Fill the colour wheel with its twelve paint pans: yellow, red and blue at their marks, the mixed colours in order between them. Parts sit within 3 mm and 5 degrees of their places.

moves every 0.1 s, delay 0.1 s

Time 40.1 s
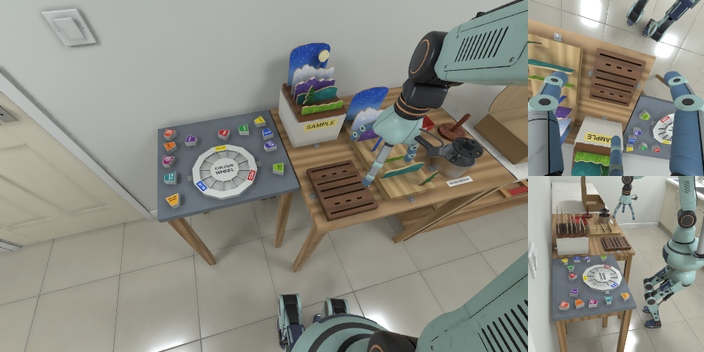C557 R575610337500600501400500501142t500418647i571541647m429541647e558508260

hold
B500501500
B501504500
B503508500
B505513500
B506517500
B507521500
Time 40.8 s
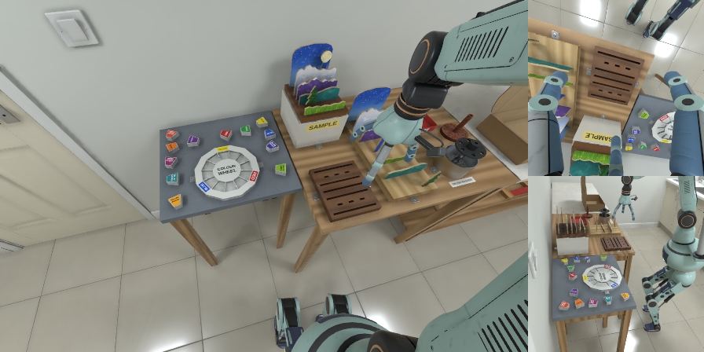C557 R574610337500600501400500501142t500418647i571541647m429541647e557508261

B509524500
B510527500
B510530500
B511533501
B512534501
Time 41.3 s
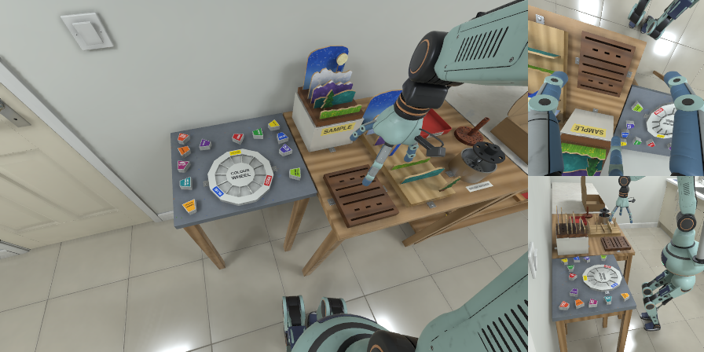C557 R575610337500600501400500501142t500418647i571541647m429541647e558508260

B513536500
B513537500
B513538500
B513537500
B513537500
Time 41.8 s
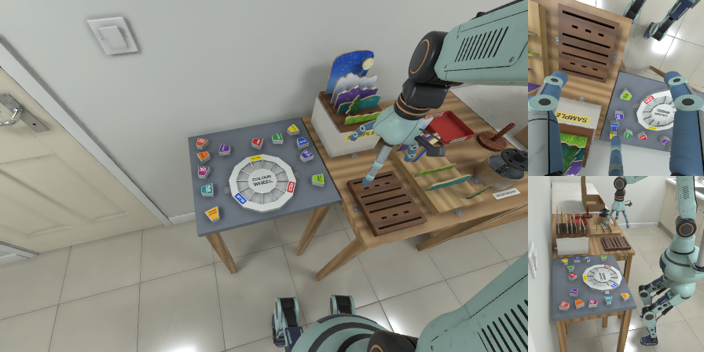C557 R575610337500600501400500501142t500418647i571541647m429541647e556508261

B513536501
B513536501
B512534500
B511531500
B509528500
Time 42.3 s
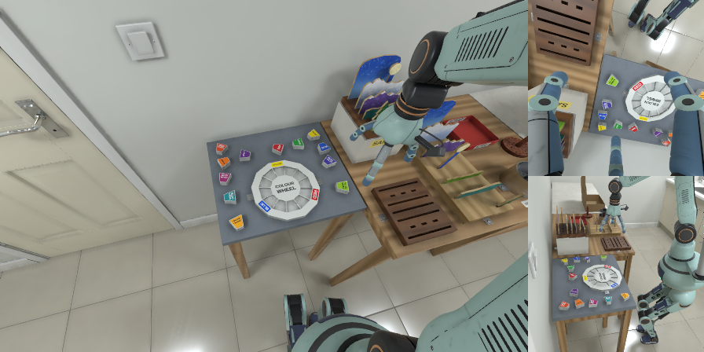C557 R575610337500600501400500501142t500418647i571541647m429541647e557508261

B508525500
B508522500
B507519500
B506515500
B504511500
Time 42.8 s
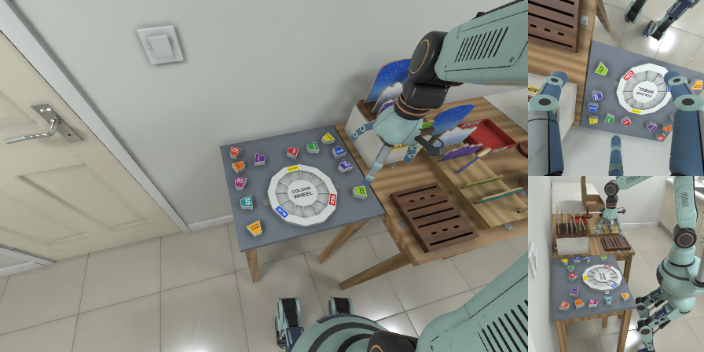C557 R575610337500600501400500501142t500418647i571541647m429541647e559508260

B502507500
hold
hold
hold
hold
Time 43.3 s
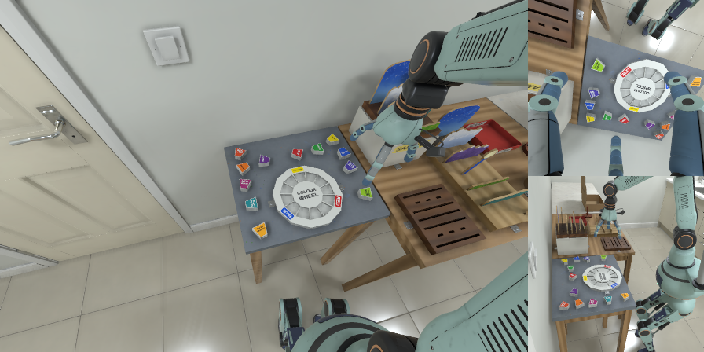C557 R574610337500600501400500501142t500418647i571541647m429541647e558508260

hold
R503506501500505500500t500505500i495497500m505497500
R507516502500512500500t500512500i490494500m510494500
R515532504500524500500t500511500i490494500m510494500
R522546505500535500500t500509499i491495499m509495499
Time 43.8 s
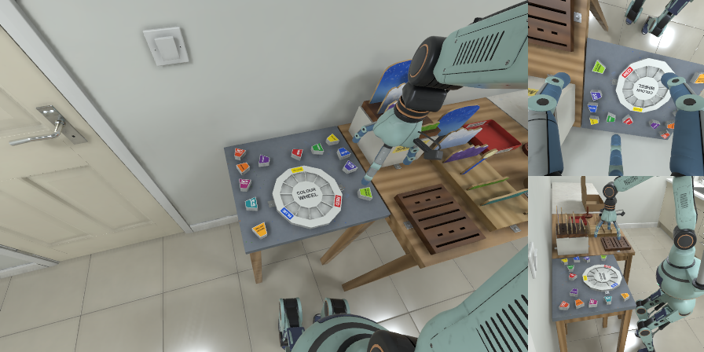C557 R577615338500600501401500515130t500427647i563536647m437536647e560510265

R526553506500541500500t500506500i491495500m509495500
R526555506500542500500t500505500i490495500m510495500
R526556505500542499500t500506500i490494500m510494500
R524553505500540499500t500507500i490494500m510494500
R517542504500529499500t500508500i490494500m510494500
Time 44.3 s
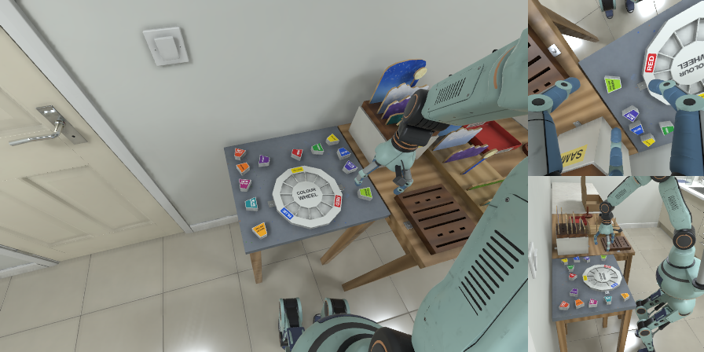C557 R591644341500600500439500579101t500438647i549528647m451528647e570522285

R510529502500516500500t500508500i490494500m510494500
R504517501501507500500t500508500i496498500m504498500
R501507500t500509500i496498500m504498500
R500502500t500509500
Rt500501500i495497499m505497499
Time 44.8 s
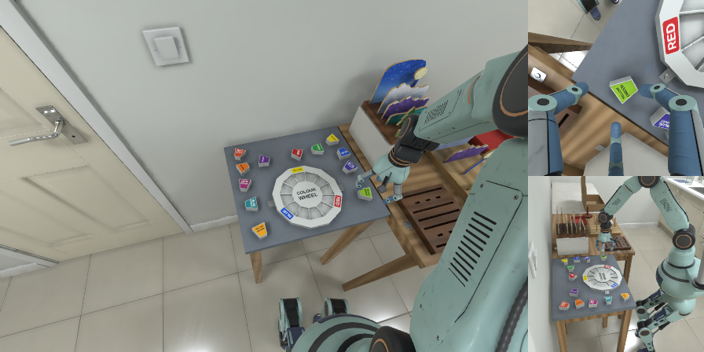C557 R595656342500600500458500591077t500451647i539523647m461523647e572527290

Rt500510498i484490496m516490496
Rt500504499i496498499m504498499
Rt500510500i512507501m507496501
Rt500514502m507496502
Rt500514502i512507501m508495502
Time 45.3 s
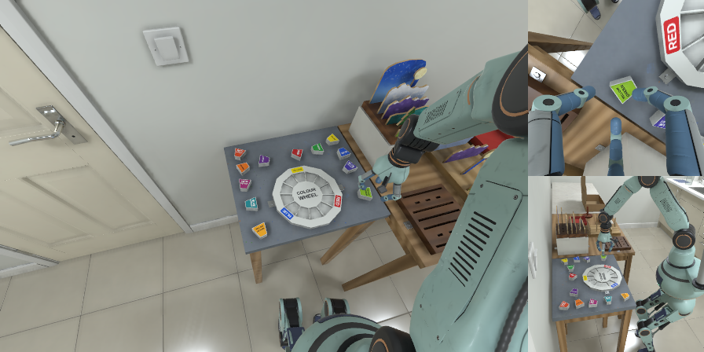C557 R595656342500600500458500591061t500461646i537522646m471517646e572527290

Rt500515500m509495500
hold
hold
hold
hold
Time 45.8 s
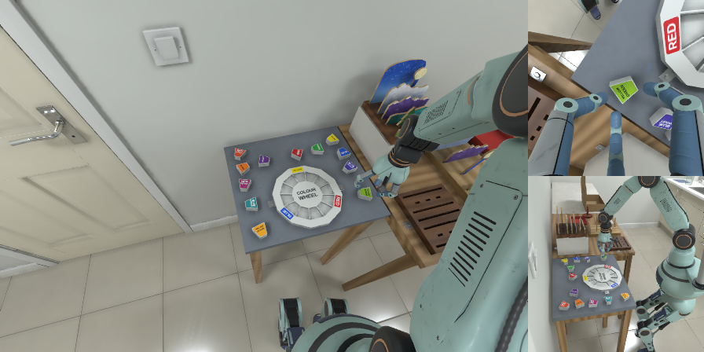C557 R595656342500600500458500591047t500479647i545526647m481511647e572527290

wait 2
R500507500500498500500
R501514501500497500500
R501516501500497500500
R501514501
R500510500
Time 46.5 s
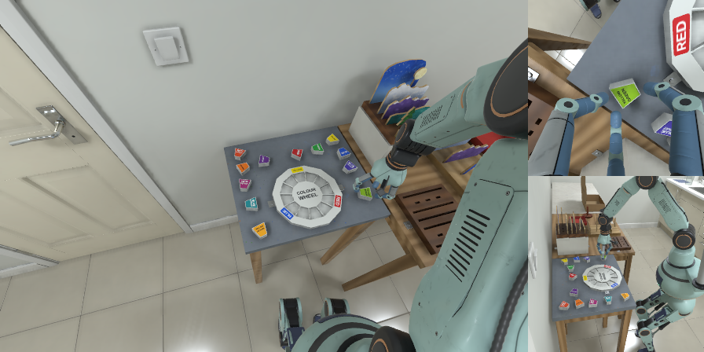C557 R595661342500600500455500589047t500479647i545526647m481511647e574530293

R500506500
R500503500
hold
hold
hold
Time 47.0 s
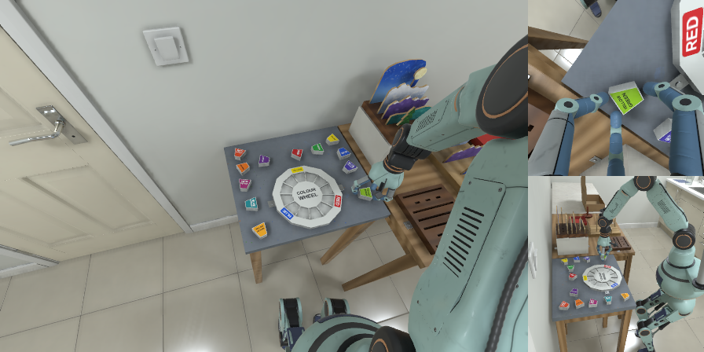C557 R595664342500600500455500589047t500479647i545526647m481511647e574531294

Rt500504500i494496499m503499500
hold
Rt500504500i494497500m502498501
Rt500503500i496498501m502498501
Ri496498501m503498500
Rt500501500i496498500
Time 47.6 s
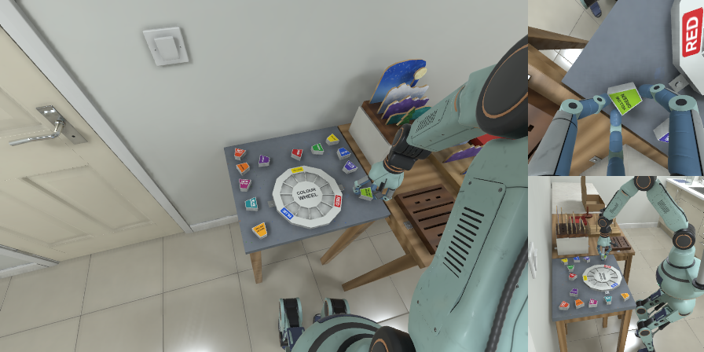C557 R595664342500600500455500589035t500484647i538522647m485508647e574531294

Ri495497499
Rt500501499m502499499
Rm503499498
Rt500502498m504499498
Rt500503499m505499498
Rm505500498
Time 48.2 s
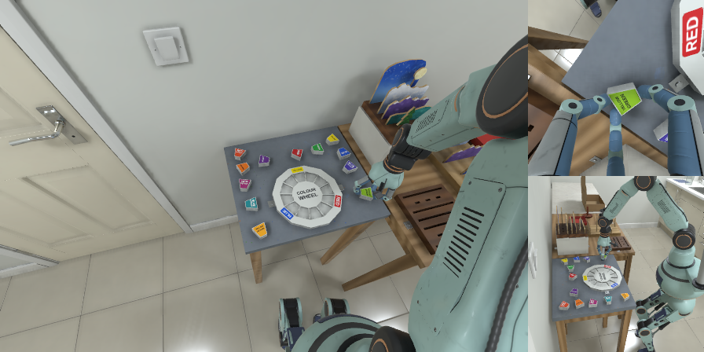C557 R595664342500600500455500589034t500484646i537522647m486507646e574531294

R500498500
R500493500
R499487500
R498480500500499500500
R495477500500495500500
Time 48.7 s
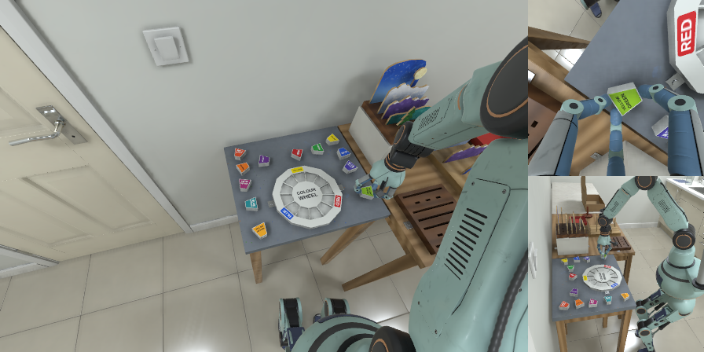C557 R595659342500600500454500589033t500485646i538522647m487508646e573528291

R484477504500484501500
R471480507501471501500
R462488509502462501500
R456496509503457501500
R455500510503455501500
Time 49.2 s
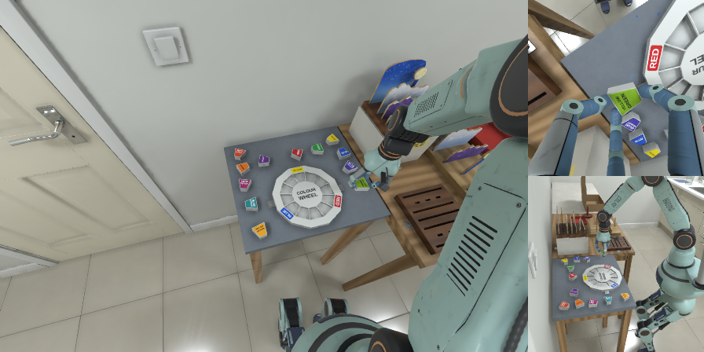C557 R581650345499600502419498558033t500485646i538522647m487508646e565523287

R455500510503455501500
R455500511503456501500
R455500510504456501500
R456500510504456500500
R457500510504456500500
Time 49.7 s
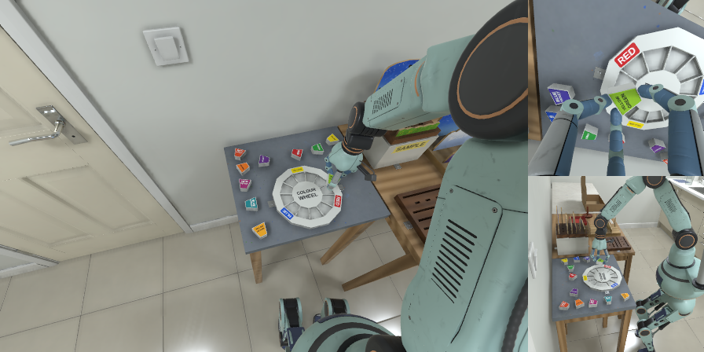C557 R556650351495600506403497478033t500485646i538522647m487508646e556524289

R455500510505455500500
R455500510505455499500
R457500510505457499500
R460500509505460499500
R472502506504472499500
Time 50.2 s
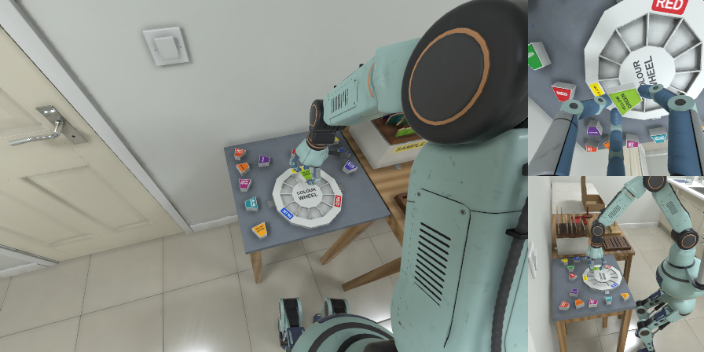C557 R532650356492599508451503413033t500485646i538522647m487508646e547526291

R484505504503483500500
R493505502
R498504500
R500504500500500500500
R500504500
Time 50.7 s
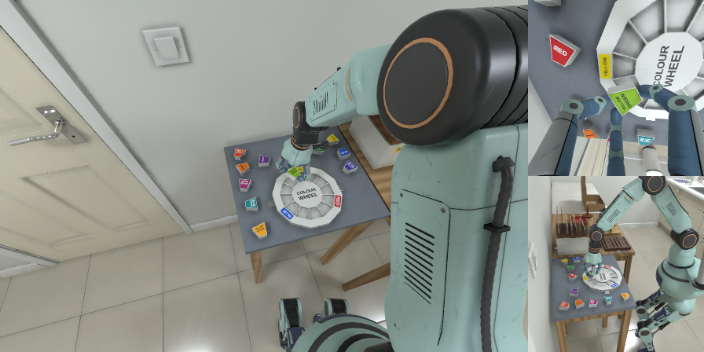C557 R525653358490599510472507404033t500485646i538522647m487508646e545528293

R500503500
hold
hold
hold
R498501499501499499500
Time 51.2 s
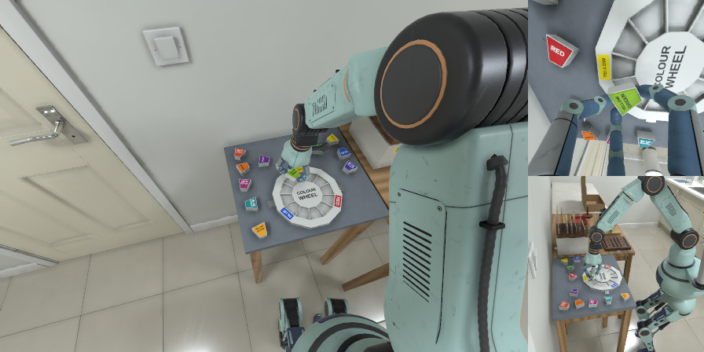C557 R525654358491599510472507404033t500485646i538522647m487508646e545528293

R496503498
R497506498
R499510500
R500512500
R501512500
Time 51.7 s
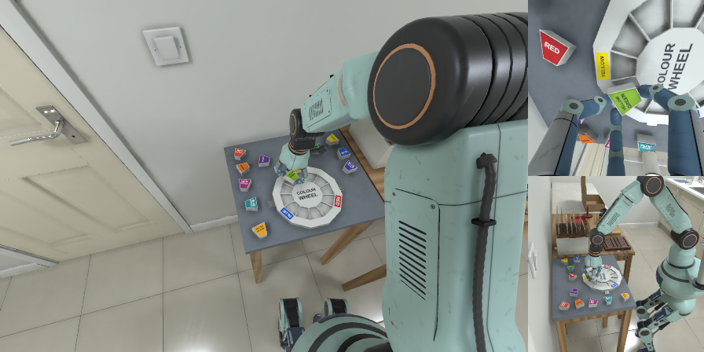C557 R524658357491599511473508404033t500485646i538522647m487508646e543530295

R502509498500500499500
R502505498499500499500
R501504499497500497500
R500504501495500495500
R498505502494500494500
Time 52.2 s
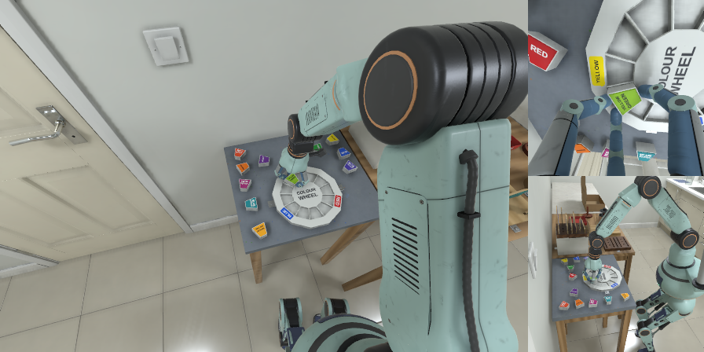C557 R525661357496600506473505404033t500485646i538522647m487508646e542533297

R498505502494500494500
R499503501496500496500
Rt500499500m499500501
Rt500498501
R500500500t500497501
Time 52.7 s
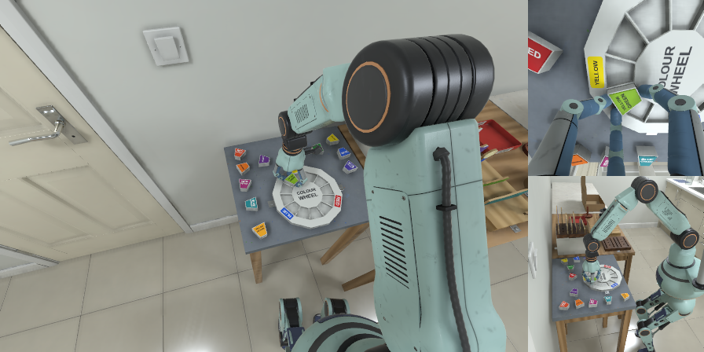C557 R524663357501600500473501404034t500484647i538521647m487507646e540536300

Rt500496500i506503501m497501500
Rt500497499m498502500
Rt500497499
Rt500497500i505503500m498502500
Rt500498500m497502499
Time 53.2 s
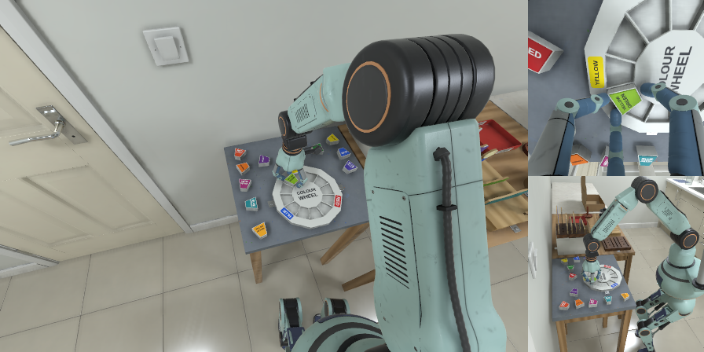C557 R524662357501600500473501404042t500480646i543524647m484509646e540536300

Ri504503499m498501500
hold
Ri501501499
Ri499499500
Rm499501500
Rm498501500
hold
Rm499501500
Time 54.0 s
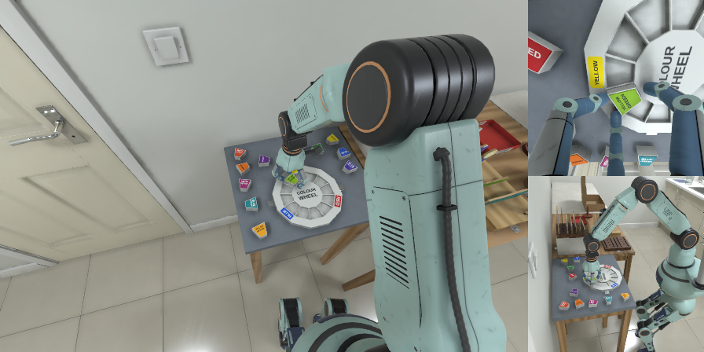C557 R524663357501600501473501404047t500479646i545526647m481510646e540536300

R500499500
R500494500m501500501
R498488500500501500500
R492483500500505500500
R481482500500512500500t500500501
R461486499500526500500i500501500
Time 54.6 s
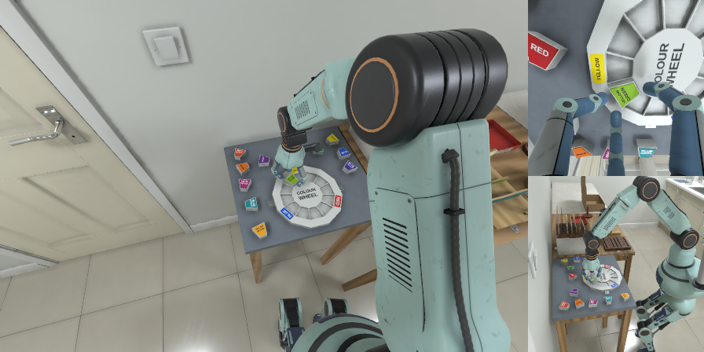C557 R522657357501600501468501405046t500479646i545526647m482511647e539533297

R442492498500538500500
R433497498500543501500
R436500498500542501500i501500500
R455502498500532501500
R473505499500519501500
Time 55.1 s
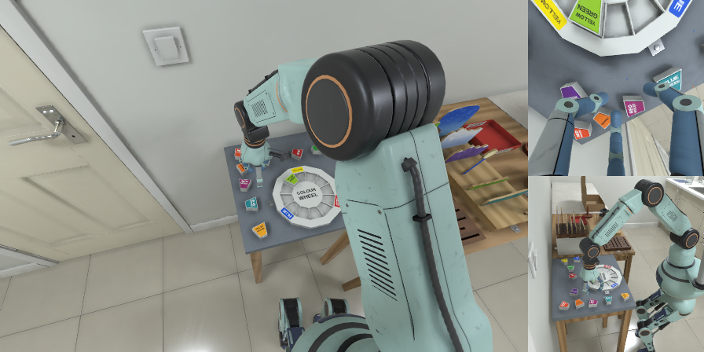C557 R491654356501600500415501448047t500479647i545526647m482511647e525538297

R489506500500508501500
R497505501
R500505500
R501505500500500500500
R501503500
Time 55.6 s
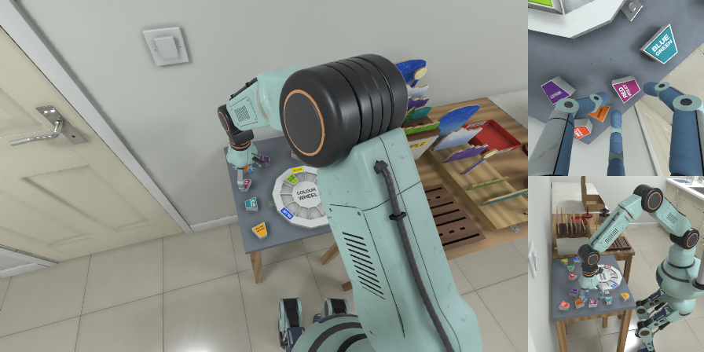C557 R486657356500600500409500458047t500479647i545526647m482511647e523541298

R500501500
hold
hold
R499505499
R498510498
R498513498
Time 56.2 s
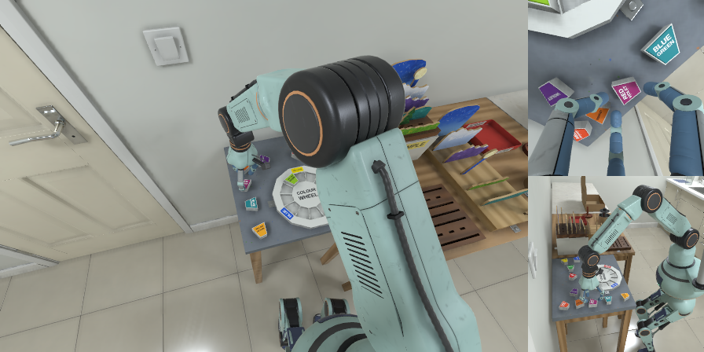C557 R486659356500600500409500458047t500479647i545526647m482511647e522542298

R499513499
R500510500
R500506501
hold
hold
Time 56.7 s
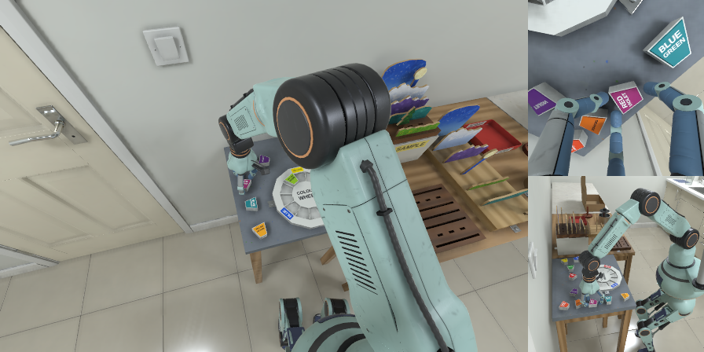C557 R486664355500600500409500458047t500479647i545526647m482511647e521544300

hold
Rt500504500i494497500m503498500
hold
Rt500505500i494497500m503498500
Ri495497500m503498500
Ri495497500
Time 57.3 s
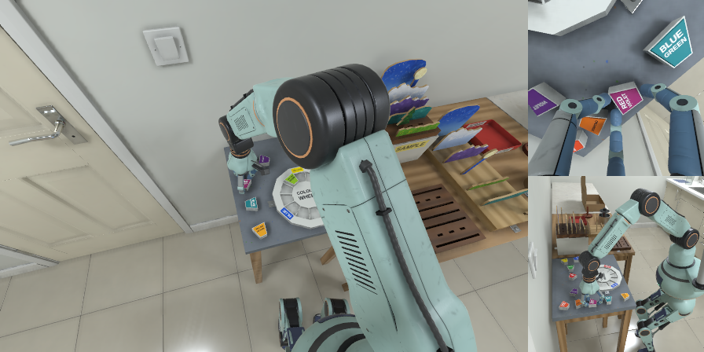C557 R486664355500600500409500458036t500484647i539523647m485508647e521544300

hold
Ri495497500m501500499
Rt500501499m502500499
Rt500501498
Rt500502498m503500499
Rt500502498
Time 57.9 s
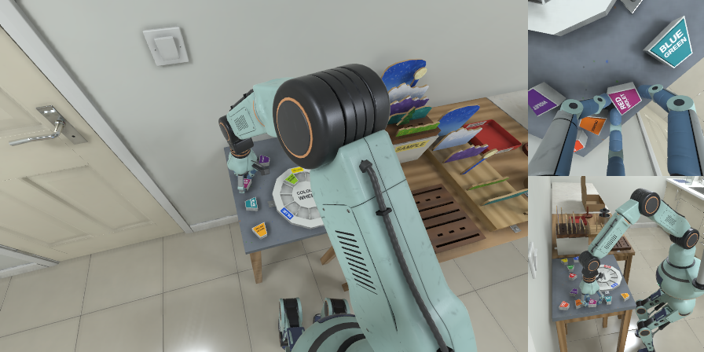C557 R486664355500600500409500458034t500484646i537522647m486508647e521544300

Rt500502499m504501498
R500499500
R500494500
R501487499
R502480499500502500500
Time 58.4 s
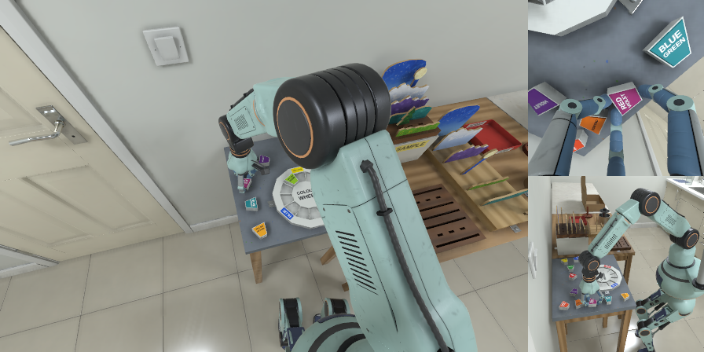C557 R486662355500600500409500458034t500485645i538522647m487508646e522542299

R506476497500506500500
R520477492499518499500
R535481486499532498500
R545488481499542497500
R550496479499547497500
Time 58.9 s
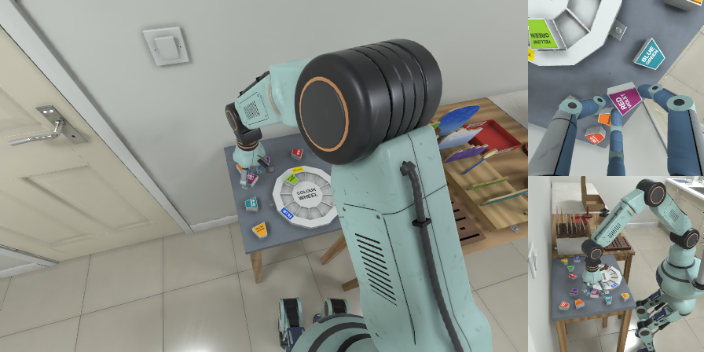C557 R497651351501600499400501492034t500485645i538522647m487508646e530531292

R553500478499549496500
R552500478499549496500
R552500478499549495500
R552500478499549495500
R552500478500549494500
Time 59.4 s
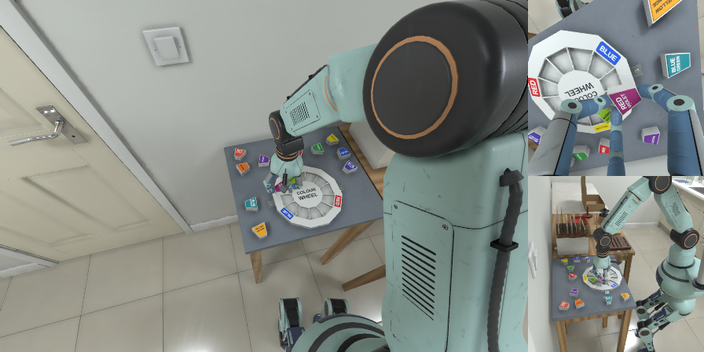C557 R526651339505600495435507575034t500485645i538522647m487508646e543523286

R552500478501549493500
R551500478502548493500
R547500480502545494500
R533502486501532495500
R519505492500519497500
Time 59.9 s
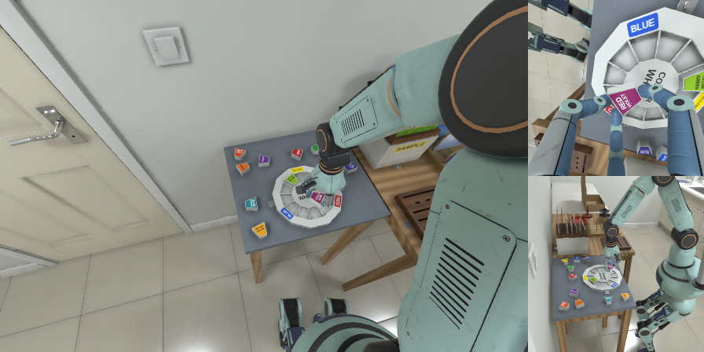C557 R553651327508599491517508598034t500485645i538522647m487508646e552518281

R508505497500508498500
R502504500
R499504500
R499504500
R500503500
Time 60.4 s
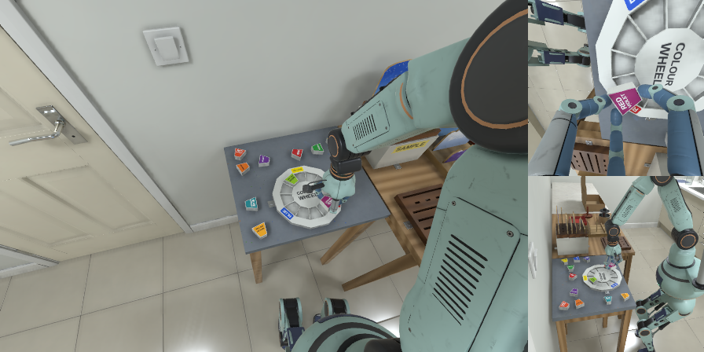C557 R556653326510599490528507596034t500485645i538522647m487508646e553519283

hold
hold
hold
R501506500502501501500
R501512499503502501500
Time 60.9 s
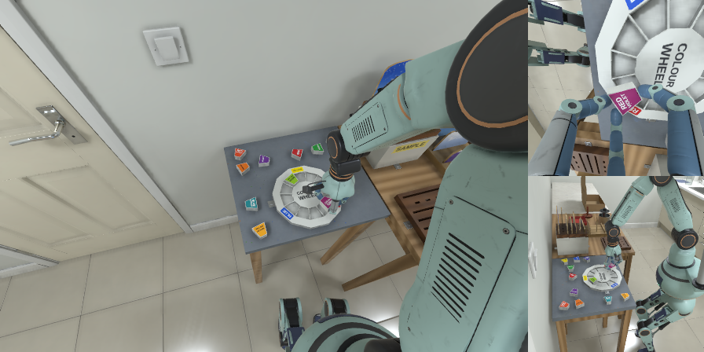C557 R556656326509599492528505596034t500485645i538522647m487508646e553520284

R501514499502501501500
R500513500
R498510502
R497505503501500501500
R498504501503500504500
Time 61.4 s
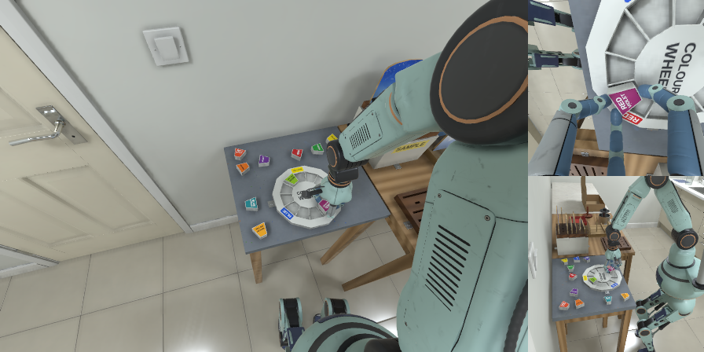C557 R555661326507600494529504596034t500485645i538522647m487508646e553523287

R500504498505500506500
R502504498506500506500
R502505498506500505500
R502503498504500503500t500499502m500499501
R501502499t500501501i496498500m500498501
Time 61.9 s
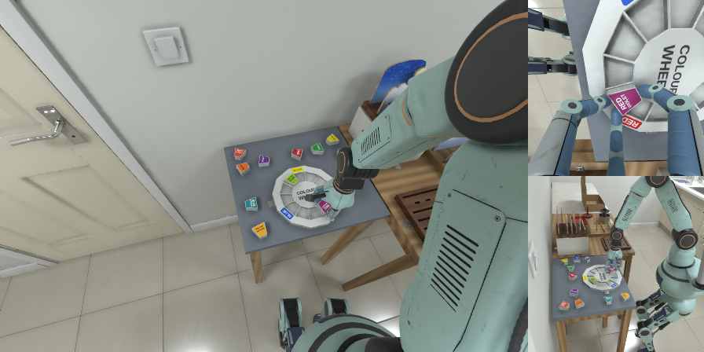C557 R556663326499600503529498596034t500485646i538521647m487508646e556521286

Rt500502501m501497501
Rt500501501m501497500
Rt500496500i506503500m497500499
Rt500497499m497501500
Ri507503500m498503500
Rt500497499i506503500m498503500
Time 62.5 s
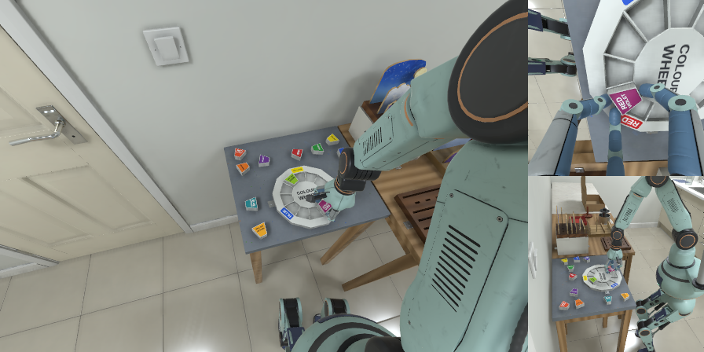C557 R556663326499600503529498596037t500484646i542523647m486506646e556521286

Rt500496500i506504500m499505500
Rt500495500i505503500m499505500
Rt500496501i504503500m498506500
Rt500496502i501501500m496505501
Rt500499502i497499500m494503502
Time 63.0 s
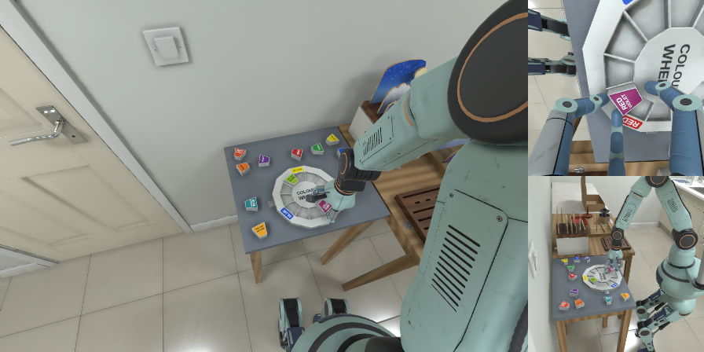C557 R556663326499600503529498596047t500480645i548527647m485512645e556521286

hold
hold
hold
hold
R500496500i499499500m500494501
R500489501t500498501m500492501
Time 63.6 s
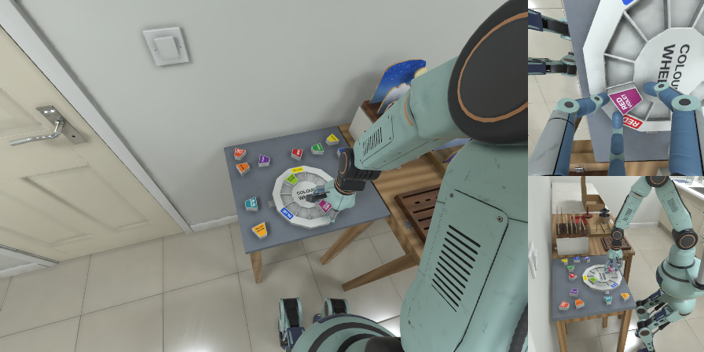C557 R556662326499600503529498596047t500480647i545526647m481513647e556521285

R502484507500497500500t500499500m501495500
R504482517500492500500i501500500m501501500
R509485538500482500500
R514491556499474499500
R517496566499469499500
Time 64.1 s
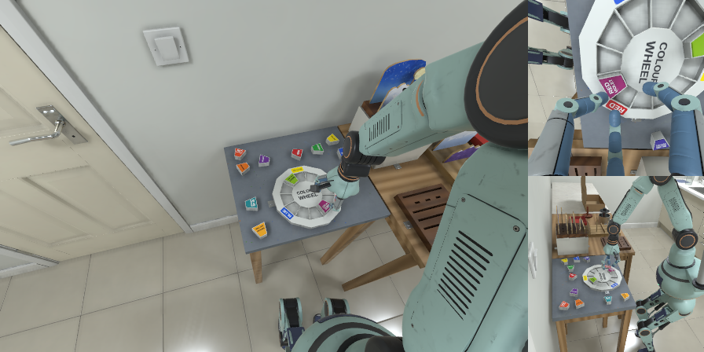C557 R559654338498600502510498600046t500479647i545525647m482509647e557522287

R517499569500468499500i500501499m500501499
R517500569501467499500
R517500568501468499500
R517501569500468499500
R516501567500468499500
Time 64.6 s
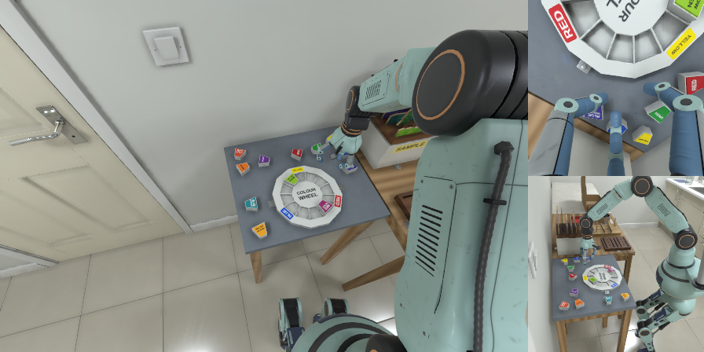C557 R568654375499600500451500587047t500479647i545526646m482510646e562542306

R515501562501471500500
R513500555501475500500
R511501544501479500500
R507504531501485500500
R504506519501492499500
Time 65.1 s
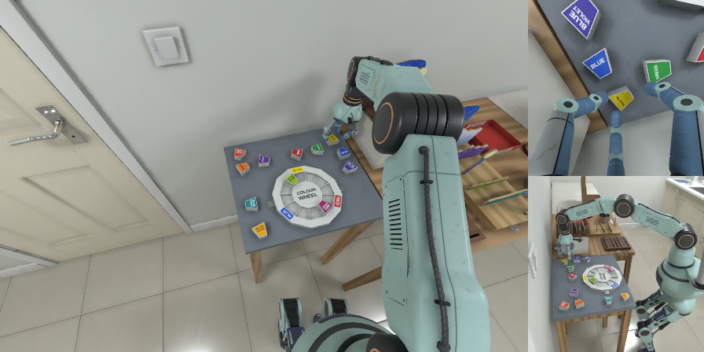C557 R576654403499600499416500555047t500479647i545526646m482510646e565573320

R502506508501497499500
R500505502501499500500
R500504501
R500504500
hold
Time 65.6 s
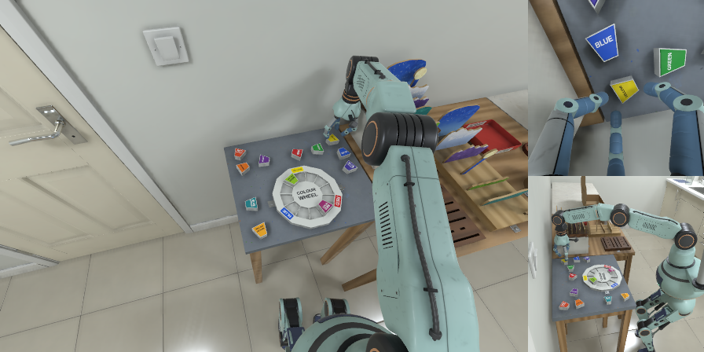C557 R576657406500600500414500550047t500479647i545526646m482510646e565578322

hold
R500500500
hold
R500502500
R500506499
R500510499500499500500
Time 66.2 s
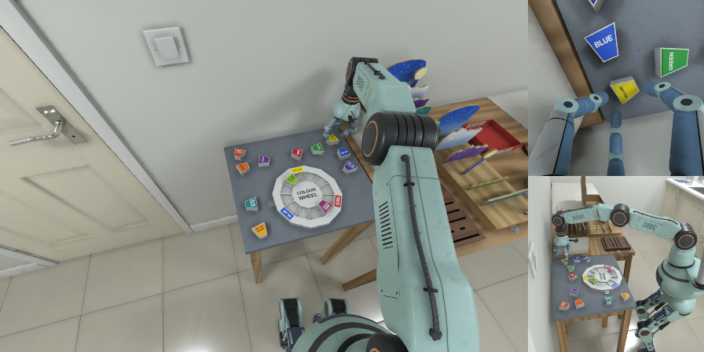C557 R576658406500600500414500551047t500479647i545526646m482510646e565578322

R500513500
R500512500
R500508500
R500504500
hold
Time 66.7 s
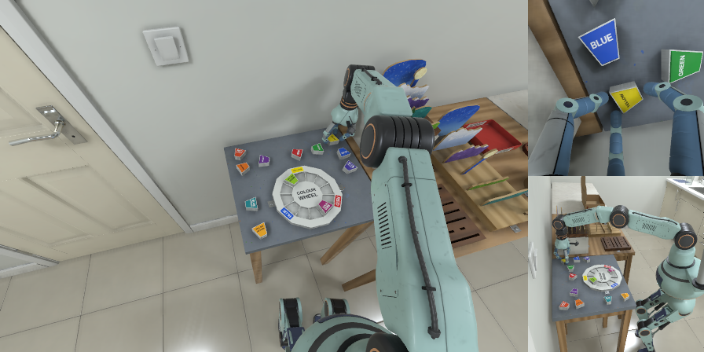C557 R576663406500600500413500550047t500479647i545526646m482510646e565581322

hold
hold
Rt500504500i495497500m503498500
hold
Rt500504500i495497500
Rt500503500i496497500m503498500
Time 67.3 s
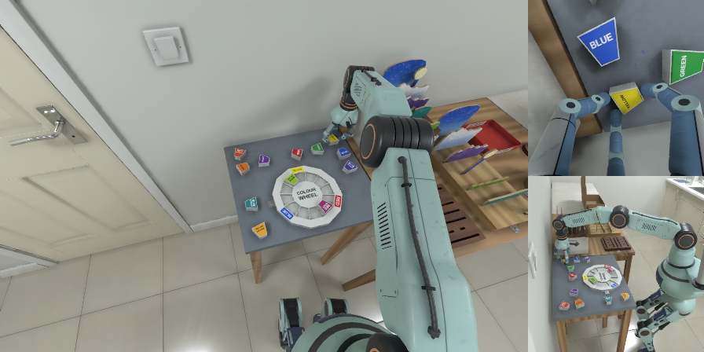C557 R576664406500600500413500550039t500482647i541524646m485509646e565581322

Ri496497500m502499500
Ri496497500
Ri496498500
Rt500501499
Rt500502499m502499500
Rm503499500
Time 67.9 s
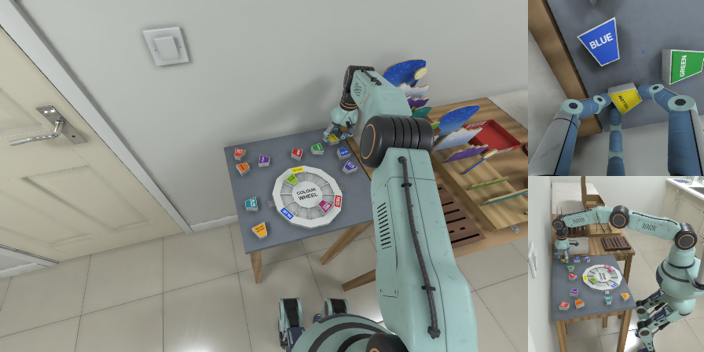C557 R576664406500600500413500550035t500484647i538522647m486508647e565581322

Rt500503499i497498500
Rm503500499
Rm503501499
R500494500
R499486500
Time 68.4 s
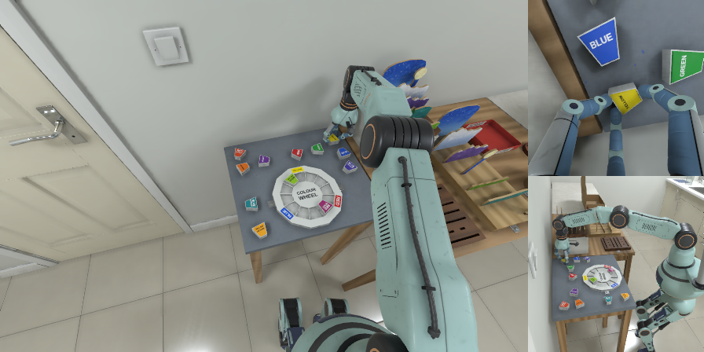C557 R576663406500600500413500550033t500486646i538522647m487508647e565580322

R498480498500499500500
R495477494500496500500
R484478484501486500500
R473480472503475500500
R463487460504467500500
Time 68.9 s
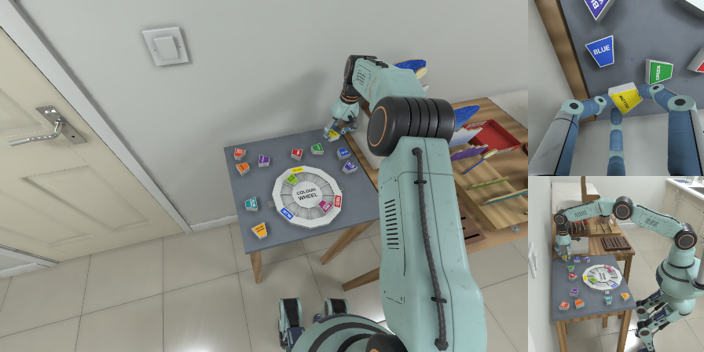C557 R569652399500600503405499531033t500486646i538522647m487508647e562559316

R457495453504461500500
R454500450503458499500
R455501450503459498500
R456501452504460498500
R457501454504461498500
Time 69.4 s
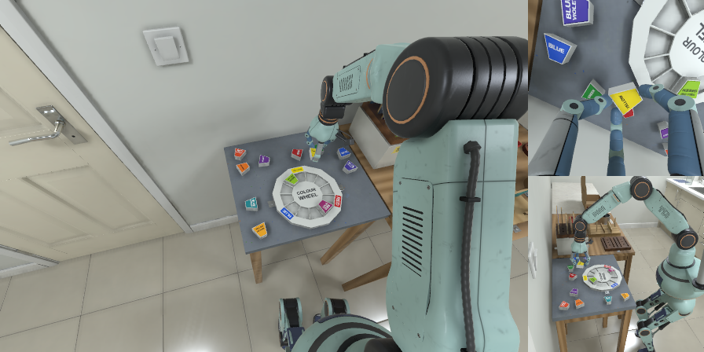C557 R545650374498599511410503456033t500486646i538522647m487508647e551533299

R468502465503471498500
R481504479501482499500
R492506491500492500500
R497506497
R500505500499500500500
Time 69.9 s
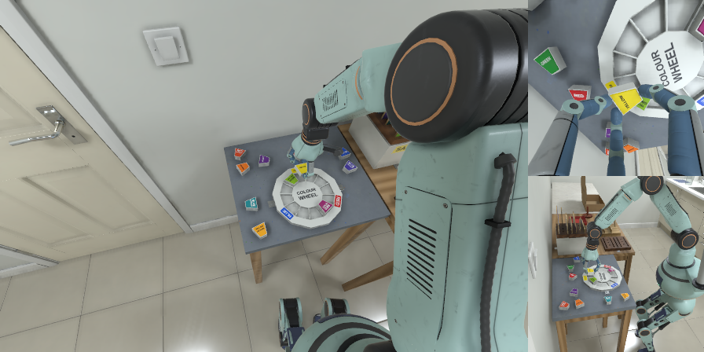C557 R535652363496599514428507431033t500486646i538522647m487508647e547528294

R500504500
R500503500
hold
hold
R500504500500501501500
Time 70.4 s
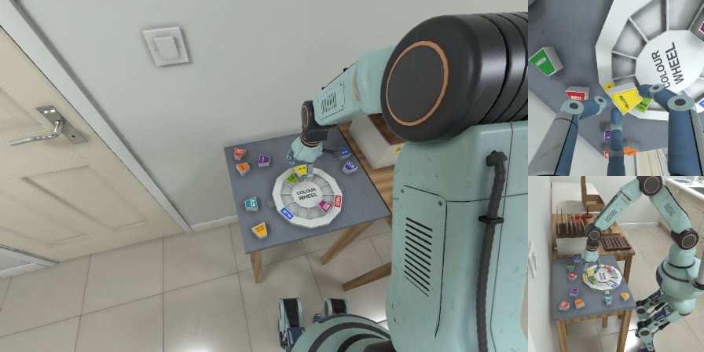C557 R535654363497599513428507431033t500486646i538522647m487508647e547529295

R500510501500502502500
R500513501
R500513499
R500508498
R501504497499500500500
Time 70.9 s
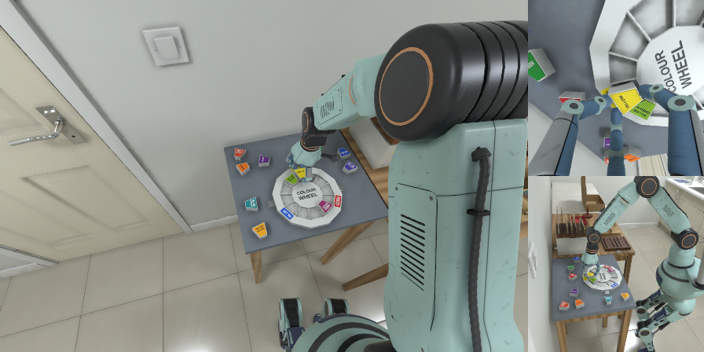C557 R535659363495599513427505432033t500486646i538522647m487508647e547532297

R500504498496500499500
R500505501493500498500
R499505503492500498500
R499504503492500498500
R500502502495500499500
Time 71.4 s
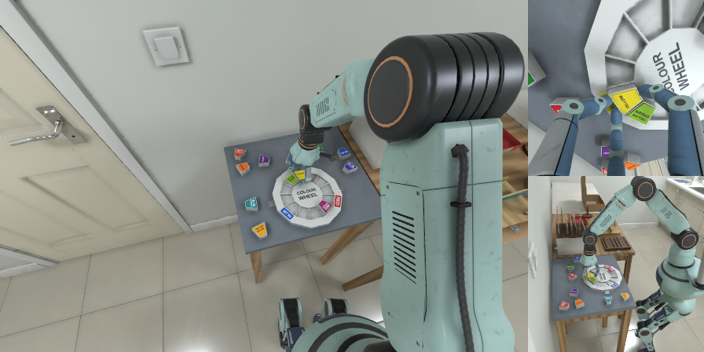C557 R535662363498600500427499432033t500486646i538522647m487508647e546537302

R500501501
hold
hold
Rt500497499i506504500m497501499
hold
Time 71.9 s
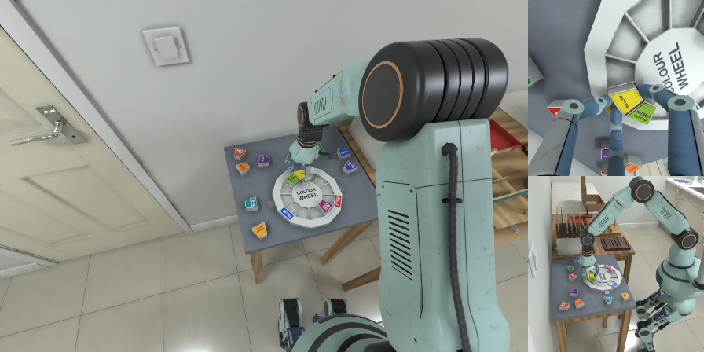C557 R535662363498600500427499432034t500485646i539523647m487508647e546538302

Rt500497499i506503500
Rt500495501i505503500m496502501
Ri502501500
hold
hold
hold
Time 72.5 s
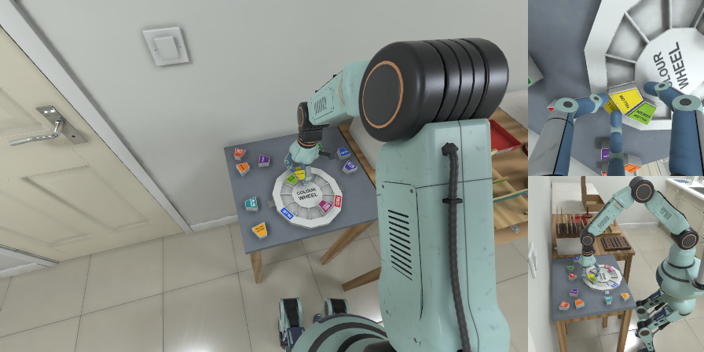C557 R535662363498600500427499432047t500479646i546526647m482511647e546538302

hold
R500494500
R499487501
R494483503500501500500
R485483507500504500500
R469488515500508499500
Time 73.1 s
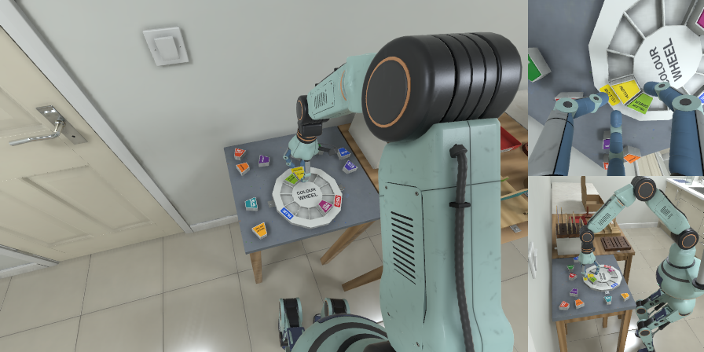C557 R532655365498600500425499434047t500479646i546526647m482511647e545535300

R455494523500512499500
R447498527500514500500
R444499528501515500500
R443500528501515500500
R444501527501515500500
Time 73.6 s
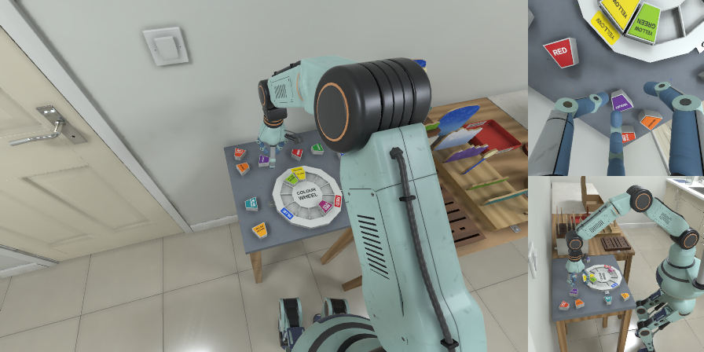C557 R504653379499600501411500455047t500479646i546526647m482511647e531549307

R445501527501515500500
R449501525501513500500
R464502519502509501500
R479504512502505501500
R491504505501503501500
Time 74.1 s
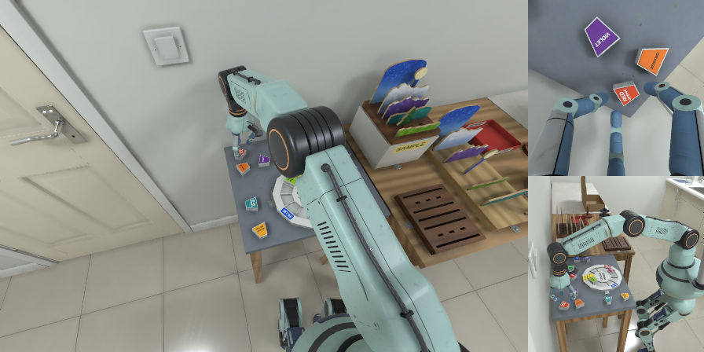C557 R481655389500600502403500474047t500479646i546526647m482511647e518571312

R498505502
R500505501
R500504501
R500503501
hold
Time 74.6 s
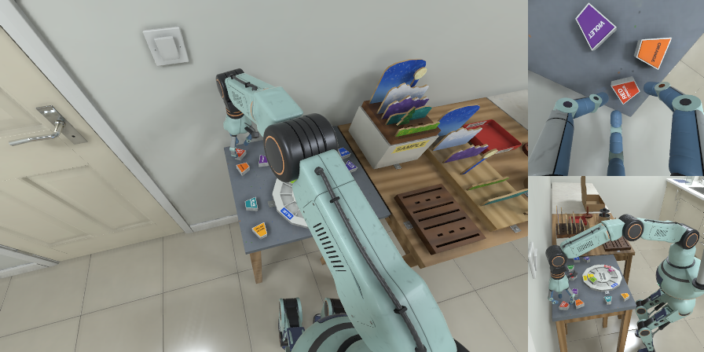C557 R480657390499600502403500475047t500479646i546526647m482511647e518573313

hold
hold
R499504499
R498509499
R499513500
R500514500
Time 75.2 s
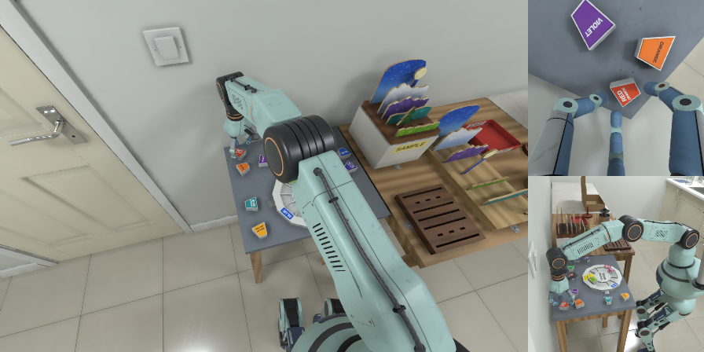C557 R480661390499600502403500475047t500479646i546526647m482511647e517575313

R500511500
R500506500
hold
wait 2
Rt500503501i494496500m503498500
hold
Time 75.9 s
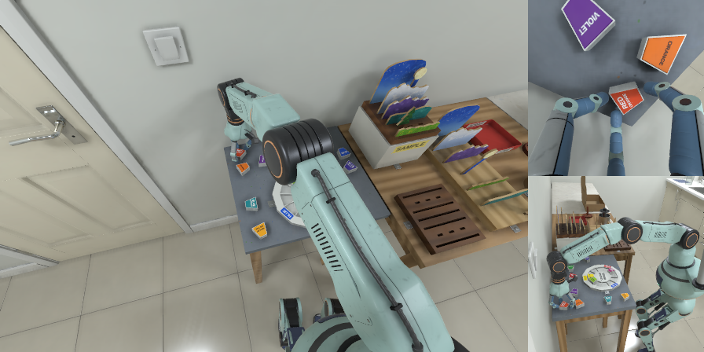C557 R480664390499600502403500475047t500479646i546526647m482511647e517577313

Rt500504500i494497500
Rt500504500i494497500m503498500
Ri494497500
Rt500501500i495497500
Rt500501499i494497499m502499499
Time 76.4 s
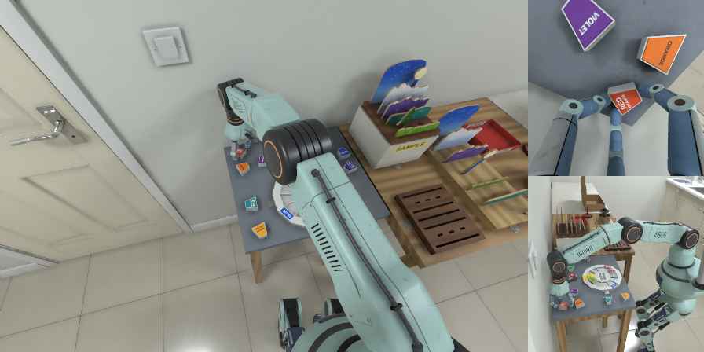C557 R480664390499600502403500475035t500484647i538522647m486508647e517577313

Ri494497499
Rt500502498
Rm503501498
Rm504502498
Rt500503499
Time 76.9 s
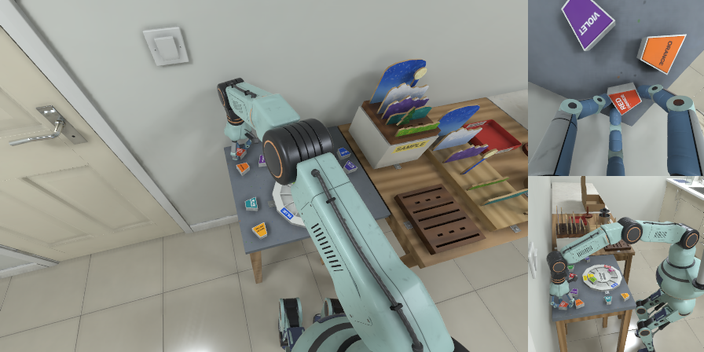C557 R480664390499600502403500475034t500484646i537522647m486508646e517577313

R500499500
R500493500
R500486500
R502480499500501500500
R507477496500503499500
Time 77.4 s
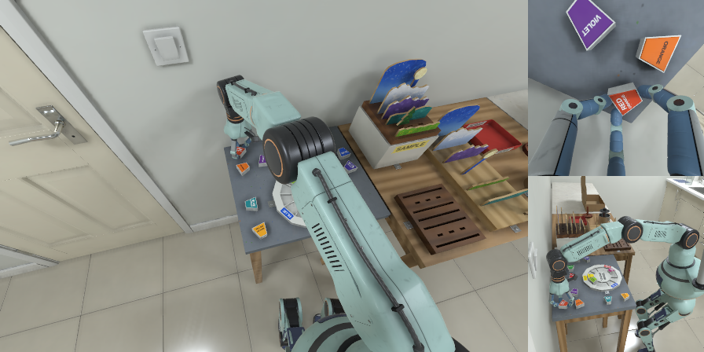C557 R480660390499600502403500475033t500485646i537522647m486509646e518573313

R523477488500508498500
R540480479500514498500
R553488472501519498500
R559496468501522497500
R561500467501523497500
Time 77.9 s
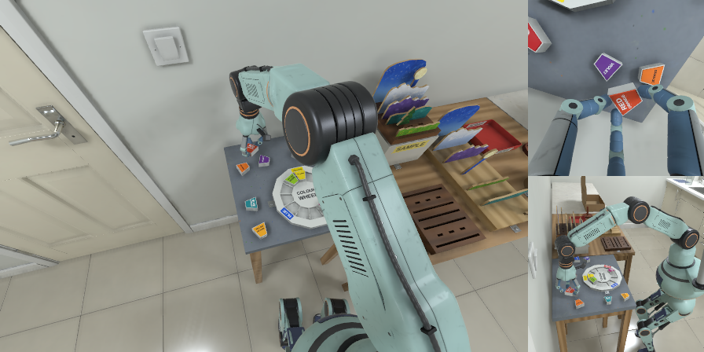C557 R499650380503600504400503500033t500485646i537522647m486509646e530546305

R561501467501523497500
R562500466501523497500
R561500466501523497500
R561501467501522497500
R561501468502522497500
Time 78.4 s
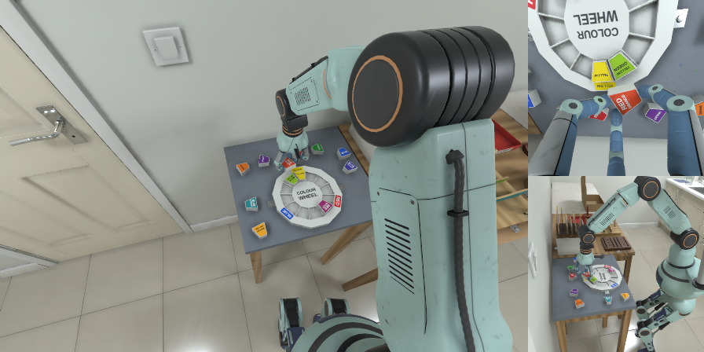C557 R533650362509600505409506542033t500485646i537522647m486509646e545529294

R560500468502522497500
R555500471502521497500
R540502479502515497500
R522505488501508498500
R509505496500504499500
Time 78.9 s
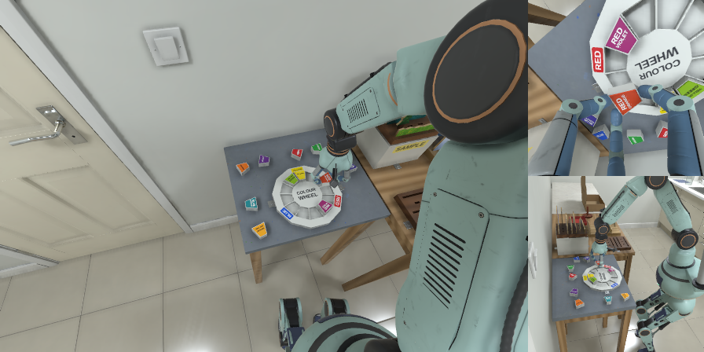C557 R561651347515599505430507571033t500485646i537522647m486509646e554523288

R503505499
R500505500
R499504500
hold
R500501500
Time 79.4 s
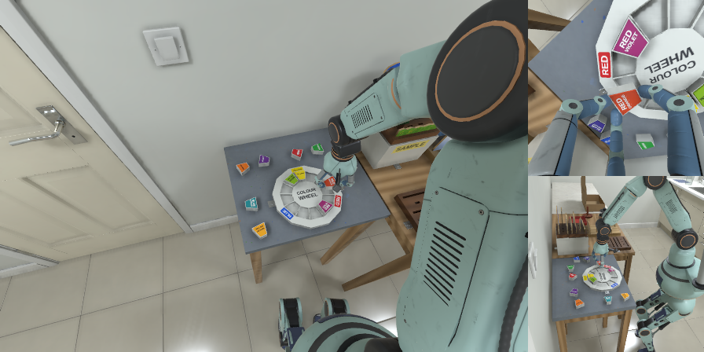C557 R562654347515599505431507572033t500485646i537522647m486509646e554524289

hold
hold
R500506500501500501500
R501512500
R501514500501500501500
R499513500
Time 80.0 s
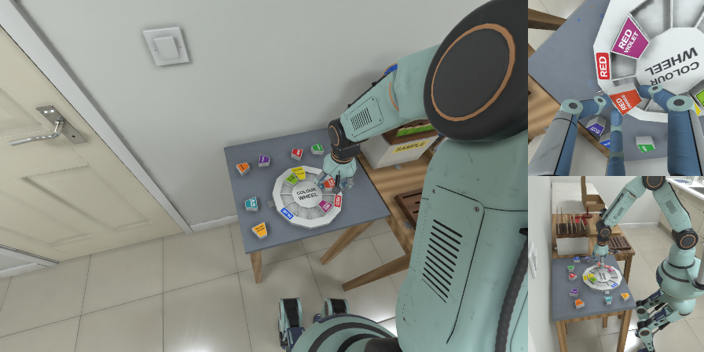C557 R562657347514599505431506572033t500485646i537522647m486509646e554526291

R497509499500500501500
R497505499
R499504500499500504500
R501504500498500508500
R503504501498500509500
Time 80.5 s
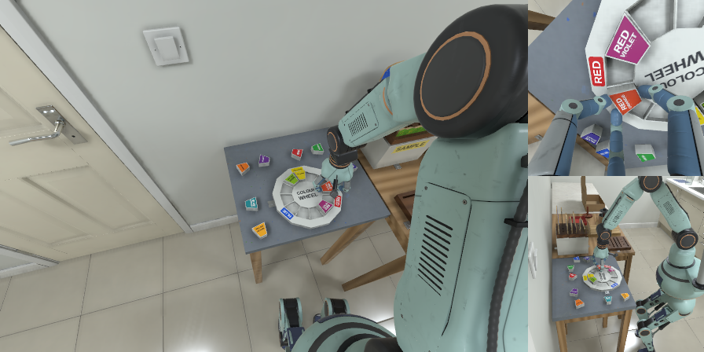C557 R561661347509599505431503572033t500485646i537522647m486509646e556528294

R503505501498500508500t500499502i495498500m501498501
Rm501496500
Rm501496500
R500502500500500500500i495498499
Rt500500499m502500499
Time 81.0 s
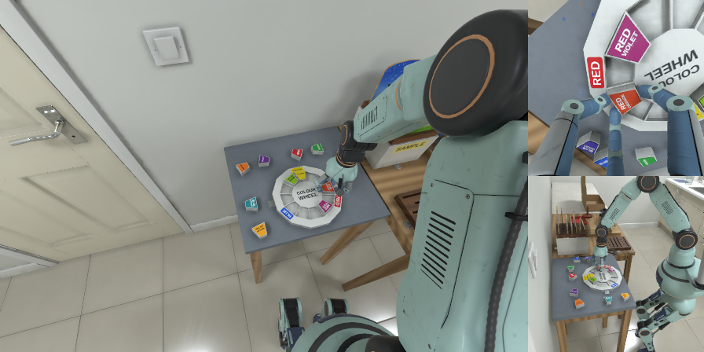C557 R562662347500600503431498572033t500484648i537522647m486505647e558529295

Rm503503499
Rt500497499i506503500m497501499
hold
Rt500497499i506504500
Rt500495500i506504500m496502501
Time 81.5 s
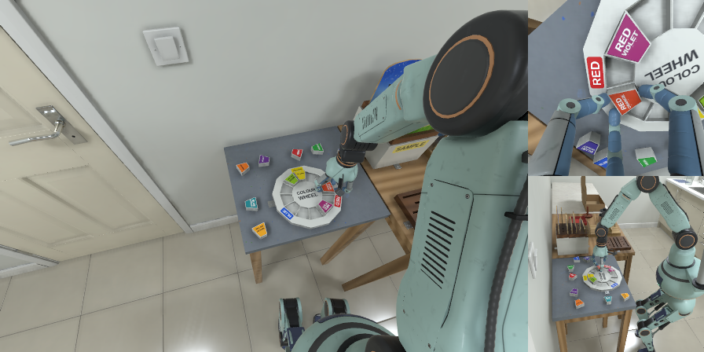C557 R562662347500600502431498572038t500482646i539523646m484506646e558529295

Rt500495501i506504500
Ri506504500
Rt500497502i505504500
Rt500496502
Ri501501501
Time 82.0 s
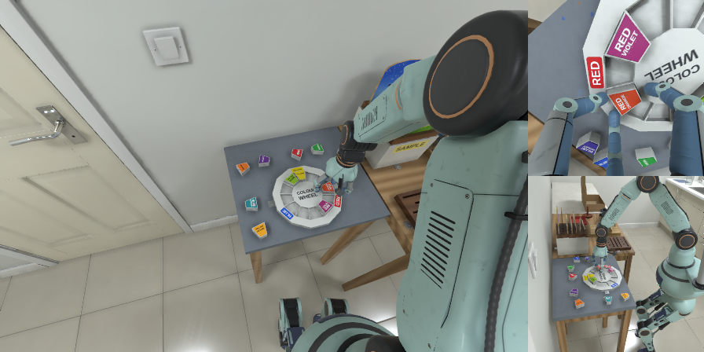C557 R562662347500600503431498572048t500478647i546528646m481508646e558529295

Rt500495502i499499501
Rt500494502
Ri497497500
Rt500494502i496496500
R501501500i495495500
R501496500i499499500
R502489500i501501500
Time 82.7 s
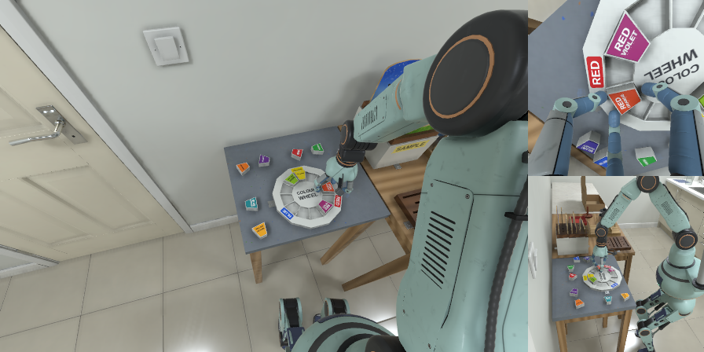C557 R562662347500600502431498572048t500473649i542524647m481508646e558528294

R505484505500498500500t500502499i502502500m500501500
R512482512500494500500t500505498i502502500m500502500
R525486526499489500500t500505498
R537492539499484500500t500504499m500502500
R542497545499482500500
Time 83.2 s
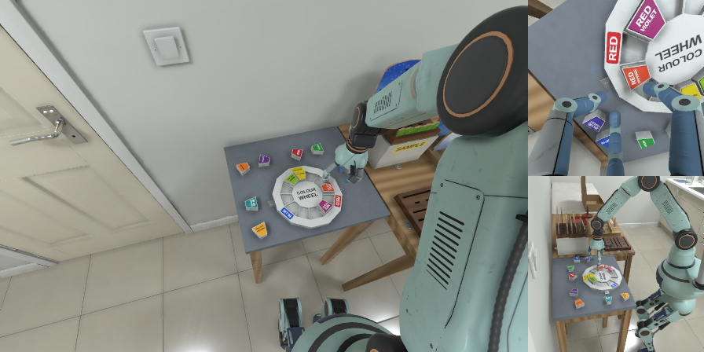C557 R572654358499600501420499560047t500478647i544526647m482509647e563530296

R541499544499483499500
R530502531499487499500
R517505517500493499500
R507506508501497500500
R502505502
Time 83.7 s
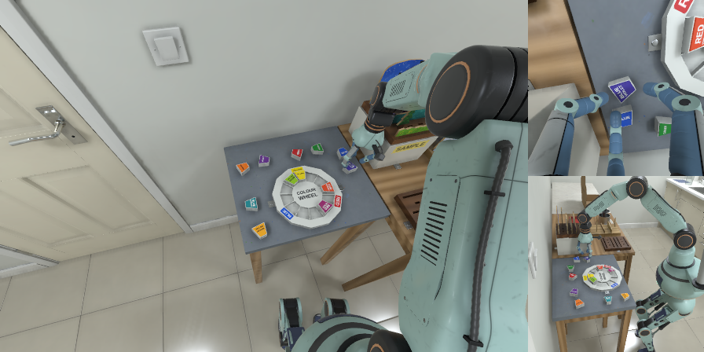C557 R586656372499600500410500543047t500479647i545526647m482510647e569541304

R500505500
R500505500500500499500
R500503500
hold
hold
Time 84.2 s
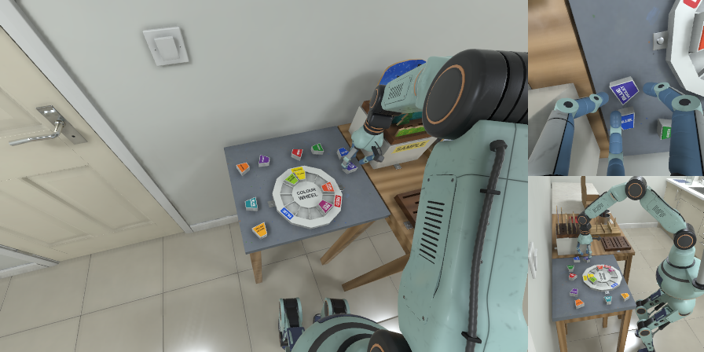C557 R586657372500600500410500543047t500479647i545526647m482510647e569542305

R500505501500497500500
R500510501500494500500
R500513501
R500513500
R500510500
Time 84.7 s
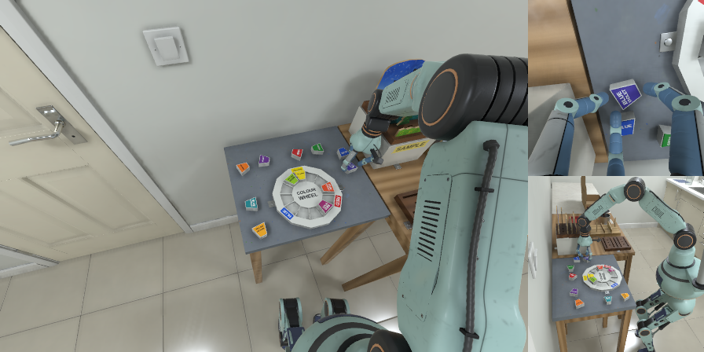C557 R586662373500600500407500538047t500479647i545526647m482510647e570545307

R500506500
hold
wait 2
Rt500504500i494496499m503499500
hold
Rt500504500i494496500
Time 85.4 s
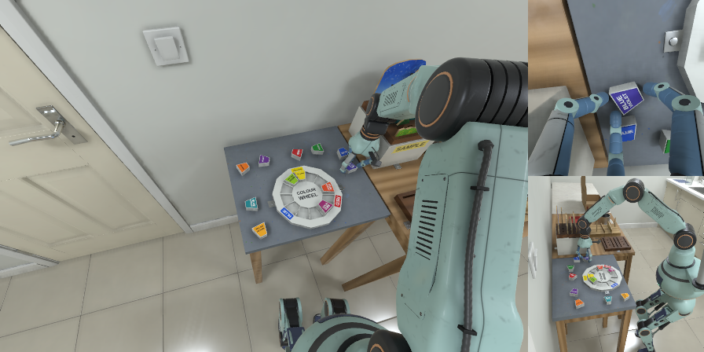C557 R586664373500600500408500538042t500481647i542524647m483510647e570545307

Rt500503500i496497500m503498500
Ri496498500
Ri496497500
Rt500502499
Rt500503499m502499500
Rt500503498m504499499
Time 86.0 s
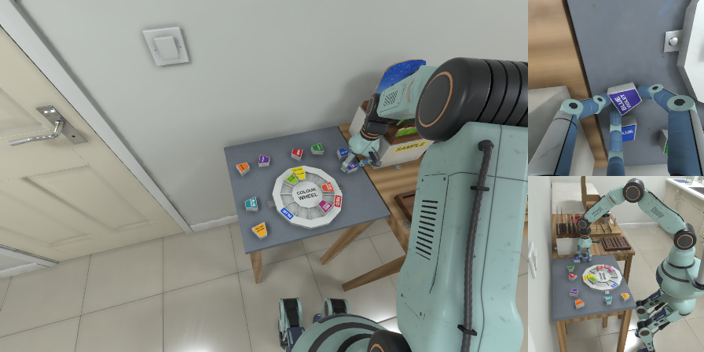C557 R586664373500600500408500538034t500484647i537522647m485508647e570545307

Rt500503498m505499499
Ri496498500
Rt500502500m504500499
hold
R500494500
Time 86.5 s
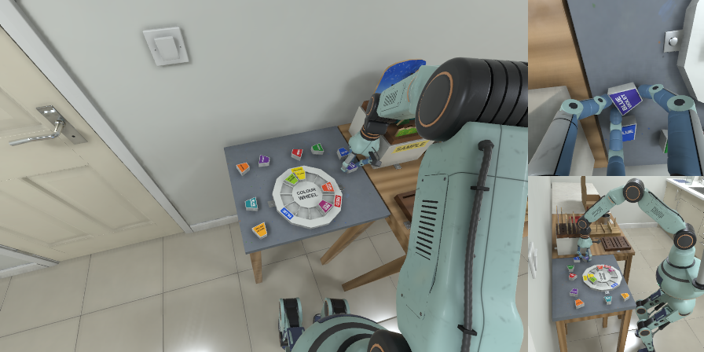C557 R586664373500600500408500538033t500485646i538522647m488507647e570545307

R499487500
R499480499500501500500
R496476496500505500500
R488476487499517500500
R478480478498530500500
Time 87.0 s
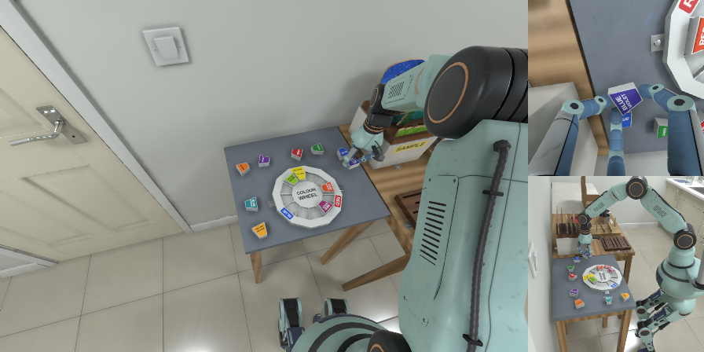C557 R583653370500600500413500549033t500486647i538522647m488508647e568538302

R471489472497539500500
R468496468497544500500
R467499466497547499500
R467500466497548499500
R467500466496547499500
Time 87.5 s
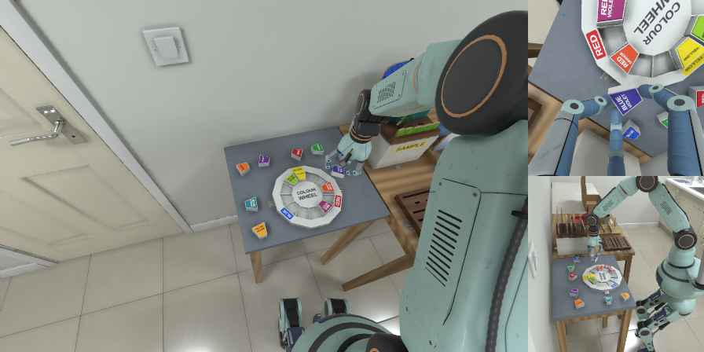C557 R566650353499600496477504597033t500486647i538522647m488508647e560527293

R467500467496546498500
R467500467496547497500
R467500467496547497500
R467500467496547497500
R467500466496547496500
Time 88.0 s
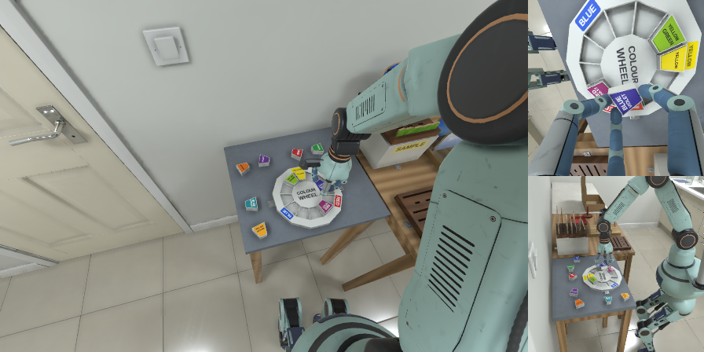C557 R546650332498599490567509574033t500486647i538522647m488508647e553521285

R468500468496545496500
R470500470496543496500
R479502478497531497500
R488504488498518498500
R495505495499508500500
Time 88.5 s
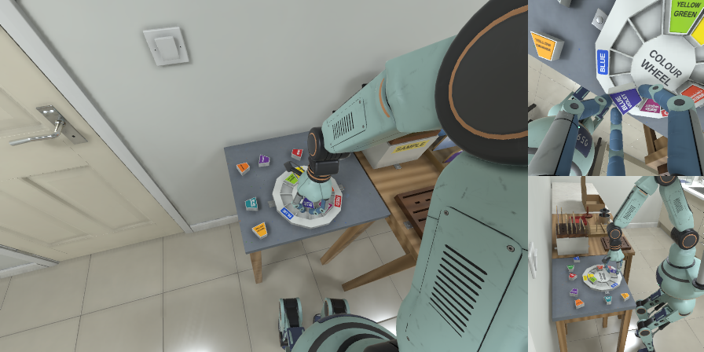C557 R535651321497599487596507526033t500486647i538522647m488508647e548518280

R499505499
R500504500
R500504500
hold
hold
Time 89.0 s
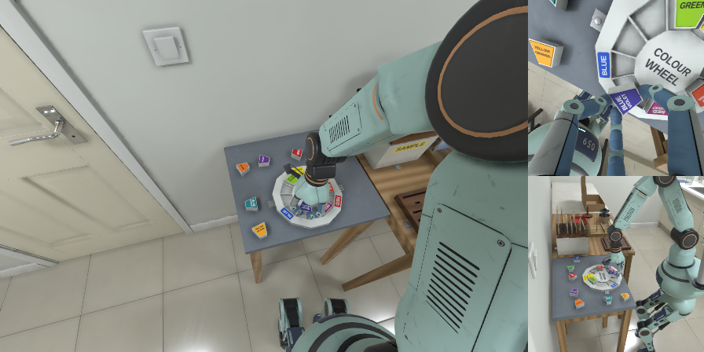C557 R534654320496599486597507524033t500486647i538522647m488508647e548519282

hold
R500506499501501500500
R499512498502502500500
R499514498
R500513500
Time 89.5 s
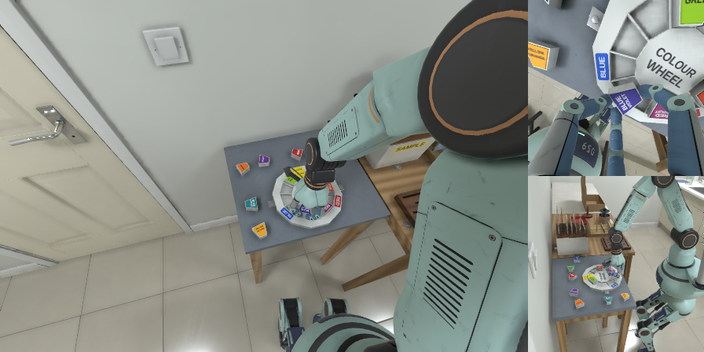C557 R534658320496599488597507523033t500486647i538522647m488508647e547520284

R501509502
R501505503501500500500
R501504502505500499500
R500504499508500498500
R499504497508500497500
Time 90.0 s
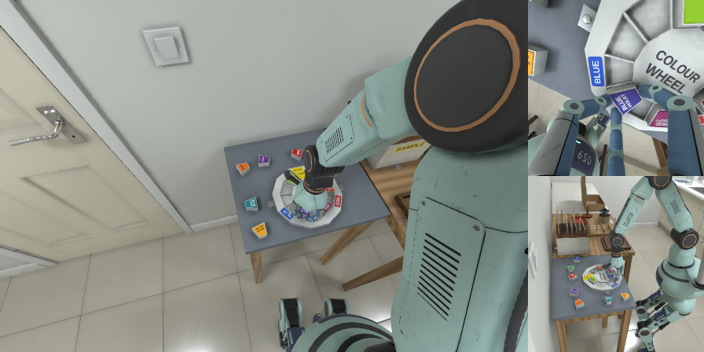C557 R534661320497600494597504523033t500486647i538522647m488508647e546521285

R499504497508500498500
R499503498505500499500
hold
hold
Rt500497499i506503500m497501499
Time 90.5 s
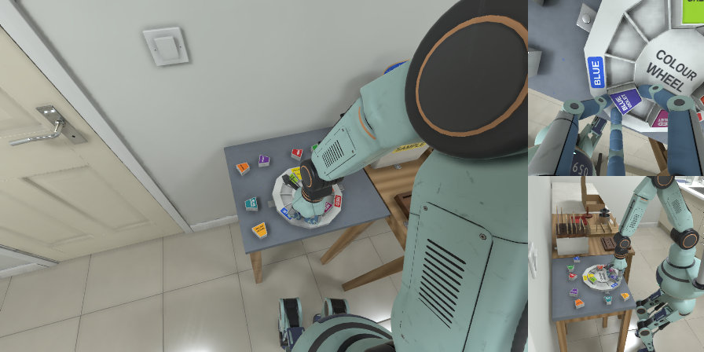C557 R534662320499600502597500523032t500486647i538522647m488508647e545520284

hold
Rt500497499i506504500
Rt500496501i506504500m496503501
Ri506504500m497502501
Rt500498501i505503500
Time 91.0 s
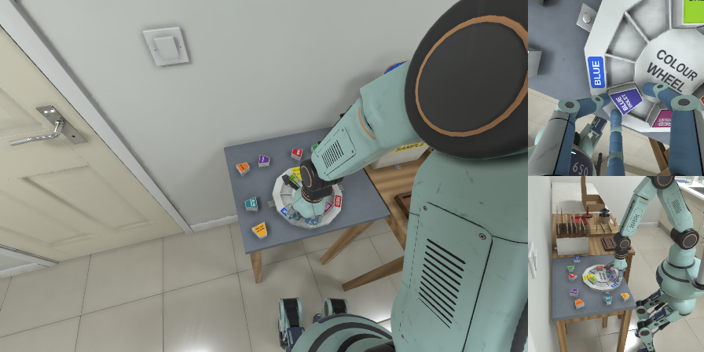C557 R534662320499600502597500523045t500481646i545527647m484510646e545521284

hold
Ri500500501m498502501
Ri498498500
Ri495497500
Ri494496500m499502501
hold
R500500500i497498500
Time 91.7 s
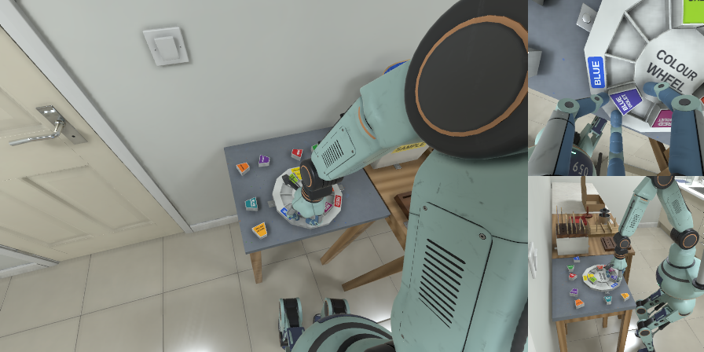C557 R534662320499600502597500523044t500480647i544525647m483510647e545521284

R500495500
R500488501500499500500i501501500m499500501
R501483508500495500500i503502500
R502482518500488500500t500499500m500499499
R503487537500475500500i502501499m500499499
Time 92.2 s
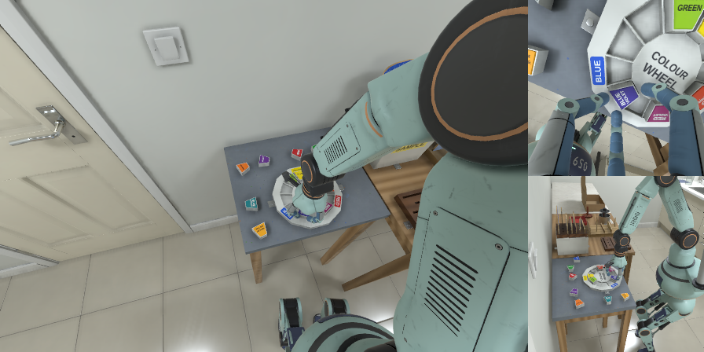C557 R534657322499600501596500529045t500480647i543525647m482511648e547518280

R504492555499462499500
R505497565499455499500
R506499567500453500500
R506500568501452500500i501500500
R506500568501451500500
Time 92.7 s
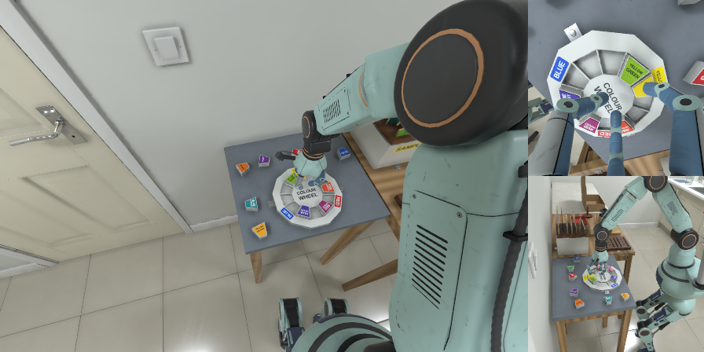C557 R537654353500600500550500587046t500479647i545526647m482510647e547530296

R505500566500453500500
R505501562500456500500
R504503544501469500500
R502504525501482500500
R501504511501492500500
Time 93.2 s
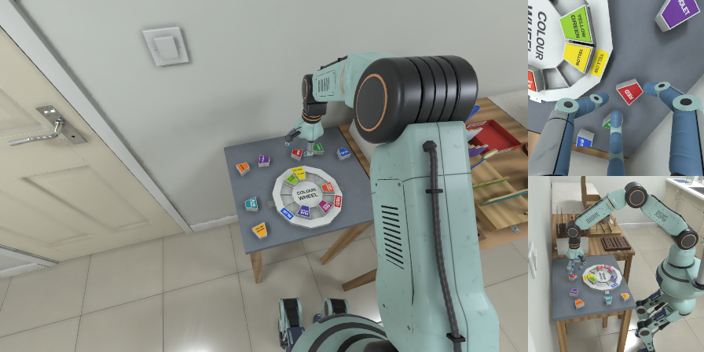C557 R540655384500600499477501597046t500479647i545526647m482510647e548548310

R500505504
R500505501501500500500
R500505500
hold
R500501500
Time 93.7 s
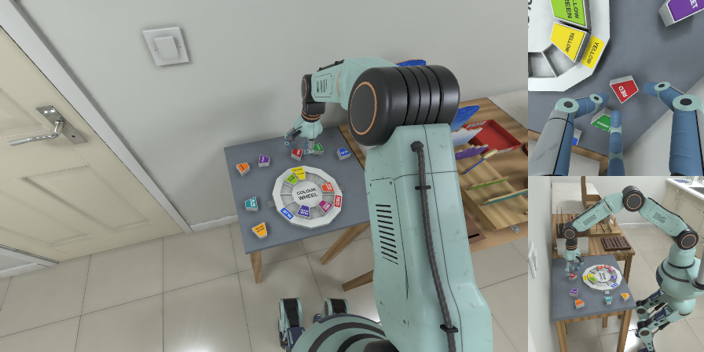C557 R540657385500600500475500597046t500479647i545526647m482510647e548550311

hold
hold
R500504499500501500500
R500509499500502500500
R499513499
R500514500
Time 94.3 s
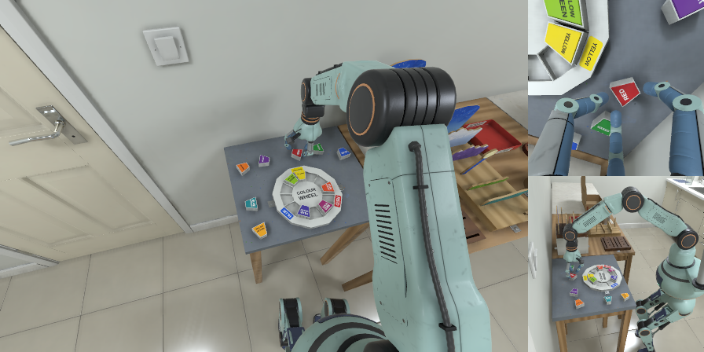C557 R540661385500600500477500597046t500479647i545526647m482510647e547551312

R500511500
R500506500
R500502500
hold
hold
Rt500504500i494497500m503498500
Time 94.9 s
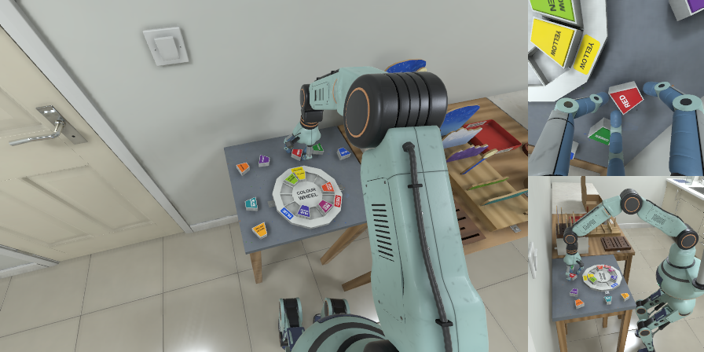C557 R540664385500600500477500597046t500479647i545526647m482510647e547553313

hold
Rt500504500i494497500
Rt500503500i495497500m503498500
Ri495497500m502499500
Rt500501500
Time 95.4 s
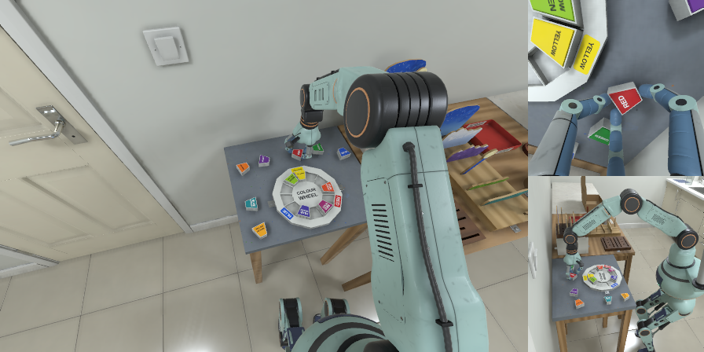C557 R540664385500600500477500597035t500484647i538522647m486508647e547553313

Ri495497500
Rt500501499m502499499
Rt500502499m503499499
Rm504500498
Rm504500498
Rm504501498
R500499500
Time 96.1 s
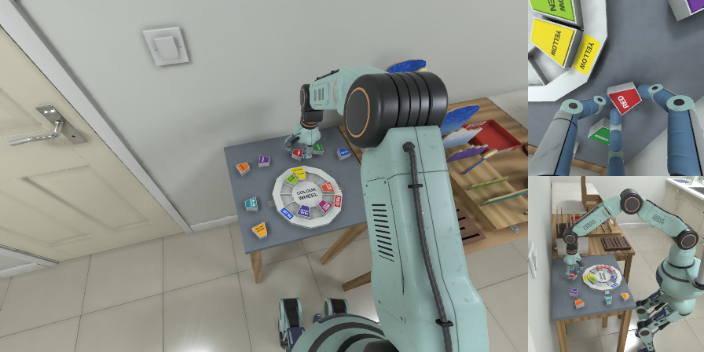C557 R540664385500600500477500597033t500484647i537521647m487508646e547553313

R500494500
R500487499
R501480498
R503477494
R509476480500500498500
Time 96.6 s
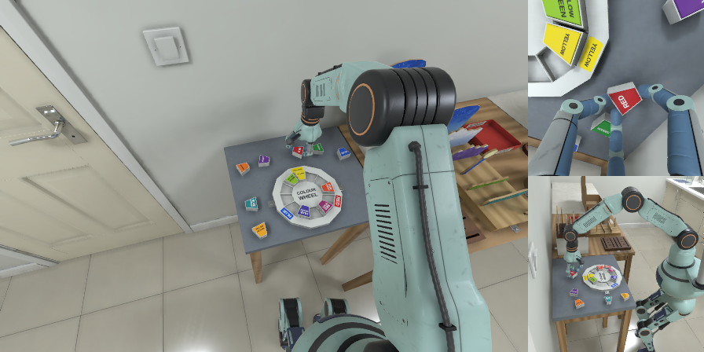C557 R540657384500600500477500597034t500485647i538521647m487508646e548547309

R516480464499500497500
R521488452498500496500
R524496446498499496500
R524500445498499496500
R524500445498500495500
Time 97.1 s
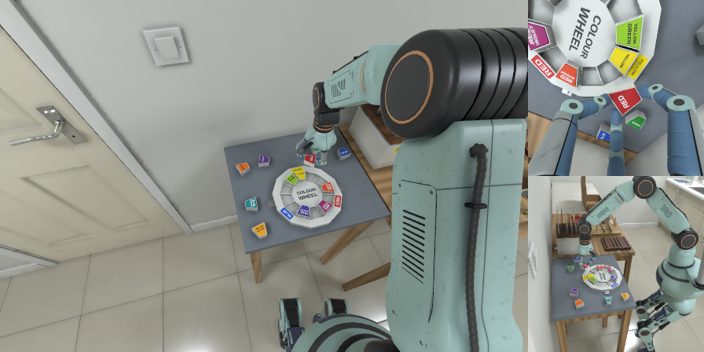C557 R550650361506600499476503597034t500485647i538521647m487508646e552529295

R524500446498500495500
R522500450498499496500
R516502464498499497500
R509505480499500498500
R503506492
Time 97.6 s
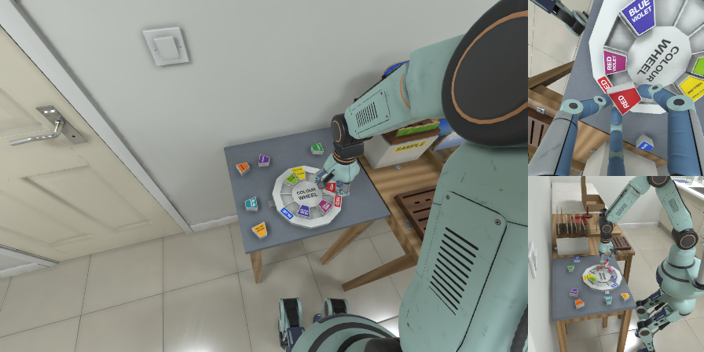C557 R561651337513599497475506597034t500485647i538521647m487508646e554520285

R501505498
R500504499
R500504500
hold
hold
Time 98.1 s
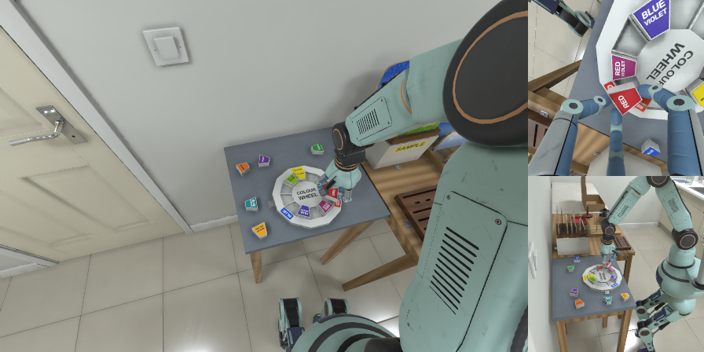C557 R562654335513599496476507597034t500485647i538521647m487508646e554521286

R500500500
hold
R500501500
R500506501500501500500
R501511501500502501500
R500513501
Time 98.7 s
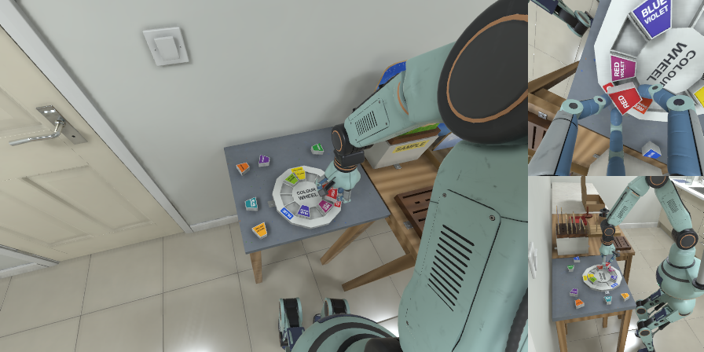C557 R562657336512599496477507597034t500485647i538521647m487508646e555523288

R499513501
R498509501500500501500
R497505501500500502500
R498503500501500504500
R501504499502500507500
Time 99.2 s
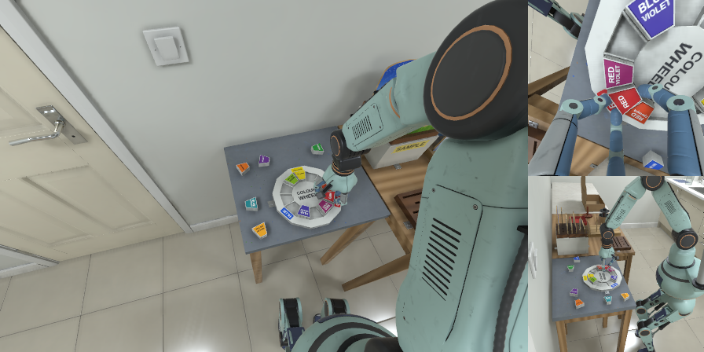C557 R561661336508600497477505597034t500485647i538521647m487508646e555525291

R503505499502500509500
R503505499502500508500
R502503500502500505500
Rt500500501i496498500m500499501
Rm500498501
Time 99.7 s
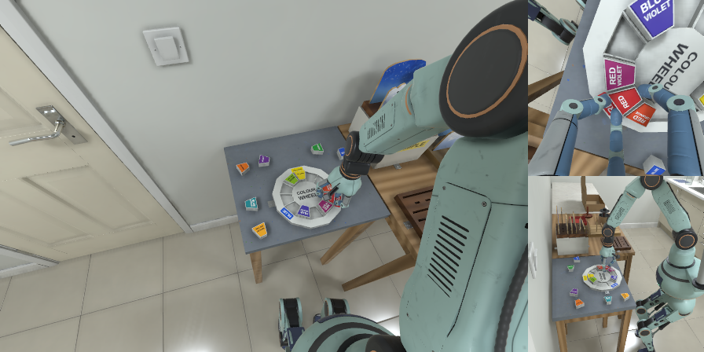C557 R562662336498600500477500597034t500485647i538521647m486508647e559525291

hold
Rt500497499i506503500m496501500
Rm497501500
Ri506503500m498502500
Rt500496500i506504500m498503500
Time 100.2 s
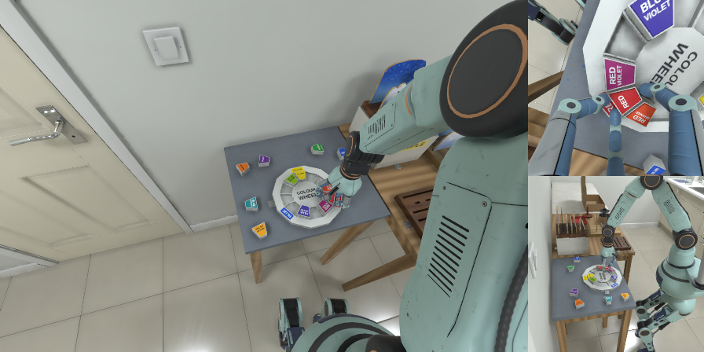C557 R562662336498600500477500597040t500482646i542523647m485507646e559525291

Ri506504500m499504500
Rt500498501i506504500m499504500
Ri504502500m498504501
Ri501500500m497503501
Ri497498500m496500501
Ri496498500m496498501
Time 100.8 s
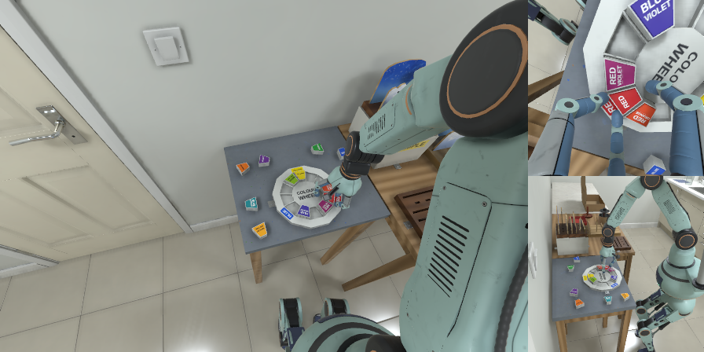C557 R562662336498600500477500597048t500479647i548527647m483512646e559525291

Rm497496501
Ri498499500m500495500
hold
R500500500m503497500
R500494500m503500501
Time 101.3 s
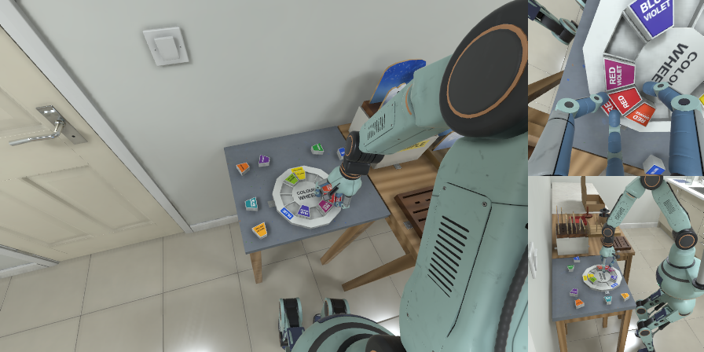C557 R562662336498600500477500597045t500479647i545525647m483507647e559525291

R500488501m502502501
R503483507500504500500m500503500
R507482516500510499500i500501499m498503499
R514487534500520499500
R521493551499529499500
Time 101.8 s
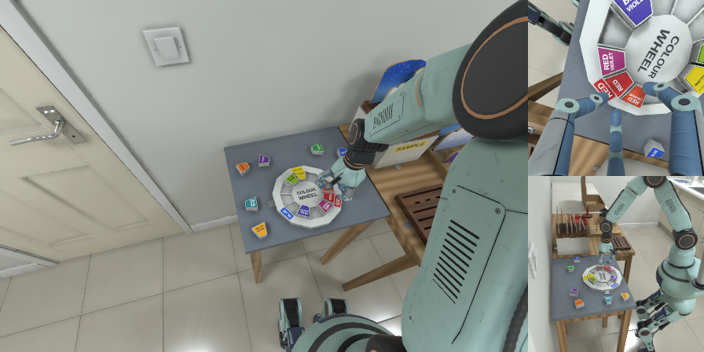C557 R565654344499600500493500600045t500479647i545526647m483510646e560524290

R525497561499534500500t500500499
R526499563500536499500i501500500
R526500560501535499500m499500500
R524501556501533499500
R517504541501524499500
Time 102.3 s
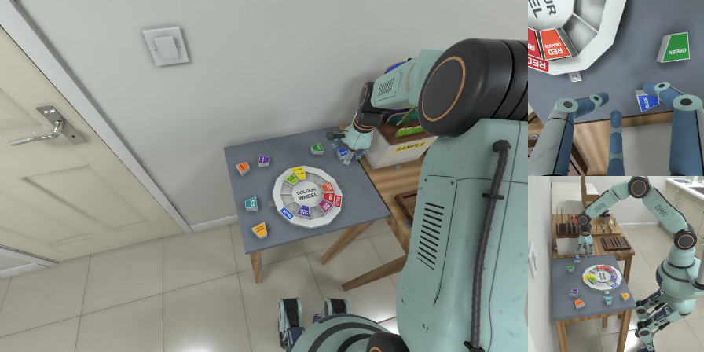C557 R579654376499600499554501584046t500479646i545526647m482510646e566542306

R510506524501514499500
R504505511501506499500
R501505503
R499505500501500500500
R499505499
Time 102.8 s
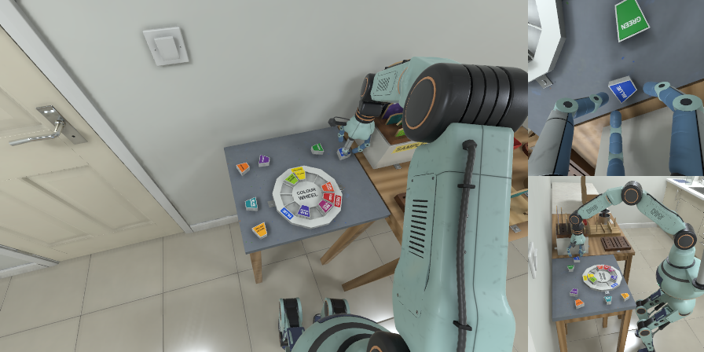C557 R581656383500600500565500576047t500479646i545526647m482510646e567548310

R500503500
hold
hold
hold
R501505499500497500500
R502510499500495500500
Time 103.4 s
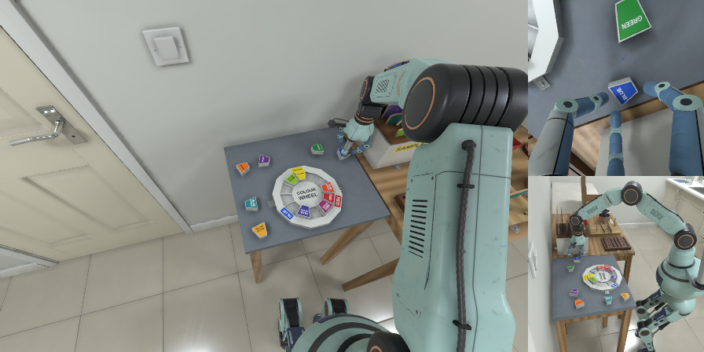C557 R581657383500600500564500576047t500479646i545526647m482510646e567549310

R502513499500496500500
R501513500
R500510500
R500506500
hold
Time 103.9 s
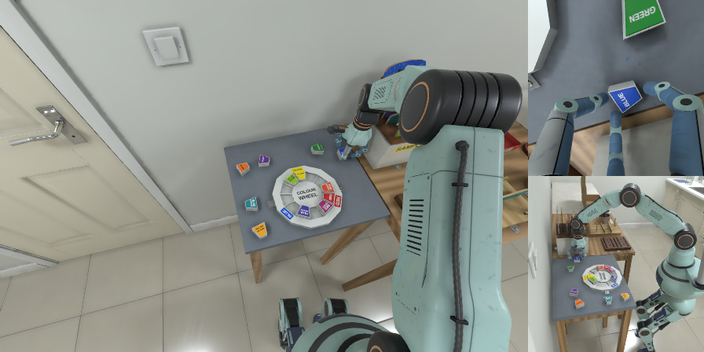C557 R582664382500600500561500579047t500479646i545526647m482510646e568552311

R500501500
hold
hold
Rt500503501i494497500m503499501
hold
Rt500504500i494497500
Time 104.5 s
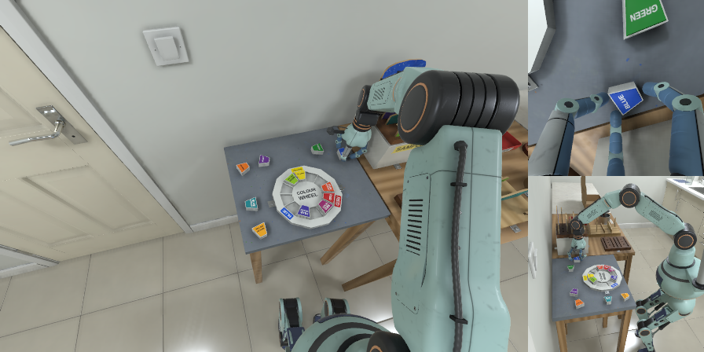C557 R582664382500600500561500579041t500481647i542524647m483510647e568552312

Rt500503499i495497500m503498499
Rt500502500i495497500
hold
Rt500502500i495497500m502499500
Rm503499500
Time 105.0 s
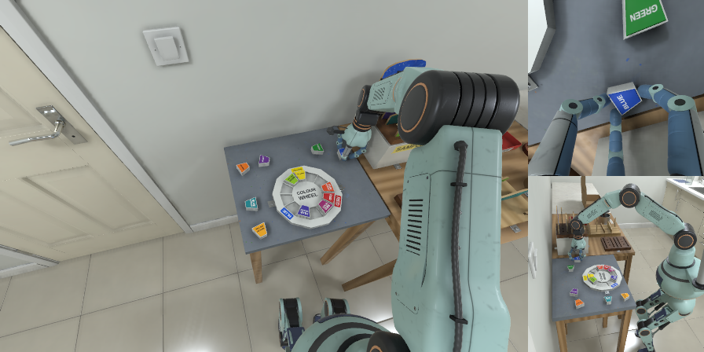C557 R582664382500600500561500579034t500484647i537521647m486508647e568552312

Rt500503499m504499500
Rt500504499m505499499
Rt500504498m505499498
Rt500503498m503501498
R500499500
R500493500
R499486500
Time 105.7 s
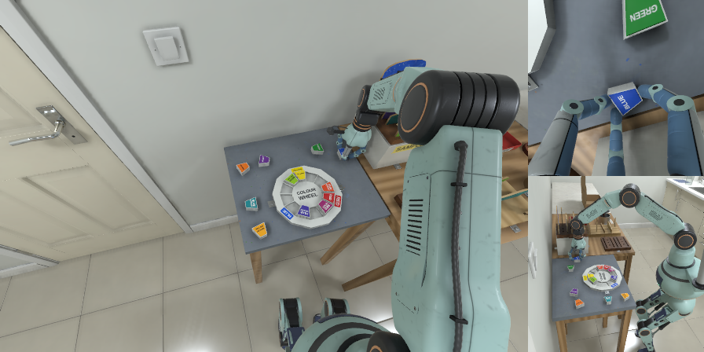C557 R582663382500600500561500579033t500486646i538522647m487508646e568551311

R498480498500501500500
R495477495499503500500
R484477484499509501500
R472480472498516502500
R464488464498522501500
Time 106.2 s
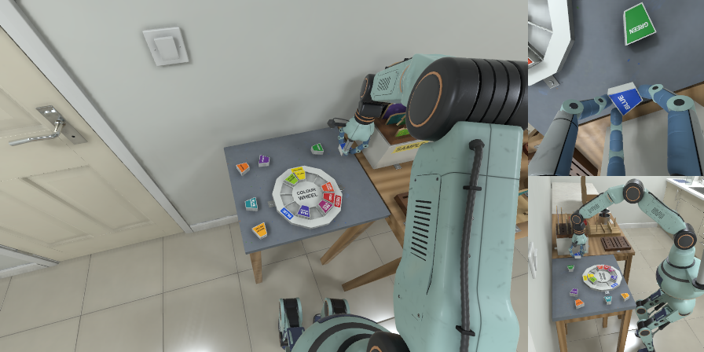C557 R577652377499600499568501573033t500486646i538522647m487508646e564540304

R459496460497525501500
R458500458497525502500
R457500458496526502500
R457500458496526501500
R457500458496526501500
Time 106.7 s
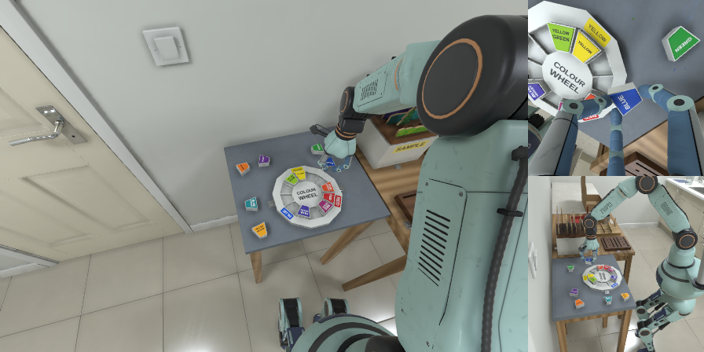C557 R554650355495600496594506534033t500486646i538522647m487508646e555527293

R457500458496526501500
R457500458495526501500
R459500459495525501500
R462500462496523500500
R472502473497517500500
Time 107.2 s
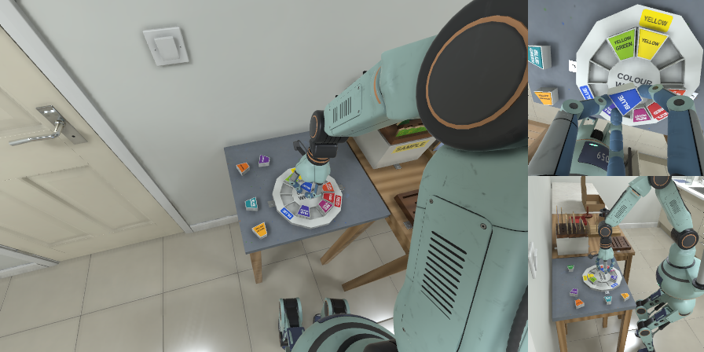C557 R531650332491599492599507486033t500486646i538522647m487508646e547520283

R484505484498510501500
R494505494498504501500
R498504499499501500500
R500504501
R500505500
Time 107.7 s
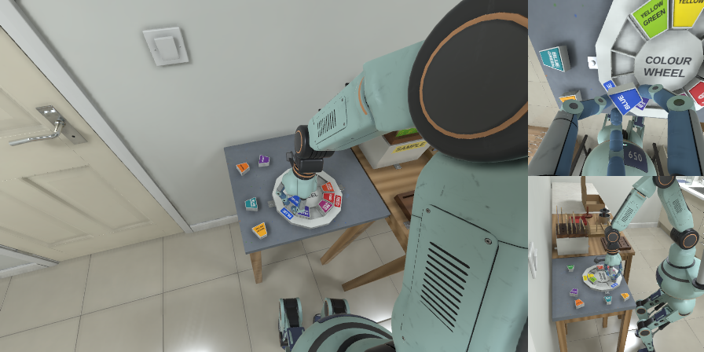C557 R524653326490599490596507473033t500486646i538522647m487508646e545520283

hold
hold
hold
R499506499501501499500
R498512498502502499500
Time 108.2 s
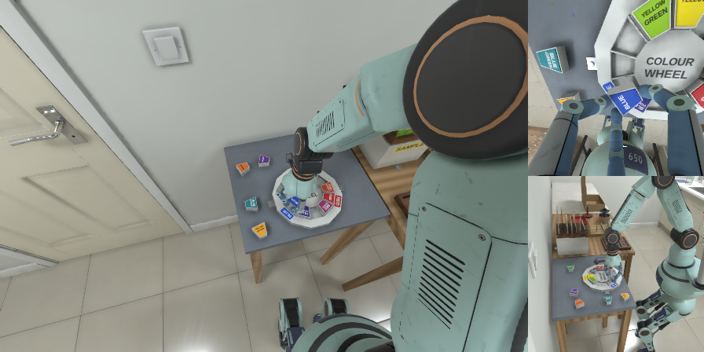C557 R524654326490599491596507473033t500486646i538522647m487508646e545521284

R499514499
R500513501
R502509502500500499500
R503505502501500498500
R502504501503501497500
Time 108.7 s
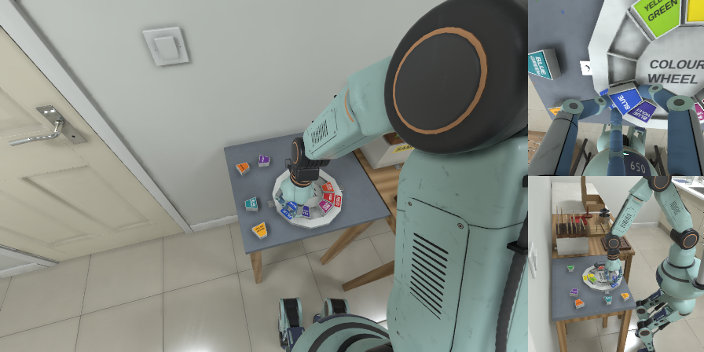C557 R524660326492599492596505471033t500486646i538522647m487508646e543524287

R500504499505500495500
R498505498506500493500
R497505498506500494500
R498503499504500497500t500498501m499500500
Rt500497502i497498500m499499501
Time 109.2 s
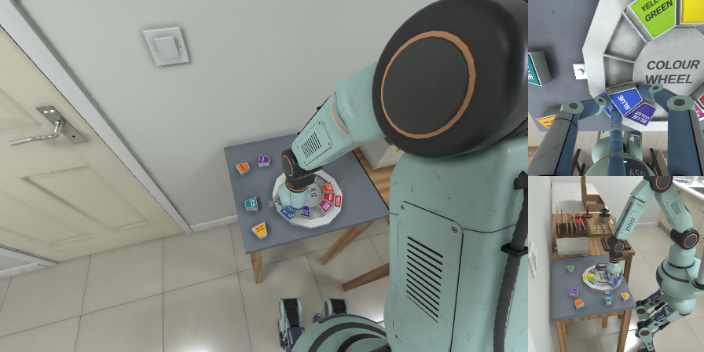C557 R524663326501600501596499471033t500486646i538522647m487508646e540523286

Rm498499501
Rt500497502
Rt500496500i506503500m497501500
Rt500497499
Ri506503500m498502500
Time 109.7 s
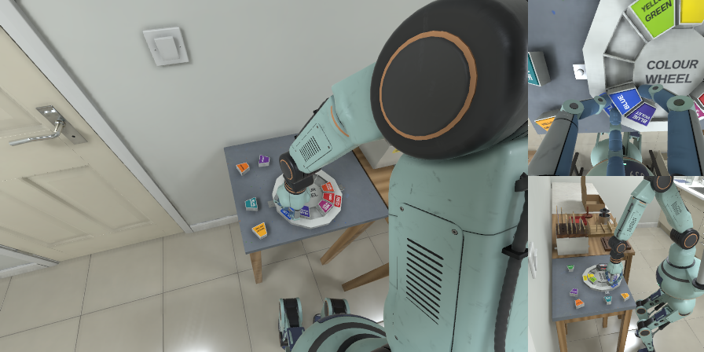C557 R524663326501600502596499471036t500484646i540523647m486507646e540523286

Rt500497499i506504500m498503500
Rt500496500i506504500
Rt500497501i506504500m498503500
hold
Rt500500501i497498500m497501501
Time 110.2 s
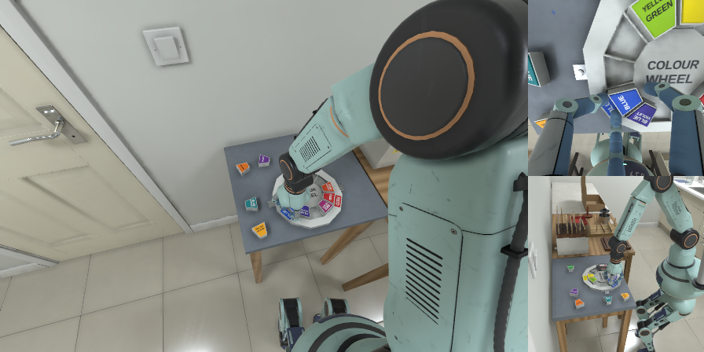C557 R524663326501600502596499471047t500480646i547528647m484510646e540523286

Rt500500501
Rt500500502i497498500
Rm498500501
Rt500499501
Rt500497500
R500501500t500497499m500500499
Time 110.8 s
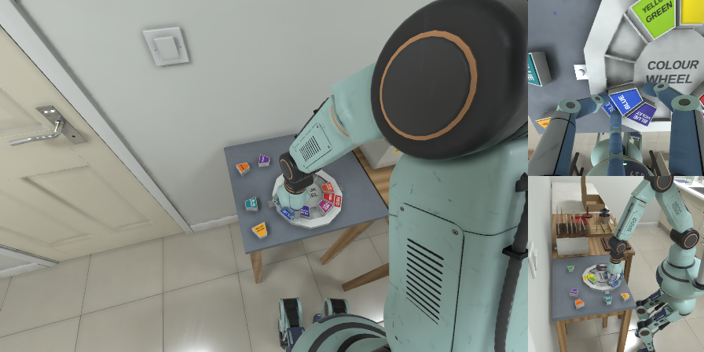C557 R524662326501600502596500471046t500480647i545526647m481510647e540523286

R500495500t500496499m501500499
R499489500500499500500
R494484501500496500500t500501500
R487482503500492500500m500500501
R472486509499484500500
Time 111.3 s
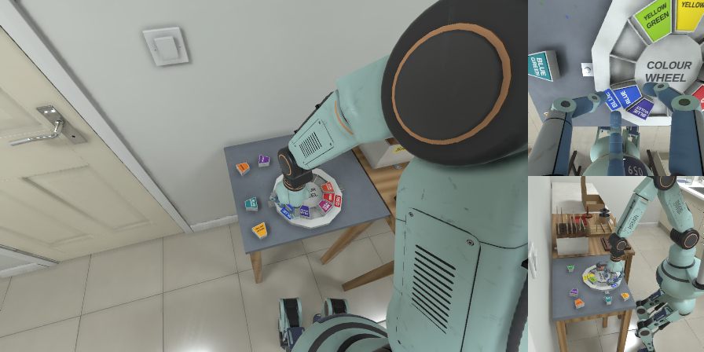C557 R521656326501600502597500477047t500478646i545526647m482510646e541520282

R459491512498476500500i501500499
R453497514499473500500
R454500513499474501500
R467505509499481501500
R481509506500489501500
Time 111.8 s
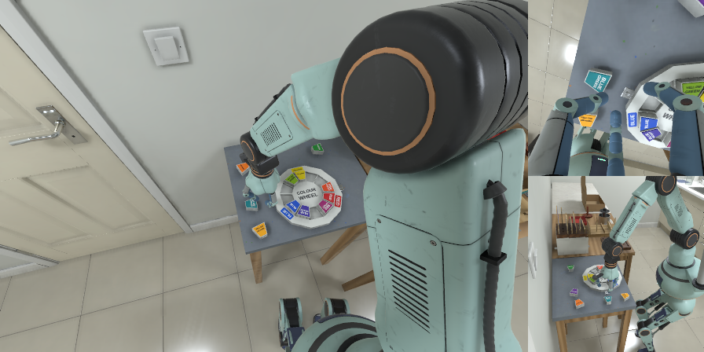C557 R499655333501600500598499521047t500479646i545526646m482510647e531526286

R492509503500495501500
R498505501
hold
hold
hold
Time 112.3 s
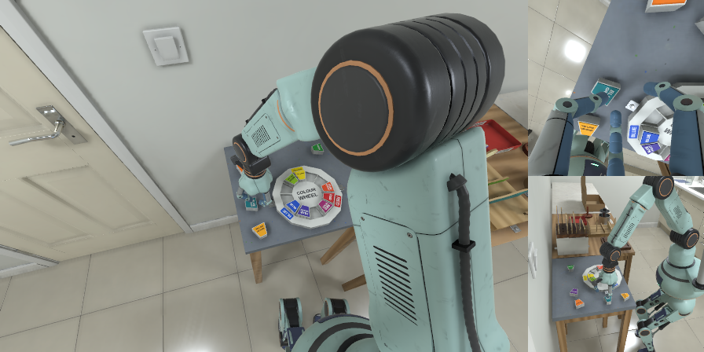C557 R497657334500600500597500525047t500479646i545526646m482510647e529528288

Rt500487500i490495500
Rt500481502i489494502
Rt500480501i489494502
Rt500480500i490494501
Ri488493500
Rt500492499i488493499
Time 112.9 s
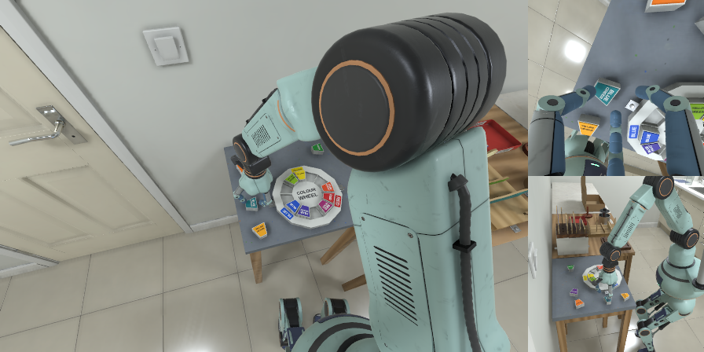C557 R497657334500600500597500525054t500453647i532518648m482510647e529528287

Ri488493499
hold
hold
hold
R500505497500504500500
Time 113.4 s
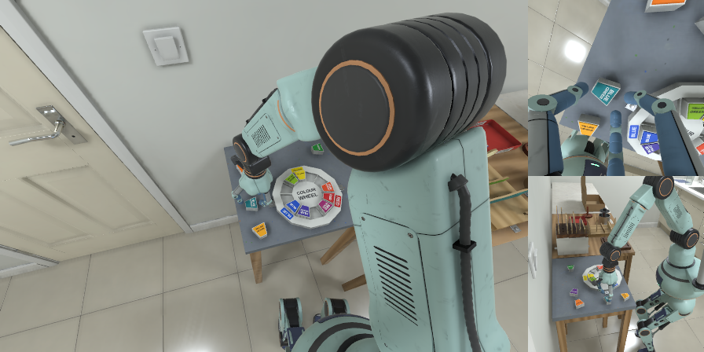C557 R497657333500600500597500525047t500448647i518511647m482510647e529528287

R500510494500507500500
R500513496500505500500
R499513499
R500510500
R500506500
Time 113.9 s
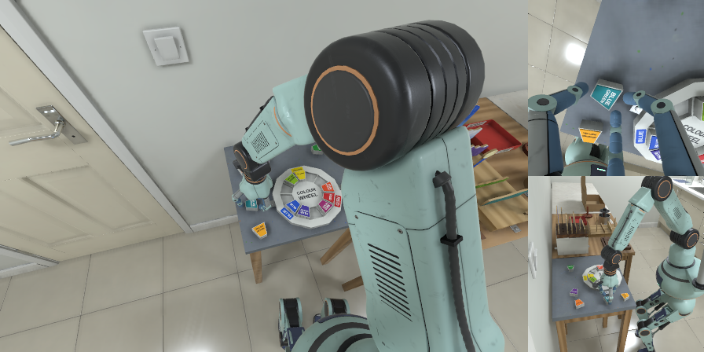C557 R497663332500600500598500519047t500448647i518510647m482510647e527530290

R500503500
hold
hold
hold
Rt500509500i497498500m503499500
hold
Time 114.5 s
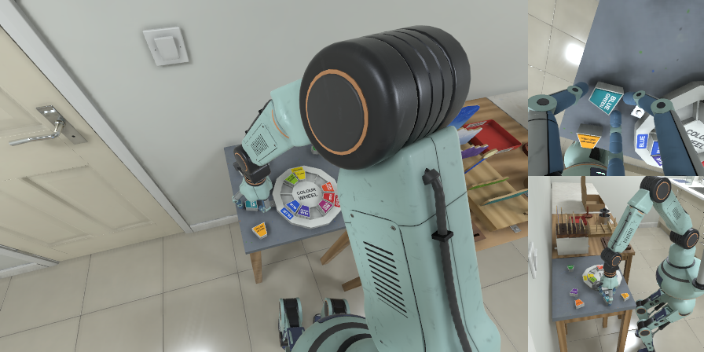C557 R497664332500600500598500519044t500450647i517510647m482510647e527531290

Rt500508500i497498500m503498500
Rt500507500i497498500m503498500
Rt500507500
Rt500507500i497498499m503498499
Ri497497498m504497498
Ri497496498m505495497
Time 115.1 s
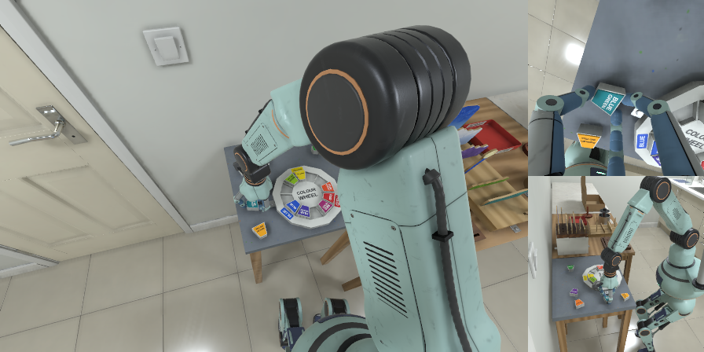C557 R497664332500600500598500519035t500459647i514509648m485509647e527531290

Ri497495498
Ri497494498m504494498
Rm503494498
hold
R500499500
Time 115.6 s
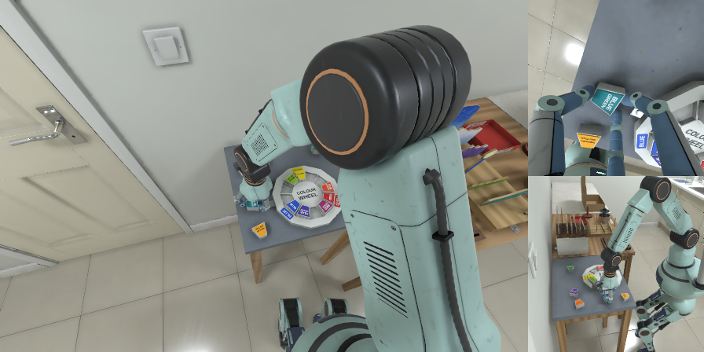C557 R497664332500600500598500519033t500458648i514508647m487508647e527531290

R500494500
R500487500
R500480500500499500500
R501476500500495500500
R505477501500483501500
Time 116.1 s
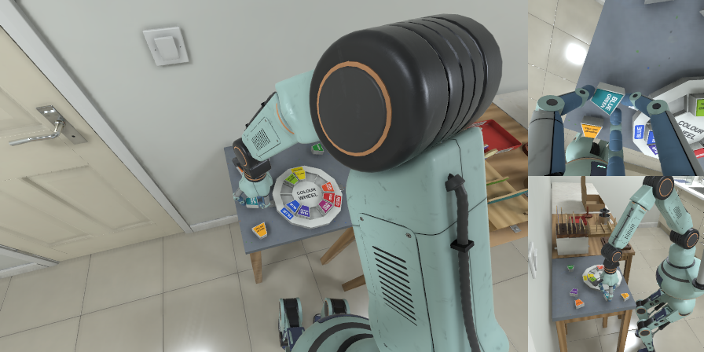C557 R497656332500600500598500522033t500458648i514508647m486508647e529526286

R508480501500470501500
R510488502500460502500
R510496502500456502500
R511500502500454502500
R511500502500453502500
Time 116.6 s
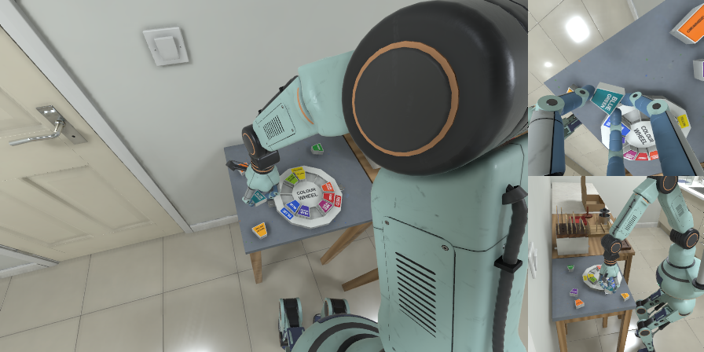C557 R502650333497600499558503581033t500458648i514508647m486508647e534523283

R512500503501453503500
R511500502502454503500
R511500502502453503500
R511500502502453503500
R511500502503453503500
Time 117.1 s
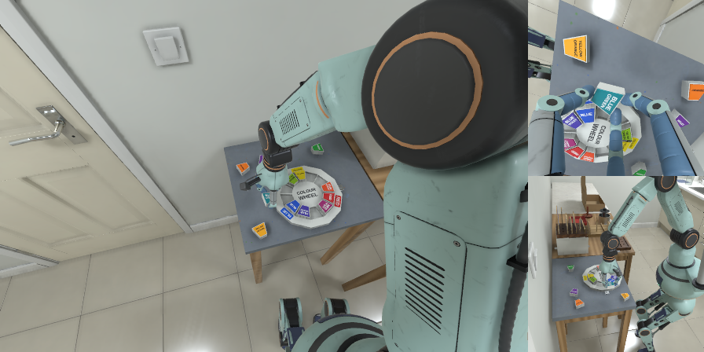C557 R508650334493600498474500597033t500458648i514508647m486508647e538522284

R511500502503453503500
R511500502503452503500
R511500502504453503500
R511500502504454503500
R511500502504453503500
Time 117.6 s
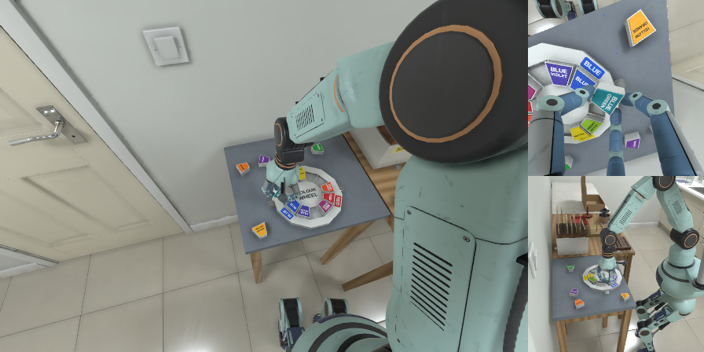C557 R514650335489599497410491542033t500458648i514508647m486508647e541522284

R511500502505454503500
R510501502505458503500
R508503501504469502500
R504504501502482501500
R501505500501492501500
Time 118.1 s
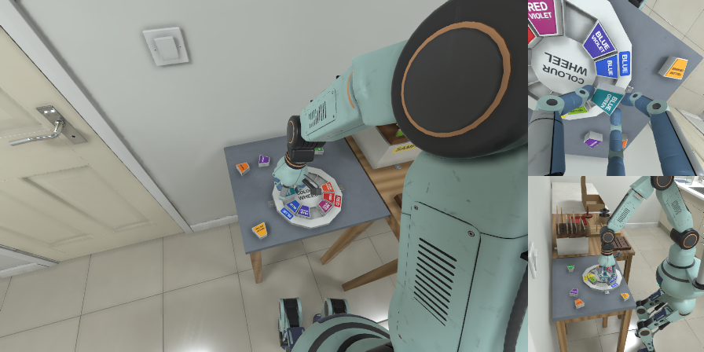C557 R519651336487599497403487478033t500458648i514508647m486508647e544522285

R500505500
R500504500
R500504500
hold
hold
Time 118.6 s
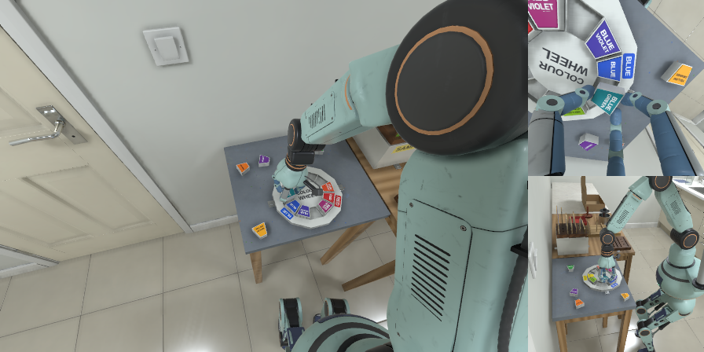C557 R519654336487599497404486476033t500458648i514508647m486508647e543523287

hold
R499506501501499500500
R498512501
R498514500
R500513500
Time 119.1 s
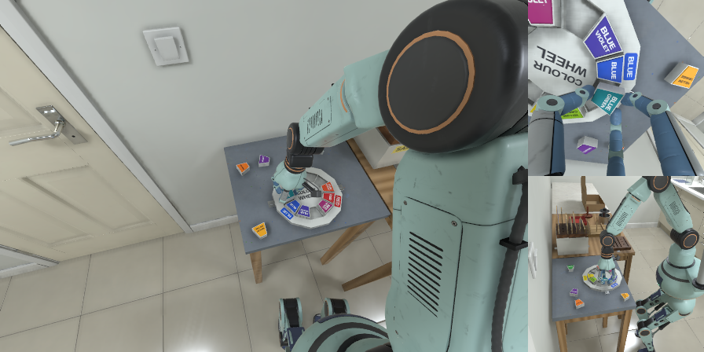C557 R518658336487599497404486475033t500458648i514508647m486508647e543525289

R502509501501500499500
R503505501501500498500
R502504500501500496500
R500504500502500493500
R497504499502500492500
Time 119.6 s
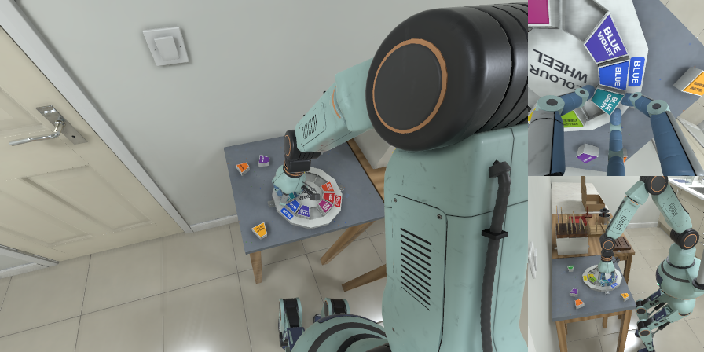C557 R519661336493600499404493475033t500458648i514508647m486508647e541527291

R497504499502500492500
R498503500
R499502500501500498500
R500501500m500501500
Ri498497499
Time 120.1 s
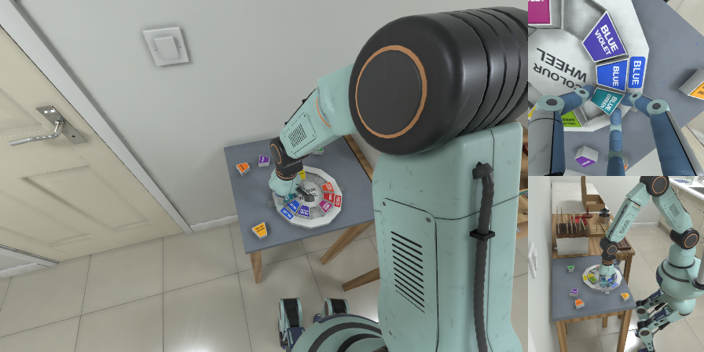C557 R518662336501600501403501474033t500457648i514507647m486508647e538527291

Rt500492500i503502500m498502500
Rt500490501m497501500
Rt500490501m497500500
Rt500492500i503501500m496499500
Rt500494499i504501500m496499500
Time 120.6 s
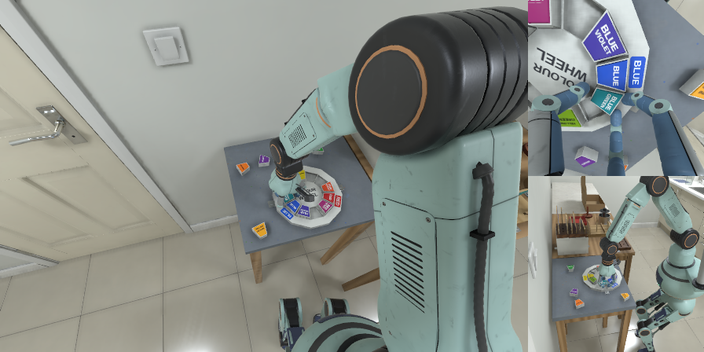C557 R518662336501600501403501475044t500447649i516509646m484509647e538527291

Rt500496498i504501501m496500500
Rm497501501
Rt500500499i502501501m499502501
Rt500501500i500500501m502502501
Ri498499501m504503501
Ri497499500m505503500
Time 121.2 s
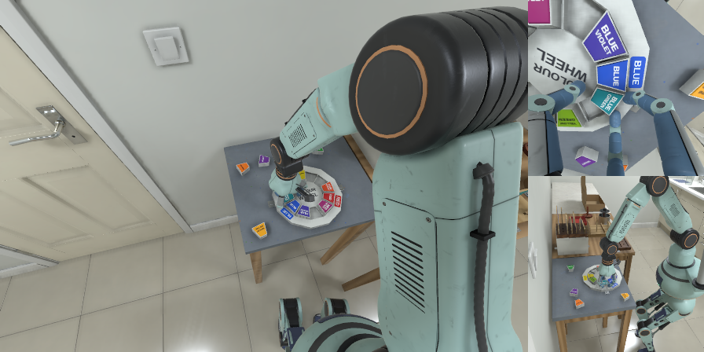C557 R518662336500600501403501475047t500444647i517509647m484510647e538527291

hold
hold
R500500501i502501500m496496500
R500495500m493494499
R499488501i503501501m494495500
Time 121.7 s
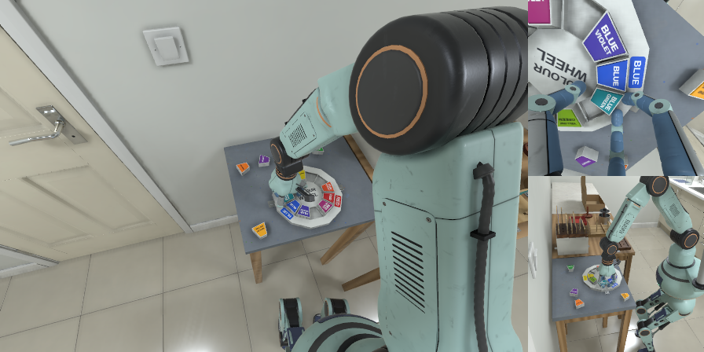C557 R519662336500600501403501475047t500444647i517509647m483508647e538527290

R494483505500499500500t500501500i501500500m499500500
R487482511499497500500m502503500
R472487522499493500500t500502500i500501499
R457492533500490500500t500502500m501502500
R450497539500488500500t500502500
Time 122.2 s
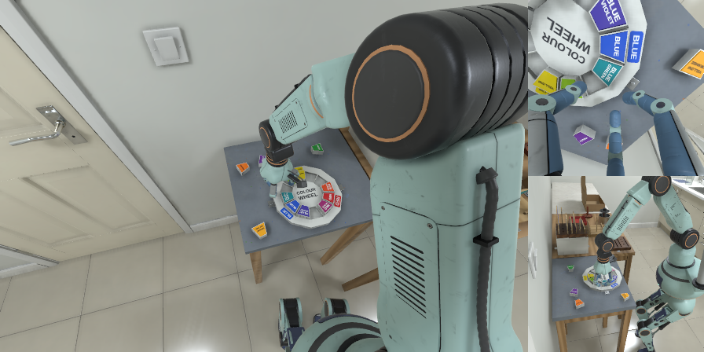C557 R507654346501600501406501465047t500446647i518510646m482509647e534529291

R448499540499488500500m500501500
R450500539500488501500t500501500
R453501537500489501500
R466503527500492501500
R481505515501496501500
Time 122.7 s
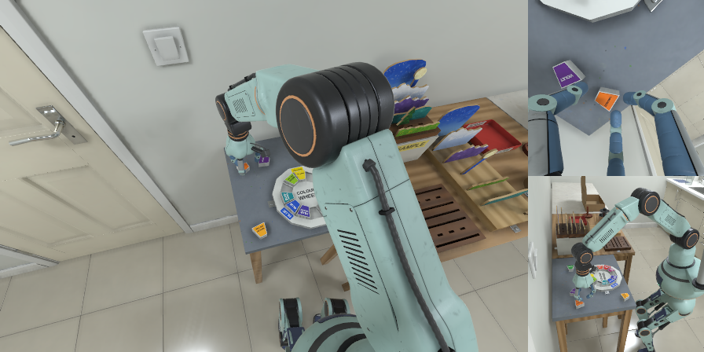C557 R481655365500600499416500446047t500447647i518510646m482510647e520547301

R492505506501498501500
R498505502
R500505501
R500505500
hold
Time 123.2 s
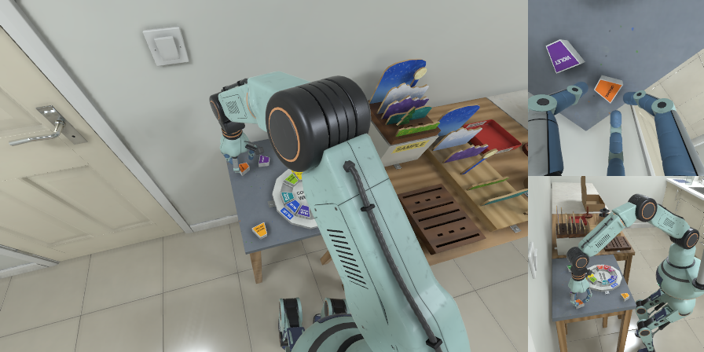C557 R480657366500600500416500445047t500447647i518510646m482510647e519550303

R500501500
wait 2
R501505499500501500500
R501509498
R500513499
R500513500
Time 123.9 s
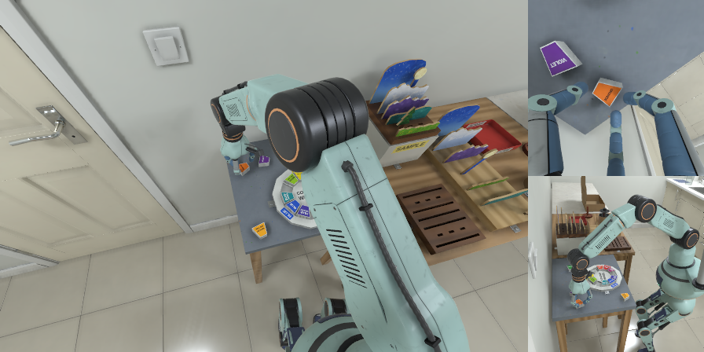C557 R480660366500600500416500446047t500447647i518510646m482510647e518551303

R500510500
R500506500
R500503500
hold
hold
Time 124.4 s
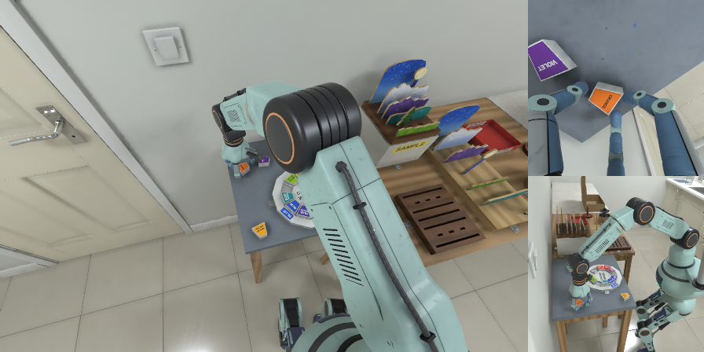C557 R480664366500600500416500446047t500447647i518510646m482510647e518553304

Rt500509500i497499501m503499501
hold
Rt500509500m503498500
Rt500508500i497498499m503498499
Rt500507500
Rt500508499i497498499m503498499
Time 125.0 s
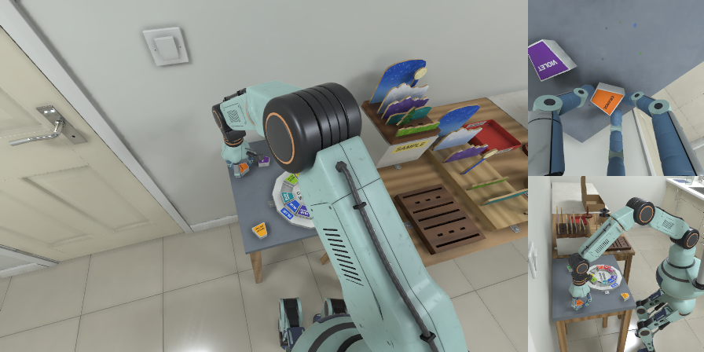C557 R480664366500600500416500446036t500458647i515509647m485509647e518553304

Rt500509498i497496499m504496498
Rt500510498m504495498
Rt500510498i498494499m504493498
Rt500510498i497493498m503493497
hold
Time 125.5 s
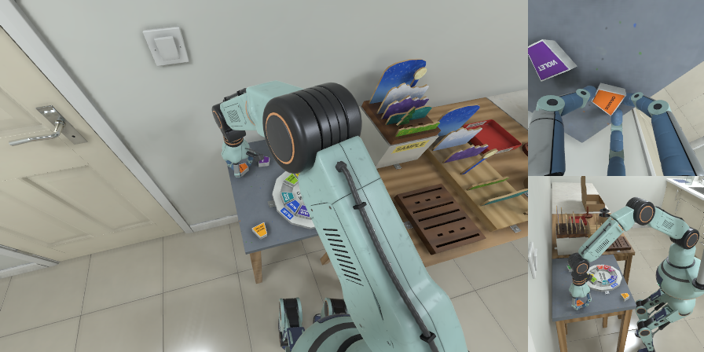C557 R480664366500600500416500446034t500460647i515509648m486509647e518553304

hold
R500494500
R500486500
R501480500500502500500
R505477499500506499500
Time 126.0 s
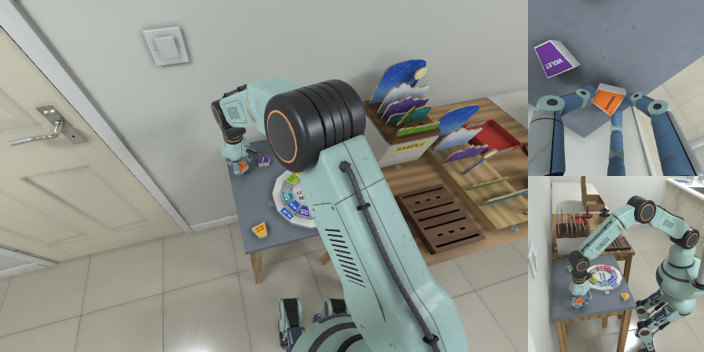C557 R480659366500600500415500447034t500460647i515509648m486509647e519550303

R516477498501518499500
R528480496501531499500
R538487495502541499500
R542496495502545499500
R543500495502547499500
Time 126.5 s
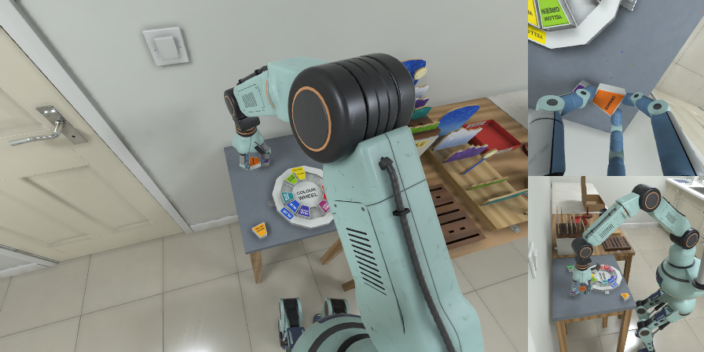C557 R498650364502600502401502513034t500460647i515509648m486509647e528539299

R542500495503548499500
R542500494503548499500
R542500494503548500500
R543500495504548500500
R543500495504548500500
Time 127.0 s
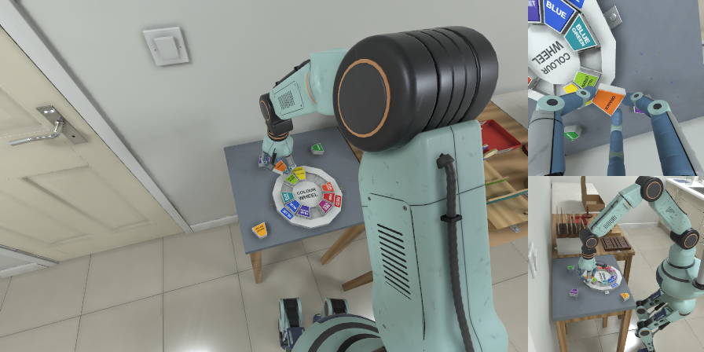C557 R522651361505600506450498587034t500460647i515509648m486509647e538531295

R542500495504547501500
R542500495504548501500
R543500495505548501500
R543500495505548501500
R541500494505546502500
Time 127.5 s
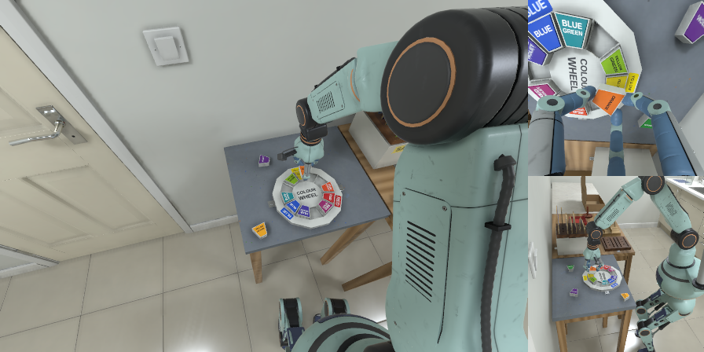C557 R543651359508599508528490595034t500460647i515509648m486509647e548527292

R538500495505543502500
R527502496504531501500
R516505498502518500500
R507505500501508500500
R502505500
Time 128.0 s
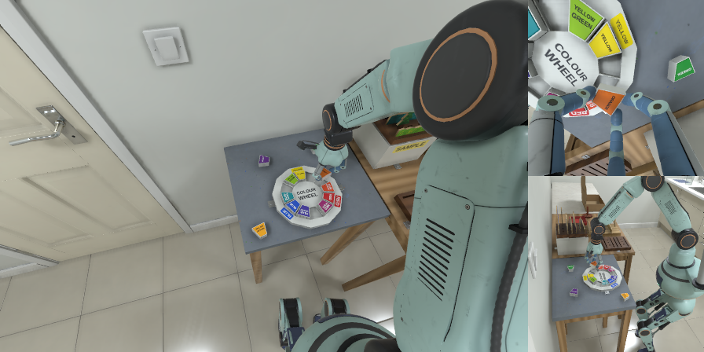C557 R556652357510599510571486569034t500460647i515509648m486509647e553526292

R500504499
R499504500
hold
R500501500
hold
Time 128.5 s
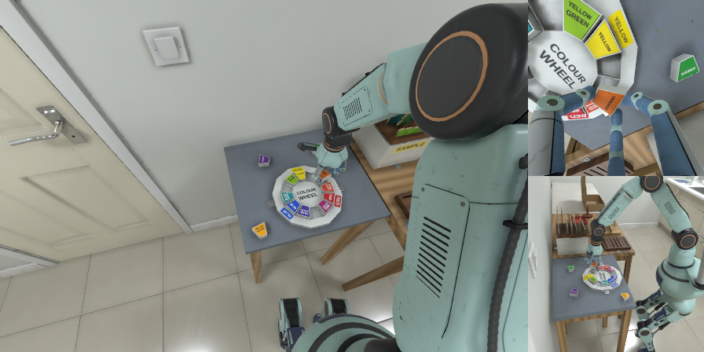C557 R556654357510599509571486569034t500460647i515509648m486509647e553527292

hold
R500506499500501502500
R501512499500502503500
R501514499
R500513499500501501500
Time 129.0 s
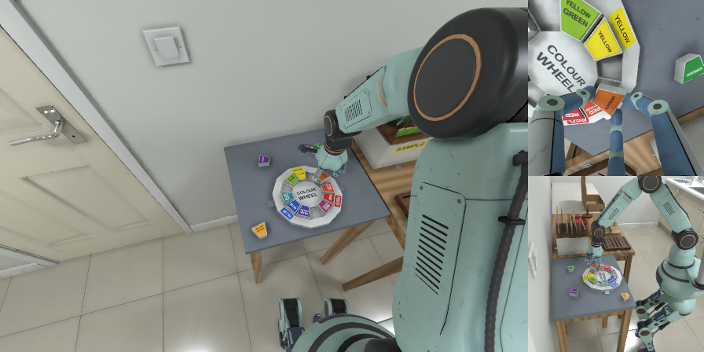C557 R556658357507599509572488568034t500460647i515509648m486509647e553529295

R498509498
R498505498499500501500
R499504499497500503500
R501504501495500505500
R502504501494500506500
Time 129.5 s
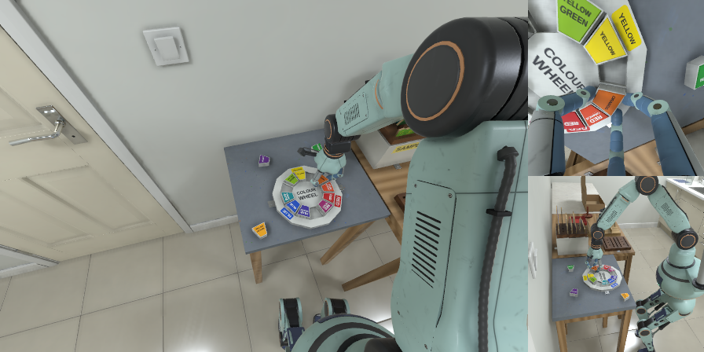C557 R556662356502600504573496568034t500460647i515509648m486510647e554531297

R502504502494500506500
R501503501496500504500
hold
Ri498496499
hold
Rt500492500i502501500m497501500
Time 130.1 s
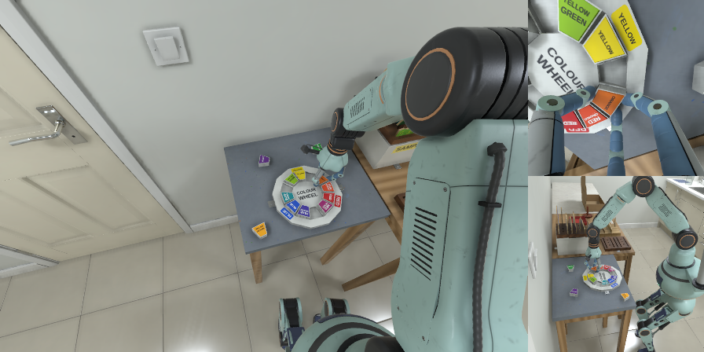C557 R556662357497600500573502568033t500460647i514509647m486509647e556534300

Rt500490501i503501500
Rt500490501
Rt500491500i504502501m497501500
Rm497501500
Rt500498499i504502502m496501500
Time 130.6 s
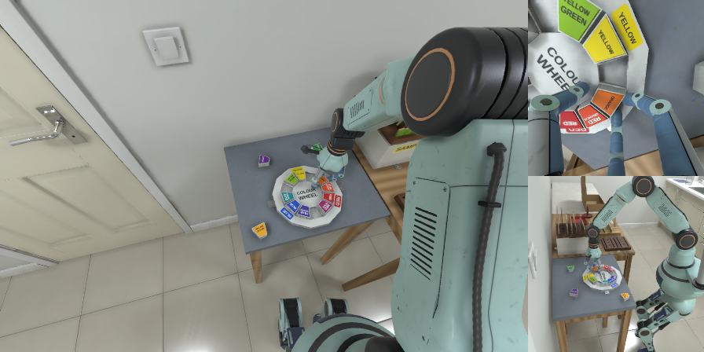C557 R556662356497600499573502568046t500446648i516510647m483511646e556534300

Ri503501502m496501501
Ri502500501
Ri502499501m500500501
Rm503499500
hold
Ri501499501m503500500
Rm503500500
R500500500
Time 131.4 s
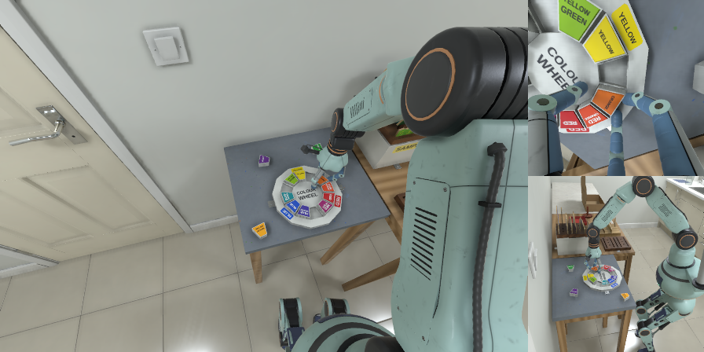C557 R556662356497600500573502568045t500447647i515510647m484511647e556534300

R500495500i502499501m500499500
R500489502m498500500
R501483508500503500500i501500500
R502482518500508500500
R504487538500516499500t500501500i500501499m499500500
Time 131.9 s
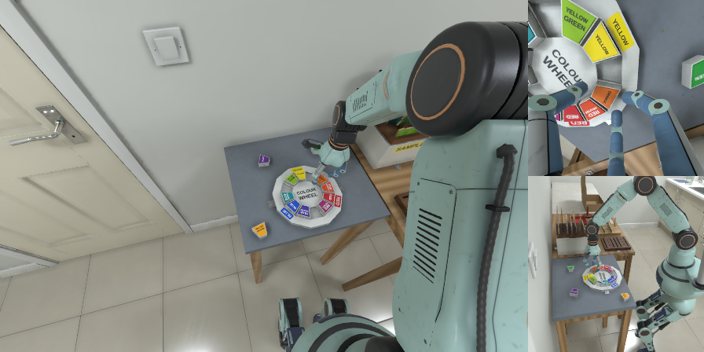C557 R556656360497600500577502564046t500447647i517509648m483511647e556532298

R507493556500523498500i501501499
R508497564500527498500m499499500
R507499562500527498500
R505503545500519499500m499500500
R503505526501511499500
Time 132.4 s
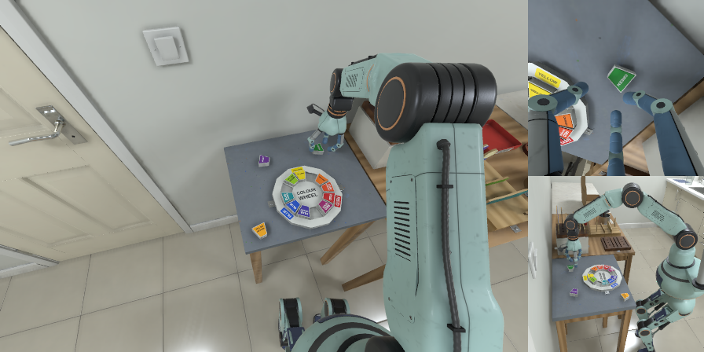C557 R560654390500600499597501526047t500447647i518510647m482510647e557552312

R502505511
R500505503501501500500
R500505501
R500505500
hold
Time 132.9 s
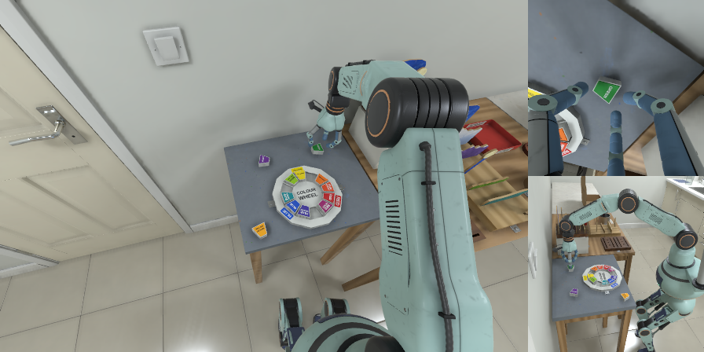C557 R560657393500600500598500522047t500447647i518510647m482511647e557556315

R500501500
hold
hold
R500505499500501500500
R500510499
R499513499
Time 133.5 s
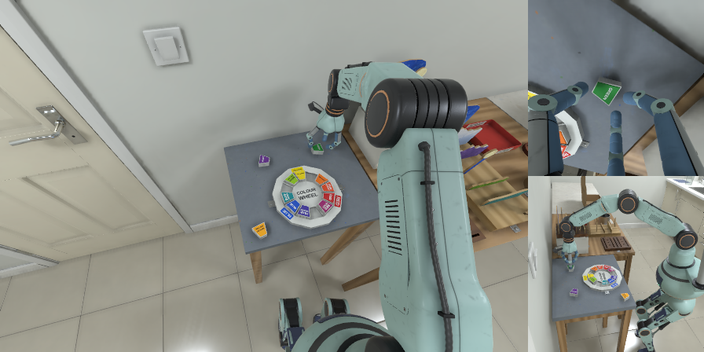C557 R560659393500600500598500521047t500447647i518510647m482511647e557557315

R499513499
R500510500
R500506500
R500503500
hold
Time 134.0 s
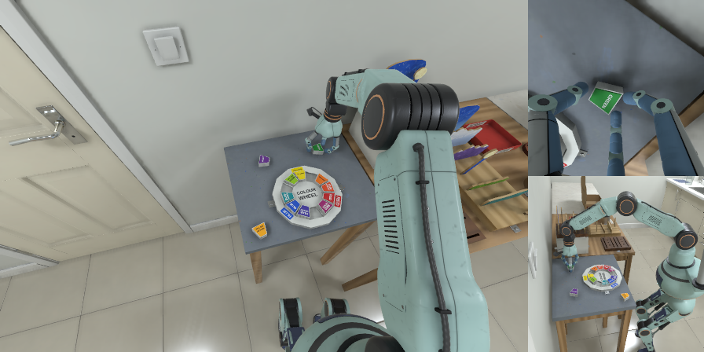C557 R560664392500600500598500521047t500447647i518510647m482511647e557559316

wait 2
Rt500509500i497498500m503498501
hold
Rt500509500i497498500m503498500
Rt500508500i497499500m503498499
Rt500508500
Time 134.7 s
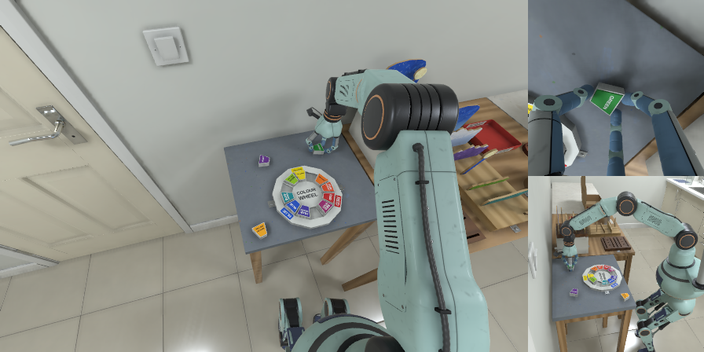C557 R560664392500600500598500521036t500457647i515509647m485509647e557559316

Rt500509499i496498499m504498499
Rt500510498i495496498m505496498
Rt500510498i496494498
Rt500510497i497493497m504494497
Rt500511497m503493497
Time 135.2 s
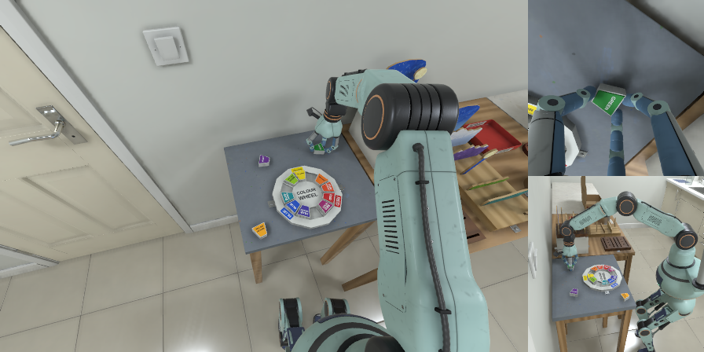C557 R560664392500600500598500521034t500460647i514510648m486510648e557559316

hold
hold
R500493500
R500485500
R499480499500499500500
R497477497500495500500
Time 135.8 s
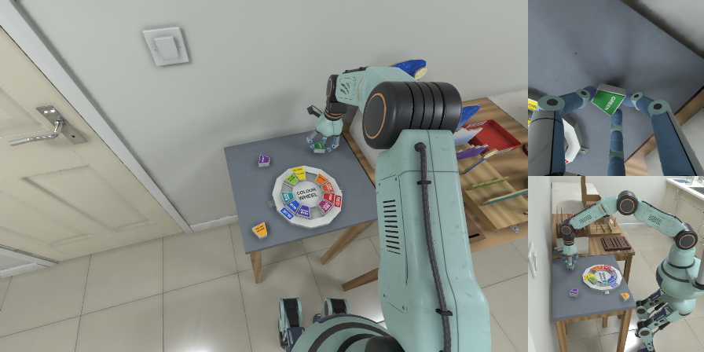C557 R560660392500600500598500521034t500460647i514510647m486510647e557556315

R491477489500482501500
R483480481501468502500
R477488475501458502500
R475496472501453502500
R474500471502451503500
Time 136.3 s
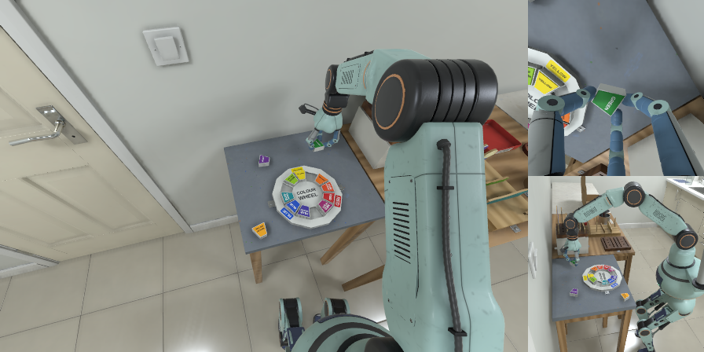C557 R552650384498600501574501567034t500460647i514510647m486510647e554542307

R473500470502449503500
R474500471503450502500
R474500471503451502500
R474500471503450502500
R474500471504450502500
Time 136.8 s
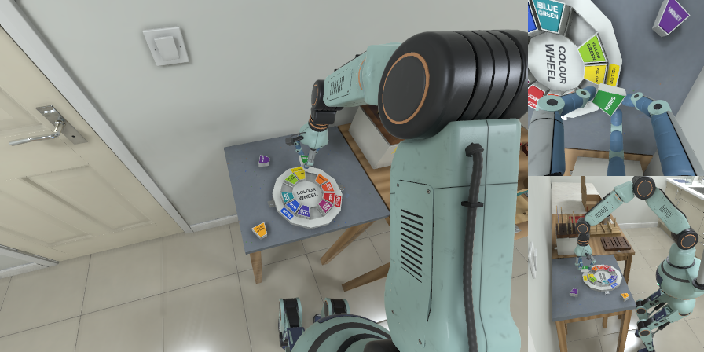C557 R536651366492600502480496598034t500460647i514510647m486510647e549532298

R474500471505450501500
R474499471505451501500
R475500471505452501500
R477501473505455501500
R483502482504467501500
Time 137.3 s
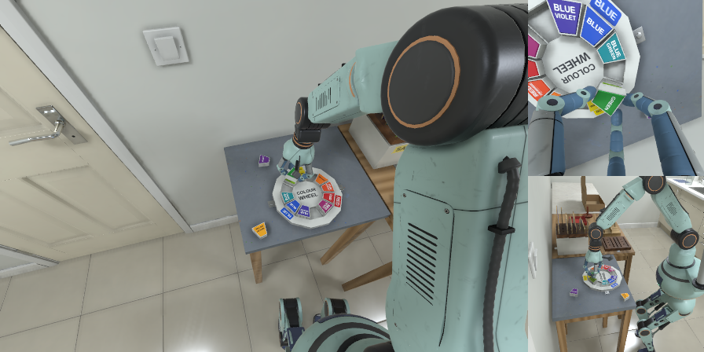C557 R523651352489599504415488551034t500460647i514510647m486510647e544525290

R490504489502480501500
R496505496
R499505499500498500500
R500504500
R500504500
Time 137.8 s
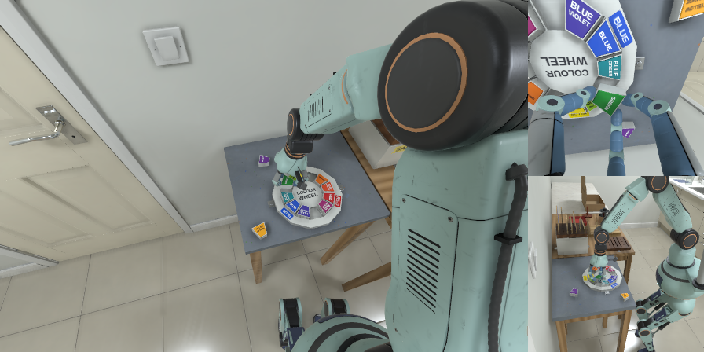C557 R519653347487599504405486526034t500460647i514510647m486510647e543525290

hold
hold
hold
R501506500500500501500
R501511500500501501500
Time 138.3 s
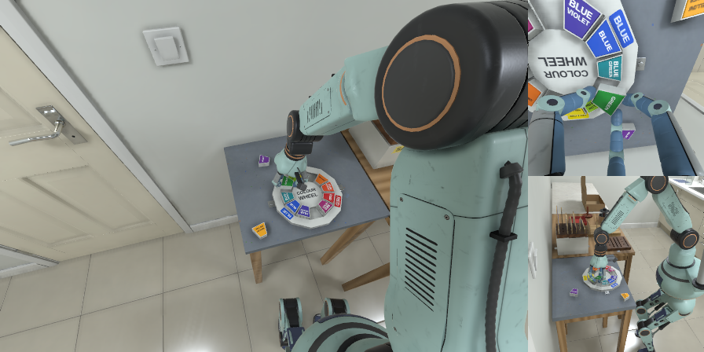C557 R519655348486599504405486527034t500460647i514510647m486510647e543526291

R501513500
R501512499
R502509499
R503505499500500499500
R501503500499500496500
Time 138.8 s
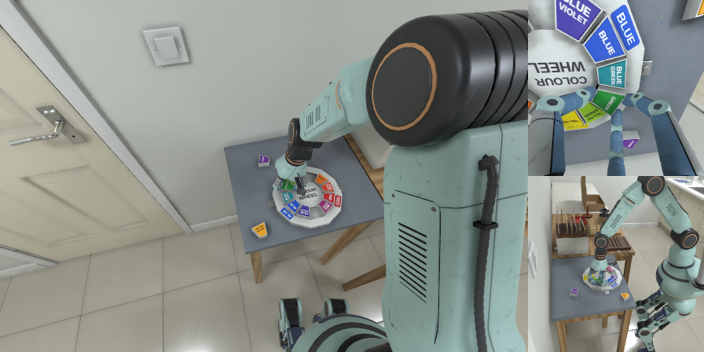C557 R520660347486599504405486527034t500460647i514510647m486510647e543529294

R499504500498500493500
R498505501498500491500
R497505501498500492500
R498502501499500495500
hold
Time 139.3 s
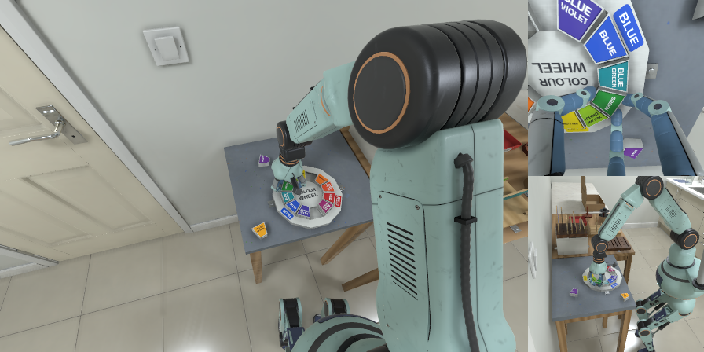C557 R519662347499600500404499528034t500460647i514510647m486510647e539532295

R500500500
hold
Rt500492500i502501500m498501500
Rt500490501i503502500m497502500
Rt500490501
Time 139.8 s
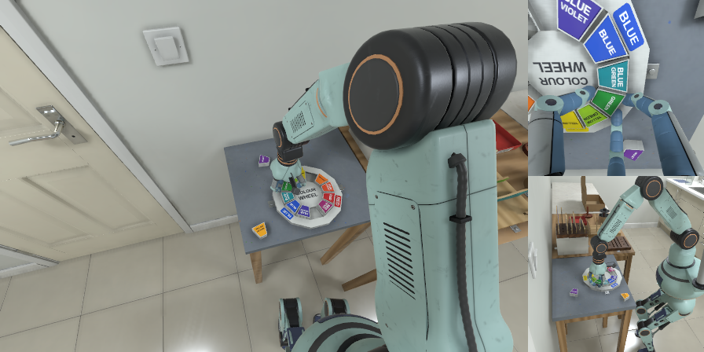C557 R519662347499600500404499528039t500455647i515510647m485511647e539532295

Rt500491500
Ri501500500m499500500
Rt500498499m500499500
Ri501499500m500499500
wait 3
R500494500
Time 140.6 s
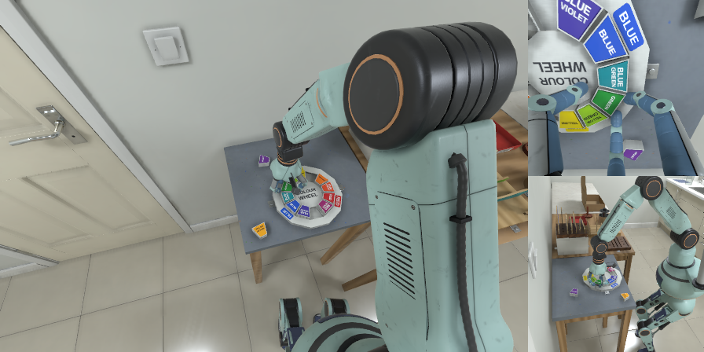C557 R519662347499600500404499528047t500447647i518511647m483511647e539532295

R500487499500501500500
R496483492500505500500
R489482483499511500500m499500500
R477487465499523499500
R467493448500535499500
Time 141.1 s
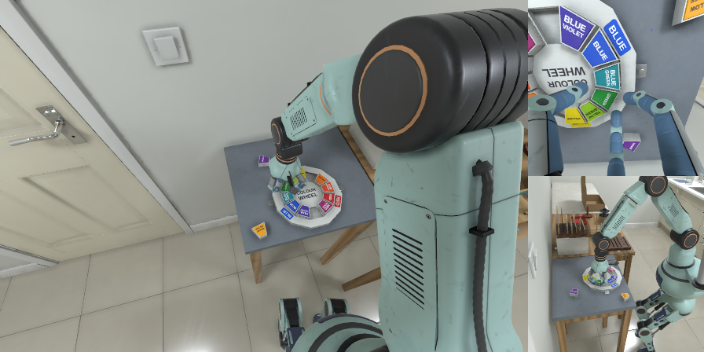C557 R516655342499600500408499540047t500447647i518510647m482511647e537525288

R462497440500540500500
R464500442500538500500
R474503458499528500500
R484505475499517500500
R493506489499508501500
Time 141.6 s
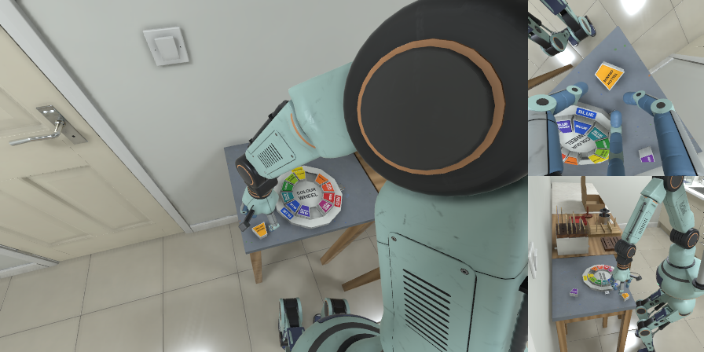C557 R498655314501600500450500587047t500447647i518510647m482511647e531520278

R498505497
R500505500
R500505500500500500500
hold
R500501500
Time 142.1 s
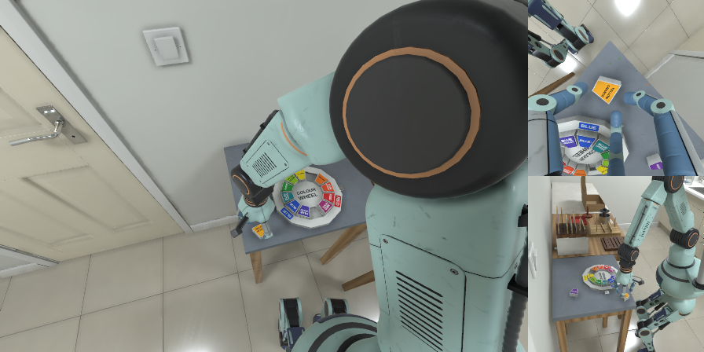C557 R498657313500600500452500588047t500447647i518510647m482511647e530521279

hold
hold
R501505499
R502509499
R501512500
R500513500
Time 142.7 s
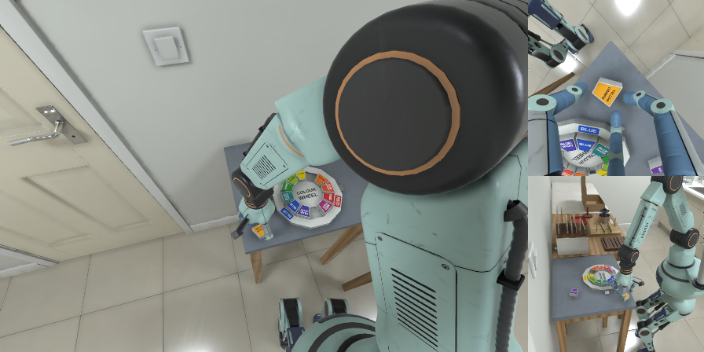C557 R498660313500600500452500588047t500447647i518510647m482511647e528523281

R500511500
R500506500
R500502500
R500501500
hold
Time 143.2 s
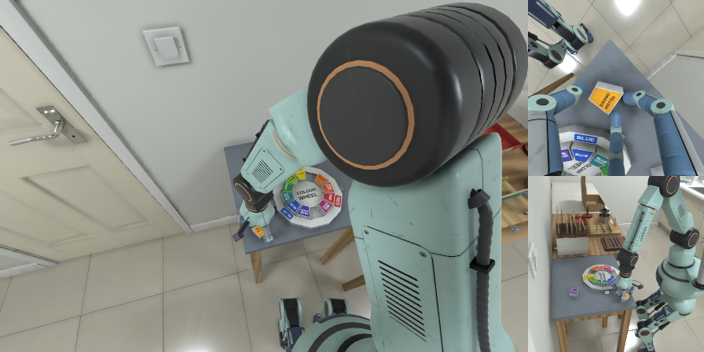C557 R498664313500600500452500588047t500447647i518510647m482511647e527525283

hold
Rt500509500i497498500m503498500
hold
Rt500508500i497498500m503498500
Rt500507500i497498499m503498499
Rt500507500
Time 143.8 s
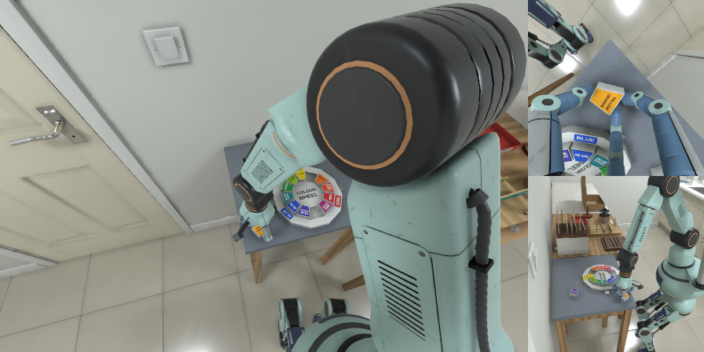C557 R498664313500600500452500588036t500457647i515509647m485509647e527525283

Rt500507500
Rt500508499i497497499m503497499
Rt500509499i496496498m503496499
Rt500510498i497495498
Rt500510498i497493498m502494499
Rt500510498m503493498
hold
R500499500
R500493500
R500487500
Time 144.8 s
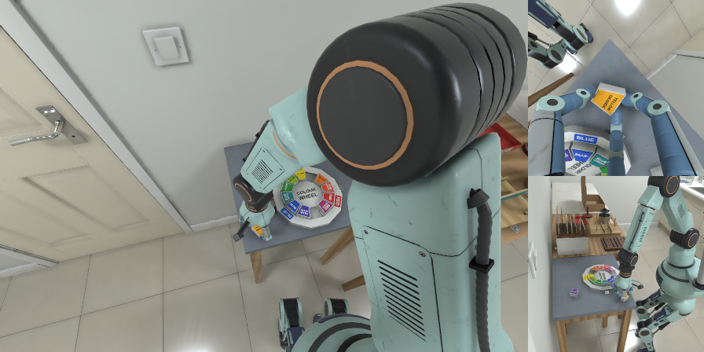C557 R498663313500600500452500588033t500460647i514509647m486509648e528524282

R502481501500501500500
R505477505500503500500
R516477517501508500500
R528480529502513499500
R537488538503517499500
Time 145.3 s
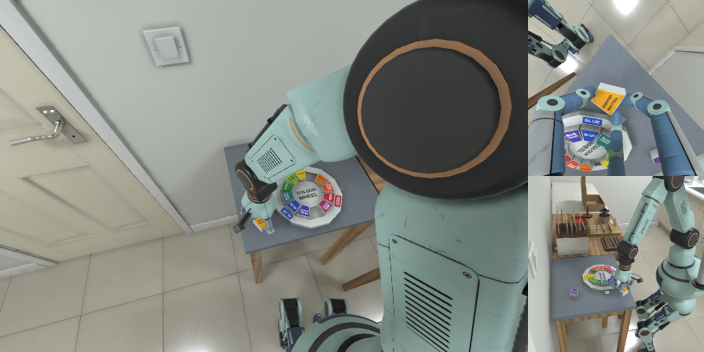C557 R503652318500600501460499592033t500460647i514509647m486509648e535518278

R541496543504519499500
R542500544504520499500
R543501545504520500500
R543501545504520500500
R544501545505520500500
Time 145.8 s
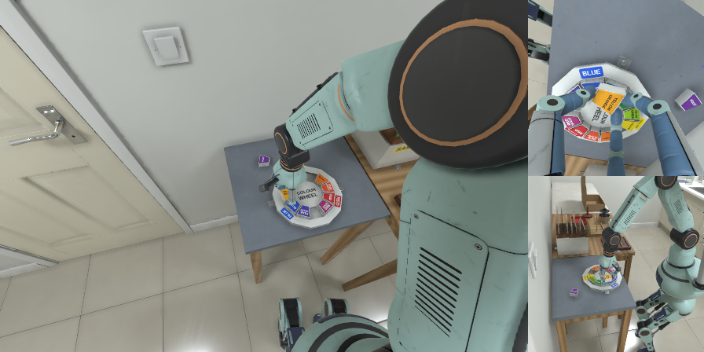C557 R526650342501600507495493600033t500460647i514509647m486509648e544522285

R542500544505519500500
R538501541504518500500
R528503530503513500500
R516505517503507500500
R507505507502503500500
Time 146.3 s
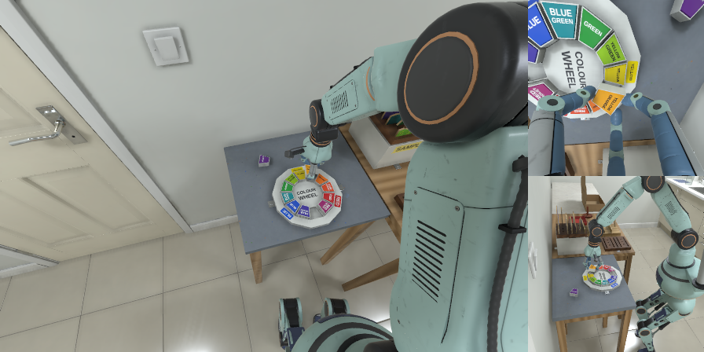C557 R545651362503599512525487596033t500460647i514509647m486509648e550528293

R502504502
R500505500
R499505500
hold
hold
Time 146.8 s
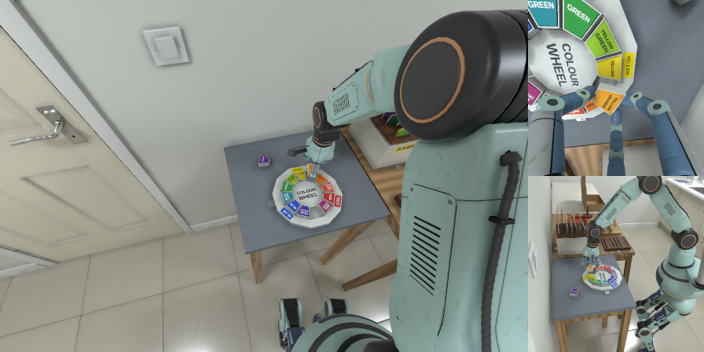C557 R546654363503599513526486595033t500460647i514509647m486509648e550529294

hold
R500505499500501500500
R500511498
R500514498
R500513499
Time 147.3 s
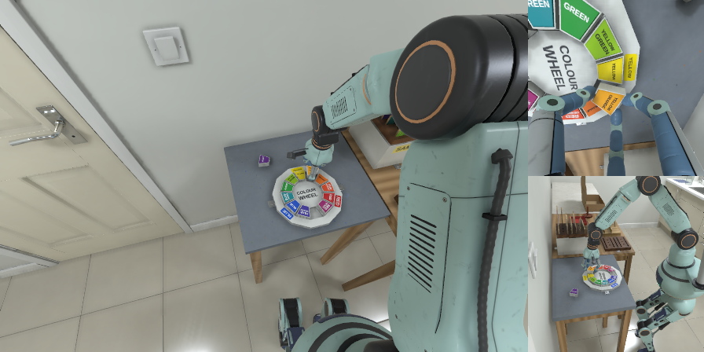C557 R546658362504599513527486595033t500460647i514509647m486509648e550530296

R500509498
R499504497499500500500
R500503499496500501500
R500504501493500502500
R501505502491500502500
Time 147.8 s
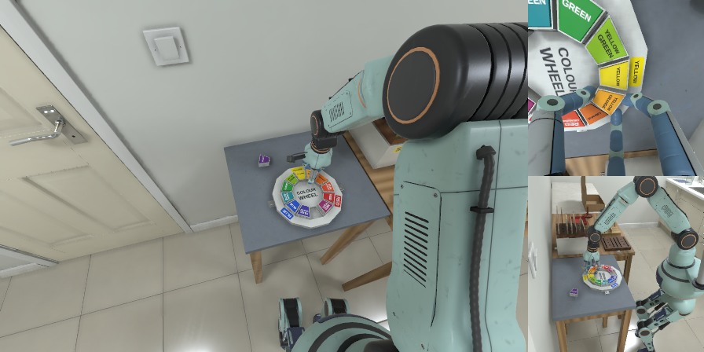C557 R546661362502600506527494596033t500460647i514509647m486509648e550533299

R501505503492500502500
R500503502495500502500
hold
hold
Rt500492500i503501500m498501500
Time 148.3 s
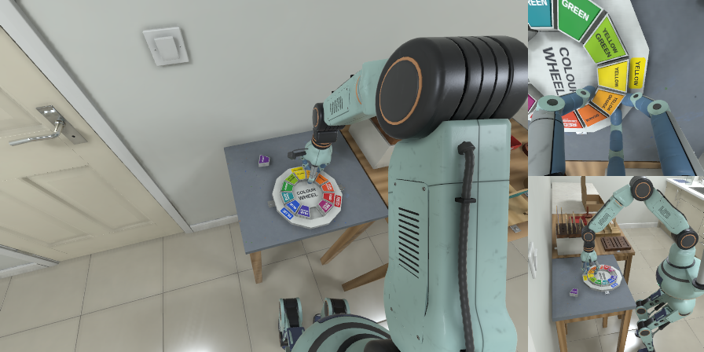C557 R546662362500600500527500596033t500460647i514509647m486509648e551537302

Rt500490501m497502500
Rt500490501
Rt500491500i503502500m497501500
Ri503502500
Rt500498499
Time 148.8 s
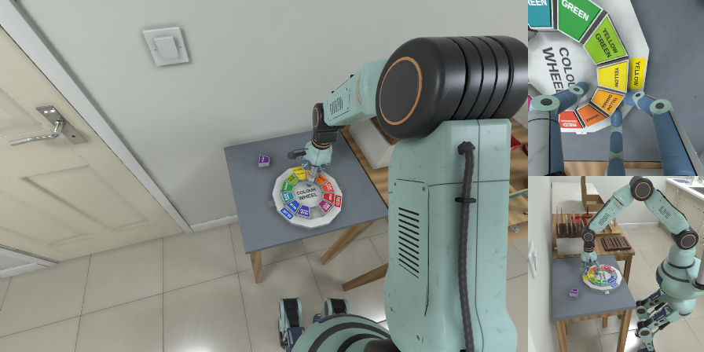C557 R546662362500600500527500596047t500446648i517511647m483511647e551537302

Ri500500501m501499500
Ri499500500
Ri498499500
Ri498499500
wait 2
R500494500
R499488500i501500500
R493483502500502500500
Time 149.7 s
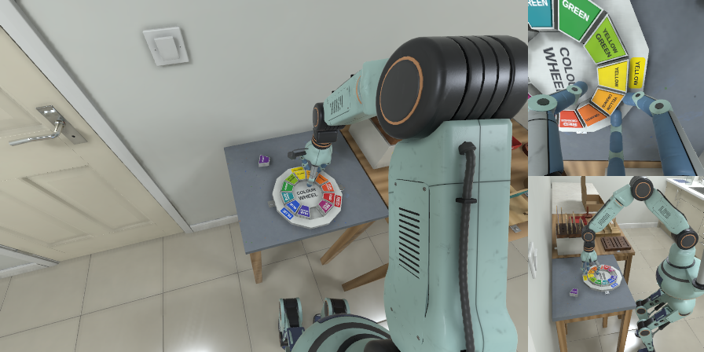C557 R546661362500600500527500596046t500446647i516510648m483510647e551535301

R483482506500504500500t500501500
R465487512500507500500m499500500
R449493518500510500500i501500499
R439497521500512500500m499501499
R438499521500513500500
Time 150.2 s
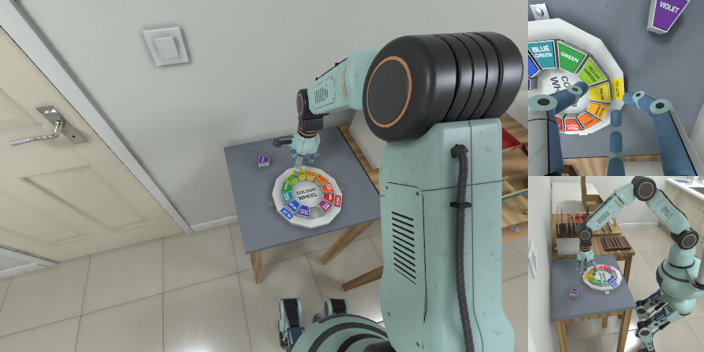C557 R525654370500600500542500591046t500447647i517510647m483510647e541538302

R439500520501513500500
R442501520501512500500m499500500
R458506514500508501500
R476510508500505501500
R491508504
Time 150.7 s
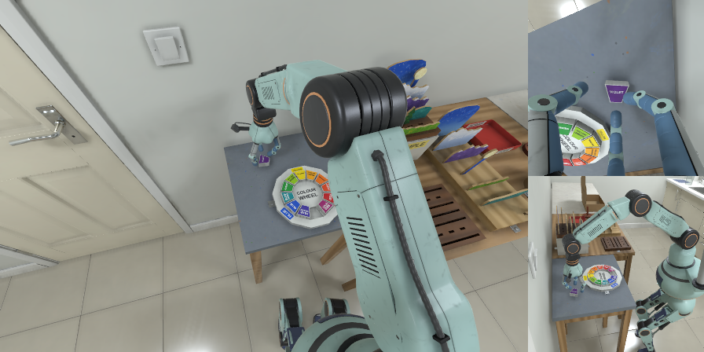C557 R499656378500600499558500582047t500447647i518510647m482510646e528551308

R498505501
hold
hold
hold
Rt500522499m490506500
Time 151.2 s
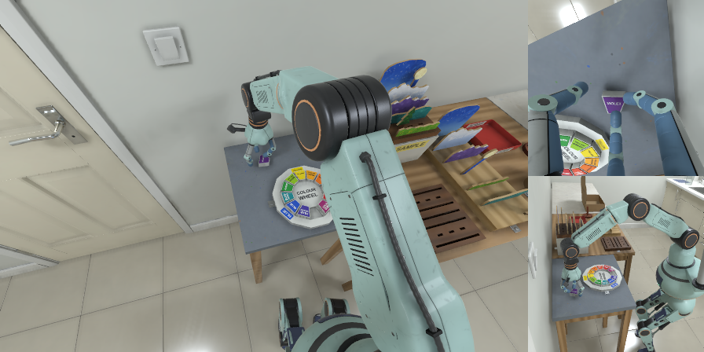C557 R499657378500600500558500581047t500447647i518510647m482510646e528552308

Rt500520501m488507501
Rt500518500m488507501
Rt500516499m487508501
Rm487508500
Rm487507499
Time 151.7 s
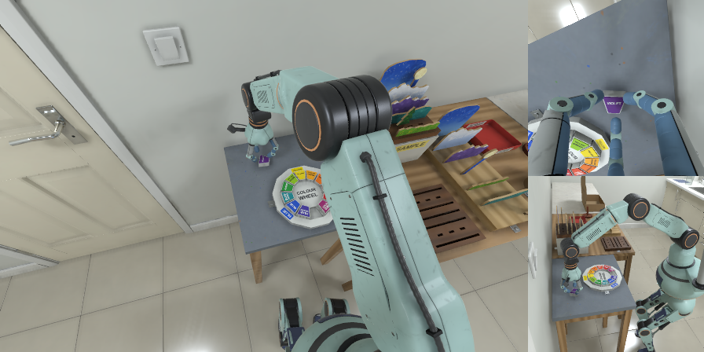C557 R499657378500600500558500581041t500476647i518510647m464521648e528552308

Rm490505499
hold
hold
Rm499501500
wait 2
R499505498500501500500
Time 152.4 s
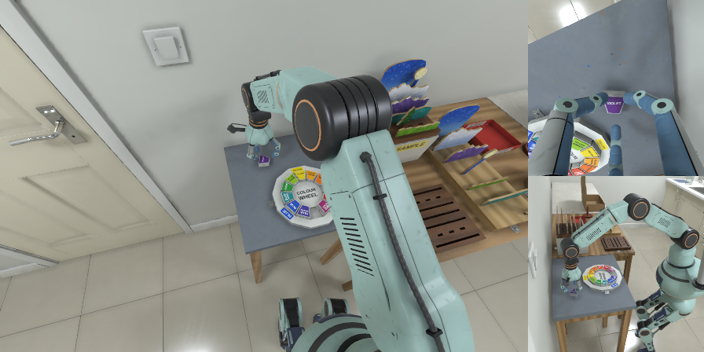C557 R499657378500600500558500581047t500479646i518510647m455526647e528552308

R498509497500503500500
R499512498
R500513499
R500511500
R500506500
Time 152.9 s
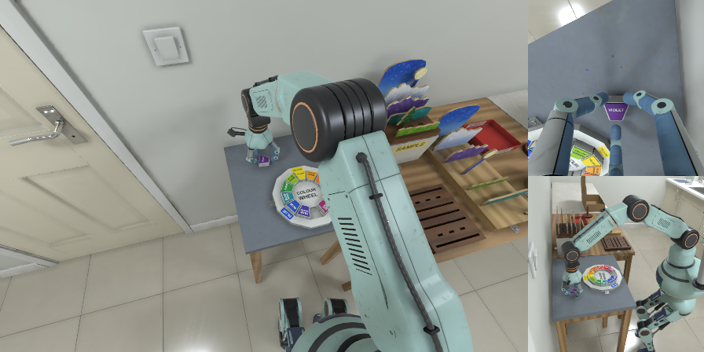C557 R498663377500600500560500580047t500479646i518510647m455526647e527555309

R500502500
hold
hold
Rt500503501i498498501m506497500
hold
Rt500504500i497498500m506497500
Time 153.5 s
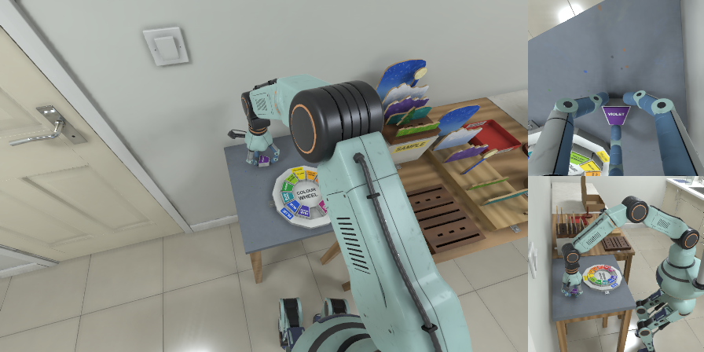C557 R498664378500600500560500580043t500480647i517510647m457525647e527555309

Rt500504499i496498499m505497500
Ri497499499m505497500
Rt500501500m505497500
Rt500501500m505497500
Rt500502500
Rt500503500i497500499
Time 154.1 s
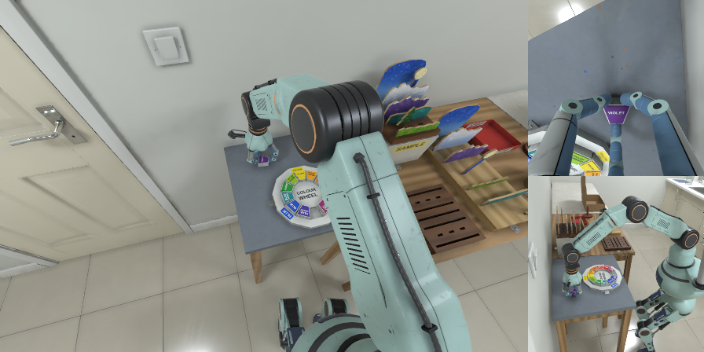C557 R498664378500600500560500580034t500485647i514508647m463522647e527555309

Rm504497499
Rt500503499i496499499
Ri495499499
hold
R500494500
R501486500
R502480498500498500500
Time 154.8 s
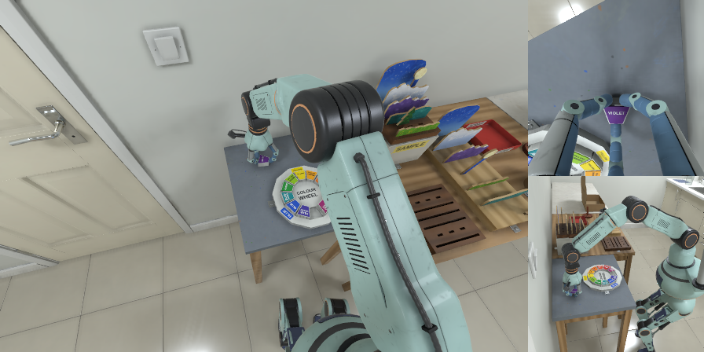C557 R498662377500600500560500580033t500485647i512507647m462522647e528553308

R505477494500494500500
R516477481499481500500
R528480466497467500500
R537488455496457500500
R541496450496452500500
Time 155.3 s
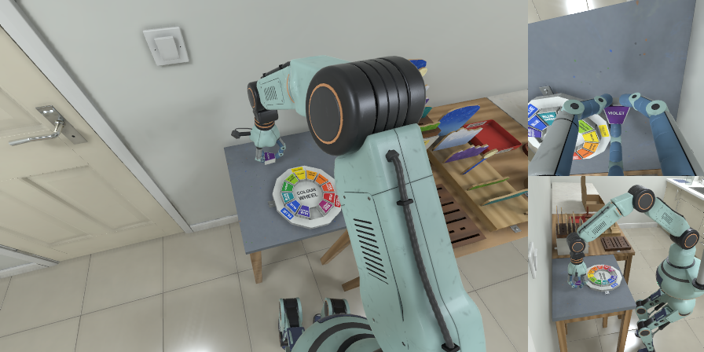C557 R509650364500600497519502598033t500485647i512507647m462522647e535537299

R542500449495450501500
R543500447494449502500
R544500447494449503500
R543500448495450503500
R542501449495450504500
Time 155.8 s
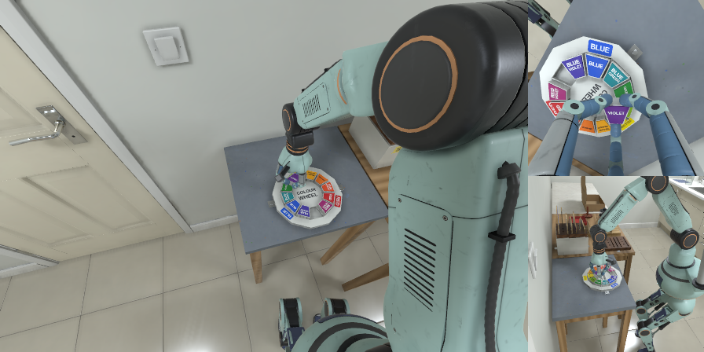C557 R533650336502600491432508573033t500485647i512507647m462522647e546522286

R539501452495454504500
R529502465496467502500
R517504479497480501500
R507506492498491500500
R502506498
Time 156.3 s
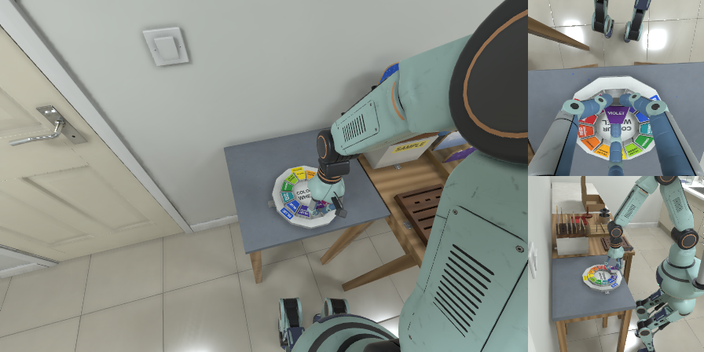C557 R546652320503599487404507528033t500485647i512507647m462522647e551517280

R500505500
R500504500
R500502500500500500500
hold
hold
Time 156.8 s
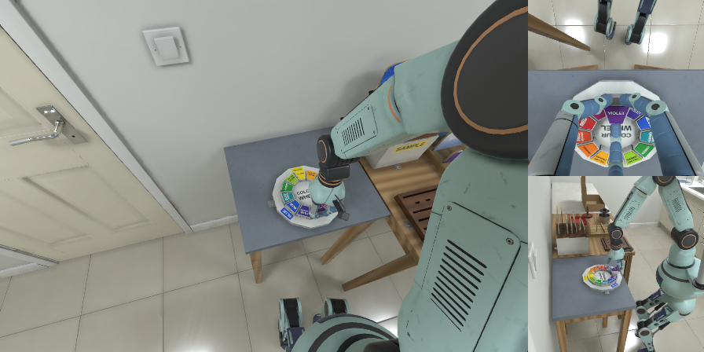C557 R546654320504599486404507527033t500485647i512507647m462522647e551518281

R500504501499499500500
R501509501
R501512501
R500512501
R499509502
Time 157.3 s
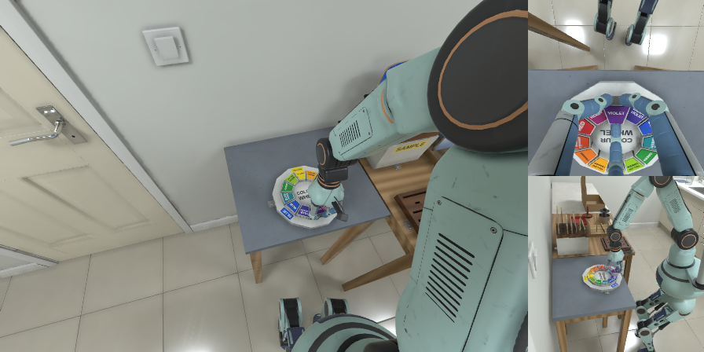C557 R546658320504599485404507526033t500485647i512507647m462522647e550521285

R499505503502499500500
R499503502505499501500
R500504498507500502500
R501505497508501503500
R501505497508500502500t500499499i501501499
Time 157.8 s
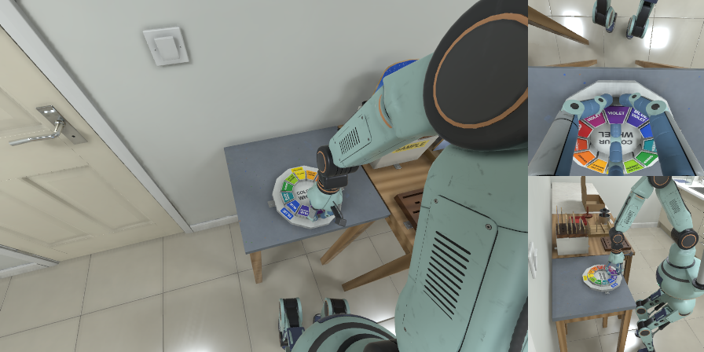C557 R546661320501600495404503526032t500485647i512507647m462521647e551521285

R500503498505500501500t500498499i503501500
hold
Ri502502500
Rt500501500i500502500
Rt500496500i502502500m494504501
Rt500497499i503502500
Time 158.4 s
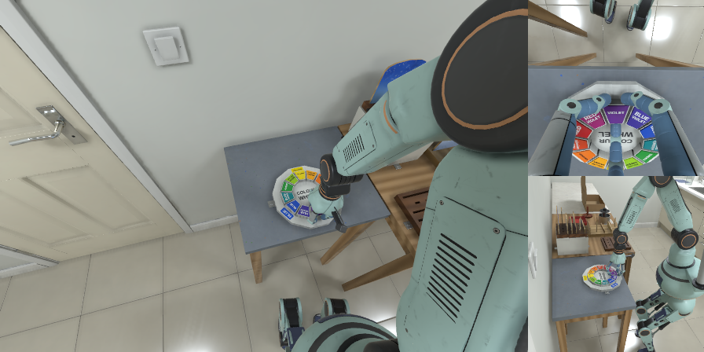C557 R546662320500600499404501526036t500483646i515508647m463521647e551520284

Rm494503501
Rt500498500m496502499
Rm497502499
Rt500499501
hold
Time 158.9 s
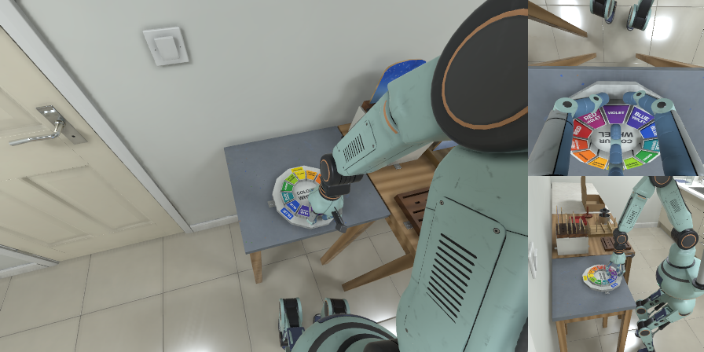C557 R546662320500600499404501526047t500479646i518510647m455526647e551520284

hold
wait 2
R500494499t500480500i517510500m510494500
R501486499501500500500t500469501i528516500m499500500
R500478500t500468500i529517500m493504500
R500472500
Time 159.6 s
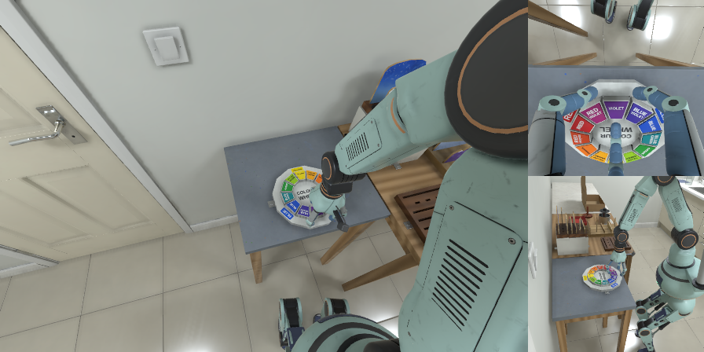C557 R546656320500600500404500526083t500451647i541524647m455525647e551517279

R501464497t500491499
R501458492
R501460487
R502466486
R502477488
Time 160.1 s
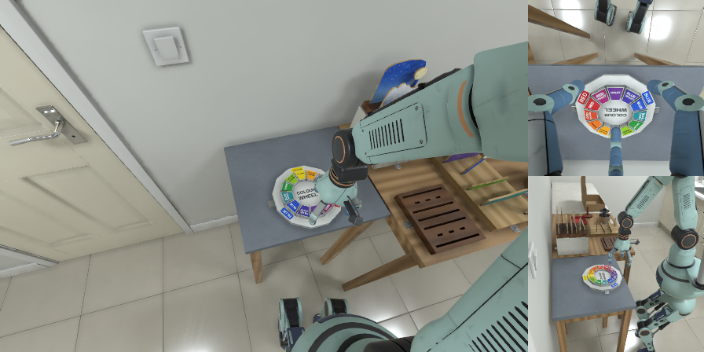C557 R546636315500600501404500526100t500442647i550529647m450529647e554507258

R501485491
R500493495
R500498498
hold
hold
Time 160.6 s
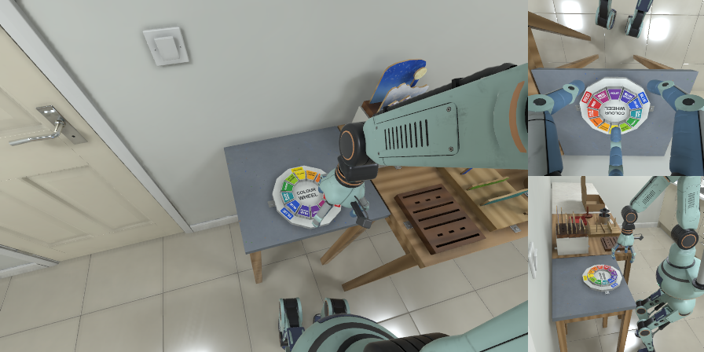C557 R547632312500600500403500526100t500442647i550529647m450529647e555506253

hold
hold
hold
hold
hold
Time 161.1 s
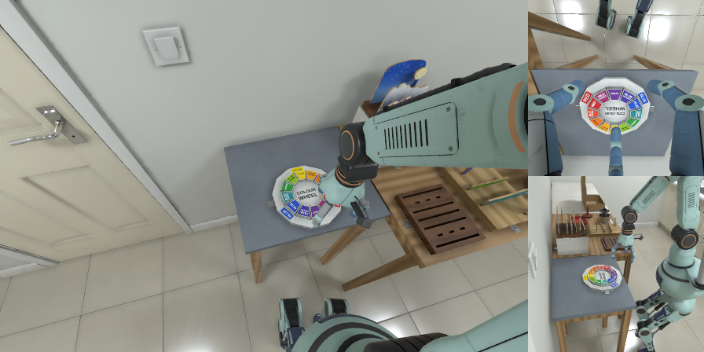C557 R547632312500600500403500526100t500442647i550529647m450529647e555506253

hold
hold
hold
hold
hold
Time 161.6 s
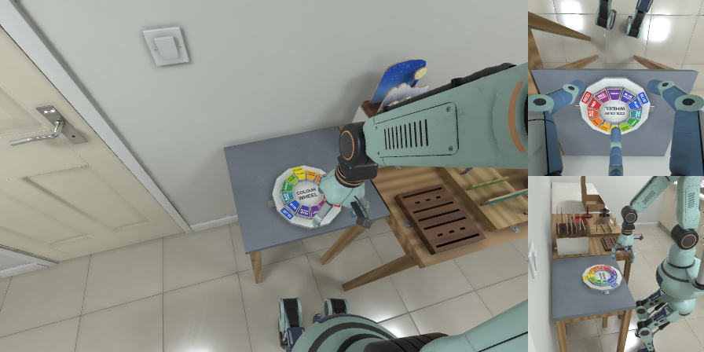C557 R547632312500600500403500526100t500442647i550529647m450529647e555506253

done
